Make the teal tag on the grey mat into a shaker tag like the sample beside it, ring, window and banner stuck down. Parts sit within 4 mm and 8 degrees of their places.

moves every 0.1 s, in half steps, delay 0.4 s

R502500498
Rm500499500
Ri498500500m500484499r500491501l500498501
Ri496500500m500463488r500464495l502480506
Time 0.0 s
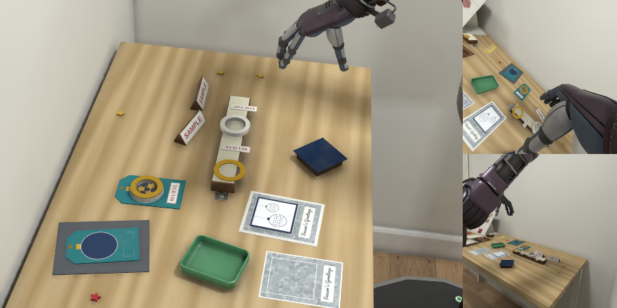C541 R540678512500600500400500506081t513490603i518589604m503590605r489590602l476588586e576610573

Ri496500500m501453468r502446473l505455497
Ri497500500m502464463r502457456l506448473
Rm501484473r502480463l503468461
Rl502489470
Rm500499495l500500486
Rm500500496r500500496l501500495
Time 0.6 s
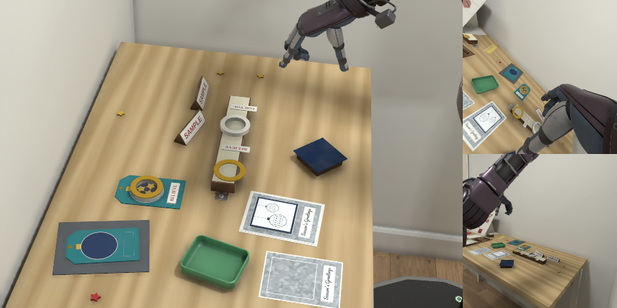C541 R540678512500600500400500506065t513490603i514589604m504545584r490543587l479554589e576610573

Rr500501497l500501497 B502503503
Rr500501497 B507512512
B514524525
Rr500500499 B520536537
B525546547
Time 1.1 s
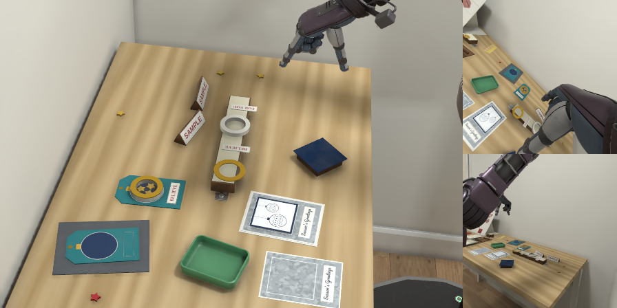C541 R540678512500600500400500506061t513489603i513589604m505536563r491533558l482532551e576610573

B529553554
B531557558
B531559560
B529556557
R504498500 B527551553
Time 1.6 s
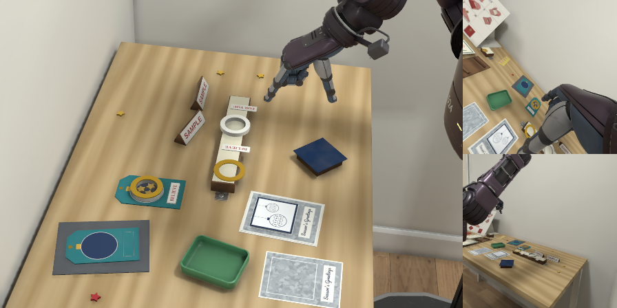C541 R531678484500600500400500494061t513489603i513589604m505537563r492534556l482533550e563610553

B524544546
B520534536
B513522523
B506510511
hold
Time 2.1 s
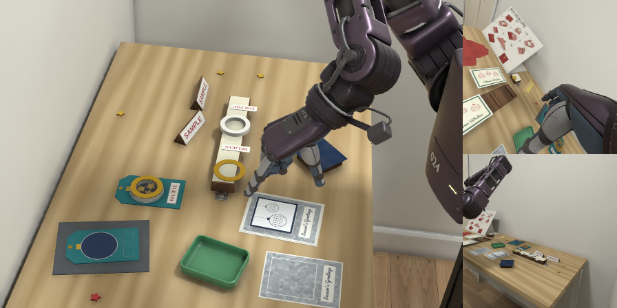C541 R524678435500600500403500474061t513489603i513589604m505537563r492534556l482533550e541610509

hold
hold
hold
hold
hold
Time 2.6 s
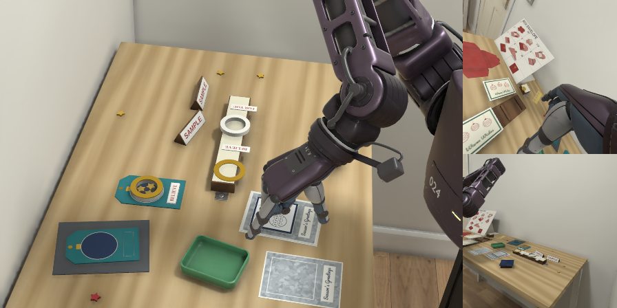C541 R525678421500600500405500469061t513489603i513589604m505537563r492534556l482533550e536610492

hold
hold
hold
R500502502501496496500
R497504506502492490500
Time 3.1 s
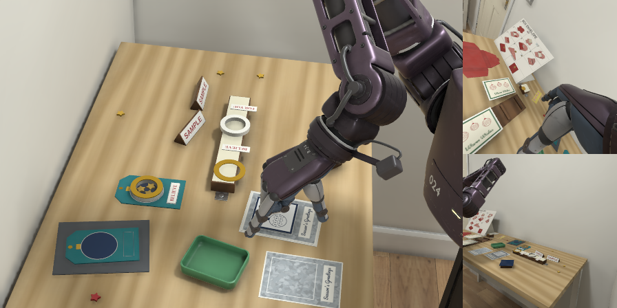C541 R524678422500600500405500469061t513489603i513589604m505537563r492534556l482533550e535610492

R494506511503486486500e470526529
R491508517503482482500e462538538
R488512522502478478500e456550549
R482516529501472474500e454560560
R477518536497468471500e454572571
R471522545495466473500e458582580
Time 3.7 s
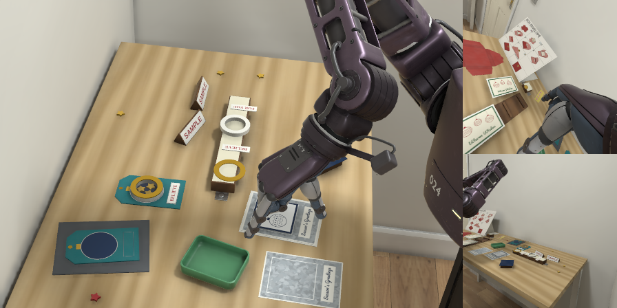C541 R524679423505600501407505464061t513489603i513589604m505537563r492534556l482533550e533612495

R467528557491464474500e467594587
R463534566486462475500e478600594
R459540578482462478500e493606600
R454548589477462483500e510608606
R456556600474466489500e529604605
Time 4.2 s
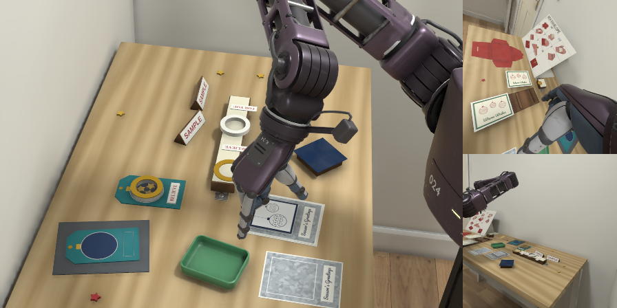C541 R519683431526596504421524443061t513489603i513589604m505537563r492534556l482533550e522628511

R460564613472470495500e547596605
R466568624473474503500e566582602
R472570635476480510500e581572599
R481568641479484516500e591554589
R491564645484488521500e601534580
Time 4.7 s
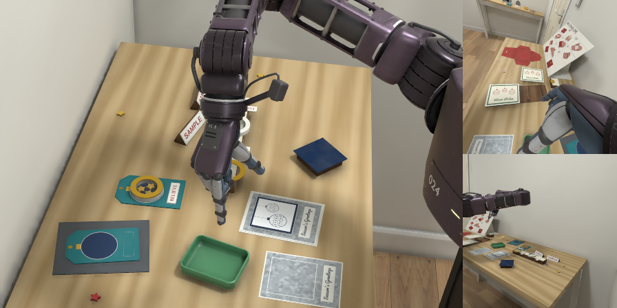C541 R509693451542591499447523418061t513489603i513589604m505537563r492534556l482533550e521654535

R500560649489490526500
R509550646495492528500
R518540642501492529500e599492545
R522530630507492528500
R526520621509492526500
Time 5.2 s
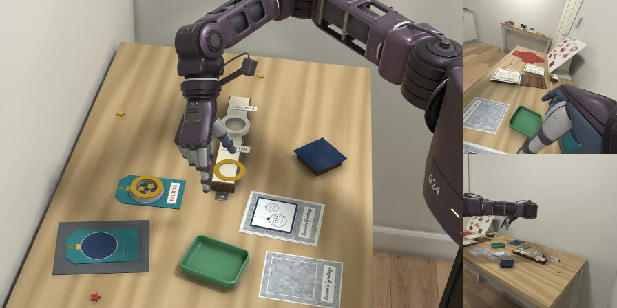C541 R502710484535593486460502408061t513489603i513589604m505537563r492534556l482533550e541669558

R525512605512494525500
R523504592512494521500
R519500573513494517500
R516498554512496512500
R509496536508498510500
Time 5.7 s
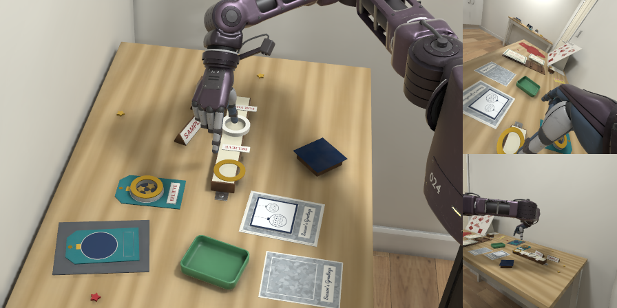C541 R506720518514598488467493406061t513489603i513589604m505537563r492534556l482533550e566669569

R505496517
R501498504e497458495
Re489438494
hold
hold
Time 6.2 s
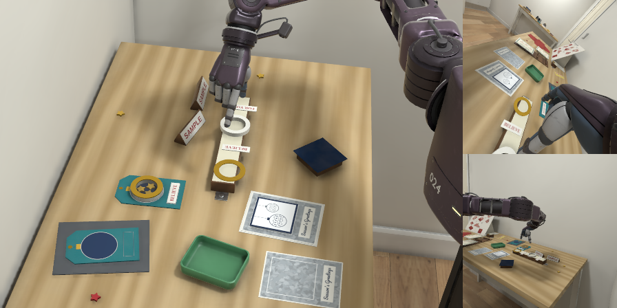C541 R510720536500600497471497404061t513489603i513589604m505537563r492534556l482533550e578667572

R500518498500498500500t500503501i500497501
R500536498t500509500i499490499
R501554496t500511496i500489496
R501556496t500512492i500487488
R501548496t500512487i500489488
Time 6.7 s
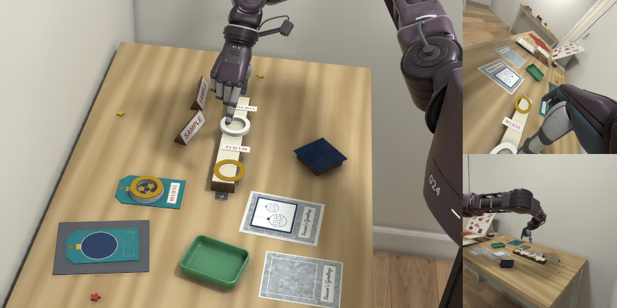C541 R510720537499600497471497404061t513489603i513589604m505537563r492534556l482533550e577659571

R500532498t500512490i500490492
R500516498t500511494i501490497
Rt501510497i501491499
Rt501505499i501495499
Ri501495500
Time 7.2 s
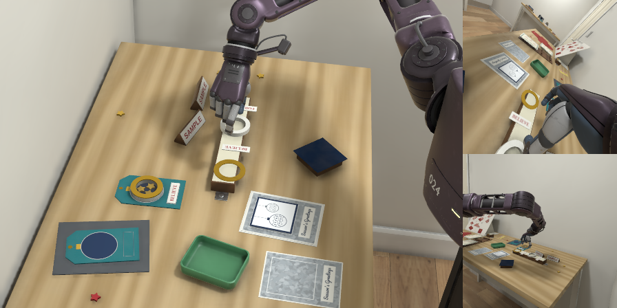C541 R510731537499600497472497404036t513505597i513571595m505537563r492534556l482533550e574662571

Ri500497500
Rt500501500
Rt500503500
Rt500502499i500497499
Rt500507498i501492497m501500498r500500498l501500498
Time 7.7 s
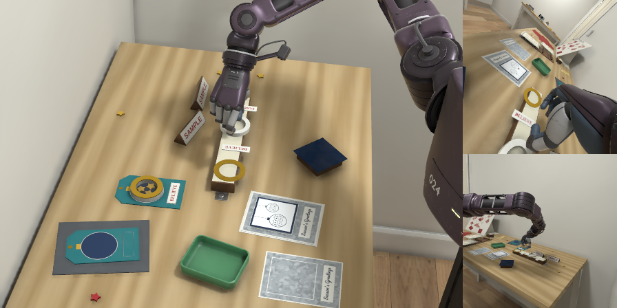C541 R510733537499600497472497404018t514518590i514559591m505537563r492534556l482533550e573662571

Rt500501500i500498500m501500500r500499500l501500500
Rt500500501i499503501
Rm500500501r500500501l500500501
hold
hold
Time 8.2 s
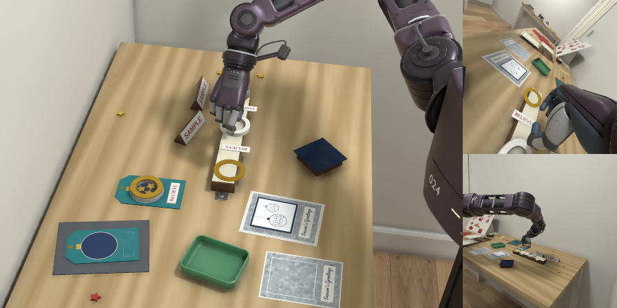C541 R510733537499600497472497404012t514521590i515555591m505536562r492534555l482533550e573662571

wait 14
R501498496
hold
hold
hold
R502510492504500499500
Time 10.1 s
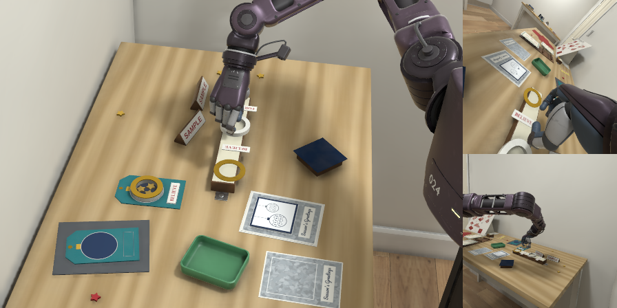C541 R510733537499600497472497404013t514521591i514558592m505536562r492534556l482533550e573662571

R505524487509500498500
R508538481513500496500
R508542481515500497500
R507542483
R504538489
R503530494
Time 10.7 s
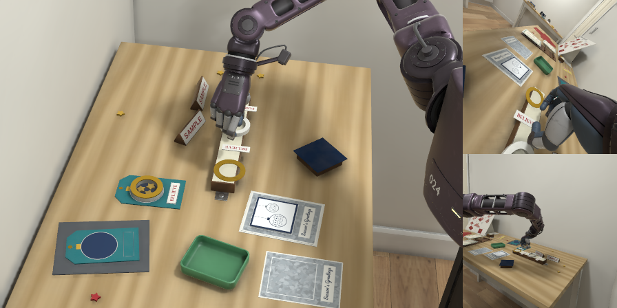C541 R511737535501600502472502404013t514521591i514558592m505536562r492534556l482533550e571663570

R501520496
R500510498
Ri500500501
hold
Rt501500500
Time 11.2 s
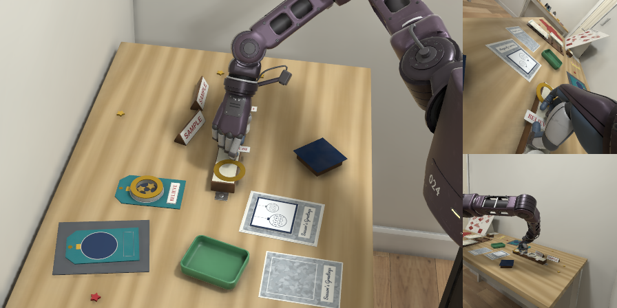C541 R512745533502600506472506404013t514521591i514557591m505536562r492534556l482533550e568664570

Ri500501502
hold
R502506498502500498500
Ri499501502
Rt500501501
R502506500i499502503
R502502500
R504496503i499503503
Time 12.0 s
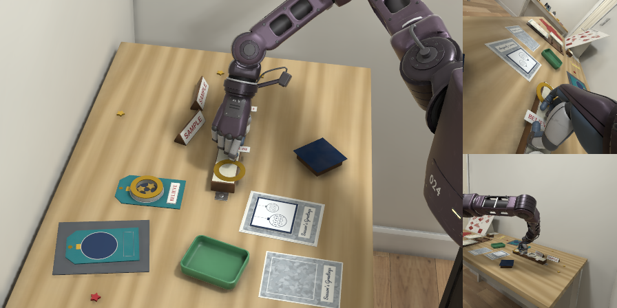C541 R512745532501600506472506404013t515521590i515556591m505536562r492534556l482533550e568665570

R504494503496498501500
R505498505485498503500
R504502503483500505500t500499499
R502504500489500504500
R500506498i500499499
R500504498
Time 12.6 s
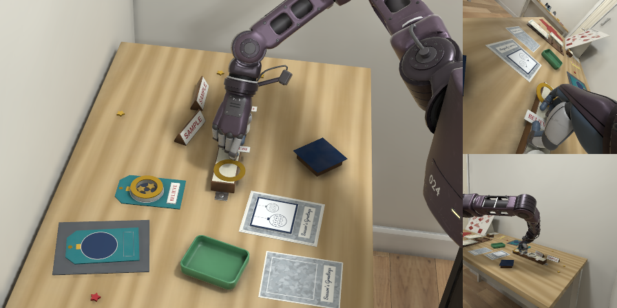C541 R512745533502600506472506404013t514522591i514558593m505536562r492534556l482533550e569664570

Ri500499499
hold
Ri500499499
Rt500505500i501495500
R500502498496500501500
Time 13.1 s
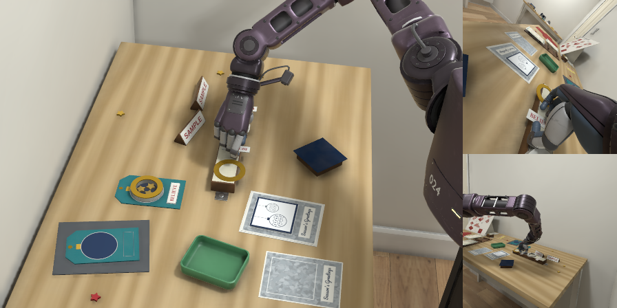C541 R512745533499600497472497404014t514521590i514559592m505536562r492534556l482533550e569665570

R500504500494500501500i500495500
R500504500498498502500t500498500i500495500
R498504498502494500500i500495500
R499502496504488499500i501495500
R500502498504484499500i501496501
R500502498502486498500i500496501
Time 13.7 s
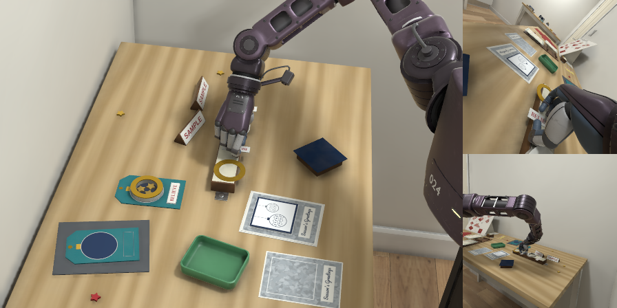C541 R513745534498600495473495404007t514525590i515553591m505536562r492534556l482533550e570665570

R500500498502488498500
Rt500503500i500498499r500500499
Rt500507498i501496497m500500498r500500498l500500498
R500502500t501509496i502494495m500500497r500500497
Rt501508497l501500498
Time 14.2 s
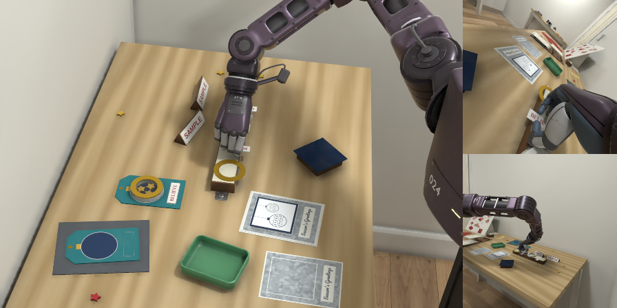C541 R512745533499600497482497402007t514522590i516547592m506536562r492534556l482533550e568666570

Ri501491495m500500497r500500498l501500498
Rt499506497m500500497r500500498
hold
Ri502491495m500500497r500500498l500500498
R498500498
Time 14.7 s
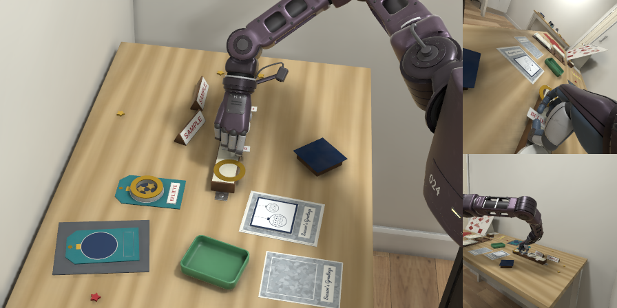C541 R512745534500600498484498401005t515525590i517548592m506536559r492534553l482533548e567666570

R498498498
R499496496m500500498r500500498l500501498
R501494496
R500490498
R500480498t500506496m500501499r500501499l500501499
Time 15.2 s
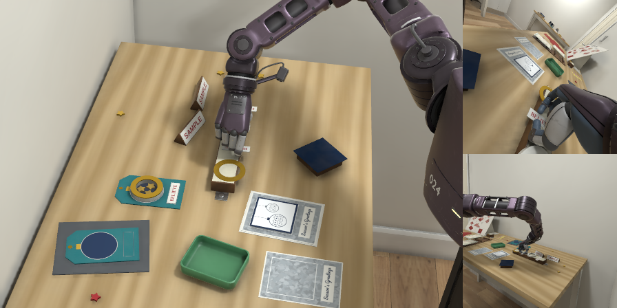C541 R513745533500600498484498401005t515525591i516549592m506537555r492533550l482533545e567666570

R499466496
R487454481500510500500
R469446459500524500500
R449454437500536500500r500501499
R435476422500544500500
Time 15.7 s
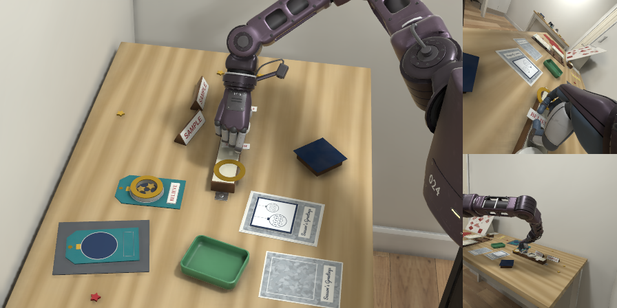C541 R512742533500600498484498401006t515525591i516549592m506537553r492534548l482535543e568665570

R427492411500550500500
R426500408500554500500
R426500406500556502500
R426500408500558502500
R426498408500558502500
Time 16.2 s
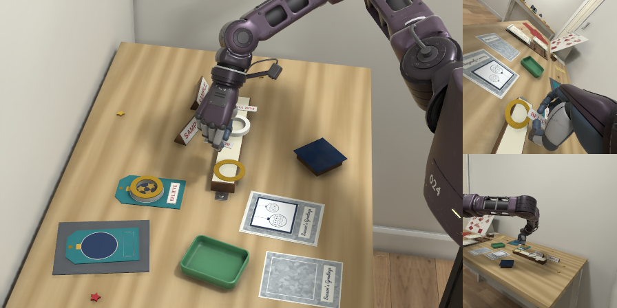C541 R502733521499600498460498409006t515525591i516549592m506538553r492535547l482535543e566665569

R424498408500560502500e414548449
R426500408500558502500
R424498408500558502500
R429510413502554502500
R434528420502550502500
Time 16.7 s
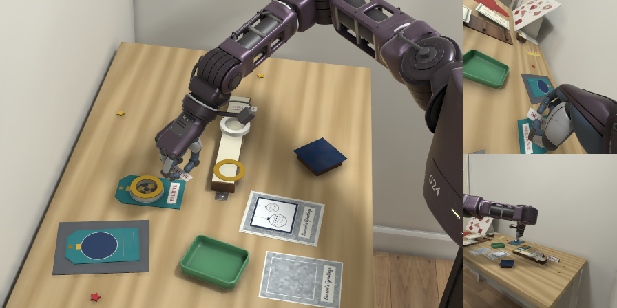C541 R484733499499600499423498437006t515525591i516549592m506538553r492535547l482535543e550675563

R449548437502542500500
R471562462502534500500
R490560486502522500500
R500546498
R502528500
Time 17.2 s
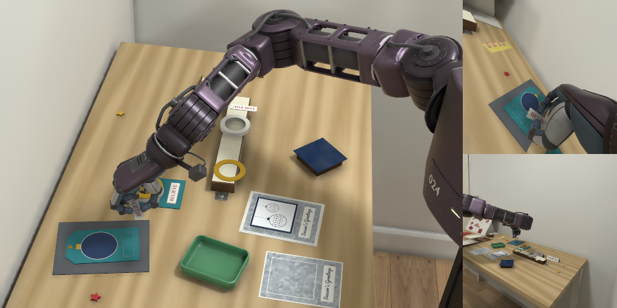C541 R466736478498600499403497477006t515525591i516549592m506538553r492535547l482535543e528687544

hold
hold
hold
hold
hold
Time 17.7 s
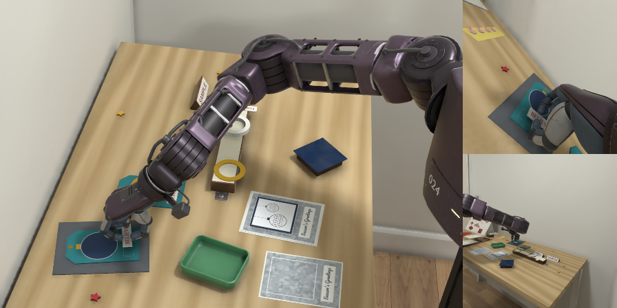C541 R464747475498600500401498489006t515525591i516549592m506538553r492535547l482535543e525695535

Rt501506498i501494498r499501500
Ri500496500
Rt500502503i499502504m500499510r500498508l500498507
Rt499503503r500498508
Rt500504502
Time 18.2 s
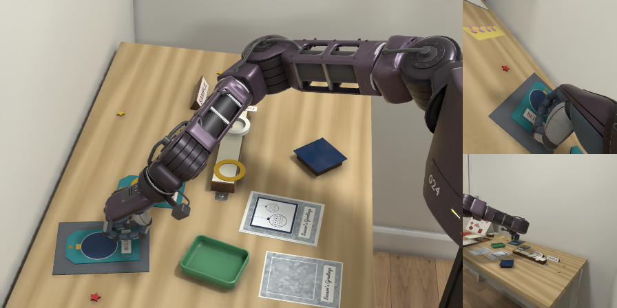C541 R464748475498600500401498489000t515530587i517540588m506538553r492535547l482535543e525695535

Rt500495500i498511500m500500502r500500502
Rt500489501i498515500r500500501
hold
Rt500494500l501500500
Rt500498499
hold
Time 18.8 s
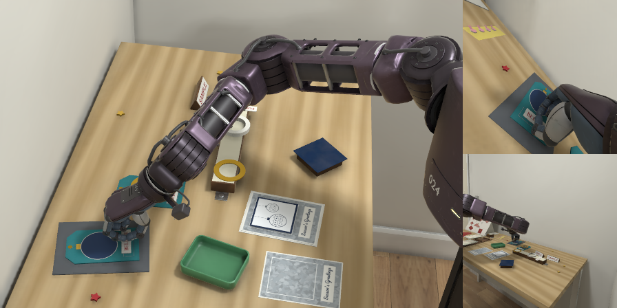C541 R464748475498600500401498489000t514532591i516544592m506536562r491534555l482533550e525695535

R502494498
R502478498
R502460498
R502446500
R500442498
R500452498
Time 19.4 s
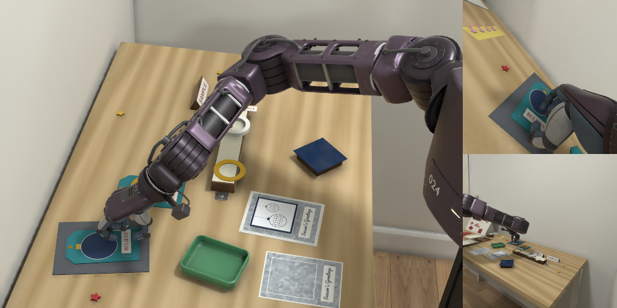C541 R464747475498600500401498489012t514522591i514557592m506536562r492534556l482533550e525695535

R502468498
hold
hold
R500498500
hold
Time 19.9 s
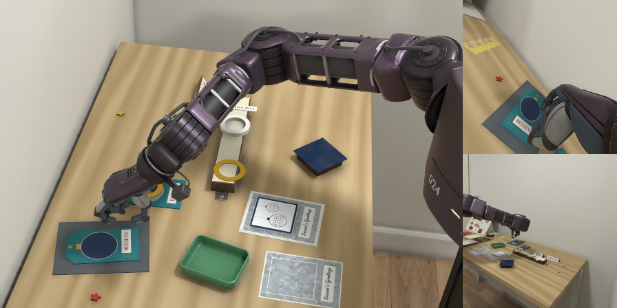C541 R464736475498600500401498489012t514522591i514557592m506536562r492534556l482533550e524691536

hold
hold
hold
hold
hold
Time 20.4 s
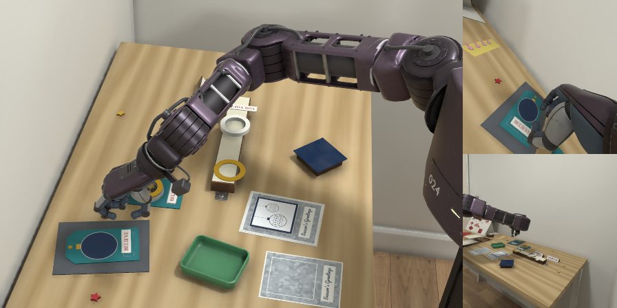C541 R464735475498600500401498489012t514522591i514557592m506536562r492534556l482533550e524690536

hold
R504498499
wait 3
R502502502500506500500
R503504505500514500500
R503506505500520502500
R504508503500522502500e493494493
R502510500500516500500e493490495
R502510500e494490497
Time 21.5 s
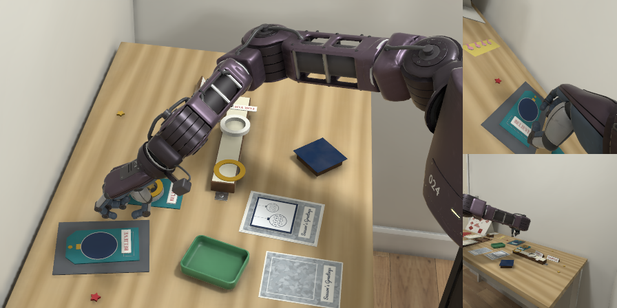C541 R464735476498600500401498490012t514522591i514557592m506536562r492534556l482533550e524690537

R502508498500504500500
hold
R502500498
hold
hold
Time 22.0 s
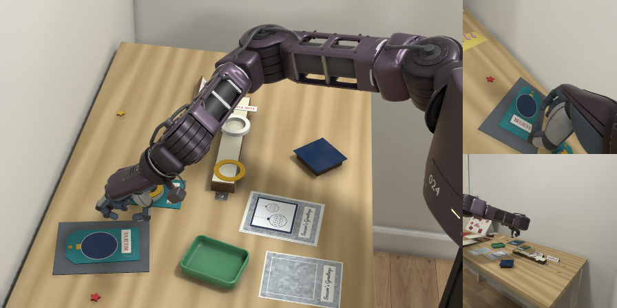C541 R464737477497600500400497504012t514522591i514557592m506536562r492534556l482533550e523690535

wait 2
R501510496501498496500
R499522494500498492500
R498536491501498486500
R498542491499500485500
R499542494500500490500
R501538496
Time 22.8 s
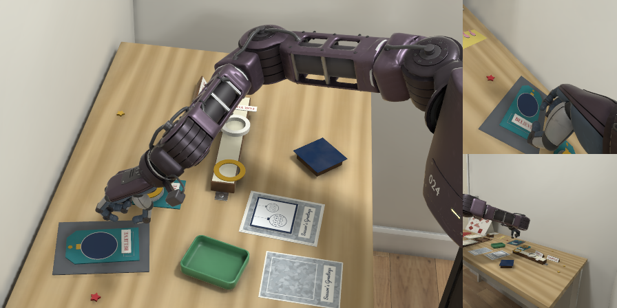C541 R464739476499600500400499504012t514522591i514557592m506536562r492534556l482533550e523690535

R500528498
R501518496
R502508498
hold
hold
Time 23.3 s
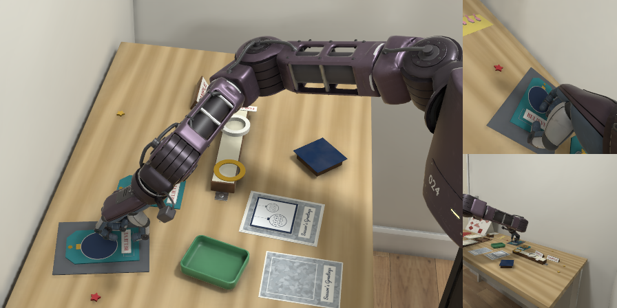C541 R464749475507600500400507504012t514522591i514557592m506536562r492534556l482533550e521693531

hold
hold
hold
hold
hold
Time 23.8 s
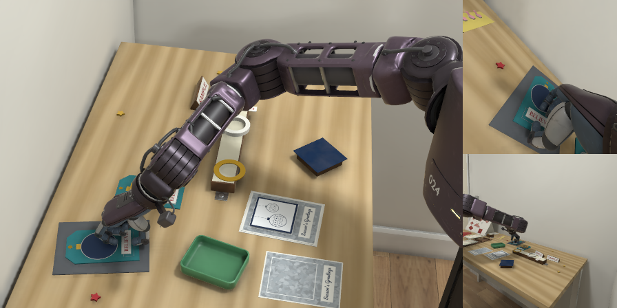C541 R464750475507600500400507504012t514522591i514557592m506536562r492534556l482533550e522695531

R502502500501500515500t501505500i501495500
R504504499501500527500
R506504499500496520500t500504500i500495500
R504502499499494506500i500495500
R500502498500490498500i501495500
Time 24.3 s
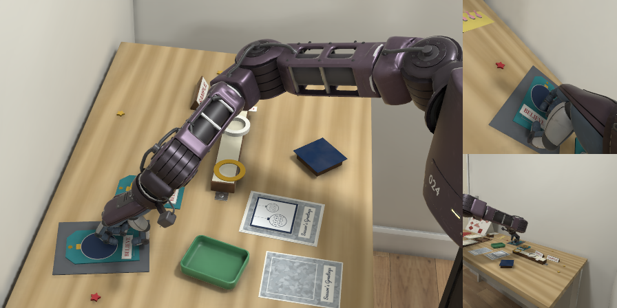C541 R464750475506600500400506504012t514522591i514557592m506536562r492534556l482533550e522695531

R498500498501486496500t500497501i501495500
R500500500500484498500t500496501i501495500
R500500500500488498500t500499500i500498499
Rt500504499i500496497m500501499r500500498l500500499
R502500498500498500500t501508497i501494495m500500497l500500498
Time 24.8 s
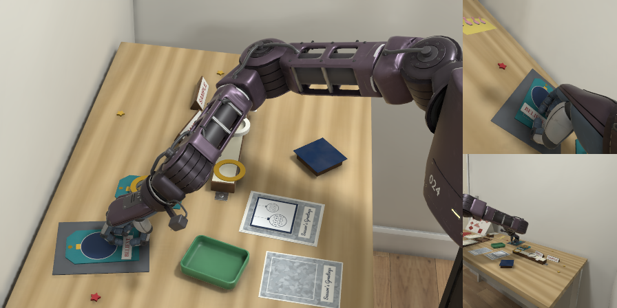C541 R464751475496600500400496499003t514527590i515549592m506536562r492534556l482533550e524696533

Rr500500497
Ri501496499m500500497l501500498
Rt500503500i500497500m500500497r500500498l501500498
Rt499501503i499500503m499500503r500500503l500500502
Rt499502503
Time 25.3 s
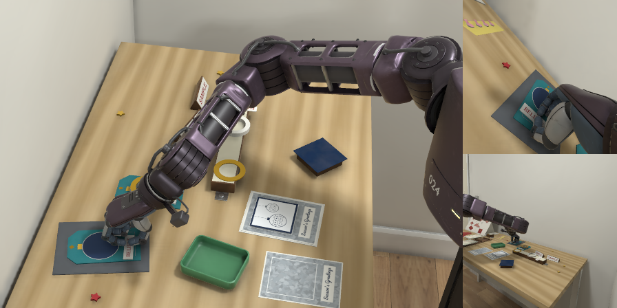C541 R464751475498600500400498492000t515530588i516543589m506536560r492534554l482533548e524695534

Rt500503502
Rt500504500m500501502
Rt500501499i500498499
Rt501504497i501494497m500501499r500501498l500500499
Rt501507495i502492495m500500497r500500497l500500498
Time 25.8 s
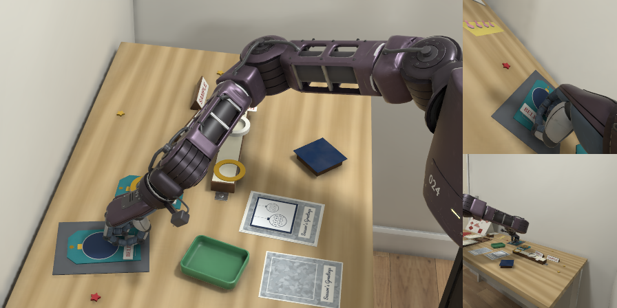C541 R464750475497600499400497492000t515532590i516543591m505536561r492533555l482533549e524695534

Rt501508495i502492495l501500498
Rt501508496m500500497r500500498l501501498
Rm500500497r500500498l501501498
Rm500500498
Rt501505497i501496497
Rt500498500i499505500m500500502r500500502l500499501
Rt500490501i498514501m500500505r500501503l500499503
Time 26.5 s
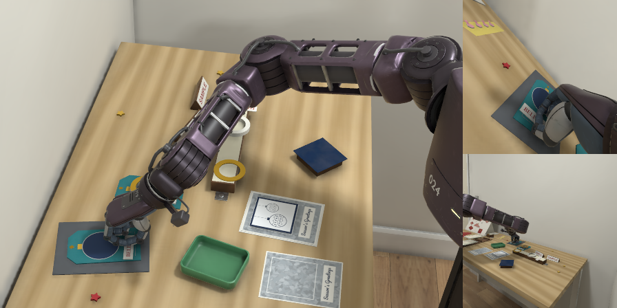C541 R464750475497600500400497492000t515533590i516542591m505537558r492534552l482534547e524695534

Rt500488502i498515501r500500503l500499503
Rt500488502
Rt499491501r500500502l500500501
Rt500493500r500500501l500500501
Rt500494500
R502488498t500496501
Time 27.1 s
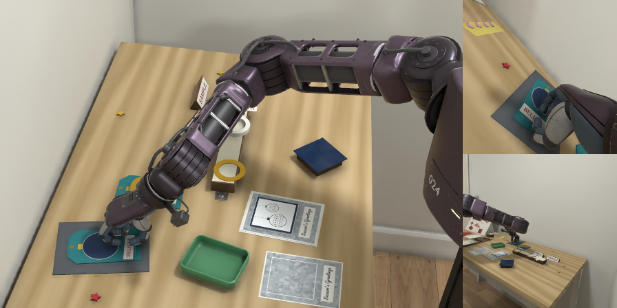C541 R464750475497600500400497492009t515525590i514556592m505537562r492534554l482533549e524695534

R502468498t500500501
R502450498t500503499i501497499
R502442498t500501500i500499500
R500448500t500502499i500498499
R500460498t500502500i499501500
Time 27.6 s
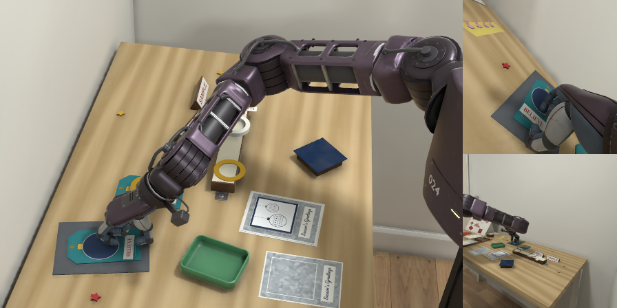C541 R464749475497600500400497492017t514517591i514557591m505537562r492534555l482533550e524695534

R502478498
hold
hold
hold
hold
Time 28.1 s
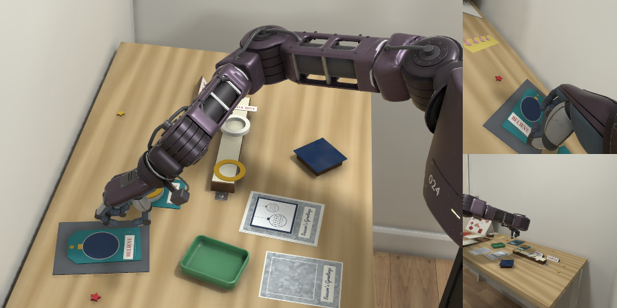C541 R464738475497600500400497492013t514521590i514556591m505537562r492534555l482533550e523690536

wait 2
R503496496500508500500
R505494495500516500500
R508494491500524500500e489492486
R508496491502526500500e485486483
R505498493502520500500e487486485
R505502495500512500500e492492490
R505504497
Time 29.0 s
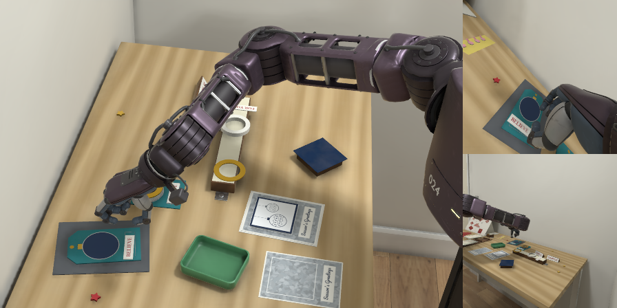C541 R464737474497600500400497499013t514522590i514557591m505537562r492534555l482533550e523690535

R504502499500502500500
hold
hold
hold
hold
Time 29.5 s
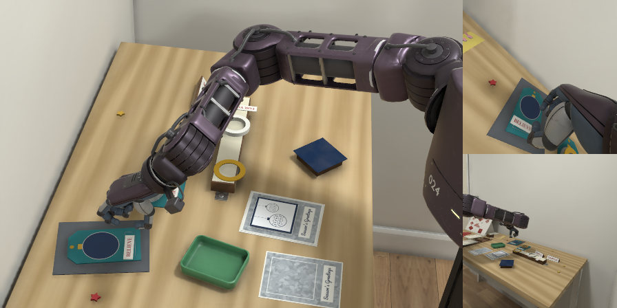C541 R465737473497600500401497512013t514522590i514557591m505537562r492534555l482533550e520688532

hold
R501510496501500496500
R499522494500500492500e494496491
R498536491498500487500e490494486
R498542491498500487500e491498484
R500542492498500489500
R501536496
R502528498
R502518498
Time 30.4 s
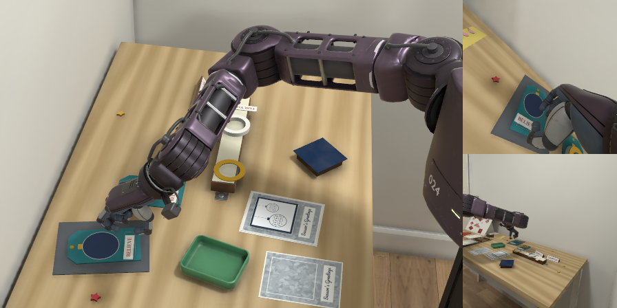C541 R465741473502600500401502512013t514522590i514557591m505537562r492534555l482533550e519688530

hold
hold
hold
hold
hold
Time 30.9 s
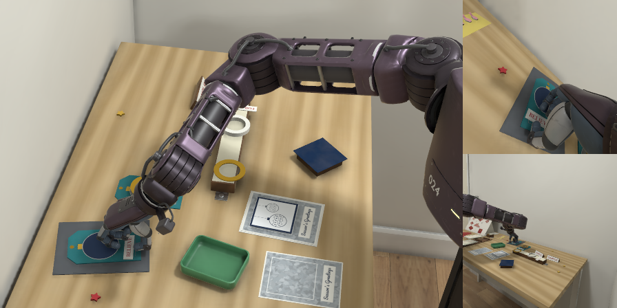C541 R465750472507600499401507512013t514522590i514557591m505537562r492534555l482533550e519690528

R502500498
R502502498
R502504498
R502504500i500501501
R502498498
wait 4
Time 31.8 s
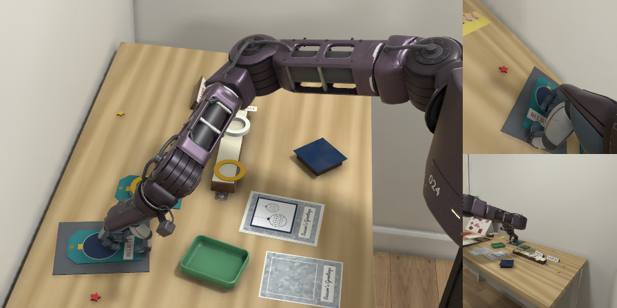C541 R465751472507600499401507512013t514522590i514556591m505537562r492534555l482533550e519691528

hold
R502504500503500515500t500505500i500496500
R504506501505500527500
R506504499502498521500i500495500
R504502499499494506500t500498500i501496500
R500502498499488496500i501495500
R500502500501484496500i501495501
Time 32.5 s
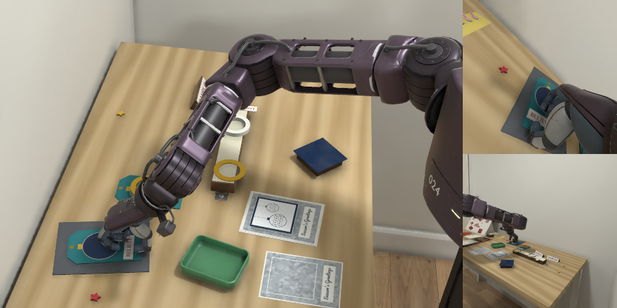C541 R465750472504600500401504512012t514522590i514556591m505537562r492534555l482533550e519691528

R500500498500486498500i500496501
R502500498500488498500t500501500i500499499
Rt500505499i500497498m500500499r500500498l500500499
Rt501508497i501495496m500500497l501500498
Ri501494496r500500497
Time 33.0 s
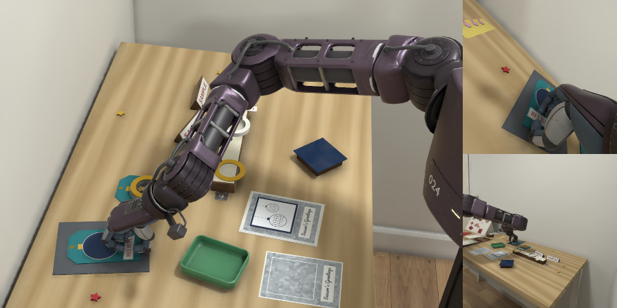C541 R465751472497600500400497505007t514523590i516549591m505537562r492534555l482533550e520692530

Rt501508497i502491496m500500497l501500498
Rm500500497r500500498l500500498
Rr500500498l500500498
Ri501491495m500500497r500500498l500500498
hold
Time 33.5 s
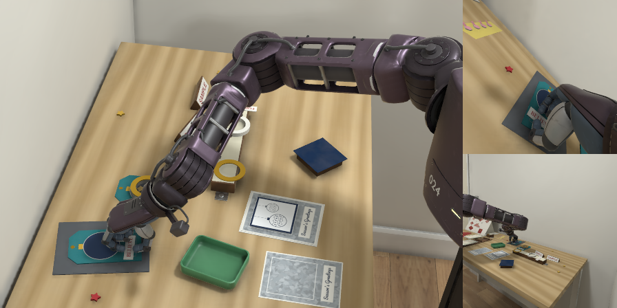C541 R465751472498600500400498500006t515525590i515549591m505537560r492534553l483533548e520691531

R502500498t500508496m500500498r500500498l500500498
R502498498m500500498r500500498
R502496498
R502492498
R502490498m500501499r499501499l500501499
R500488502500498502500
R498488508500494502500
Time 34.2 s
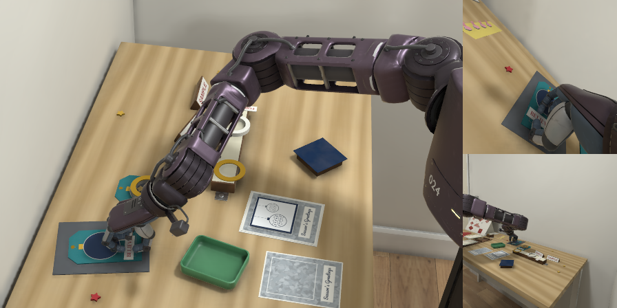C541 R465751472498600500400498500005t515525591i516549592m505537554r492533549l482533545e520691531

R497488514500490500500
R499488516500486500500r500501499l500501499
R498492512500486500500
R500498510
R499502506
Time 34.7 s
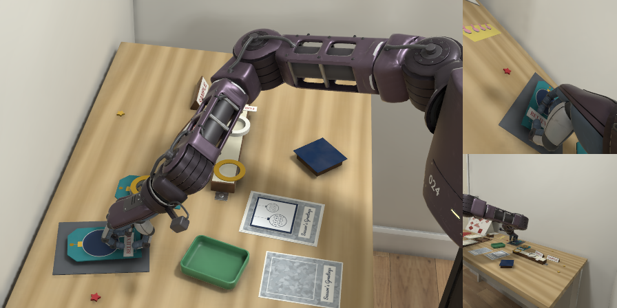C541 R465748473497600500400497497006t515525591i516549592m505538553r491534548l482534543e521689533

hold
hold
hold
hold
hold
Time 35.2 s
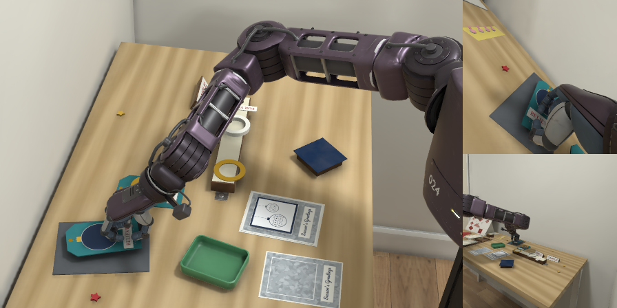C541 R464748475497600499401497490006t515525591i516549592m505538553r491535547l482535543e522688535

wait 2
R510496490
R519494477
R526494468502502500500
R529496467502504500500
R521500474
R516502483e494502489
R508504491e496494497
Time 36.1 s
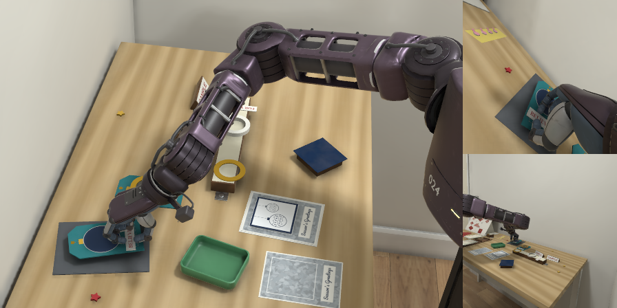C541 R466747473497600499401497490006t515525591i516549592m505538553r491535547l482535543e522689535

Re498496500
hold
R502498498
hold
hold
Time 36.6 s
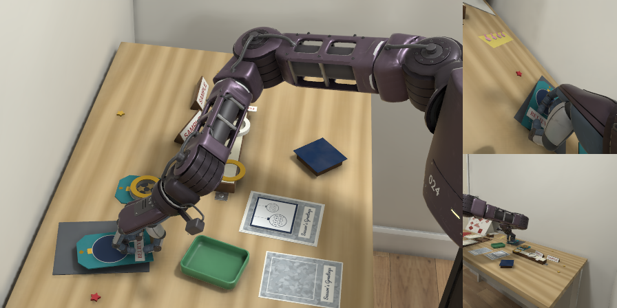C541 R470748468497600500400497492006t515525591i516549592m505538553r491535547l482535543e521690532

hold
R493500505500504500500
R484504511500510500500
R479506516500512500500
R481508515500510500500
R486510510
R493510503
R498508500500502500500
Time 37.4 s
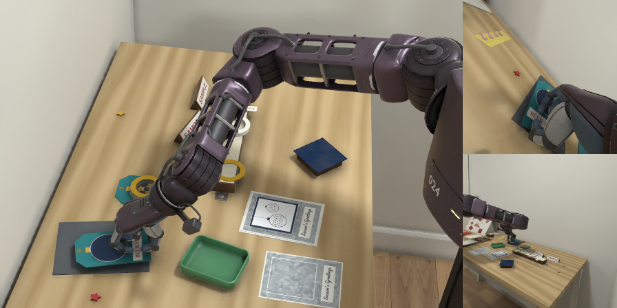C541 R468748469497600500400497495006t515525591i516549592m505538553r491535547l482535543e520690531

R502506498500502498500
R502504498499500494500
R502502500500500488500
R500502500501500484500
R500500498502500480500
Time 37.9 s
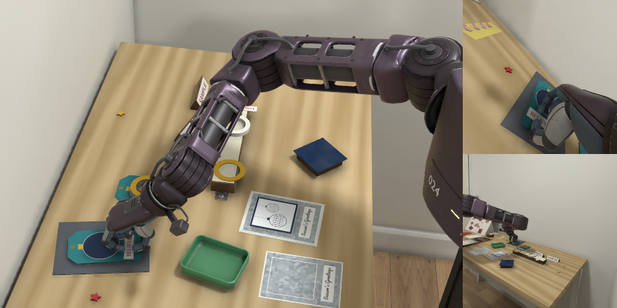C541 R465750472498600500400498500006t515525591i516549592m505538553r491535547l482535543e520691531

R502500500500500480500t501509495i500492496r500501500
R502500500500500480500
R502500500500500478500
R500500498501500476500
hold
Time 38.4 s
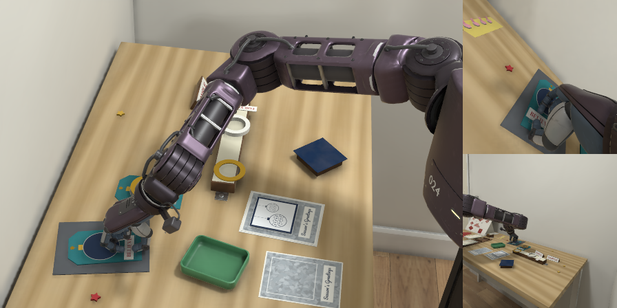C541 R465750472508600500400508500006t515525591i516549591m505538553r491535547l482535543e519690529

R502502498500500492500
hold
R502502498
hold
hold
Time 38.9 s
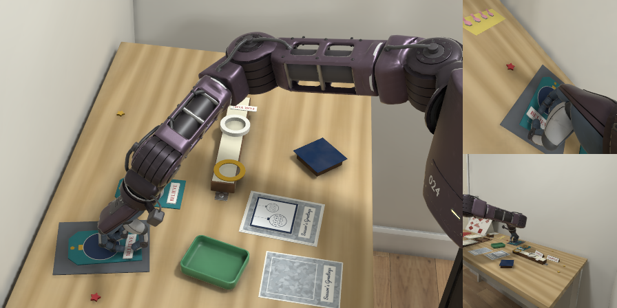C541 R465750472525597500403525500006t515525591i515549591m505538553r492536547l482535543e517688526

R502500498
R502496500502498502500
R504492501502494513500
R506488503500490522500
R507490505498488530500
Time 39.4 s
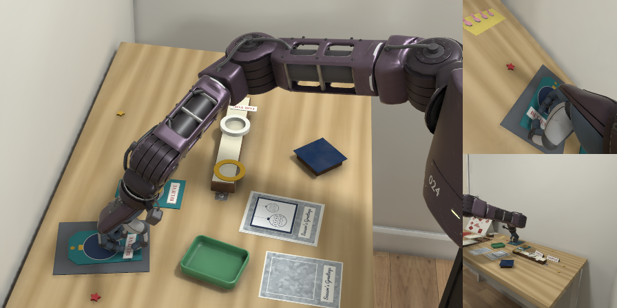C541 R465750472526597499403526500006t515525591i515549592m505538553r492536547l482535543e517688526

R507492507498488532500e520496536
R507496507499490528500
R507496507498492522500
R505500505498494512500
hold
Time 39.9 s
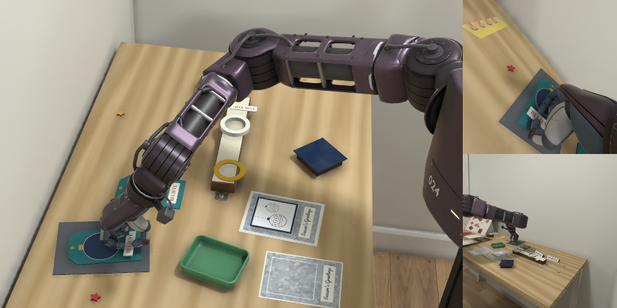C541 R465748472513599501401513495006t515525591i515549592m505538553r492536547l482535543e519688530

hold
hold
hold
hold
hold
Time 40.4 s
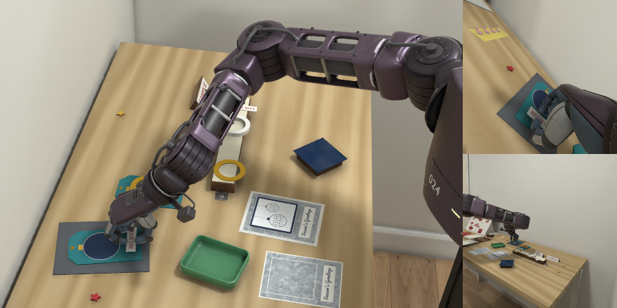C541 R466748474498600500401498488006t515525591i515549592m505538553r492536547l482535543e522688535

R500504498500494502500
R500510498502490502500
R500514498502490502500t499508495i502491495
R502510498
R502506498
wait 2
Rt500506497i501493497
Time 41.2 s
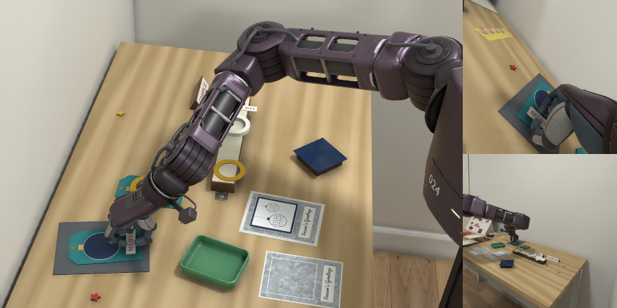C541 R465750474497600500401497483006t515525591i515549592m505538553r492536547l482535543e522689535

Rt500502499i500498499
Rt500499500i500501500
Rt500496500i500503500
Rt500494500i500506500
Rt500497500
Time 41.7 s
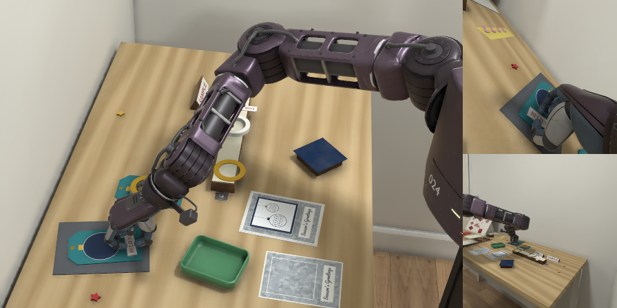C541 R465750474497600500402497483006t514525591i516549592m505538553r492536547l482535543e523689535

hold
Rt500501500i499502500
hold
hold
hold
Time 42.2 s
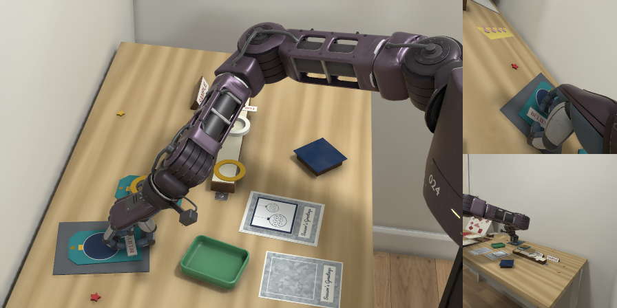C541 R466751474497600500402497483013t514521590i516554592m505538553r492536547l482535543e523689535

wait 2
R502492500
R500486500500500502500
R487484502498500512500i500501500m500499503r500500501l500499502
R479488504497500518500t500501500m500500505r500497503
R483498505497500514500m500500505r500498505l501499505
R491508502m500500505r500499503l500500503
R500514500m500499504r500500502l500500502
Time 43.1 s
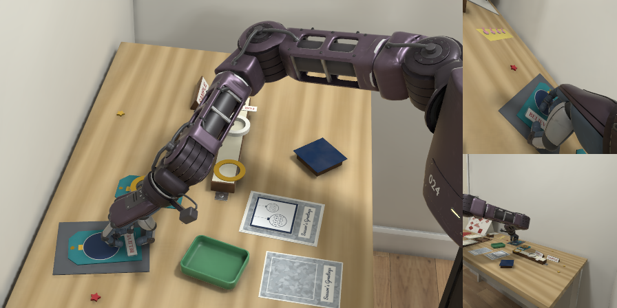C541 R465749474494600499402494483013t514522590i515556592m505538553r492536547l482535543e523689536

R502516498m500499504r500500502l500500501
R502512498l500500501
R502512498r500500502l500500501
Rr500500502l500500501
R500508500t501499502
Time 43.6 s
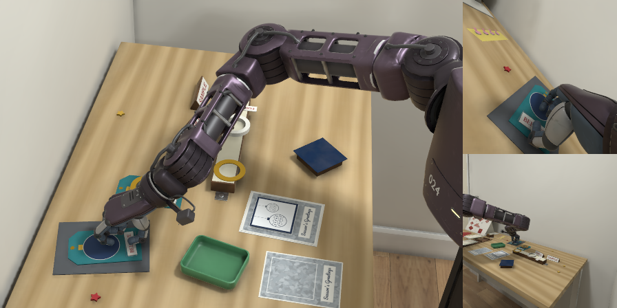C541 R462750475488599498402488483012t514523590i515557592m505537561r492534552l482534547e523690536

R500500500t502498503l501500501
R500488500r500500501
R500478498t501497503
R500470498500500502500t500499501l500499501
R502476498t499500500
Rt499501499
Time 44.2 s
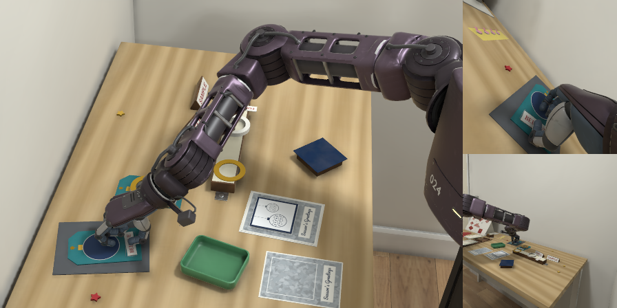C541 R462750475488599498402488483010t514524589i515557592m505536562r492534555l482534549e524691536

hold
hold
R502476498
R507454505
R519434526500504498500
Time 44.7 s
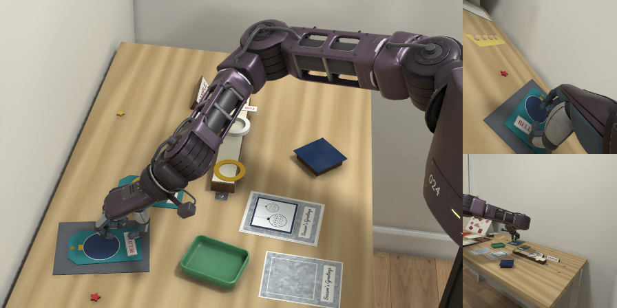C541 R462746475488599498402487483012t514522591i515557592m505536562r492534556l482533550e524689537

R535432551501508496500e530454555
R552446577501510496500
R564470594501510496500
R570486603501512494500
R570490605499512494500
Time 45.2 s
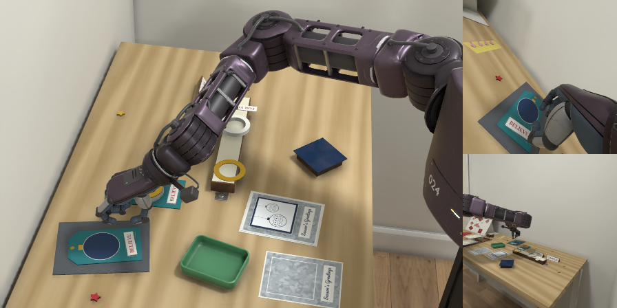C541 R464737478488599498402488484012t514522591i515557592m505536562r492534556l482533550e525686540

R568490603501512494500
R568490603501514494500
R568490603501514494500
R568490603499514494500
R568492601501512494500
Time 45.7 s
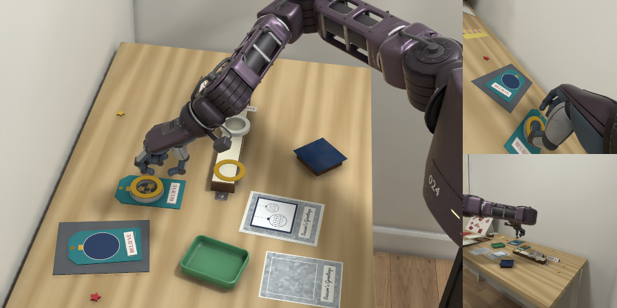C541 R479730501492600499401492494012t514522591i515557592m505536562r492534556l482533550e541677558

R568490603501512494500
R566490600501512494500e607460514
R563492598501512494500
R557498586501510496500
R546504570501506496500
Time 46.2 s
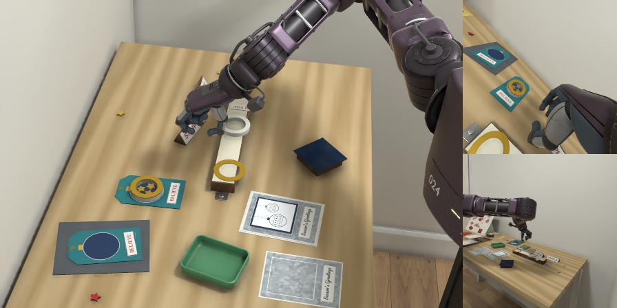C541 R496728527496600500400496505012t514522591i515557592m505536562r492534556l482533550e566667570

R530514544
R516520523
R504516509
hold
R500500498
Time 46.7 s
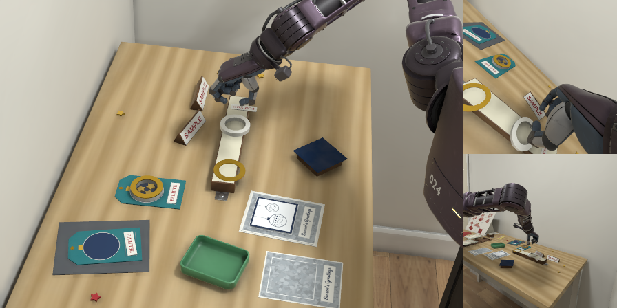C541 R510728548499600500401499512012t514522591i515557592m505536562r492534556l482533550e589657571

hold
hold
hold
hold
R496500497
R494500497
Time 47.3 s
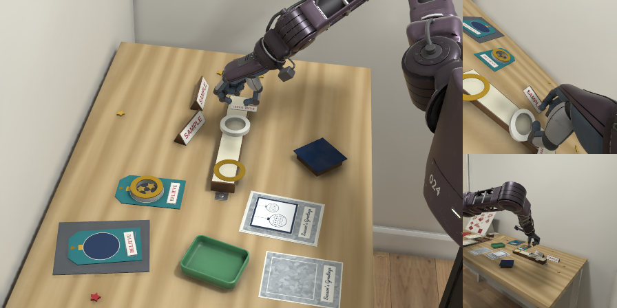C541 R511730551500600500401500513012t514522591i515557592m505536562r492534556l482533550e591657571

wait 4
Rt501498503i499503504m500500503
Rt500489510i500513511m499504519
Rt500478513i503525513m499524537
Rt500474509i504526507m500546537
Rt499479503i504516502m501544523
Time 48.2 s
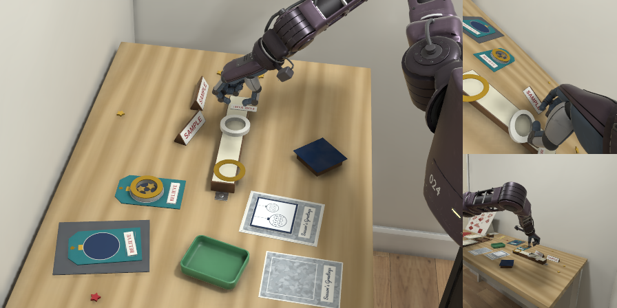C541 R511730550500600500401500513012t514522591i515557592m505536563r492534556l482533550e590657571

Ri503507499m501532506
Rt498494499i502503499m501515500
hold
hold
Rt500499500
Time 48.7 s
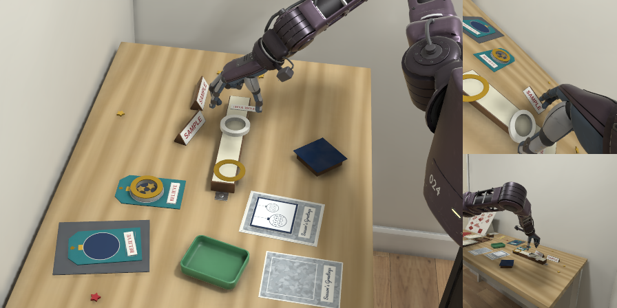C541 R511730550500600500401500513077t514494604i518587605m505580606r492534556l482533550e590657571

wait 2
R500516498t500505501i500493501m500495500
R500532498
R498544498t500506501m500495500
R498546498m500496500
R498538498
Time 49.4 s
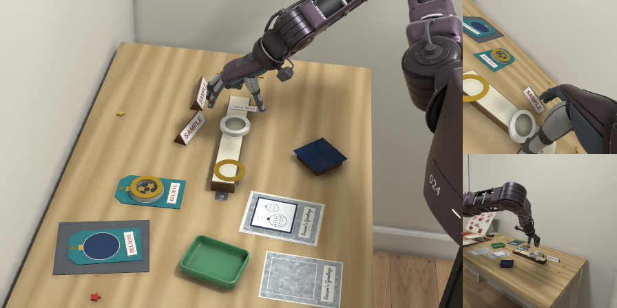C541 R511730550500600500401500513081t513489603i520588604m506590605r492534556l482533550e590657571

R500528498
R500514498
Rt500501499
Rt500501500i500498501m500497500
Rt500500499i500500501m500499500
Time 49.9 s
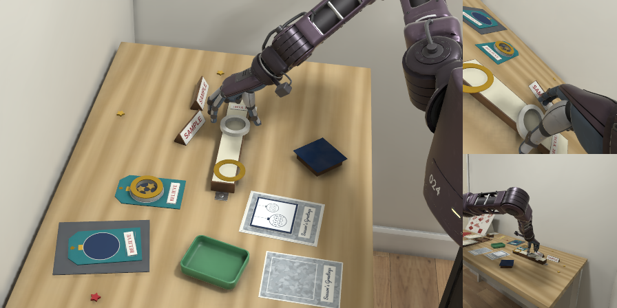C541 R511740550500600500401500512074t513495604i520582605m506583605r492534556l482533550e587661571

Rt500499500
Rt500511500i500489500m500489500
Rt500513500i500490499m500488500
Ri500492499m500489500
Rt500498500i500502500m500501500
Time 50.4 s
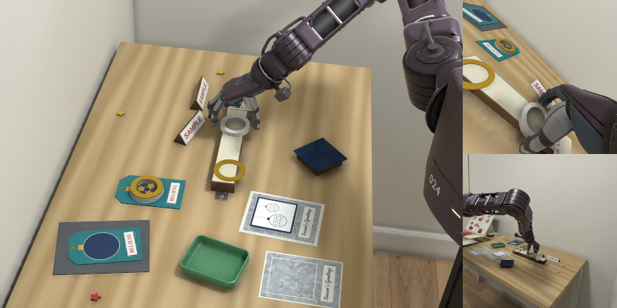C541 R511741550500600500401500513071t513497605i520581606m505581605r492534556l482533550e586662572

Rt500505500i500499500m500497499r500500499
Rt500513500i500495500m500493499r500500498l501501498
Rt501520499i500491500m500490499r500500497
Rt501518499m500490499
Rt501518498i499491500m500488498r500500498l500500498
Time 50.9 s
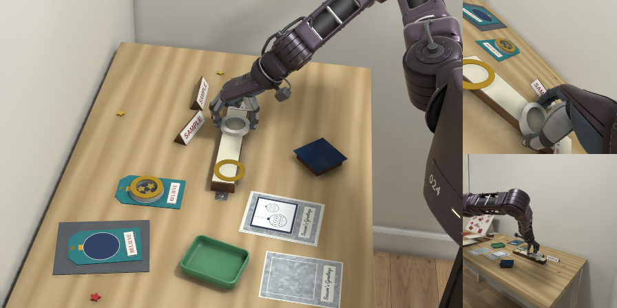C541 R511741550500600500401500513056t513504604i520573605m505573606r492534556l482533550e586662572

Rr500500498
Rr500500498l500500498
Rr500500498l500500498
hold
R498496498t500519498m500490498r500500498l500501498
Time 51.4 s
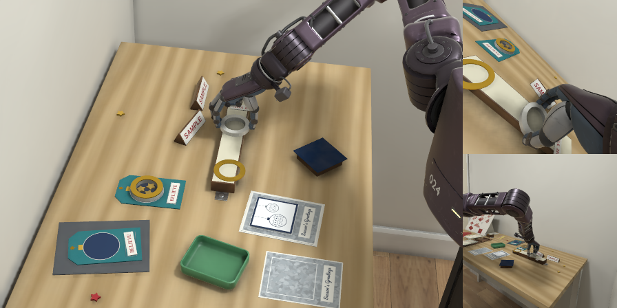C541 R511741550500600500401500513053t513506605i520572606m506572605r492534553l482534547e586662572

R499478496
R494458489
R476446465500498500500t501519498r500501499l500501499e494494501
R455448438500496500500e463510501
R437466415500492500500e427528498
R429486403500492500500
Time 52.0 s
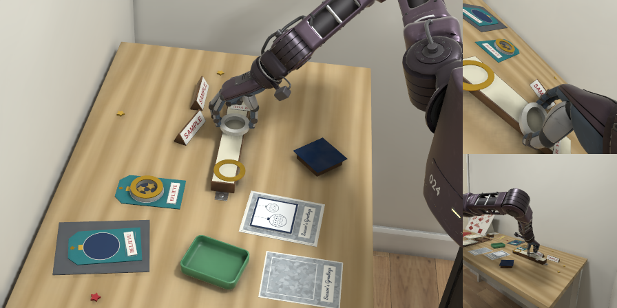C541 R510740550500600500401500512053t513506605i520571606m506572605r492533549l482534544e586661572

R426496398500492500500r500501499
R426500398500492500500
R426500398500490500500
R426500396500490502500
R426498398500490502500
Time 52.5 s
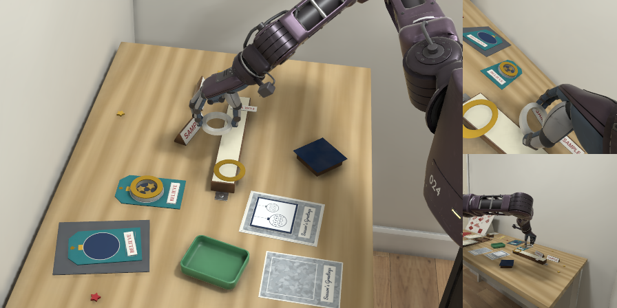C541 R500730536500600500400500508053t513506605i520571606m506572605r492534548l482535543e575664571

R428500399500490502500
R428498399500490500500e405520433
R428498399500490500500
R427498401500490502500
R429504401500490502500
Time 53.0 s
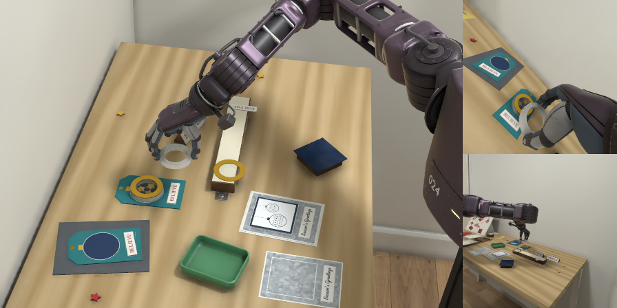C541 R481730511500600500400500501053t513506605i520571606m506572605r492535547l482535543e548674562

R431514403500492502500
R437530413500492502500
R457552437500494502500
R478566465500494502500
R494560489
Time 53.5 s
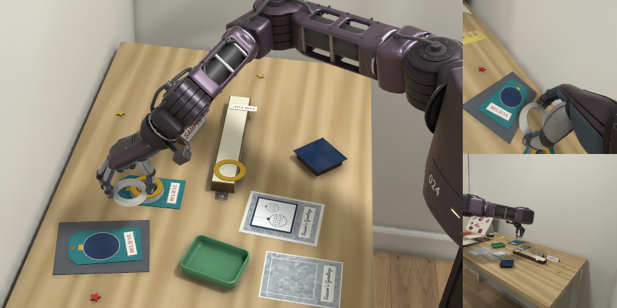C541 R463731486500600500400500492053t513506605i520571606m506572605r492535547l482535543e526679543

R500542500
R502520502
hold
hold
Rt502519498r499501499
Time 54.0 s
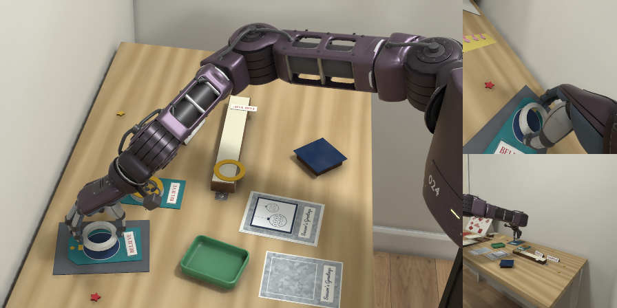C541 R453743473500600500401500487053t513506605i520571606m506572605r492535547l482535543e518686529

hold
hold
hold
hold
hold
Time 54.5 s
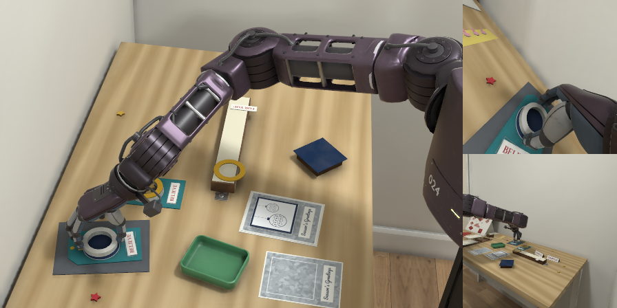C541 R453745473499600500401499487053t513506605i520571606m506572605r492536547l482535543e518688529

R506498499
hold
hold
R502498500
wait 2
R500502498
R500508498500500498500e497496495
R502508498
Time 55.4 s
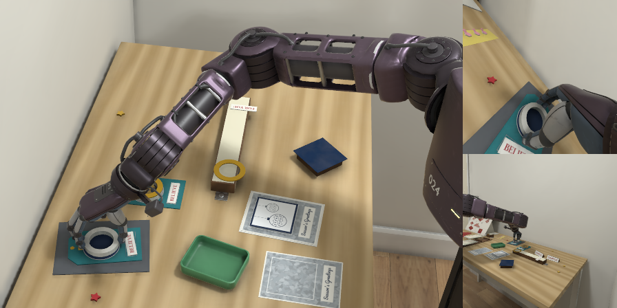C541 R454745473499600500401499487053t514506605i520571606m506572605r491536547l482535543e519688529

R502506498
R502506498
R502508498
R502510498
R502512498
hold
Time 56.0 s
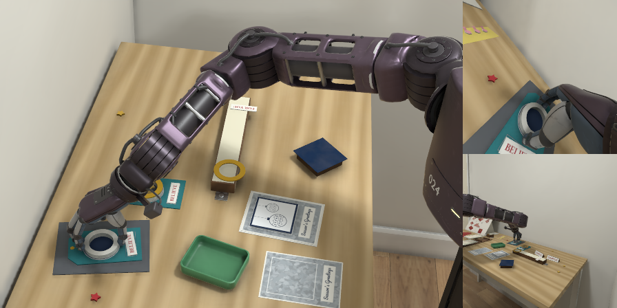C541 R454747473500600500401500487053t514506605i520571606m506572605r491536547l482535543e518687529

hold
Rt500519498m500490499
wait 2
R502504500t500510500i500496500m500495500
R502498500t501500500i501500500m500499500
R502496500t500498500i500502500m500502500
R502496498t500496500i500504500m500504500
R502490498t500492500i499509500m500509500r500500501l500500501
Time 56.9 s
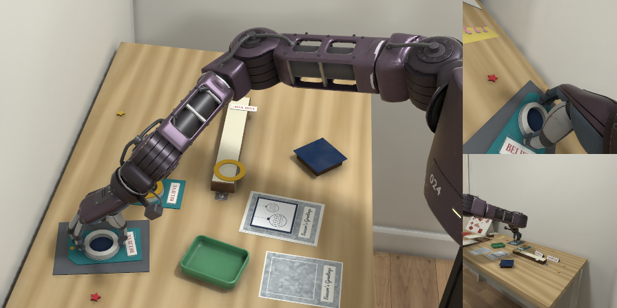C541 R454747473500600499401500487053t513506604i520571606m505572605r491536547l482535543e518688528

R502480498t499493500m500508500r501497503l501498504
R502466498r500498505l500499503
R502456498r500499503l501498504
R500458498r500500502l500499503
R502472500t500501500r500501503l501499503
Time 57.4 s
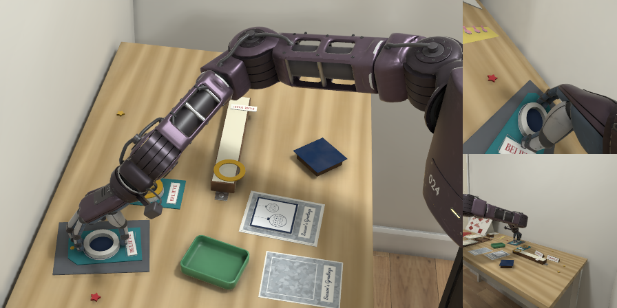C541 R454746473500600500401500487067t513499605i520578606m506579605r491536547l481535543e518687529

R502484498
Rr500500503
Rl500500501
hold
hold
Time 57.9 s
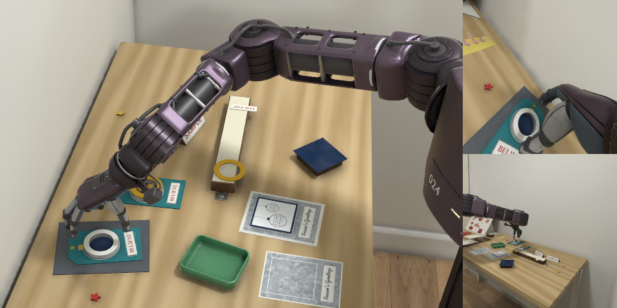C541 R454738473500600500401500487073t513496604i519581606m506582605r492534552l482533549e518684530

Ri500501500m500499500
Rt500498500i499503500m499488498
Rt500495499i496505499m498466486
Rt500493499i494506498m499461470
Rt500494499m501470461
Ri497503499
hold
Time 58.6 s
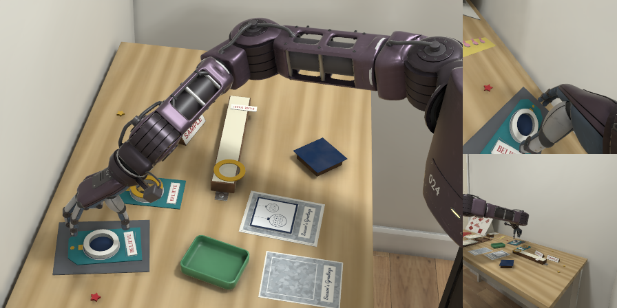C541 R454738473500600500401500487071t513497604i519583606m505579605r492534555l482533550e518684530

Rm500499496
hold
R501490506500502500500t500508501i499490499
R501476516500506500500t500512497i500488497
R500470543502512502500t500512494i500485489
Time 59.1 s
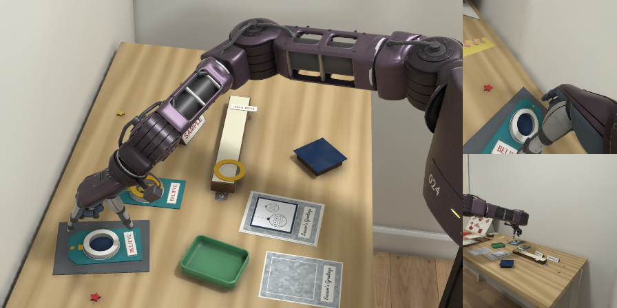C541 R454738473500600500401500487061t513489603i513589604m505537564r492534555l482533550e518684530

R500478575502520502500t500512488i500488488
R501488602500526502500t500511489i500490491
R500494616500528500500t501511492i501490496e538484558
R499496620500530500500t501510496i501493499e538484554
R498498618502534500500i501495500e536488546
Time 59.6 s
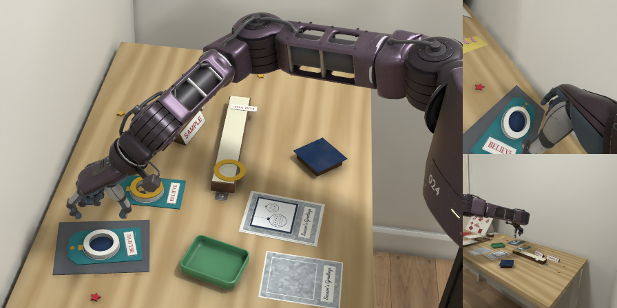C541 R453734479500600500400500492040t513503600i513573597m505537563r492534555l482533550e519682532

R499498620502536502500t500503500i500496500e535490541
R499498620502536502500i500497500
R499498620500536502500
R498500618500536500500t500503500
R497500620502536500500t500502499i500497499
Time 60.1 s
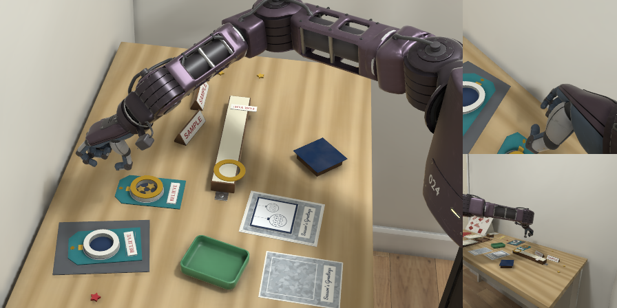C541 R453733507499600500402499518019t514517590i514561591m505537563r492534555l482533550e528679545

R497498620502534500500t500503500i500499500
R500498616502532502500t500502499i500497499m500500499
R500498616502530502500t500500501i500500501m501500500
R500504606502524500500t501500500i500501500
R499512591502520500500
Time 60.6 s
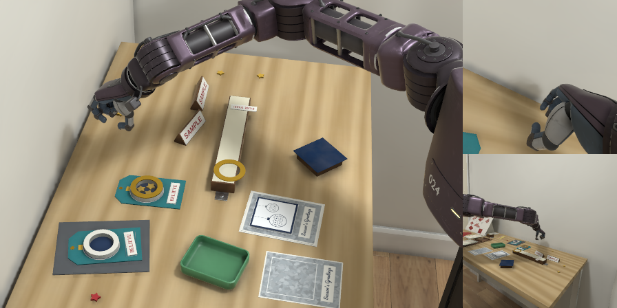C541 R452733540499600501413498549014t514520590i514557591m505536562r492534555l482533550e536678553

R498520563502514500500i500501500
R500524533m499500500
R502518511
R504510503
hold
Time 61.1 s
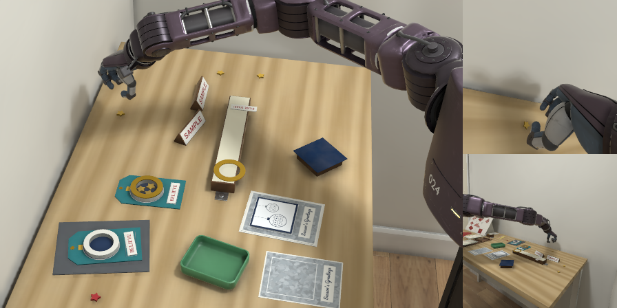C541 R451735563498600501424498565014t514521590i514558591m506536562r492534555l482533550e537678555

R500498498
hold
hold
hold
hold
hold
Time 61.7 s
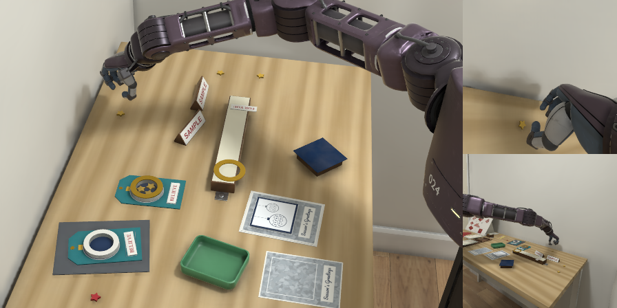C541 R451738566498600502425497566014t515521590i514558591m505536562r492534555l482533550e537679554

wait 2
R502512498
R502526498
R500540498e490512490
R500546498e488512488
R500546498498502502500
R502538498
R502528498500500500500
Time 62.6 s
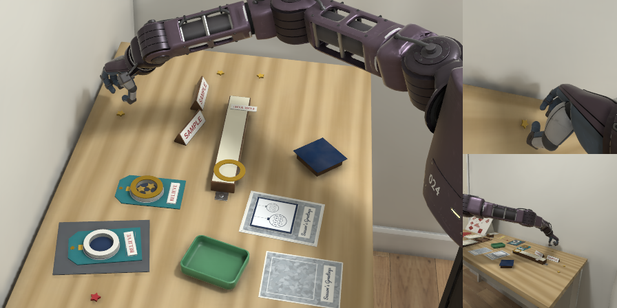C541 R451741566498600502425497566014t515521590i514558591m505536562r492534555l482533550e536680553

R502518498
R500510498
hold
hold
hold
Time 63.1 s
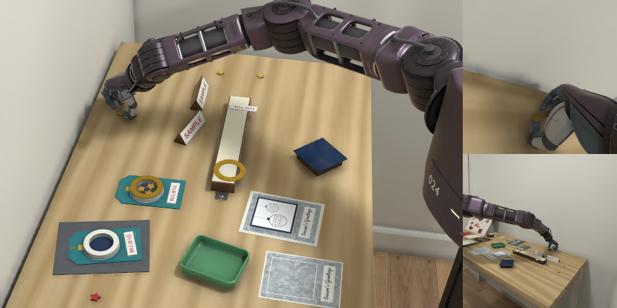C541 R451751566498600501425498566014t515521590i514558591m505536562r492534555l482533550e534683551

Rt499500501
hold
R502500498
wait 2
R502498498t500505500i500495500
R502494500
R502494500
Ri501495500
Ri501495500
Rt501501500i501495500
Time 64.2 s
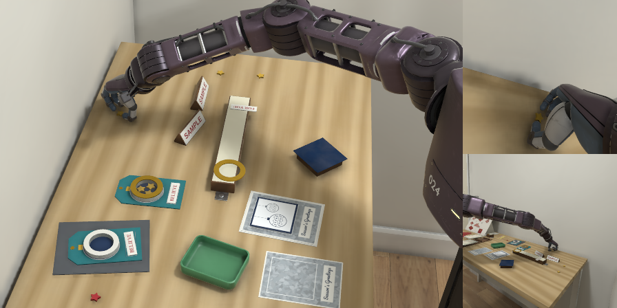C541 R451752566498600501425498566010t514523591i514556592m505536562r492534555l482533550e534684550

Rt501498500i500499500
Rt501501499i500498499m500500499r500500499l500500499
Rm500500498r500500498l500500498
Rt500503499i500497499m500500497
Rr500500498l501500498
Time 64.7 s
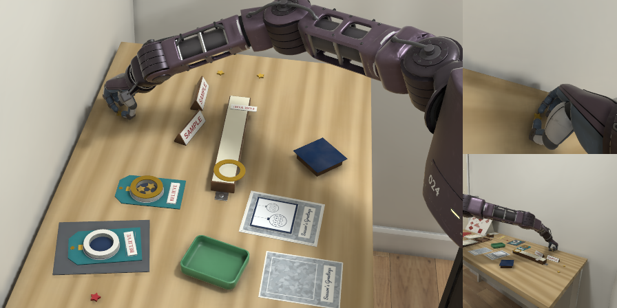C541 R451751566498600502425498566005t514526591i515550592m505536562r492534555l482533550e534684550

R502488498m500500498r500500498l501501498
R502468498m500500498
R502440492r500501499
R502414480
R503414452500502500500
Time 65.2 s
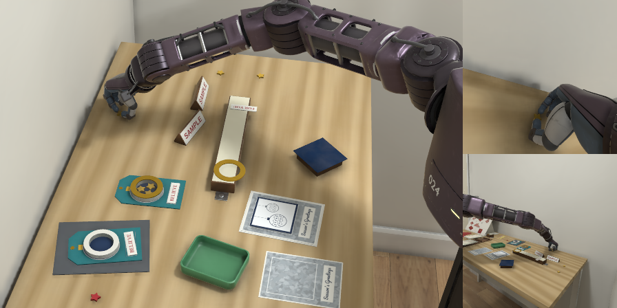C541 R451751566498600502425498566005t515525591i515550592m505536559r492534553l482533548e534684550

R506438418
R507470391
R505490379498502498500
R506498375e465502469
R506500375498502500500
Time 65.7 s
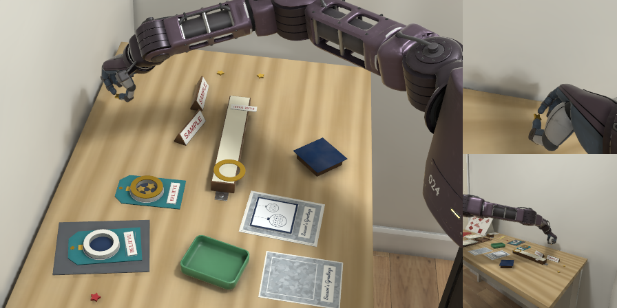C541 R451735560498600502426497567005t515525591i515550592m505536558r492535551l482534547e536678554

R506498375498502500500e459502458
R506500375e454492451
R505498377498502498500e448474441
R506498375e444458430
R508498375500504500500e444450420
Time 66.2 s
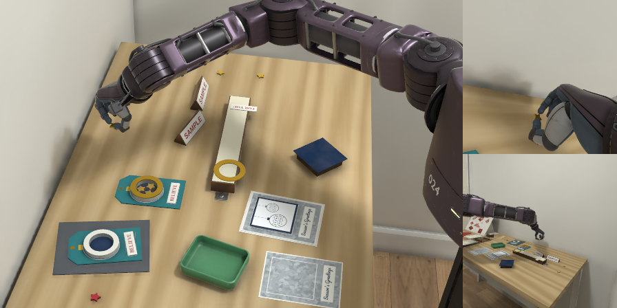C541 R453733531498600501427498568005t515525591i515550592m505536558r492535551l482534547e531678549

R507498377500504500500
R507502379
R506512383498502498500
R507528401
R505548432
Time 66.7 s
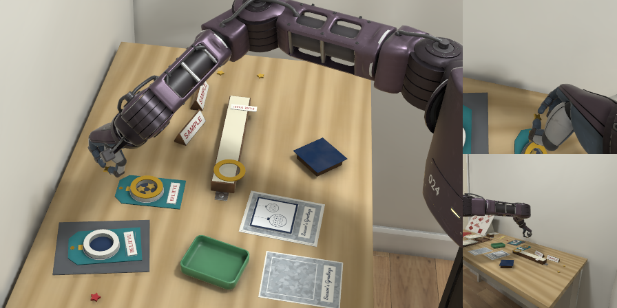C541 R454733501499600500428499570005t515525591i515550592m505536558r492535551l482534547e518672534

R505554464
R503546484e489488459
R503528494
hold
hold
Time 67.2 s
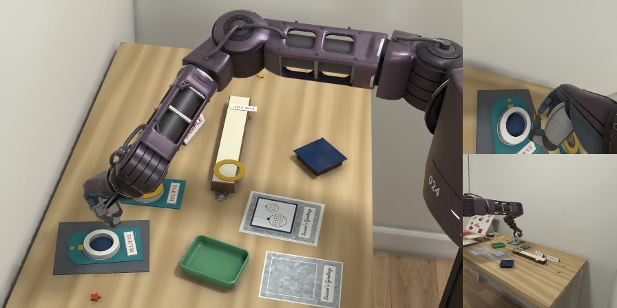C541 R455740478500600500429500571005t515525591i515550592m505536558r492535551l482534547e510670513

hold
hold
hold
hold
hold
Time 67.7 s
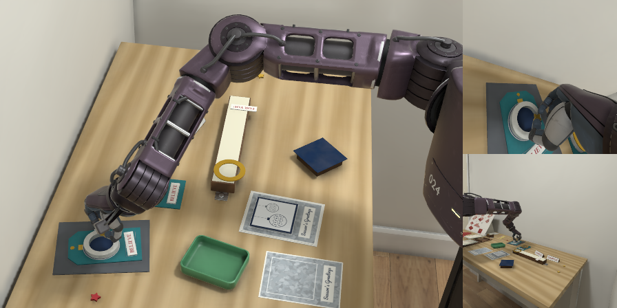C541 R455745477500600500429500571005t515525591i515550592m505536558r492535551l482534547e509669508

R500506500500496500500
R498514500500494500500
R500516500500494500500
R500512498
hold
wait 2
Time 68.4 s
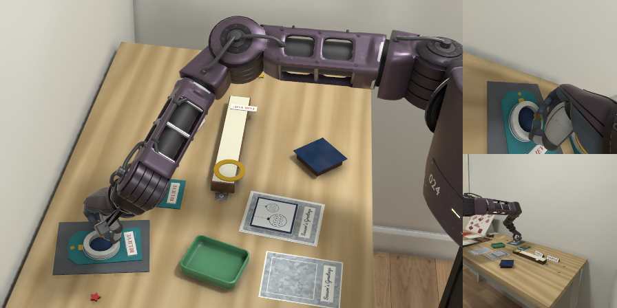C541 R454747477500600500428500569005t515525591i515550592m505536558r492535551l482534547e509670508

Rt500502499
Rt500501500i500499500
Rt500499500i500501500
Rt500496500i500504500
Rt499494500i499506500
Rt500496500i499507500m500500502r500500502l500500501
Rt500499500m500500503
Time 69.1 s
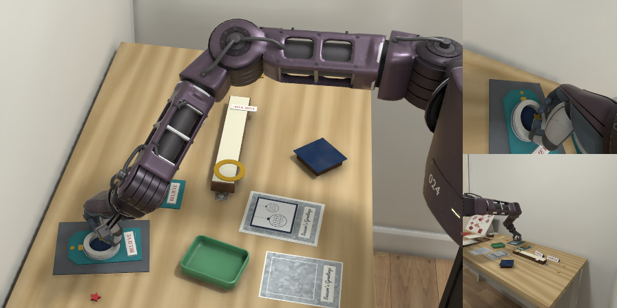C541 R454748477500600500427500568005t514525591i515550592m505536558r492535551l482534547e509671508

Rm500500504l500500501
Rr500500502l500500501
Rl500500501
R502494498l500500501
R502478498r500499501l500500501
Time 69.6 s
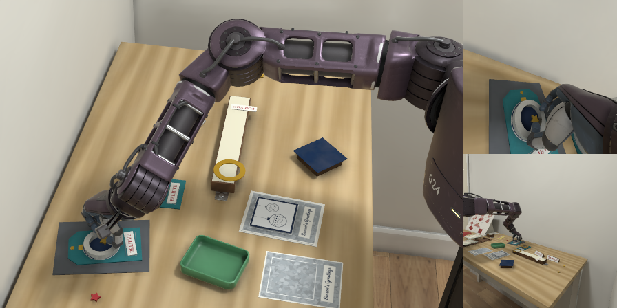C541 R454748477500600500427500568014t514520591i514557592m505536559r492535553l482534547e509671508

R504458503
R509436518m500500501
R517424538l500499501e513442547
R528440568500502500500e522436563
R537466593502504500500
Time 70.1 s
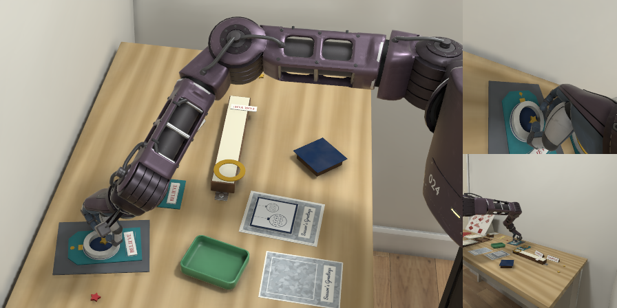C541 R454746477500600500427500568014t514521591i514558592m505536562r492534555l482534549e509671508

R543488606
R544496608502504500500
R544500608
R544500608500504500500
R543498606500504500500
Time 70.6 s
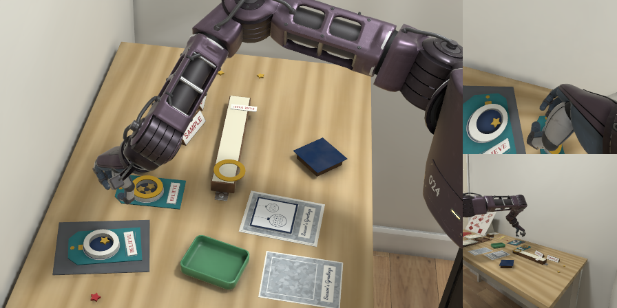C541 R460733491499600500428500569014t514521591i514558592m505536563r492534555l482533550e513659521

R542498608
R542498608502504500500
R543500606
R543500606502504500500
R543500606502504500500
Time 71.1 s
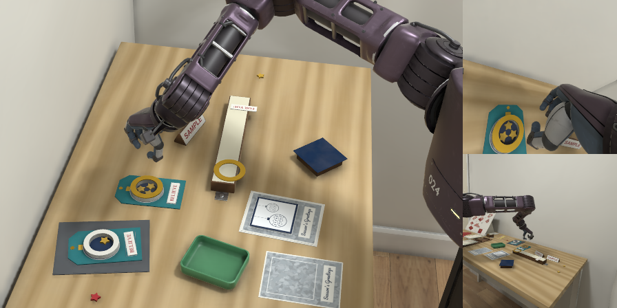C541 R470733518499600500430499571014t514521591i514558592m505536563r492534555l482533550e527660545

R542500608502506500500
R542500608
R541498608502504500500
R542498608502504500500e577514523
R541498606502504500500
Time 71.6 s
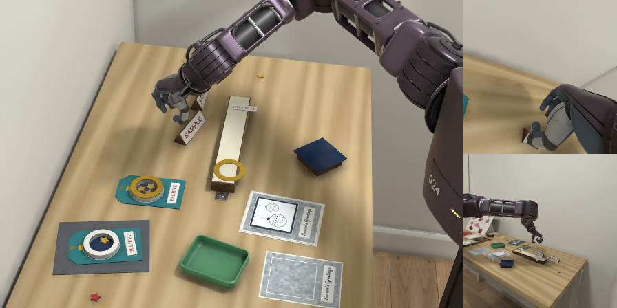C541 R480733545499600501432499573014t514521591i514558592m505536563r492534555l482533550e549669563

R541498606502504500500
R541500606
R541500606500504500500
R541500606
R538502601502504502500
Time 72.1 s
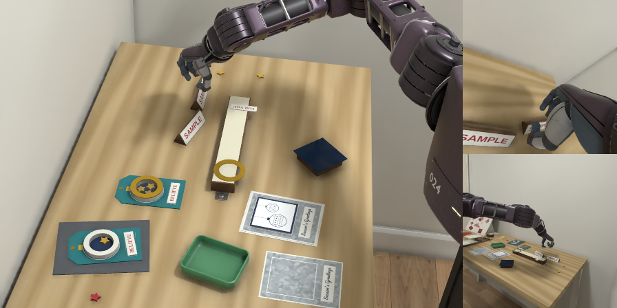C541 R490733572499600501435498576014t514521591i514558592m505536563r492534555l482533550e570675570

R534508586
R526516566502502500500
R516522542e500506500
R506522520e496510499
R503514505
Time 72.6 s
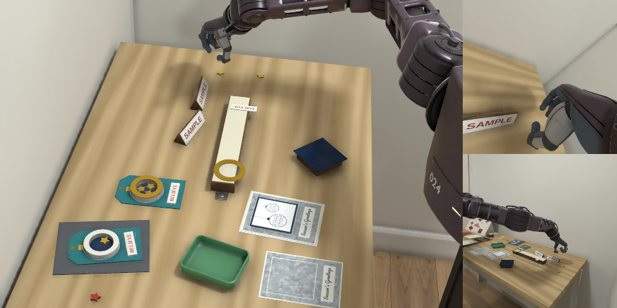C541 R500733598498600501437498577014t514521591i514558592m505536563r492534555l482533550e582677571

hold
R500500498
hold
hold
hold
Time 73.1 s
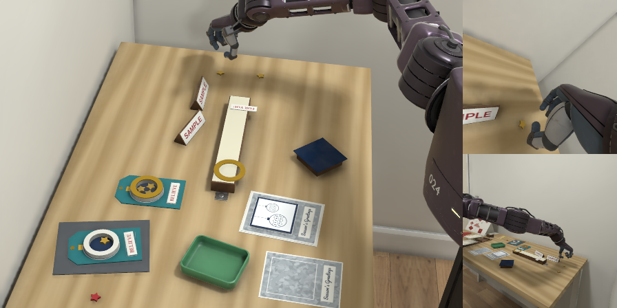C541 R503738606498600502437498578014t514521591i514558592m505536563r492534555l482533550e583679571

hold
hold
hold
R497500495
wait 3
R498512498
R498526498
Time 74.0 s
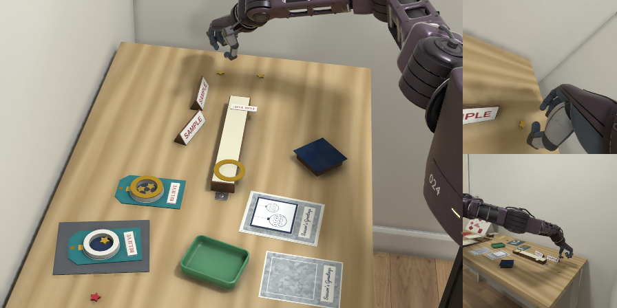C541 R503738606498600502437497578014t514521591i514558592m505536563r492534555l482533550e583679571

R496540497500498500500
R497544495
R496544497
R498540498
R498528498
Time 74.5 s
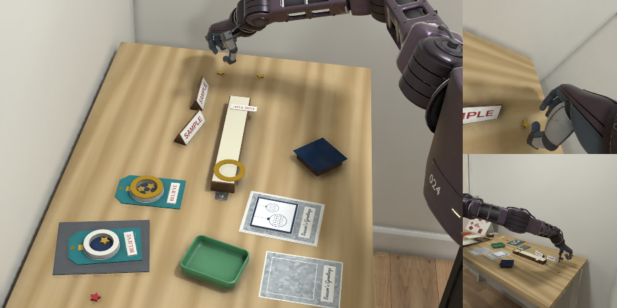C541 R503741606498600502437497578014t514521591i514558592m505536563r492534555l482533550e582679571

R501520496
hold
R500502498
hold
hold
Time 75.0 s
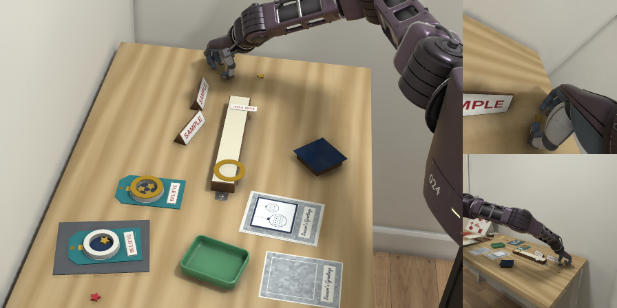C541 R502751606498600502436498577014t514521591i514558592m505536563r492534555l482533550e578679571

hold
hold
Ri500501500
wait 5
R502498500t500505500i500495500
R504494501
R504494501
Ri500495500
Rt500501500i500495500
Rt500497500i501495500
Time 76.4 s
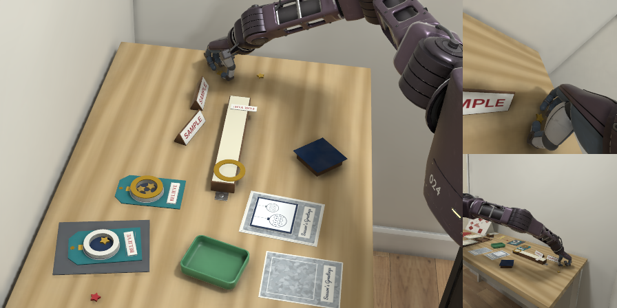C541 R502751606498600502436498577011t514523590i514556592m505536563r492534555l482533550e577679571

Rt500496500i501495500
Rt500501499i500498499m500500499
Rt500504499i500499498m500500498r500500498l501500498
Ri500499499m500500497
Rm500500497r500500497
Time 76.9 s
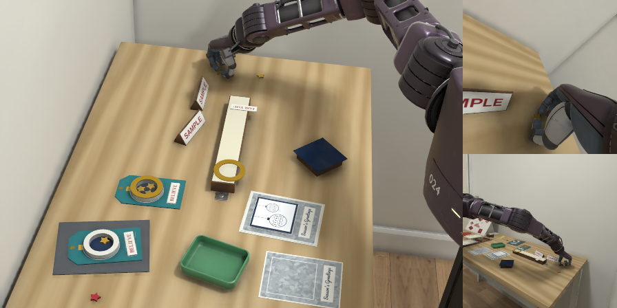C541 R502751606498600502436497577006t514525590i515549592m505536563r492534555l482533550e578679571

R500492498l500500498
R500478498m500500498
R500458498i501497498r500501499l500501499
R500440498
R502434498e520498502
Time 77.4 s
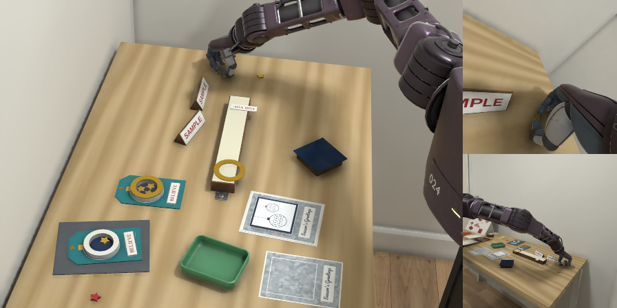C541 R502751606498600502436497577005t514525590i515549592m505536559r492534553l483533548e578679571

R501438496e516500501
R500452498e512498500
R498466498e502500500
R500480498e502500500
hold
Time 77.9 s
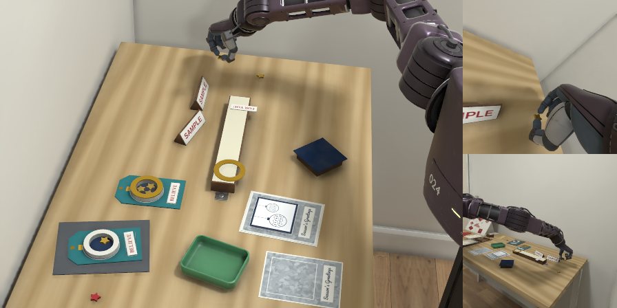C541 R503738606498600502436497577005t514525591i516549592m505536558r492534552l482534547e583678571

hold
hold
B500501500
B496509499
B490523497
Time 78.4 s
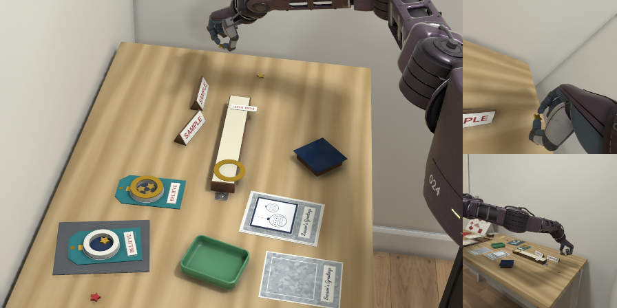C541 R503733606498600502436498577005t514525591i516549592m505536558r492534552l482534547e584678572

B485537495
B483542494
B485536495
B491521498
hold
hold
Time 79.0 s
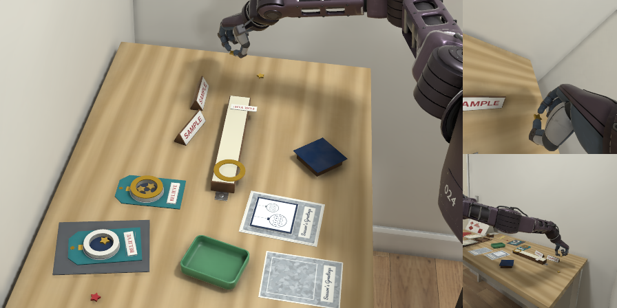C541 R511733599498600502437498578005t514525591i516549592m505536558r492534552l482534547e591678565

hold
hold
hold
hold
hold
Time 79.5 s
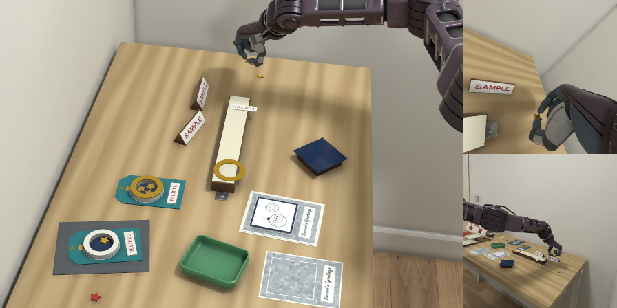C541 R517734594498600502437498578005t514525591i516549592m505536558r492534552l482534547e598678557

R497500495
R491498480500498500500
R481498458500496500500
R465498433500494500500
R455500411500492500500
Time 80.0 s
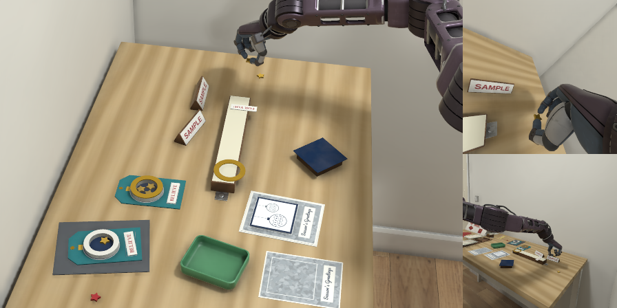C541 R517733593498600502438498578005t514525591i516549592m505536558r492534552l482534547e598678557

R447500397500490500500
R446500393500488498500i500498500r499500499l500500499
R444498391500488498500
R444498391498486500500
R444498391498486500500t500503499i500496498
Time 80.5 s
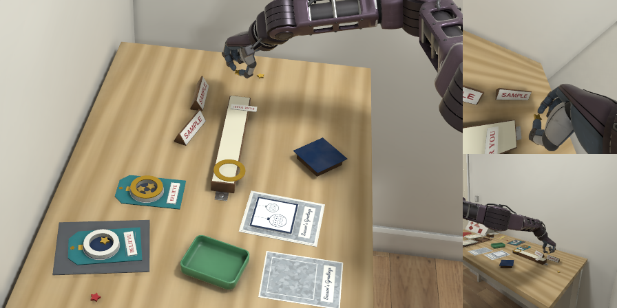C541 R510733579498600502434497575005t514525591i516549592m505536558r492534552l482534547e595677557

R446500391498486500500
R446500391500486500500
R446500393500486500500
R444498391500484500500
R444498391498484498500
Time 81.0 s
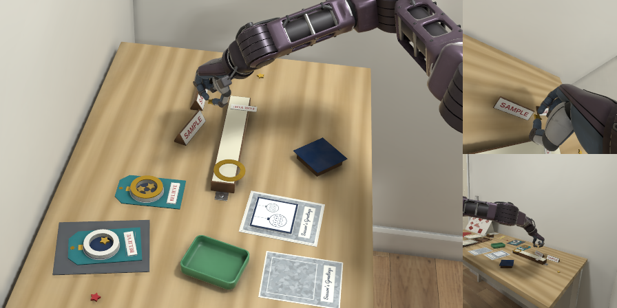C541 R497733553499600501426498568005t514526590i515549592m505536558r491534551l482534546e581674556

R446498393498484498500
R446498393498486500500
R446498393500486500500
R446498391500486500500
R446498391500486500500
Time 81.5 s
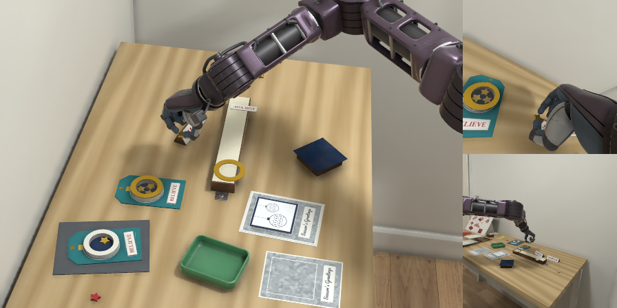C541 R483733527500600501418499558005t514525591i515549592m505536558r491534551l482534546e561670548

R446500391500486500500
R448498393500486500500
R447500395500488502500
R449506396498488502500
R452518402498490502500
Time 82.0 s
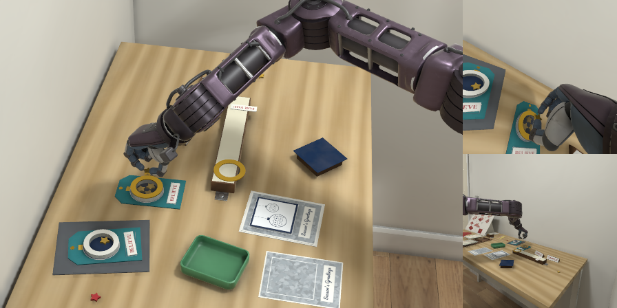C541 R469733501500600501412500548005t514525591i515549592m505536558r491534551l482534546e542669533

R466538427500490500500e462496418
R479554456
R491546482500496502500
R499538494
R500518500
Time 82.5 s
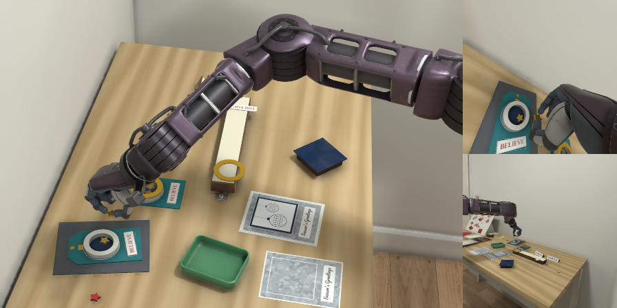C541 R457736476501600500408501539005t514525591i515549592m505536558r491534551l482534546e528672513

R502506500
hold
hold
hold
hold
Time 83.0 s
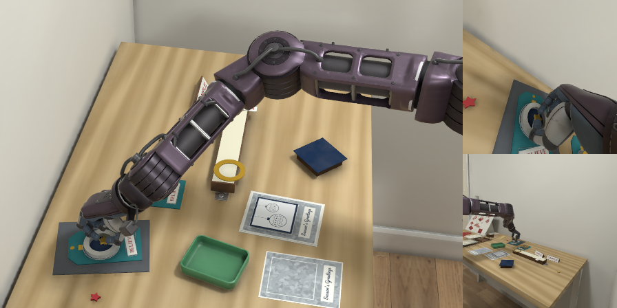C541 R454745472500600500407500536005t514525591i515549592m505536558r491534551l482534546e525674504

hold
hold
hold
R504498501
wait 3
R502504498500502500500
R505510497500504500500
R505514497
R503510496
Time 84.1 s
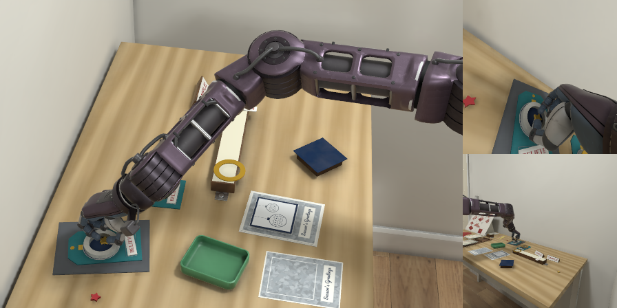C541 R455745472500600500407500536005t514525591i515549592m505536558r491534551l482534546e525674504

R502506498
R502500498
hold
hold
Rt500502499i500498499
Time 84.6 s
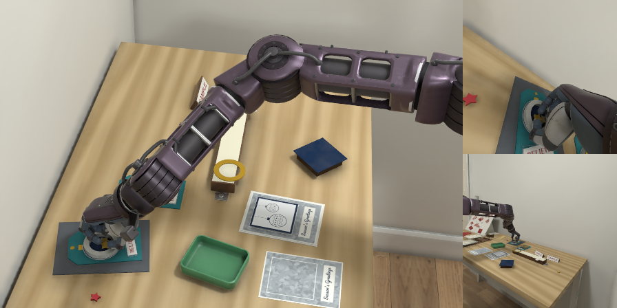C541 R455748472500600500407500538005t514525591i515549592m505536558r491534551l482534546e525676504

Rt499500500i500499500
Rt500498500i500502500
Rt500495501i500505500
Rt500494501i499509500m500500501r500500501l500500501
Rt500497500m500500503r500500502
Ri499504499m500500504r500500504
Rl500500501
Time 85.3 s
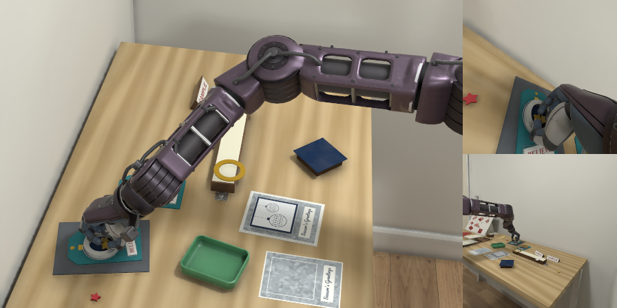C541 R455748472500600500407500538005t513525591i515549592m505536558r491534551l482534546e525676503

Rl500500501
Rt501501500r500500501l500500501
R502486498l500500501
R502466500
R508440512l501500501
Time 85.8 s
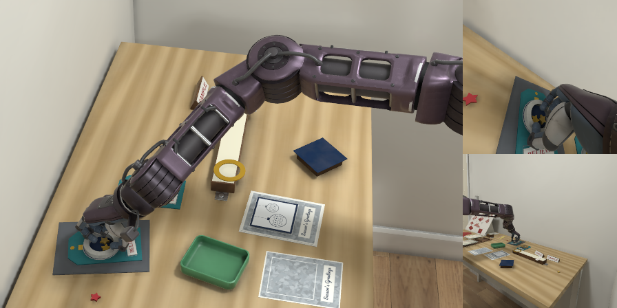C541 R455748472500600500407500538014t514520591i514558592m505536561r491534554l482534547e525676503

R519422532
R534430559502498500500m500500501e532454573
R550456588502496500500e547468593
R557484603500496500500l500499501e561482602
R560496608500496500500
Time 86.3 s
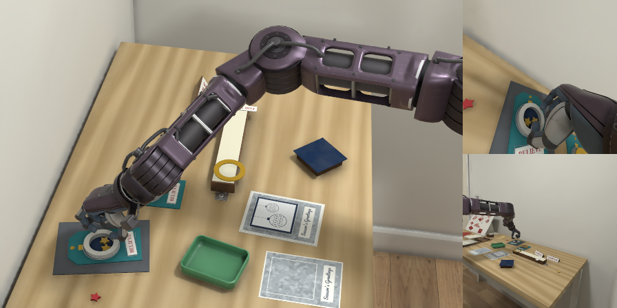C541 R456740473500600500407500538014t514521591i514558591m505536562r491534555l482534549e525673506

R561498606500496500500
R561500606500496500500
R562500610500494500500
R560500610
R560498608502496500500
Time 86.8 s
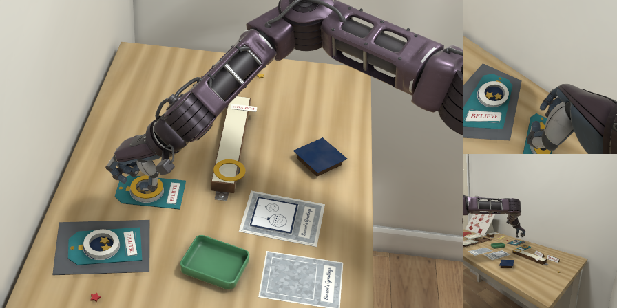C541 R468733496499600500406499535013t514521591i514558591m505536563r491534555l482533550e537666528

R560498608502496500500
R559498606500494500500
R559500606500494500500
R558500608500494500500
R560500608
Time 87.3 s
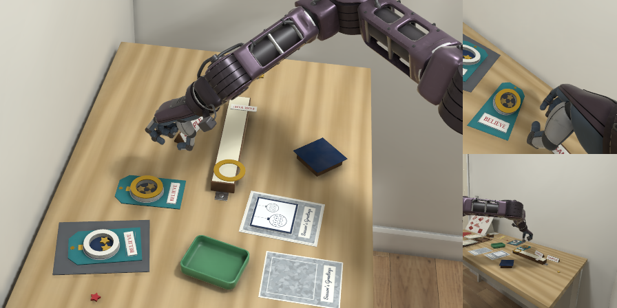C541 R482733523499600501405499531013t514521591i514558591m505536563r491534555l482533550e560670547

R558498608502496500500e579518514
R558498608502494500500e572518509
R558500608e562514505
R560500608500496500500e550510503
R559500606502494500500e545508500
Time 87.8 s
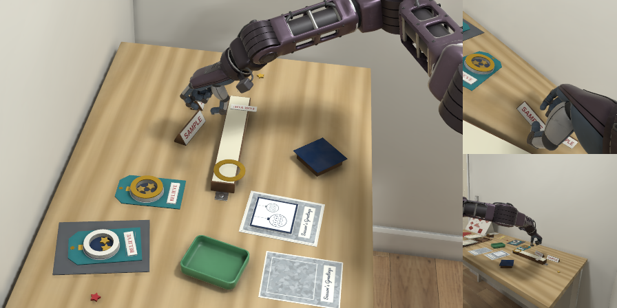C541 R497733550498600500404498527013t514521591i514558591m505536563r491534555l482533550e583675556

R558498608e531514499
R556500607502496500500
R557500605500496500500
R552504596502496500500
R546510583502496500500
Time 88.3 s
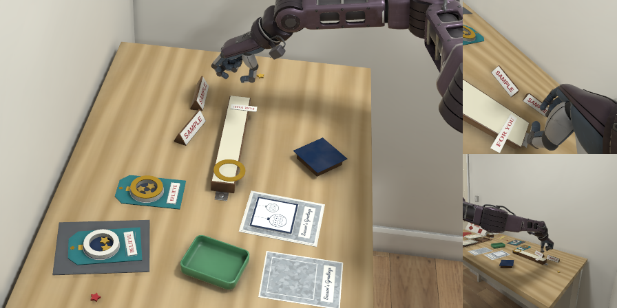C541 R511733577498600500403498523013t514521591i514558591m505536563r491534555l482533550e598678557

R532520558
R518524534
R506520513
R502510502
hold
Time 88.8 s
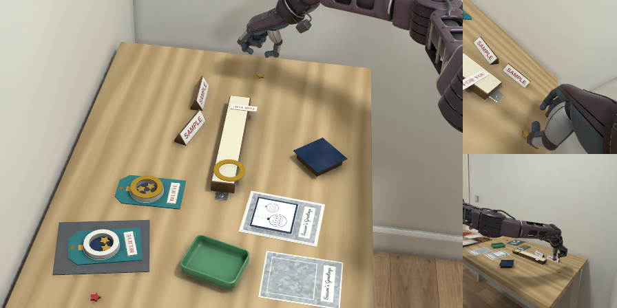C541 R524734601497600500402497520013t514521591i514558591m505536563r491534555l482533550e600682557

hold
hold
hold
hold
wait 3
R499500494
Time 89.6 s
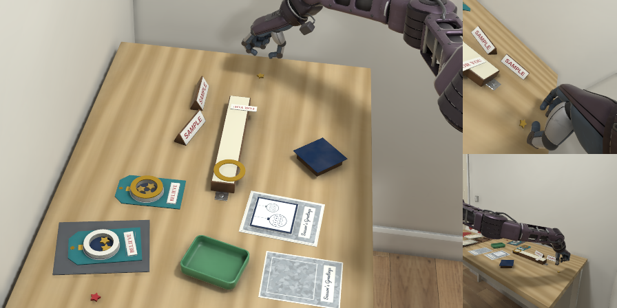C541 R526738604497600501402497520013t514521591i514558591m505536563r491534555l482533550e598684556

R497500493
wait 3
R498510498500496500500
R498524498500494500500
R496538497500492500500
R496546497500492500500
R496544497500494500500
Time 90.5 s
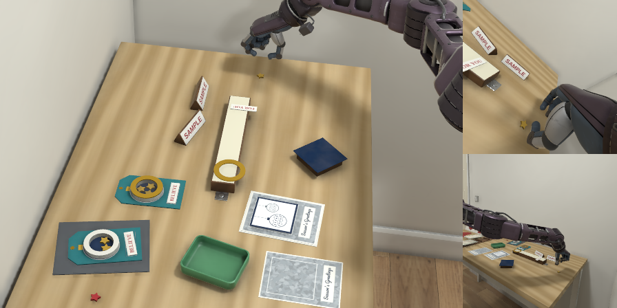C541 R525739604497600501402497519013t514521591i514558591m505536563r491534555l482533550e597684556

R498540498
R499528496
R501518496
R501508496
hold
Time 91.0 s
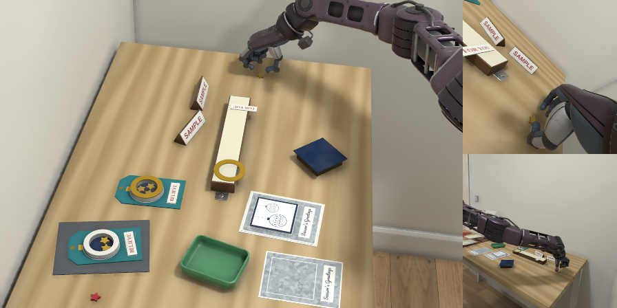C541 R524748604497600500401497514013t514521591i514558591m505536563r491534555l482533550e593689555

hold
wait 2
Rt499499500
hold
Ri500499500
hold
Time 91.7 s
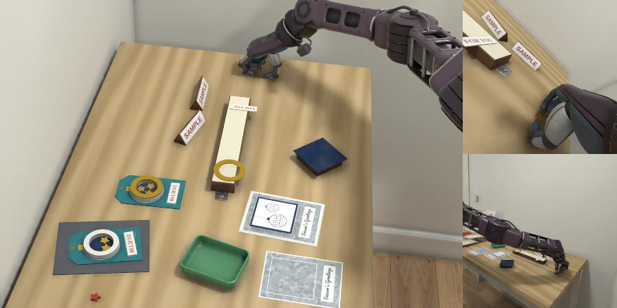C541 R524752604497600500401497514013t514521590i514558591m505536563r491534555l482533550e590691554

Rt500499501
Ri500500501
R502498498t500504501i500495501
R502496500
R502494500i501495500
Rt501503500i501494500
Ri501494500
Rt500497500i500495500
Rt500499499i500499499m500500499
Rt500501498i500499498m500500498r500500498l501500499
Rt500504499i500498499m500500497l501500498
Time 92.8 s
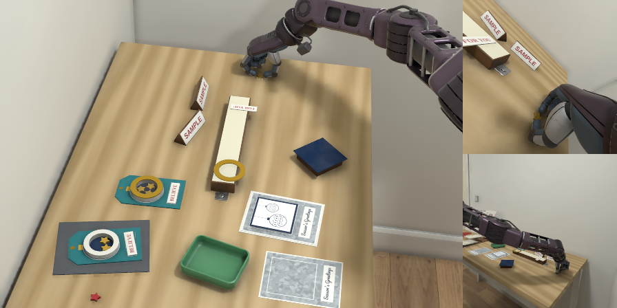C541 R524751605497600500401497514005t515526591i515551592m505536563r491534555l482533550e590691554

Rr500500497
Rt500504501i500496501m500500502r500500502l500500501
Rt500504501i501496501
Rt500504500i501496500
Rt500504500
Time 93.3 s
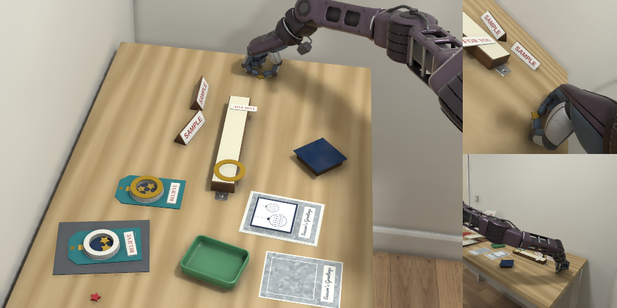C541 R524751605497600500401497514004t515526590i515548591m505536561r491534554l482533549e590691554

Rt500504500
Rt500504500
Rt500505500
Rt500501499i500498499
Rt500498499i500500499
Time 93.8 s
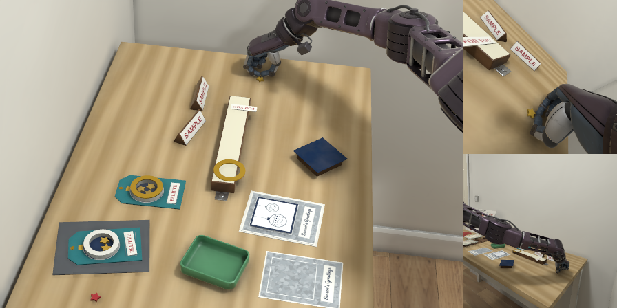C541 R524751605497600500401497514000t515531590i516543592m505536563r491534556l482533550e590691554

Rt500493500i499507499
Rt500489500i498513500
Rt500489501i498513500
hold
Rt500497500
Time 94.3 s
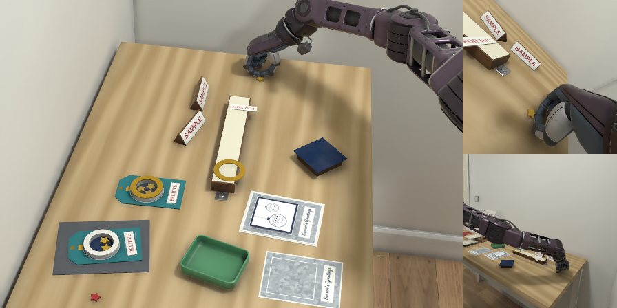C541 R524751605497600500401497514000t514532591i516543592m505536563r491534556l482533550e590691554

Rt500499499
hold
R501486496
R501468496
R501450496
R501440496
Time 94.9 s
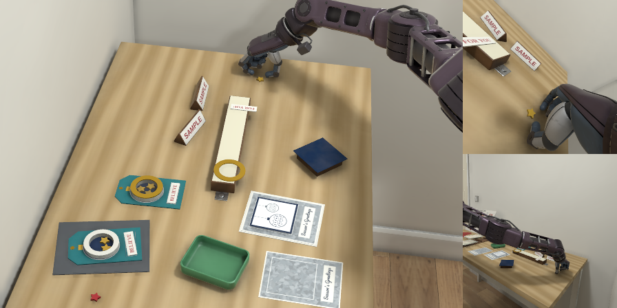C541 R524751605497600500401497514013t514521591i514557591m505536563r491534556l482533550e590691554

R501448496
R501460496
R500478498
hold
hold
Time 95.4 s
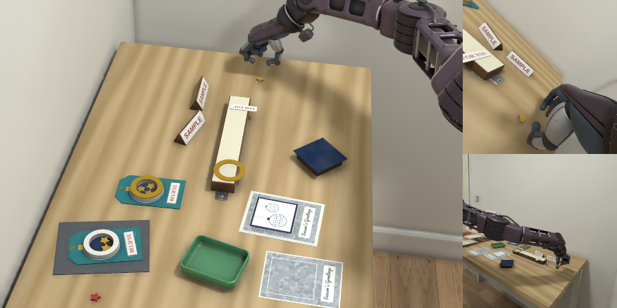C541 R524741605497600500401497514013t514521590i514558591m505536563r491534556l482533550e593687556

hold
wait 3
R501498494500510500500
R501498494500522500500
R501498492500538500500
R499496492500548500500
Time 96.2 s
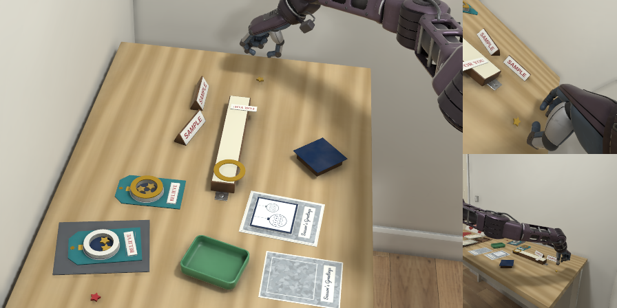C541 R525738605497600500401497514013t514521590i514558591m505536563r491534556l482533550e595684556

R500496490500554500500
R500496490500558500500
R500496490500558500500
R498496489500560500500
R497498491500560500500e488494500
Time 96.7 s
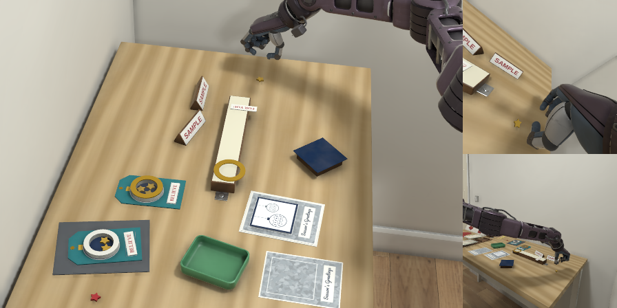C541 R525738604498600501408498540013t514521590i514558591m505536563r491534556l482533550e600681557

R499498494500558500500
R499496494502550502500
R499498494502542500500
R499502492500528500500
R501506492500516500500
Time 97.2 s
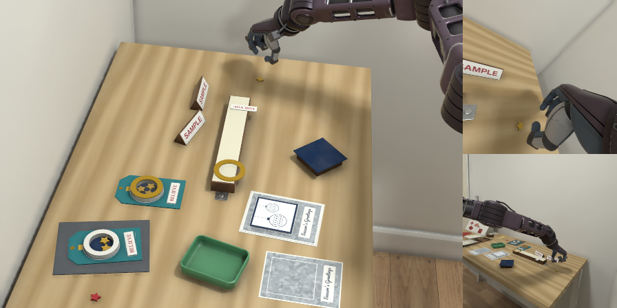C541 R525737602499600502438498578013t514521590i514558591m505536563r491534556l482533550e600674558

R501504494500506500500
hold
hold
hold
hold
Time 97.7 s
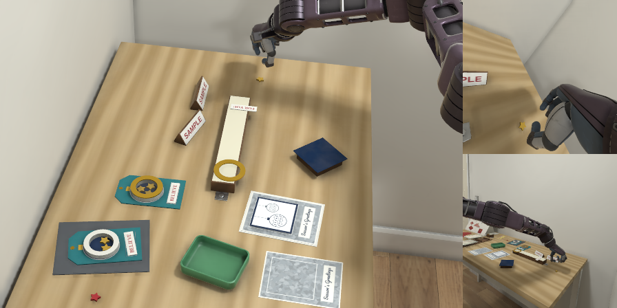C541 R525738601499600503460497592013t514521590i514558591m505536563r491534556l482533550e597674558

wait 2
R500512498
R500526498
R498538498
R498544498
R498546498
R500540498
R500530498
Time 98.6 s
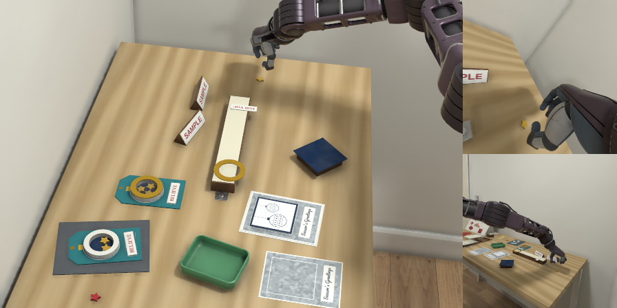C541 R525740601499600502460497592013t514521590i514558591m505536563r491534556l482533550e596674558

R500518498
R500508498
hold
hold
hold
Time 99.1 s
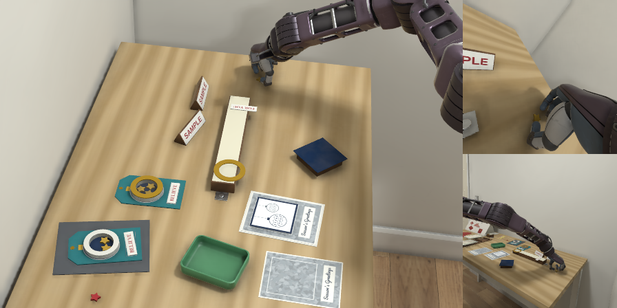C541 R525751601499600502460497592013t514521590i514558591m505536563r491534556l482533550e591675557

hold
hold
Rt500500501
hold
Ri500501501
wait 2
R500498498t500505500i500495500
R500494498
Ri500495500
Ri501495500
Ri500495500
Rt500497500i501495500
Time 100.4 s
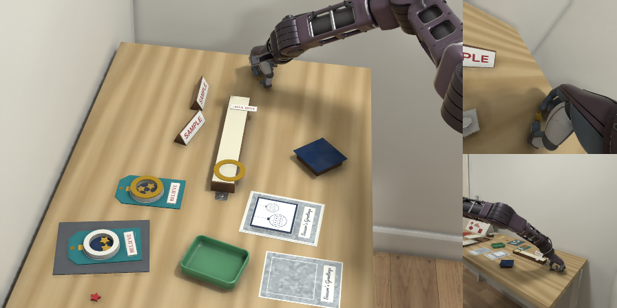C541 R525751601499600502460497592012t514522591i514557592m505536563r491534556l482533550e591675557

Rt500499499i500499499
Rt500501498i500499498m500500498r500500498l500500499
Rt500503499i500498499m500500497l500500498
Rr500500497
Rt501502500m500500497l501501498
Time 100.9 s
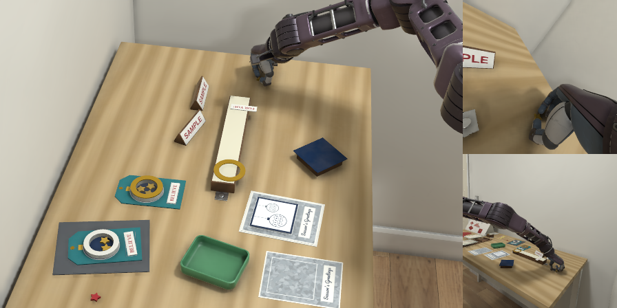C541 R525751601499600502460497592006t514525591i515549592m505536563r491534556l482533550e591675557

R500488498r500500498
R500468498i501497498r500501498
R497442491l500500499e524498502
R493416483e528498503
R477416459
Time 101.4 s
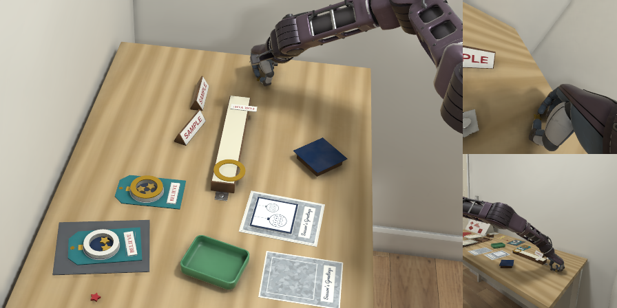C541 R525751601499600502460497592005t514525591i515549592m505536559r491534553l482533548e591675557

R459440430
R446468405
R439488394498502500500
R439498394
R439500394
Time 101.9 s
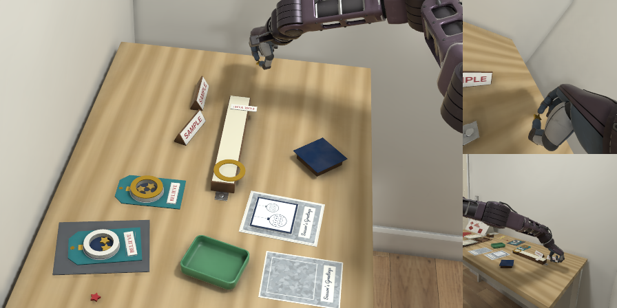C541 R523737598499600502461497592005t515525591i516549591m505536558r492535551l482534546e596674558

R439500394
R439498396
R449500410
R465500435
R479500458498502500500
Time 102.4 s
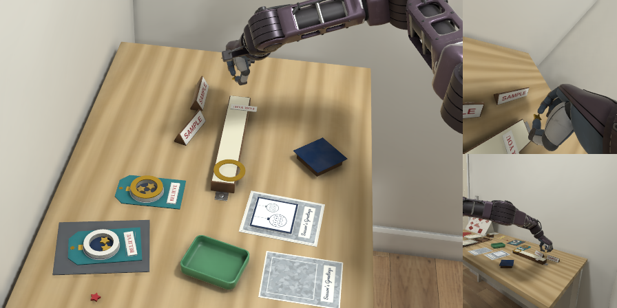C541 R509733574499600502461498592005t515525591i516549591m505536558r492535551l482534546e585672557

R483498469
R483498469
R484502467
R482500464e471494489
R471498448
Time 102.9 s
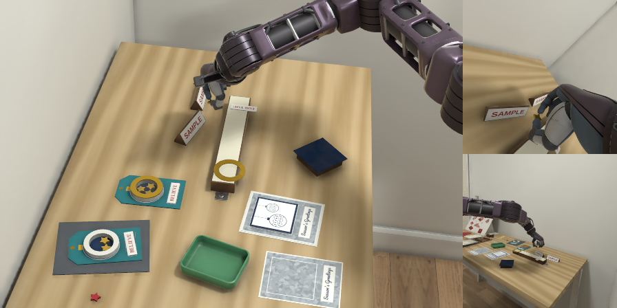C541 R498733555499600502462498592005t515525591i516549591m505536558r492535551l482534546e571672553

R455496423t500503498i500498499m500501499
R444498403
R439496396500502498500e405456428
R441498394e408466421
R441496394e417476416
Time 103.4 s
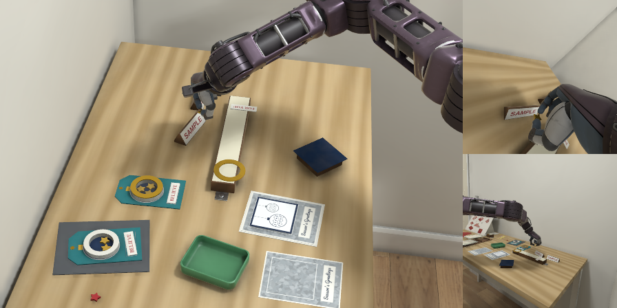C541 R493733546499600501462499593005t515525591i516549591m505536558r492535551l482534546e563671549

R441500394e424488412
R441498394498502502500e429494406
R440498392e436504401
R443498395e445506399
R443500395500500500500e449506385
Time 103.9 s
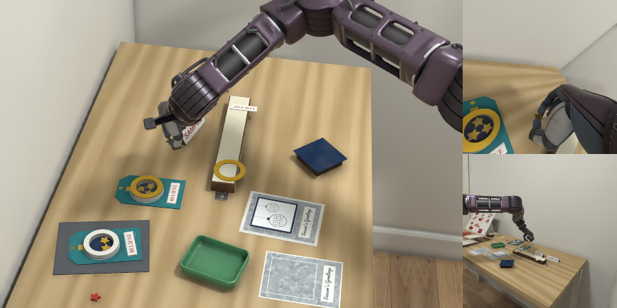C541 R479733522500600501463499593006t515526590i515550592m505537557r492535551l482534546e541663532

R441498396e460510381
R443504399e467528376
R444512401e476548372
R457532421
R473550446500502502500
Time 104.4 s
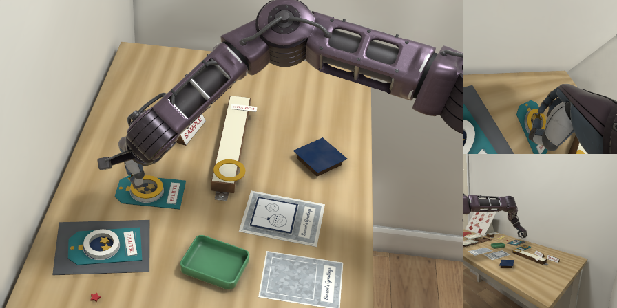C541 R464733496500600500464500593006t515526590i515550592m505537557r492535551l482534546e526663507

R488552476
R495542491
R500524500
hold
R502498500500500500500
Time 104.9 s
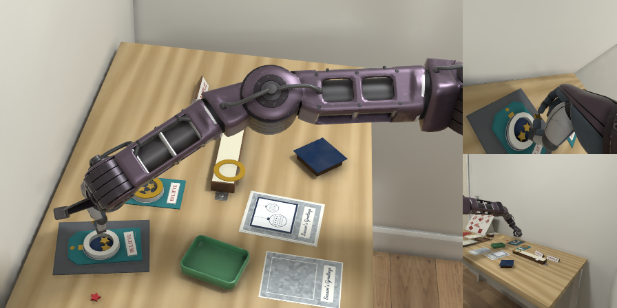C541 R452739475501600500465500593005t515526590i515550592m505537557r492535551l482534546e521675478

hold
hold
hold
hold
hold
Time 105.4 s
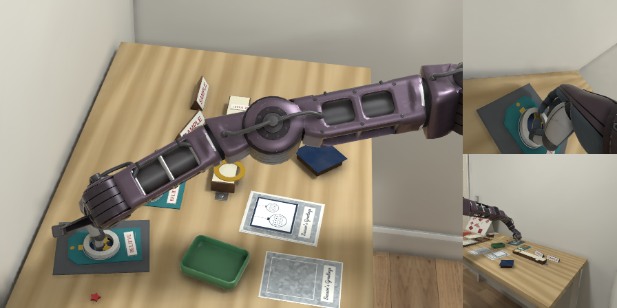C541 R451745474500600500465500594005t514526590i515550592m505537557r492535551l482534546e522682472

hold
R504498501
hold
R504498503
hold
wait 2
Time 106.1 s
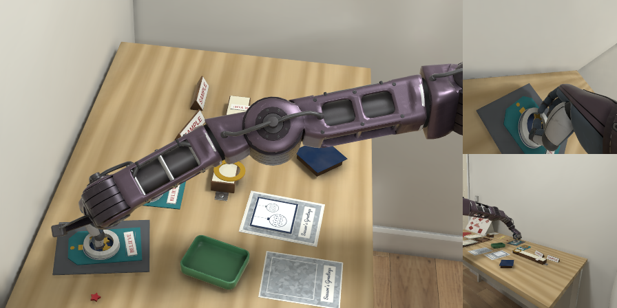C541 R451745474500600500465500594005t515526590i515550592m505537557r492535551l482534546e522682472

R502504498500496500500
R500512498500492502500
R500514498
R502512498
R502504498500500500500
hold
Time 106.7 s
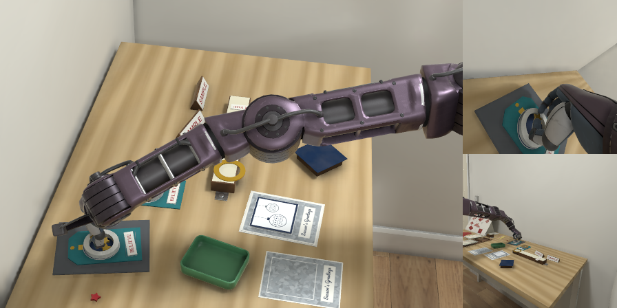C541 R451745474500600500464500593005t515526590i515550592m505537557r492535551l482534546e522681473

hold
hold
Rt500501499i500498499
Rt501500500i500499500
Rt500498500i500502500
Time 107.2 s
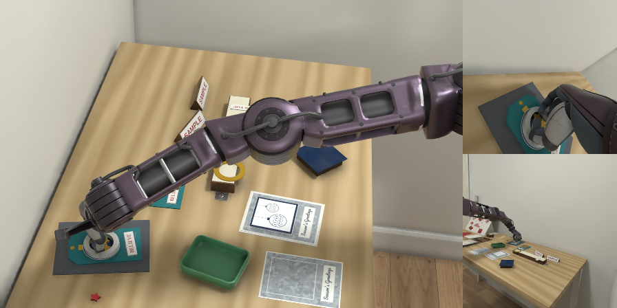C541 R451748474500600500462500592005t515526590i515550592m505537557r492535551l482534546e522683473

Rt500495501i500505500
Rt499494500i499508500m500500501r500500501l500500501
Rt499497500m500499503r500499502
Rm500499504r500499503l500499502
Rt500501500l501499502
Rm500500502r500500502l501499502
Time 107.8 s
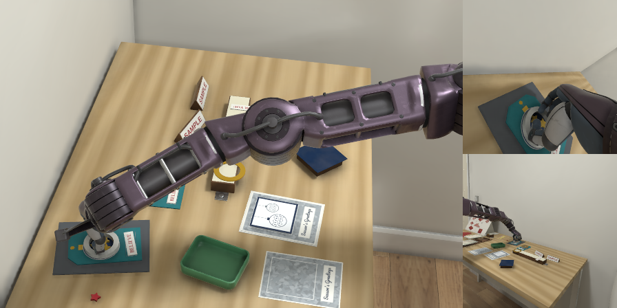C541 R451748474500600500462500592008t515524590i515552592m505537557r492535551l482534546e522683473

hold
R502488498m500500501r500500501l500500501
R504472501r500500501
R508460503500490500500
R517456507500474500500
R525462508500462500500
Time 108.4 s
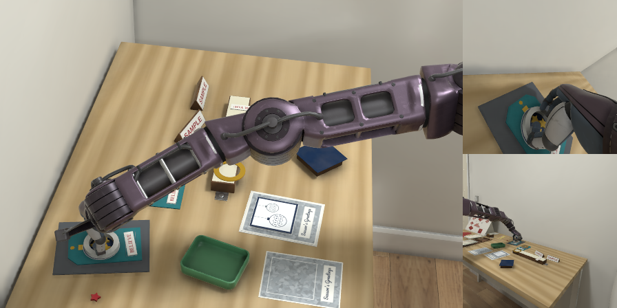C541 R451748474500600500462500592014t514521590i514558592m505536562r492534555l482532549e522683473

R527470509500462500500
R525480506500470500500
R520486503500480500500
R514490500498488500500
hold
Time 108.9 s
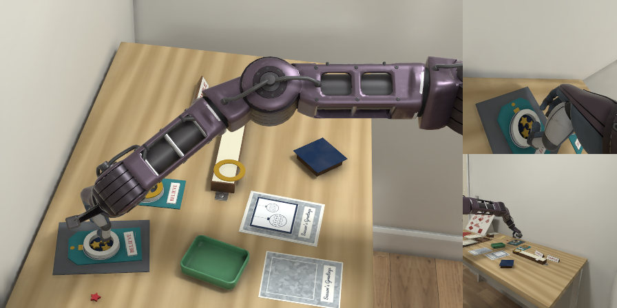C541 R453740475500600500449500586014t514521590i514558592m505536562r492534555l482532550e521671487

R504498501500498498500
hold
R502498498
hold
hold
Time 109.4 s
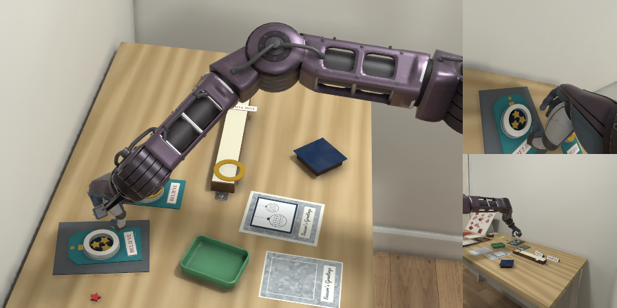C541 R457737476499600499435500576014t514521590i514558592m505536562r492534555l482532550e523666497

R513484508501496504500
R529472519503490507500e514466545
R556470542506482511500e530456582
R579480561508474514500e546462608
R595488572509468516500
R603492575511462518500
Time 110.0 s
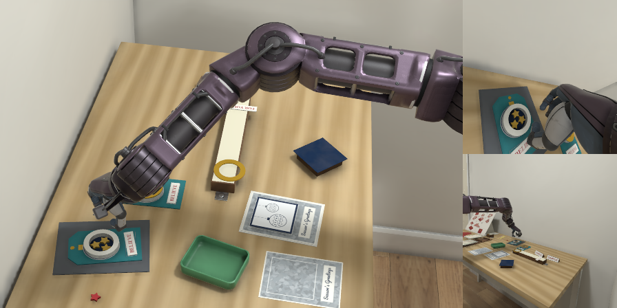C541 R457736477500600500435500576014t514521590i514558592m505536562r492534555l482532550e523665498

R605494573511460520500e601536644
R603496571511460520500e625570644
R605494575513460520500
R602494577512460522500
R601492575511462520500e687552590
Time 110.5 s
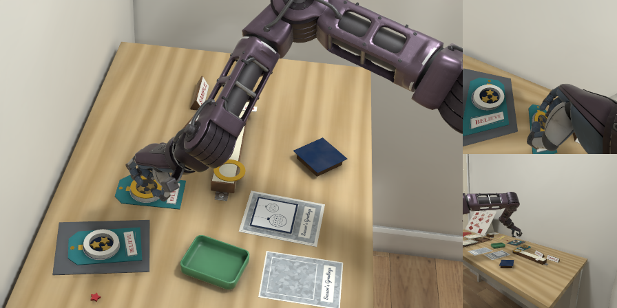C541 R475731492486599506420486559014t514521590i514558592m505536562r492534555l482532550e535658523

R597494574511466518500e690526562
R586498568512472514500e665502533
R572506555508478512500
R545516534
R523522518502496502500
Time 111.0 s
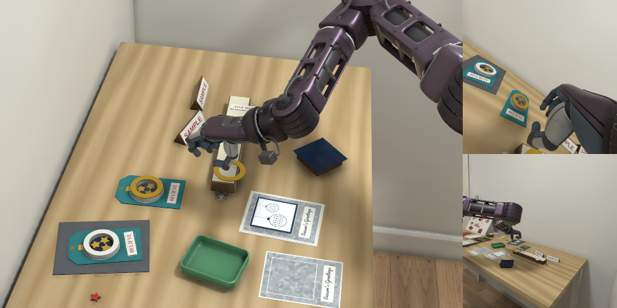C541 R499730510467594506410466528014t514521590i514558592m505536562r492534555l482532550e573674553

R507516507
hold
hold
hold
hold
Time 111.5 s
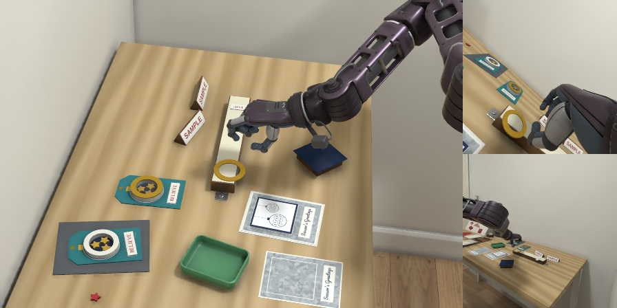C541 R514732522458591505410458511014t514521590i514558592m505536562r492534555l482532550e601675558

R498502498
R497502495
R497502495
hold
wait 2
Rt500500501i500501501
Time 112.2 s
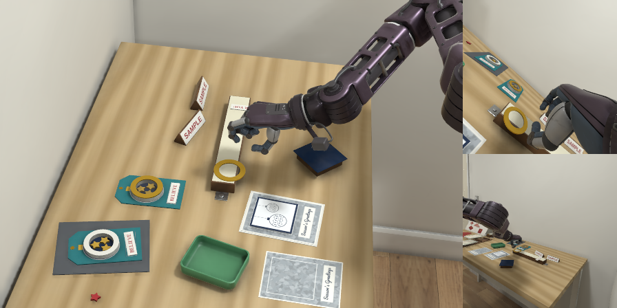C541 R514733522458591505410458512014t514521590i514558592m505536562r492534555l482532550e600675558

Rt501495507i499507508
Rt500484513i498519513
Rt502476512i499525510
Rt498474506i500520504
Ri501512499
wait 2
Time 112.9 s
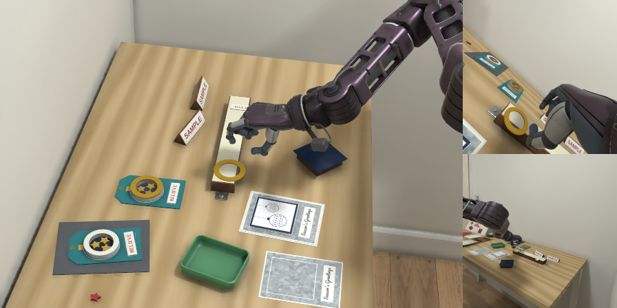C541 R514733522458591505410458512024t515515598i513567601m505536562r492534555l482532550e600675558

hold
hold
hold
hold
R498506498t500507501i500497500
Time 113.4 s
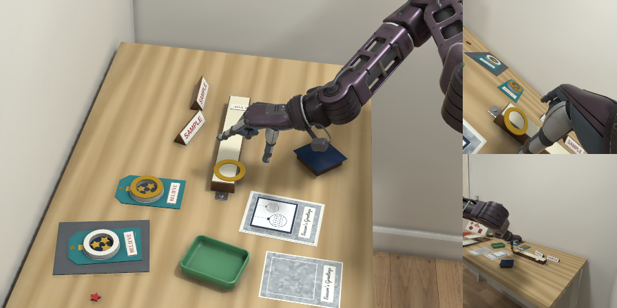C541 R514733522458591505410458512059t513490603i513585605m505536562r492534555l482532550e600675558

R498514498t500516501i500488500
R498518498t500515501
R498520498t500513500e487498502
R498520500t500513500i500492499e482494501
R500520500t500513500i500488500e482496499
R500520498t500510500i500488500e484494501
R498518498t500502500i500497500e482494501
R498520498t500503499i500497499m500500498r500500498l500501498e478498498
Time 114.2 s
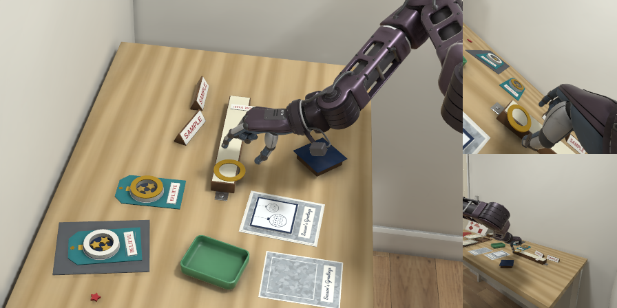C541 R514736522458591505410458512037t513506605i513573605m505536562r492534555l482532550e598675558

R498520498t500499500i500499500m500501500r500501500l500501500e478494500
R494516499t500503500i500495500m500500499r500500499l500500499e476496498
R488510500t500501500i500498500m500500501r500500501l500500501e478496498
R484502501t500504500i500497500e480494499
R486500500t500499500i500501500m500500501
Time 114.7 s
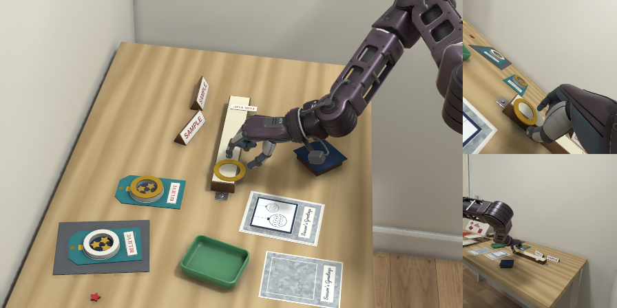C541 R513741522458591505410458512019t513517604i513562605m505536562r492534555l482533549e593674557

Rt500504499i500497499m500500499r500500499l501500500
Rt499499500i499501500m500500501r500500501l501500500
R498498498
Rt500498501r500500501
hold
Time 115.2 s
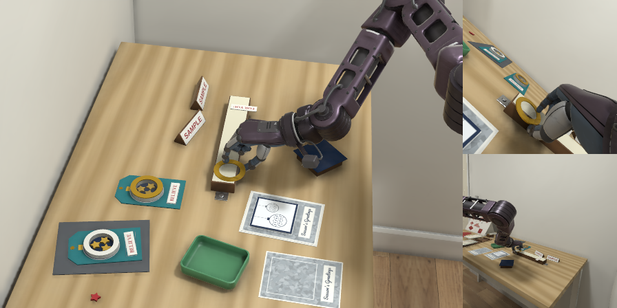C541 R511743523458591505410458512015t513520604i513558605m505536562r492534555l482533550e588673557

hold
Rt500506500i500496500
R500496498
R502494498t500507499i500496500e498494500
R502494498t500500499i500496500e498492500
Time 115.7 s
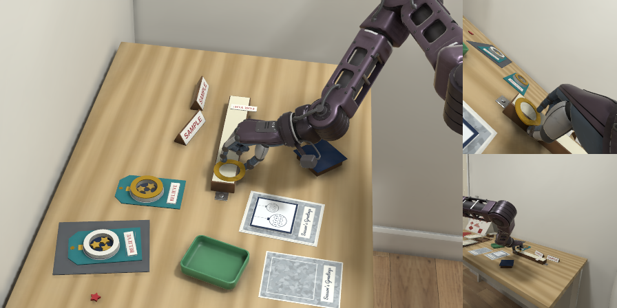C541 R510743523458591505410458512016t512519605i512559605m505536563r492534556l482533550e587673557

R503494496i500496500e500494500
R503494496t500499500i500495500e504496501
Rt500499500i500495500
R502496498i500495500
R502498498t500499500i500495500
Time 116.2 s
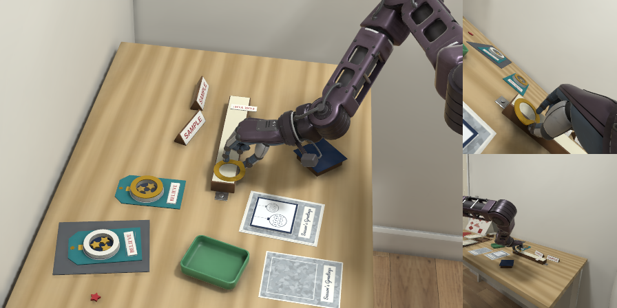C541 R511742523458591505410458512009t513524604i513555605m505536563r492534556l482533550e587672557

Ri501495500
Ri501495500
Rt500503500i500497499
Rt501509498i501493497m500500498r500500498
Rt500506500i500497499m500501500r500500499
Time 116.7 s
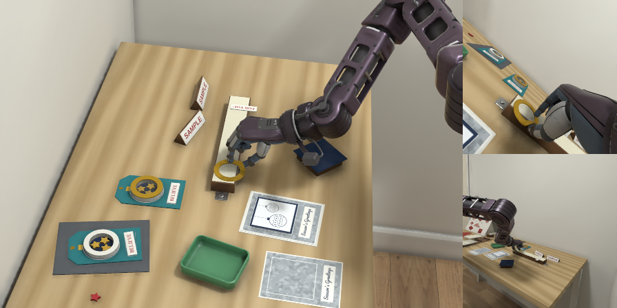C541 R511741522458591505410458512007t512522604i513548606m505536563r492534556l482533550e588671557

hold
Rt500499500i500497499m500500501r500500501
Rt501504499i502491497m500500499r500500499
Rt501510497i502487494m500500497r500500497l500500498
Rt501513496i502487494m500500497
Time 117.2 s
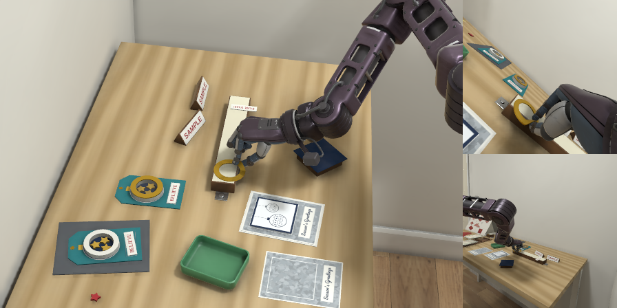C541 R511741522458591505410458512000t513526604i515540604m505537562r492534555l482533550e588671557

Rt501513496m500500497
Rm500500497r500500498l501500498
Rr500500498
Rm500500497r500500498l500500498
Rr500500498l500500498
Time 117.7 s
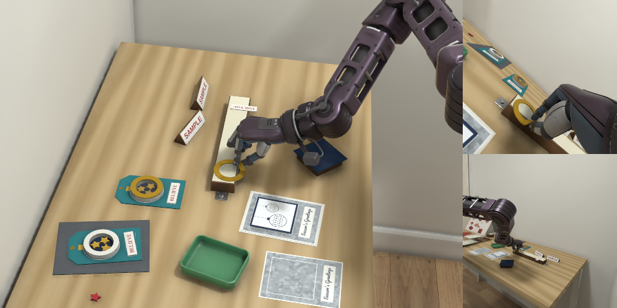C541 R511741523458591505410458512000t513527604i516538604m505537560r492534553l482533548e588671557

Rm500500498r500500498
Rm500500498r500501498l500501498
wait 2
R500500498504500499500t502512496m500501498r499501499l500501499
R501498496511500498500
R501496496517500497500
R501496494521500498500
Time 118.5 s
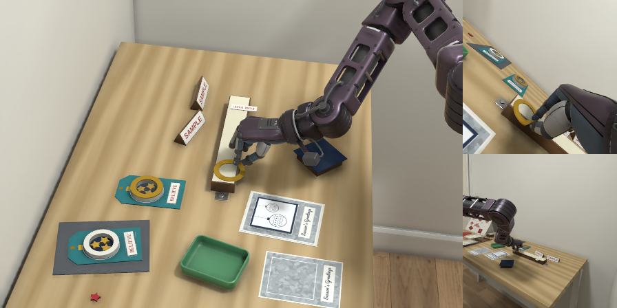C541 R511741522458591505410458512000t513527604i515537604m505537554r492534548l482534544e588671557

R501496494521500498500
R503494494521500498500
R503494496521500498500
R503492496521500498500
R503492496516500499500
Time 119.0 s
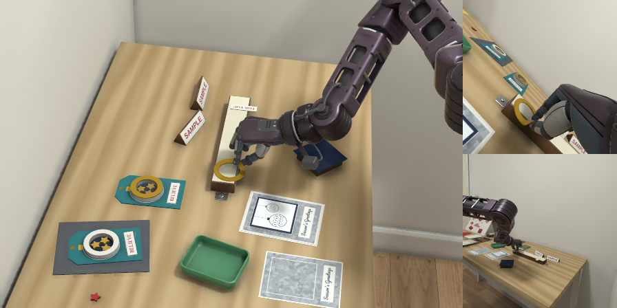C541 R511741522459590514409458508000t513527604i515537604m505538552r491535548l482535543e586672557

R500494498
R498494498
R498490500498500500500
R500488498496500501500
R500486500492500501500
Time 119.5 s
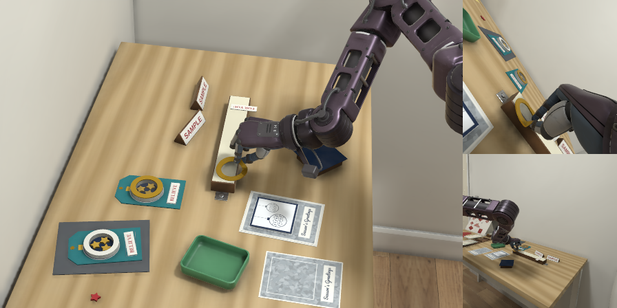C541 R512740522461587529409459500000t513528604i515537604m505538552r491535548l482535543e581672556

R500488498492500501500
hold
R500498498
hold
hold
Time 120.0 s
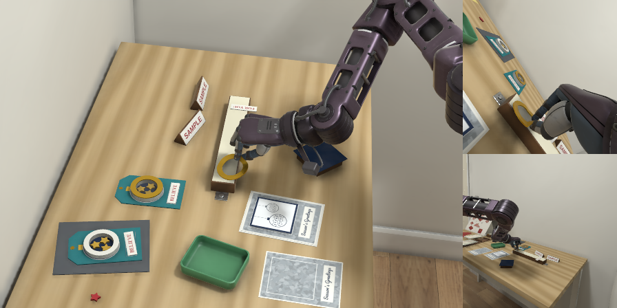C541 R511738522461588527409459501000t512528604i515537604m505538552r491535548l482535543e583672556

R500490500494500501500i502490495r500501499
R500478500485500503500t503510497i502491496
R500464502477500504500
R498460500477500504500i502491496
R488466490484498501500t503509497
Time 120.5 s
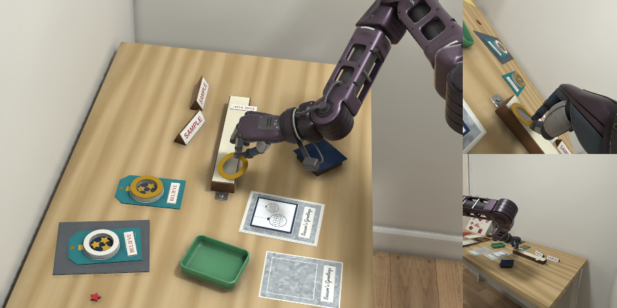C541 R511737522461588525409459502000t512528604i515537604m505538552r491535548l482535543e585671557

R472480477
R444490460498496500500i502492496
R424496448498494500500
R411498438498492502500i501493497
R408498433498492502500i501495498
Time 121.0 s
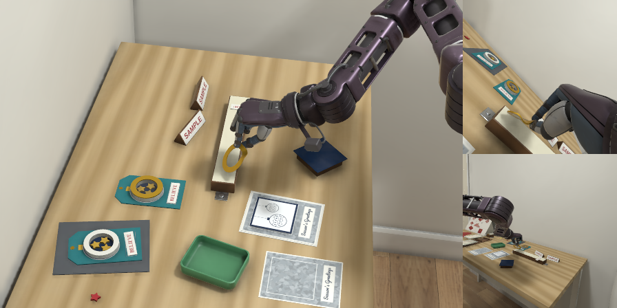C541 R511730522459590512410458508000t513528604i515537604m505538552r491536547l482535543e593669558

R407498431498490502500
R407498431498490500500
R406498433496490499500
R406498433496490501500
R408498435496490501500e422502446
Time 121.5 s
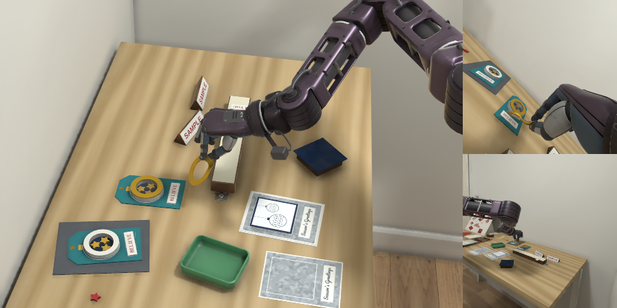C541 R493729510458591507409458505000t513527604i516536603m505538552r491536547l482535543e573672553

R408500433498490502500e422498438
R410498435498492502500
R415500438498494500500
R428504449498494500500
R442510457
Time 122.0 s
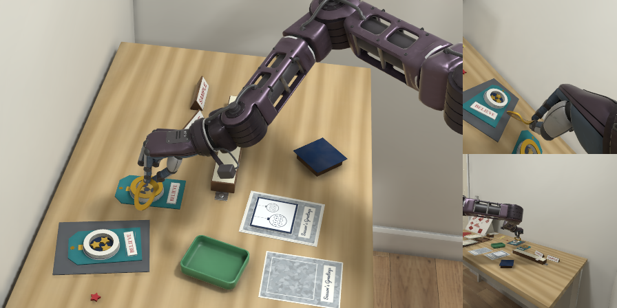C541 R470729493458591501409458498000t513527603i515537604m505538552r491536547l482535543e551675541

R464518473500498502500
R482520485
R495514495
hold
hold
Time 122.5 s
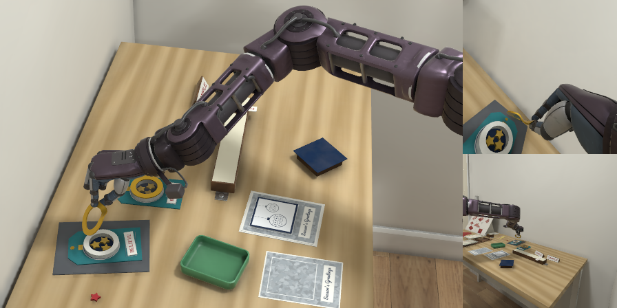C541 R450730479459591497409458494000t513527603i515537604m505538552r491536547l482535543e536676526

hold
hold
hold
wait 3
R504496501
hold
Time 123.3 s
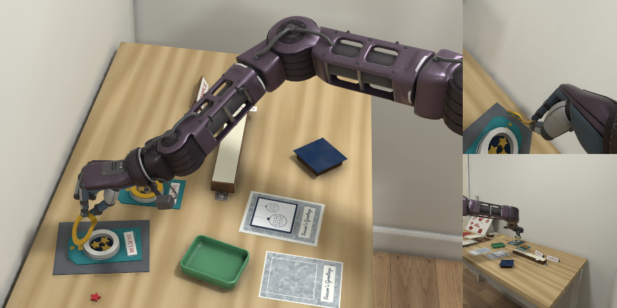C541 R447733477458591497410458494000t513527603i515537604m505538552r491536547l482535543e534678522

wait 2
R499504496500502498500t504510497
R499510496501504496500
R505516497500504490500
R514516500501502484500
R520514500502500478500
R522514500502498476500e495478495
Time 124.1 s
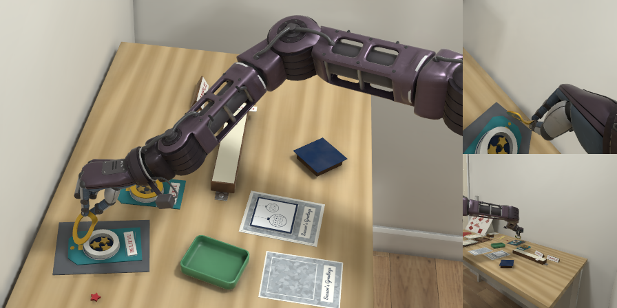C541 R447733477458591497409458494000t513527603i515537604m505538552r491536547l482535543e534678522

R518516501501500474500e494474491
R516518501501500474500
R512520502503500474500
R508518499503500474500
R504514499502500476500
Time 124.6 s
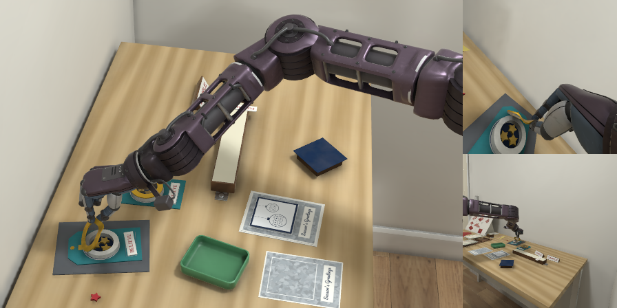C541 R450737477471596498404471495000t513527604i515537604m505538552r491536547l482535543e533676521

R504512499501500480500
R502508498500500486500
R502504498499500492500
R502500498501500496500
hold
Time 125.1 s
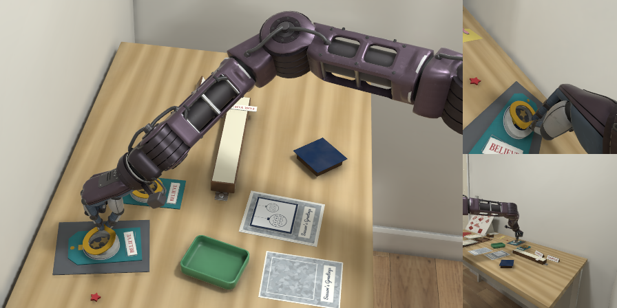C541 R453742478493600499400493495000t513527604i515537604m505538552r491536547l482535543e530672516

R502498500
hold
hold
hold
R502492498499500506500
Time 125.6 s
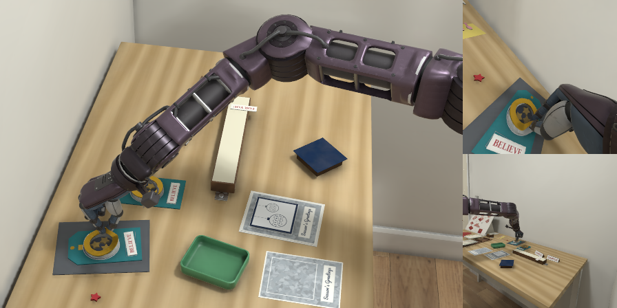C541 R453743478500600500400500495000t513527604i515537604m505538552r491536547l482535543e529672514

R504486499500500512500
R502480502499500520500
R499480504498500522500
R499486504499500516500
R500496500
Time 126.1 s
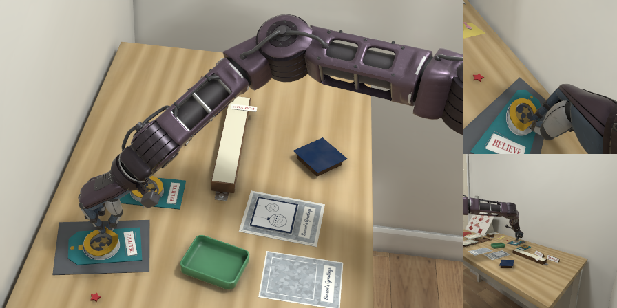C541 R453743478499600500400499495000t513527604i515537604m505538552r491536547l482535543e529672514

R502506498501500496500
R502512498500500488500
R504514499501500482500e486492477
R502512498501500482500e486490475
R502506498500500486500
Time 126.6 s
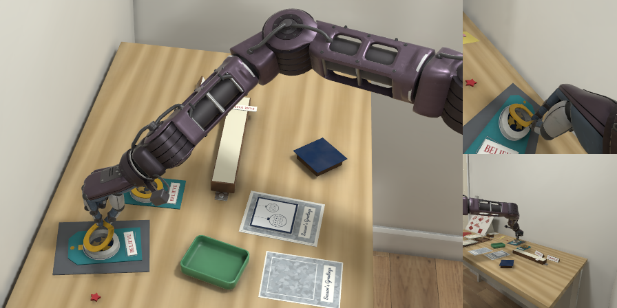C541 R453740479486599499401486495000t513527604i515537604m505538552r491536547l482535543e531673519

R502502498501500492500
R502500498501500496500
hold
hold
hold
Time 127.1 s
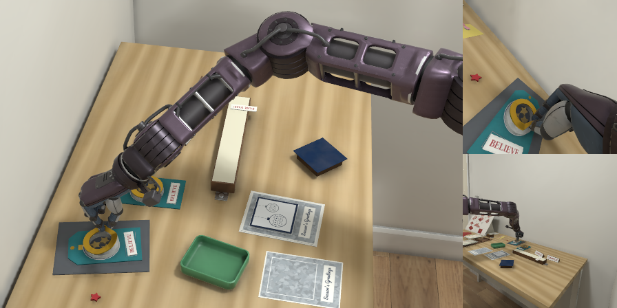C541 R453743479498600499400498495000t513527604i515537604m505538552r491536547l482535543e529671514

hold
R504500501
R504502501500500498500
R502508500501500492500
R498510498500500486500
R496510497501500484500
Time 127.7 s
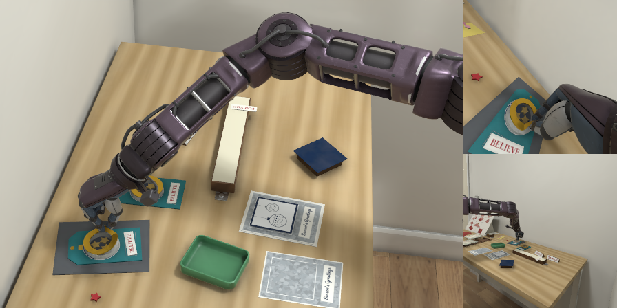C541 R453743479500600500400500495000t513527604i515537604m505538552r491536547l482535543e528671514

R498508498500500486500
R500506498502500490500
hold
hold
hold
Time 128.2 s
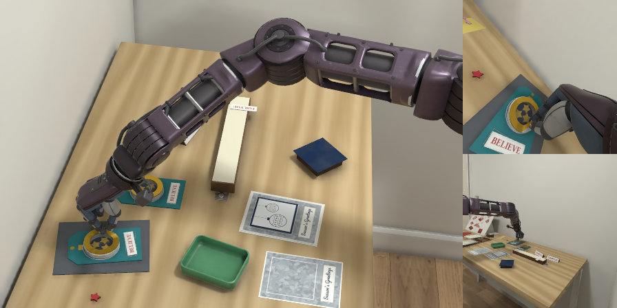C541 R453745479508600500400508495000t513527603i515537604m505538552r491536547l482535543e527673511

Rt502507498i501497498
Rt499491501i500501501l501500500
hold
Rt499491501
Rt499491500
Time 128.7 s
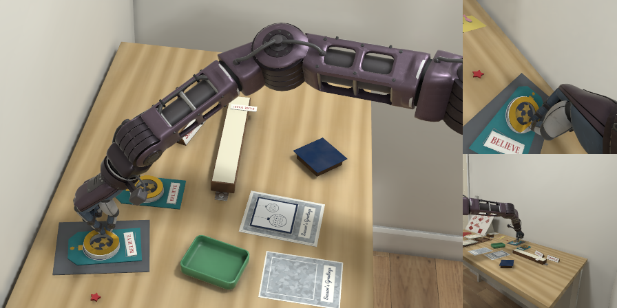C541 R453745479512599500401512495000t513527604i515537603m505538552r491536547l482535543e526673509

R504504501t499491500
Rt499491500
Rt499491500
hold
hold
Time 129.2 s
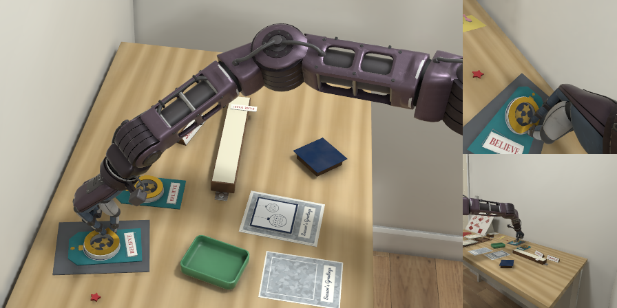C541 R453745478512599500401512495006t512518604i516534602m505538552r491536547l482535543e526673508

Rt499495500i499503501
Ri500503501
Rt500497500
Rt500497500
hold
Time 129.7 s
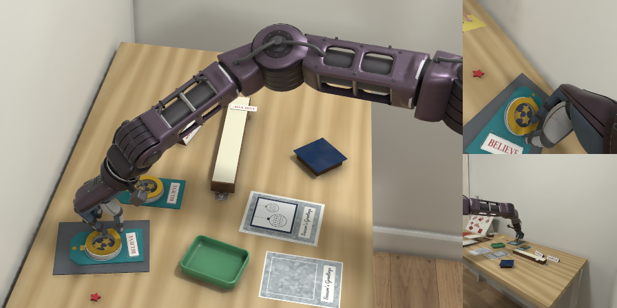C541 R453745478512599500401512495015t511508604i516533602m505538552r491536547l482535543e526673508

hold
R504496499
R502488498
R494484497501504506500
R487484496500506512500t500498500
R483492493499508516500
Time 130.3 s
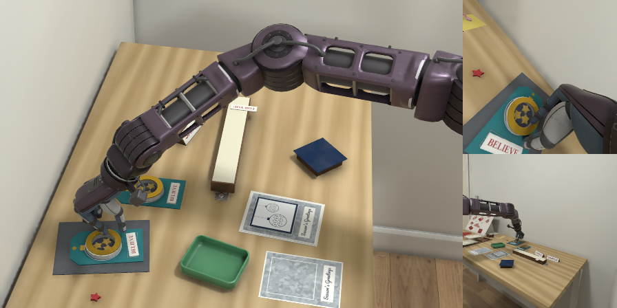C541 R453746479512599500401512495019t510503605i516532601m505538552r491536547l482535543e526674508

R483496493499510516500t500499500
Rt500499500
R496500497t500499500
hold
Rt500499500
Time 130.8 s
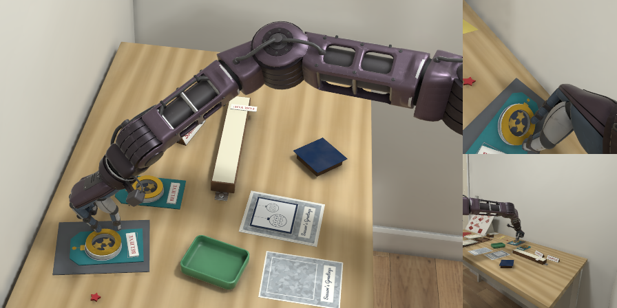C541 R450743478505600500400505499022t510501605i516532602m505538552r491536547l482535543e526672508

Rt500499500
Rt500502500i500502501
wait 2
Ri500502501
Rt500501500i500502501
hold
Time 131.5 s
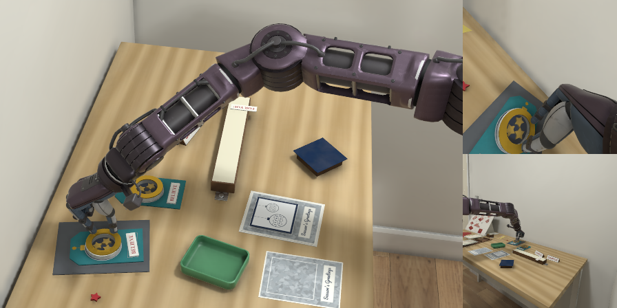C541 R448744478502600500400502501023t510500604i516533602m505538552r491536547l482535543e526673508

Ri500502501
hold
Ri500502501
Ri500502501
hold
Ri500502501
hold
R504498499500500502500i500502501
R506496499499502504500
R508494499499506506500i500502501e501488506
R508496499501506506500
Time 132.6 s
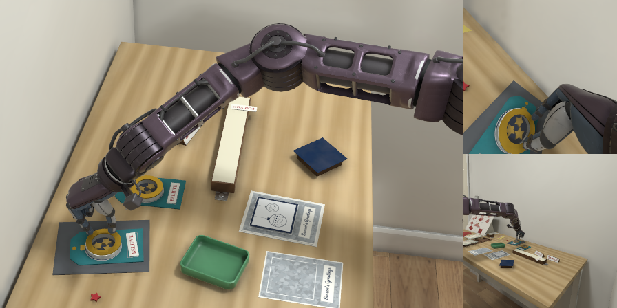C541 R448744478502600500400502501024t510503604i516539604m505538552r491536547l482535543e526673508

R508498499501506506500i501502501
R508508499501504506500
R506516499501502506500
R502516500501502494500i500502501
R500516500499500482500
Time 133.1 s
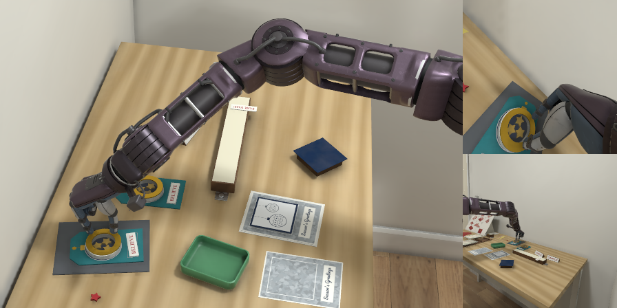C541 R449743478498600500400498504025t510503604i516541605m505538552r491536547l482535543e526671509

R498506500i500502500
R502496498500500498500
R504494499501500504500i501502501
R504492499
hold
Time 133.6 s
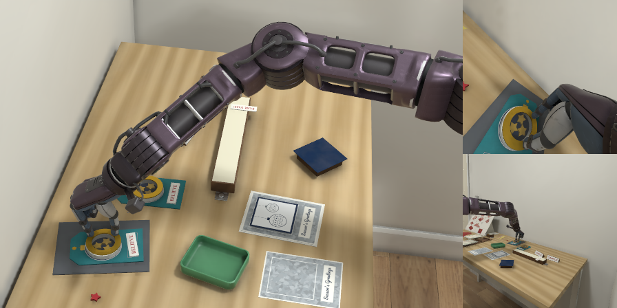C541 R450744478502600499400502506025t510503604i517542605m505538552r491536547l482535543e526672507

Ri500502501
hold
R503500492501498504500i500502501
R505498481502496513500t500501500
R509500473501496518500
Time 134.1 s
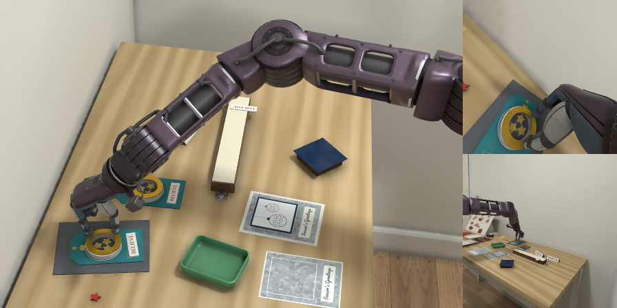C541 R450744478501600499400501506026t510503604i518545606m505538552r491536547l482535543e526671508

R507508481499498516500i500502500e506514511
R505516493499500504500i500502500
R500518500500500488500t502500500
R498516500501500482500t502500500i500502500
R498504500501500492500t503501500i500502500
R503496492501500504500t502501501
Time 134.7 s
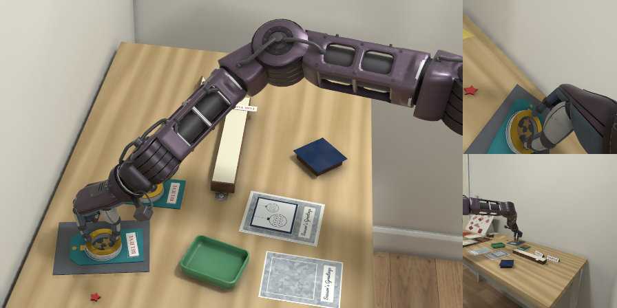C541 R450744474492600500400492504027t509503604i518547607m505538552r491536547l482535543e527672509

R506494479500500510500t500499500i500501500
R507496473500500512500t499499500
R507508481500500510500
R505514493500500502500
R500518500500500488500t502499500
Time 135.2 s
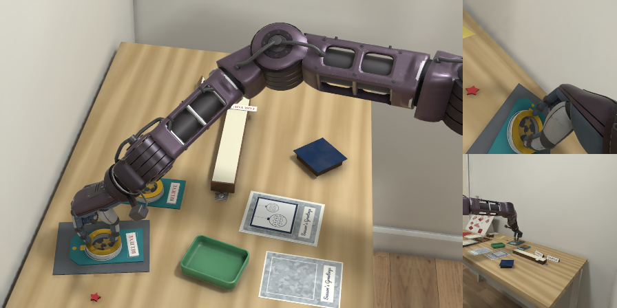C541 R450744474497600500400497504026t511505604i518548606m505538552r491536547l482535543e526672508

R498516502501500482500t502500500
R498504500501500492500t503501501
R506494499499500504500t504503501e503488509
R517490497501500508500
R526492492t504502501
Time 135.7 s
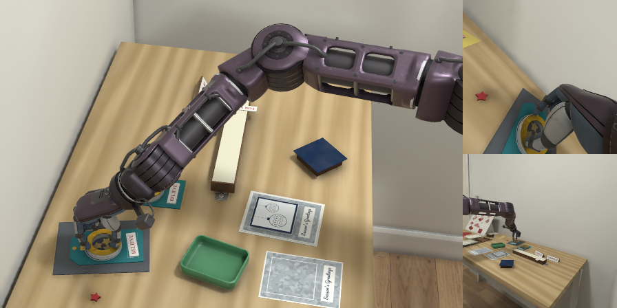C541 R451744470494600500400494504025t508505604i518548606m505538552r491536547l482535543e525673506

R530496491500500500500t499498500
R526502492499500496500t497497499
R515510497t497497499
R507514497
R502512498
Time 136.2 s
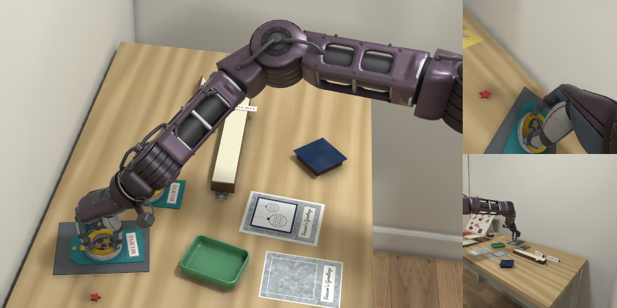C541 R453743469496600500400496504023t512508605i518548606m505538552r491536547l482535543e526671507

R502508498
R502500498
R502494498
R502486498
R502484498
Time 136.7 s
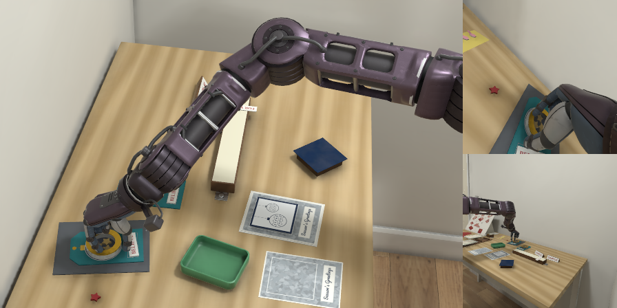C541 R456744469497600499400497504026t510504604i517548606m505538552r491536547l482535543e526671508

hold
R502494500
hold
hold
R504484501500498500500t503510500i498508500m500498510r500498508l501498507
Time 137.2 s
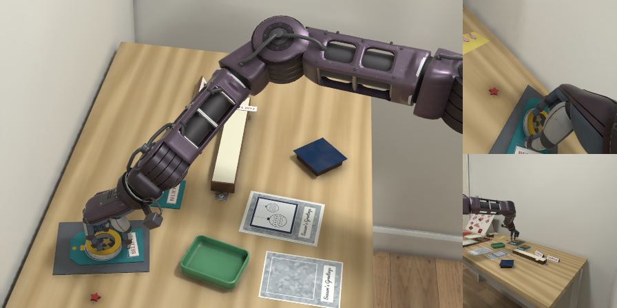C541 R456743469498600500400498504026t510504604i517548606m505538552r491536547l482535543e526670509

R506468503500494500500t503499500i497527499l500498507
R510448510500488498500l500499506
R516438515500482498500t501494500i497518499m500501503l500500501e520460536
R519438518500482498500r500500501l500500501
R519446518500484498500i498502500
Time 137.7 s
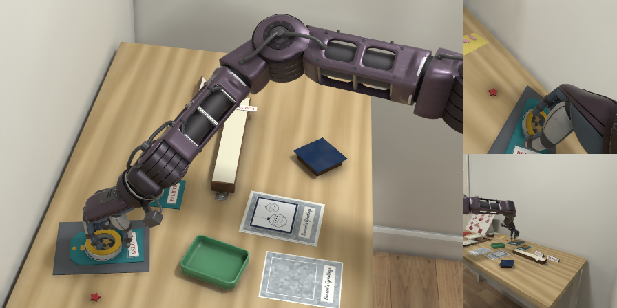C541 R456741469498600500400498504025t510506604i517550606m505537554r491535548l482534544e527669509

R516462513500490498500
R510476510500494498500
R506488503
hold
R502498498
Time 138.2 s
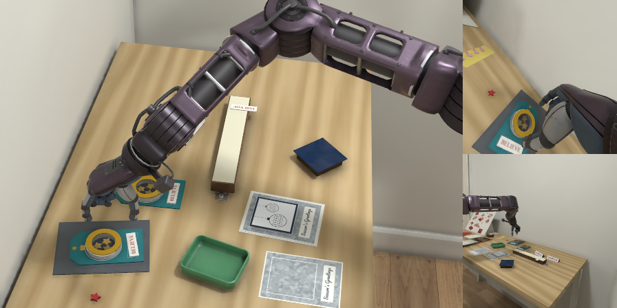C541 R459728472499600500400499491041t513503604i513575605m505537563r491534555l482533550e531662517

hold
hold
hold
hold
hold
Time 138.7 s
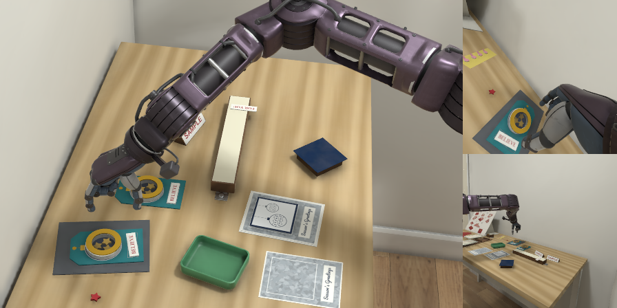C541 R460725474500600500401500488041t513503604i512576605m505537563r491534555l482533550e532660519

hold
hold
hold
hold
hold
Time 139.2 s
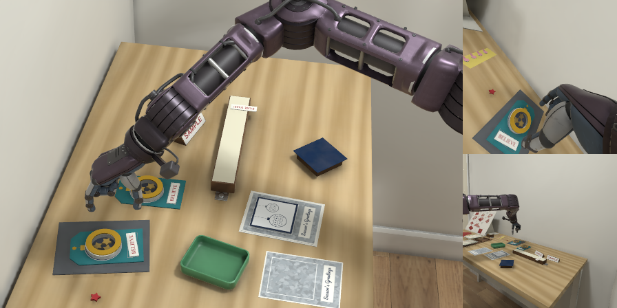C541 R460725474500600500401500489041t513503604i512576605m505537563r491534555l482533550e532660519

done
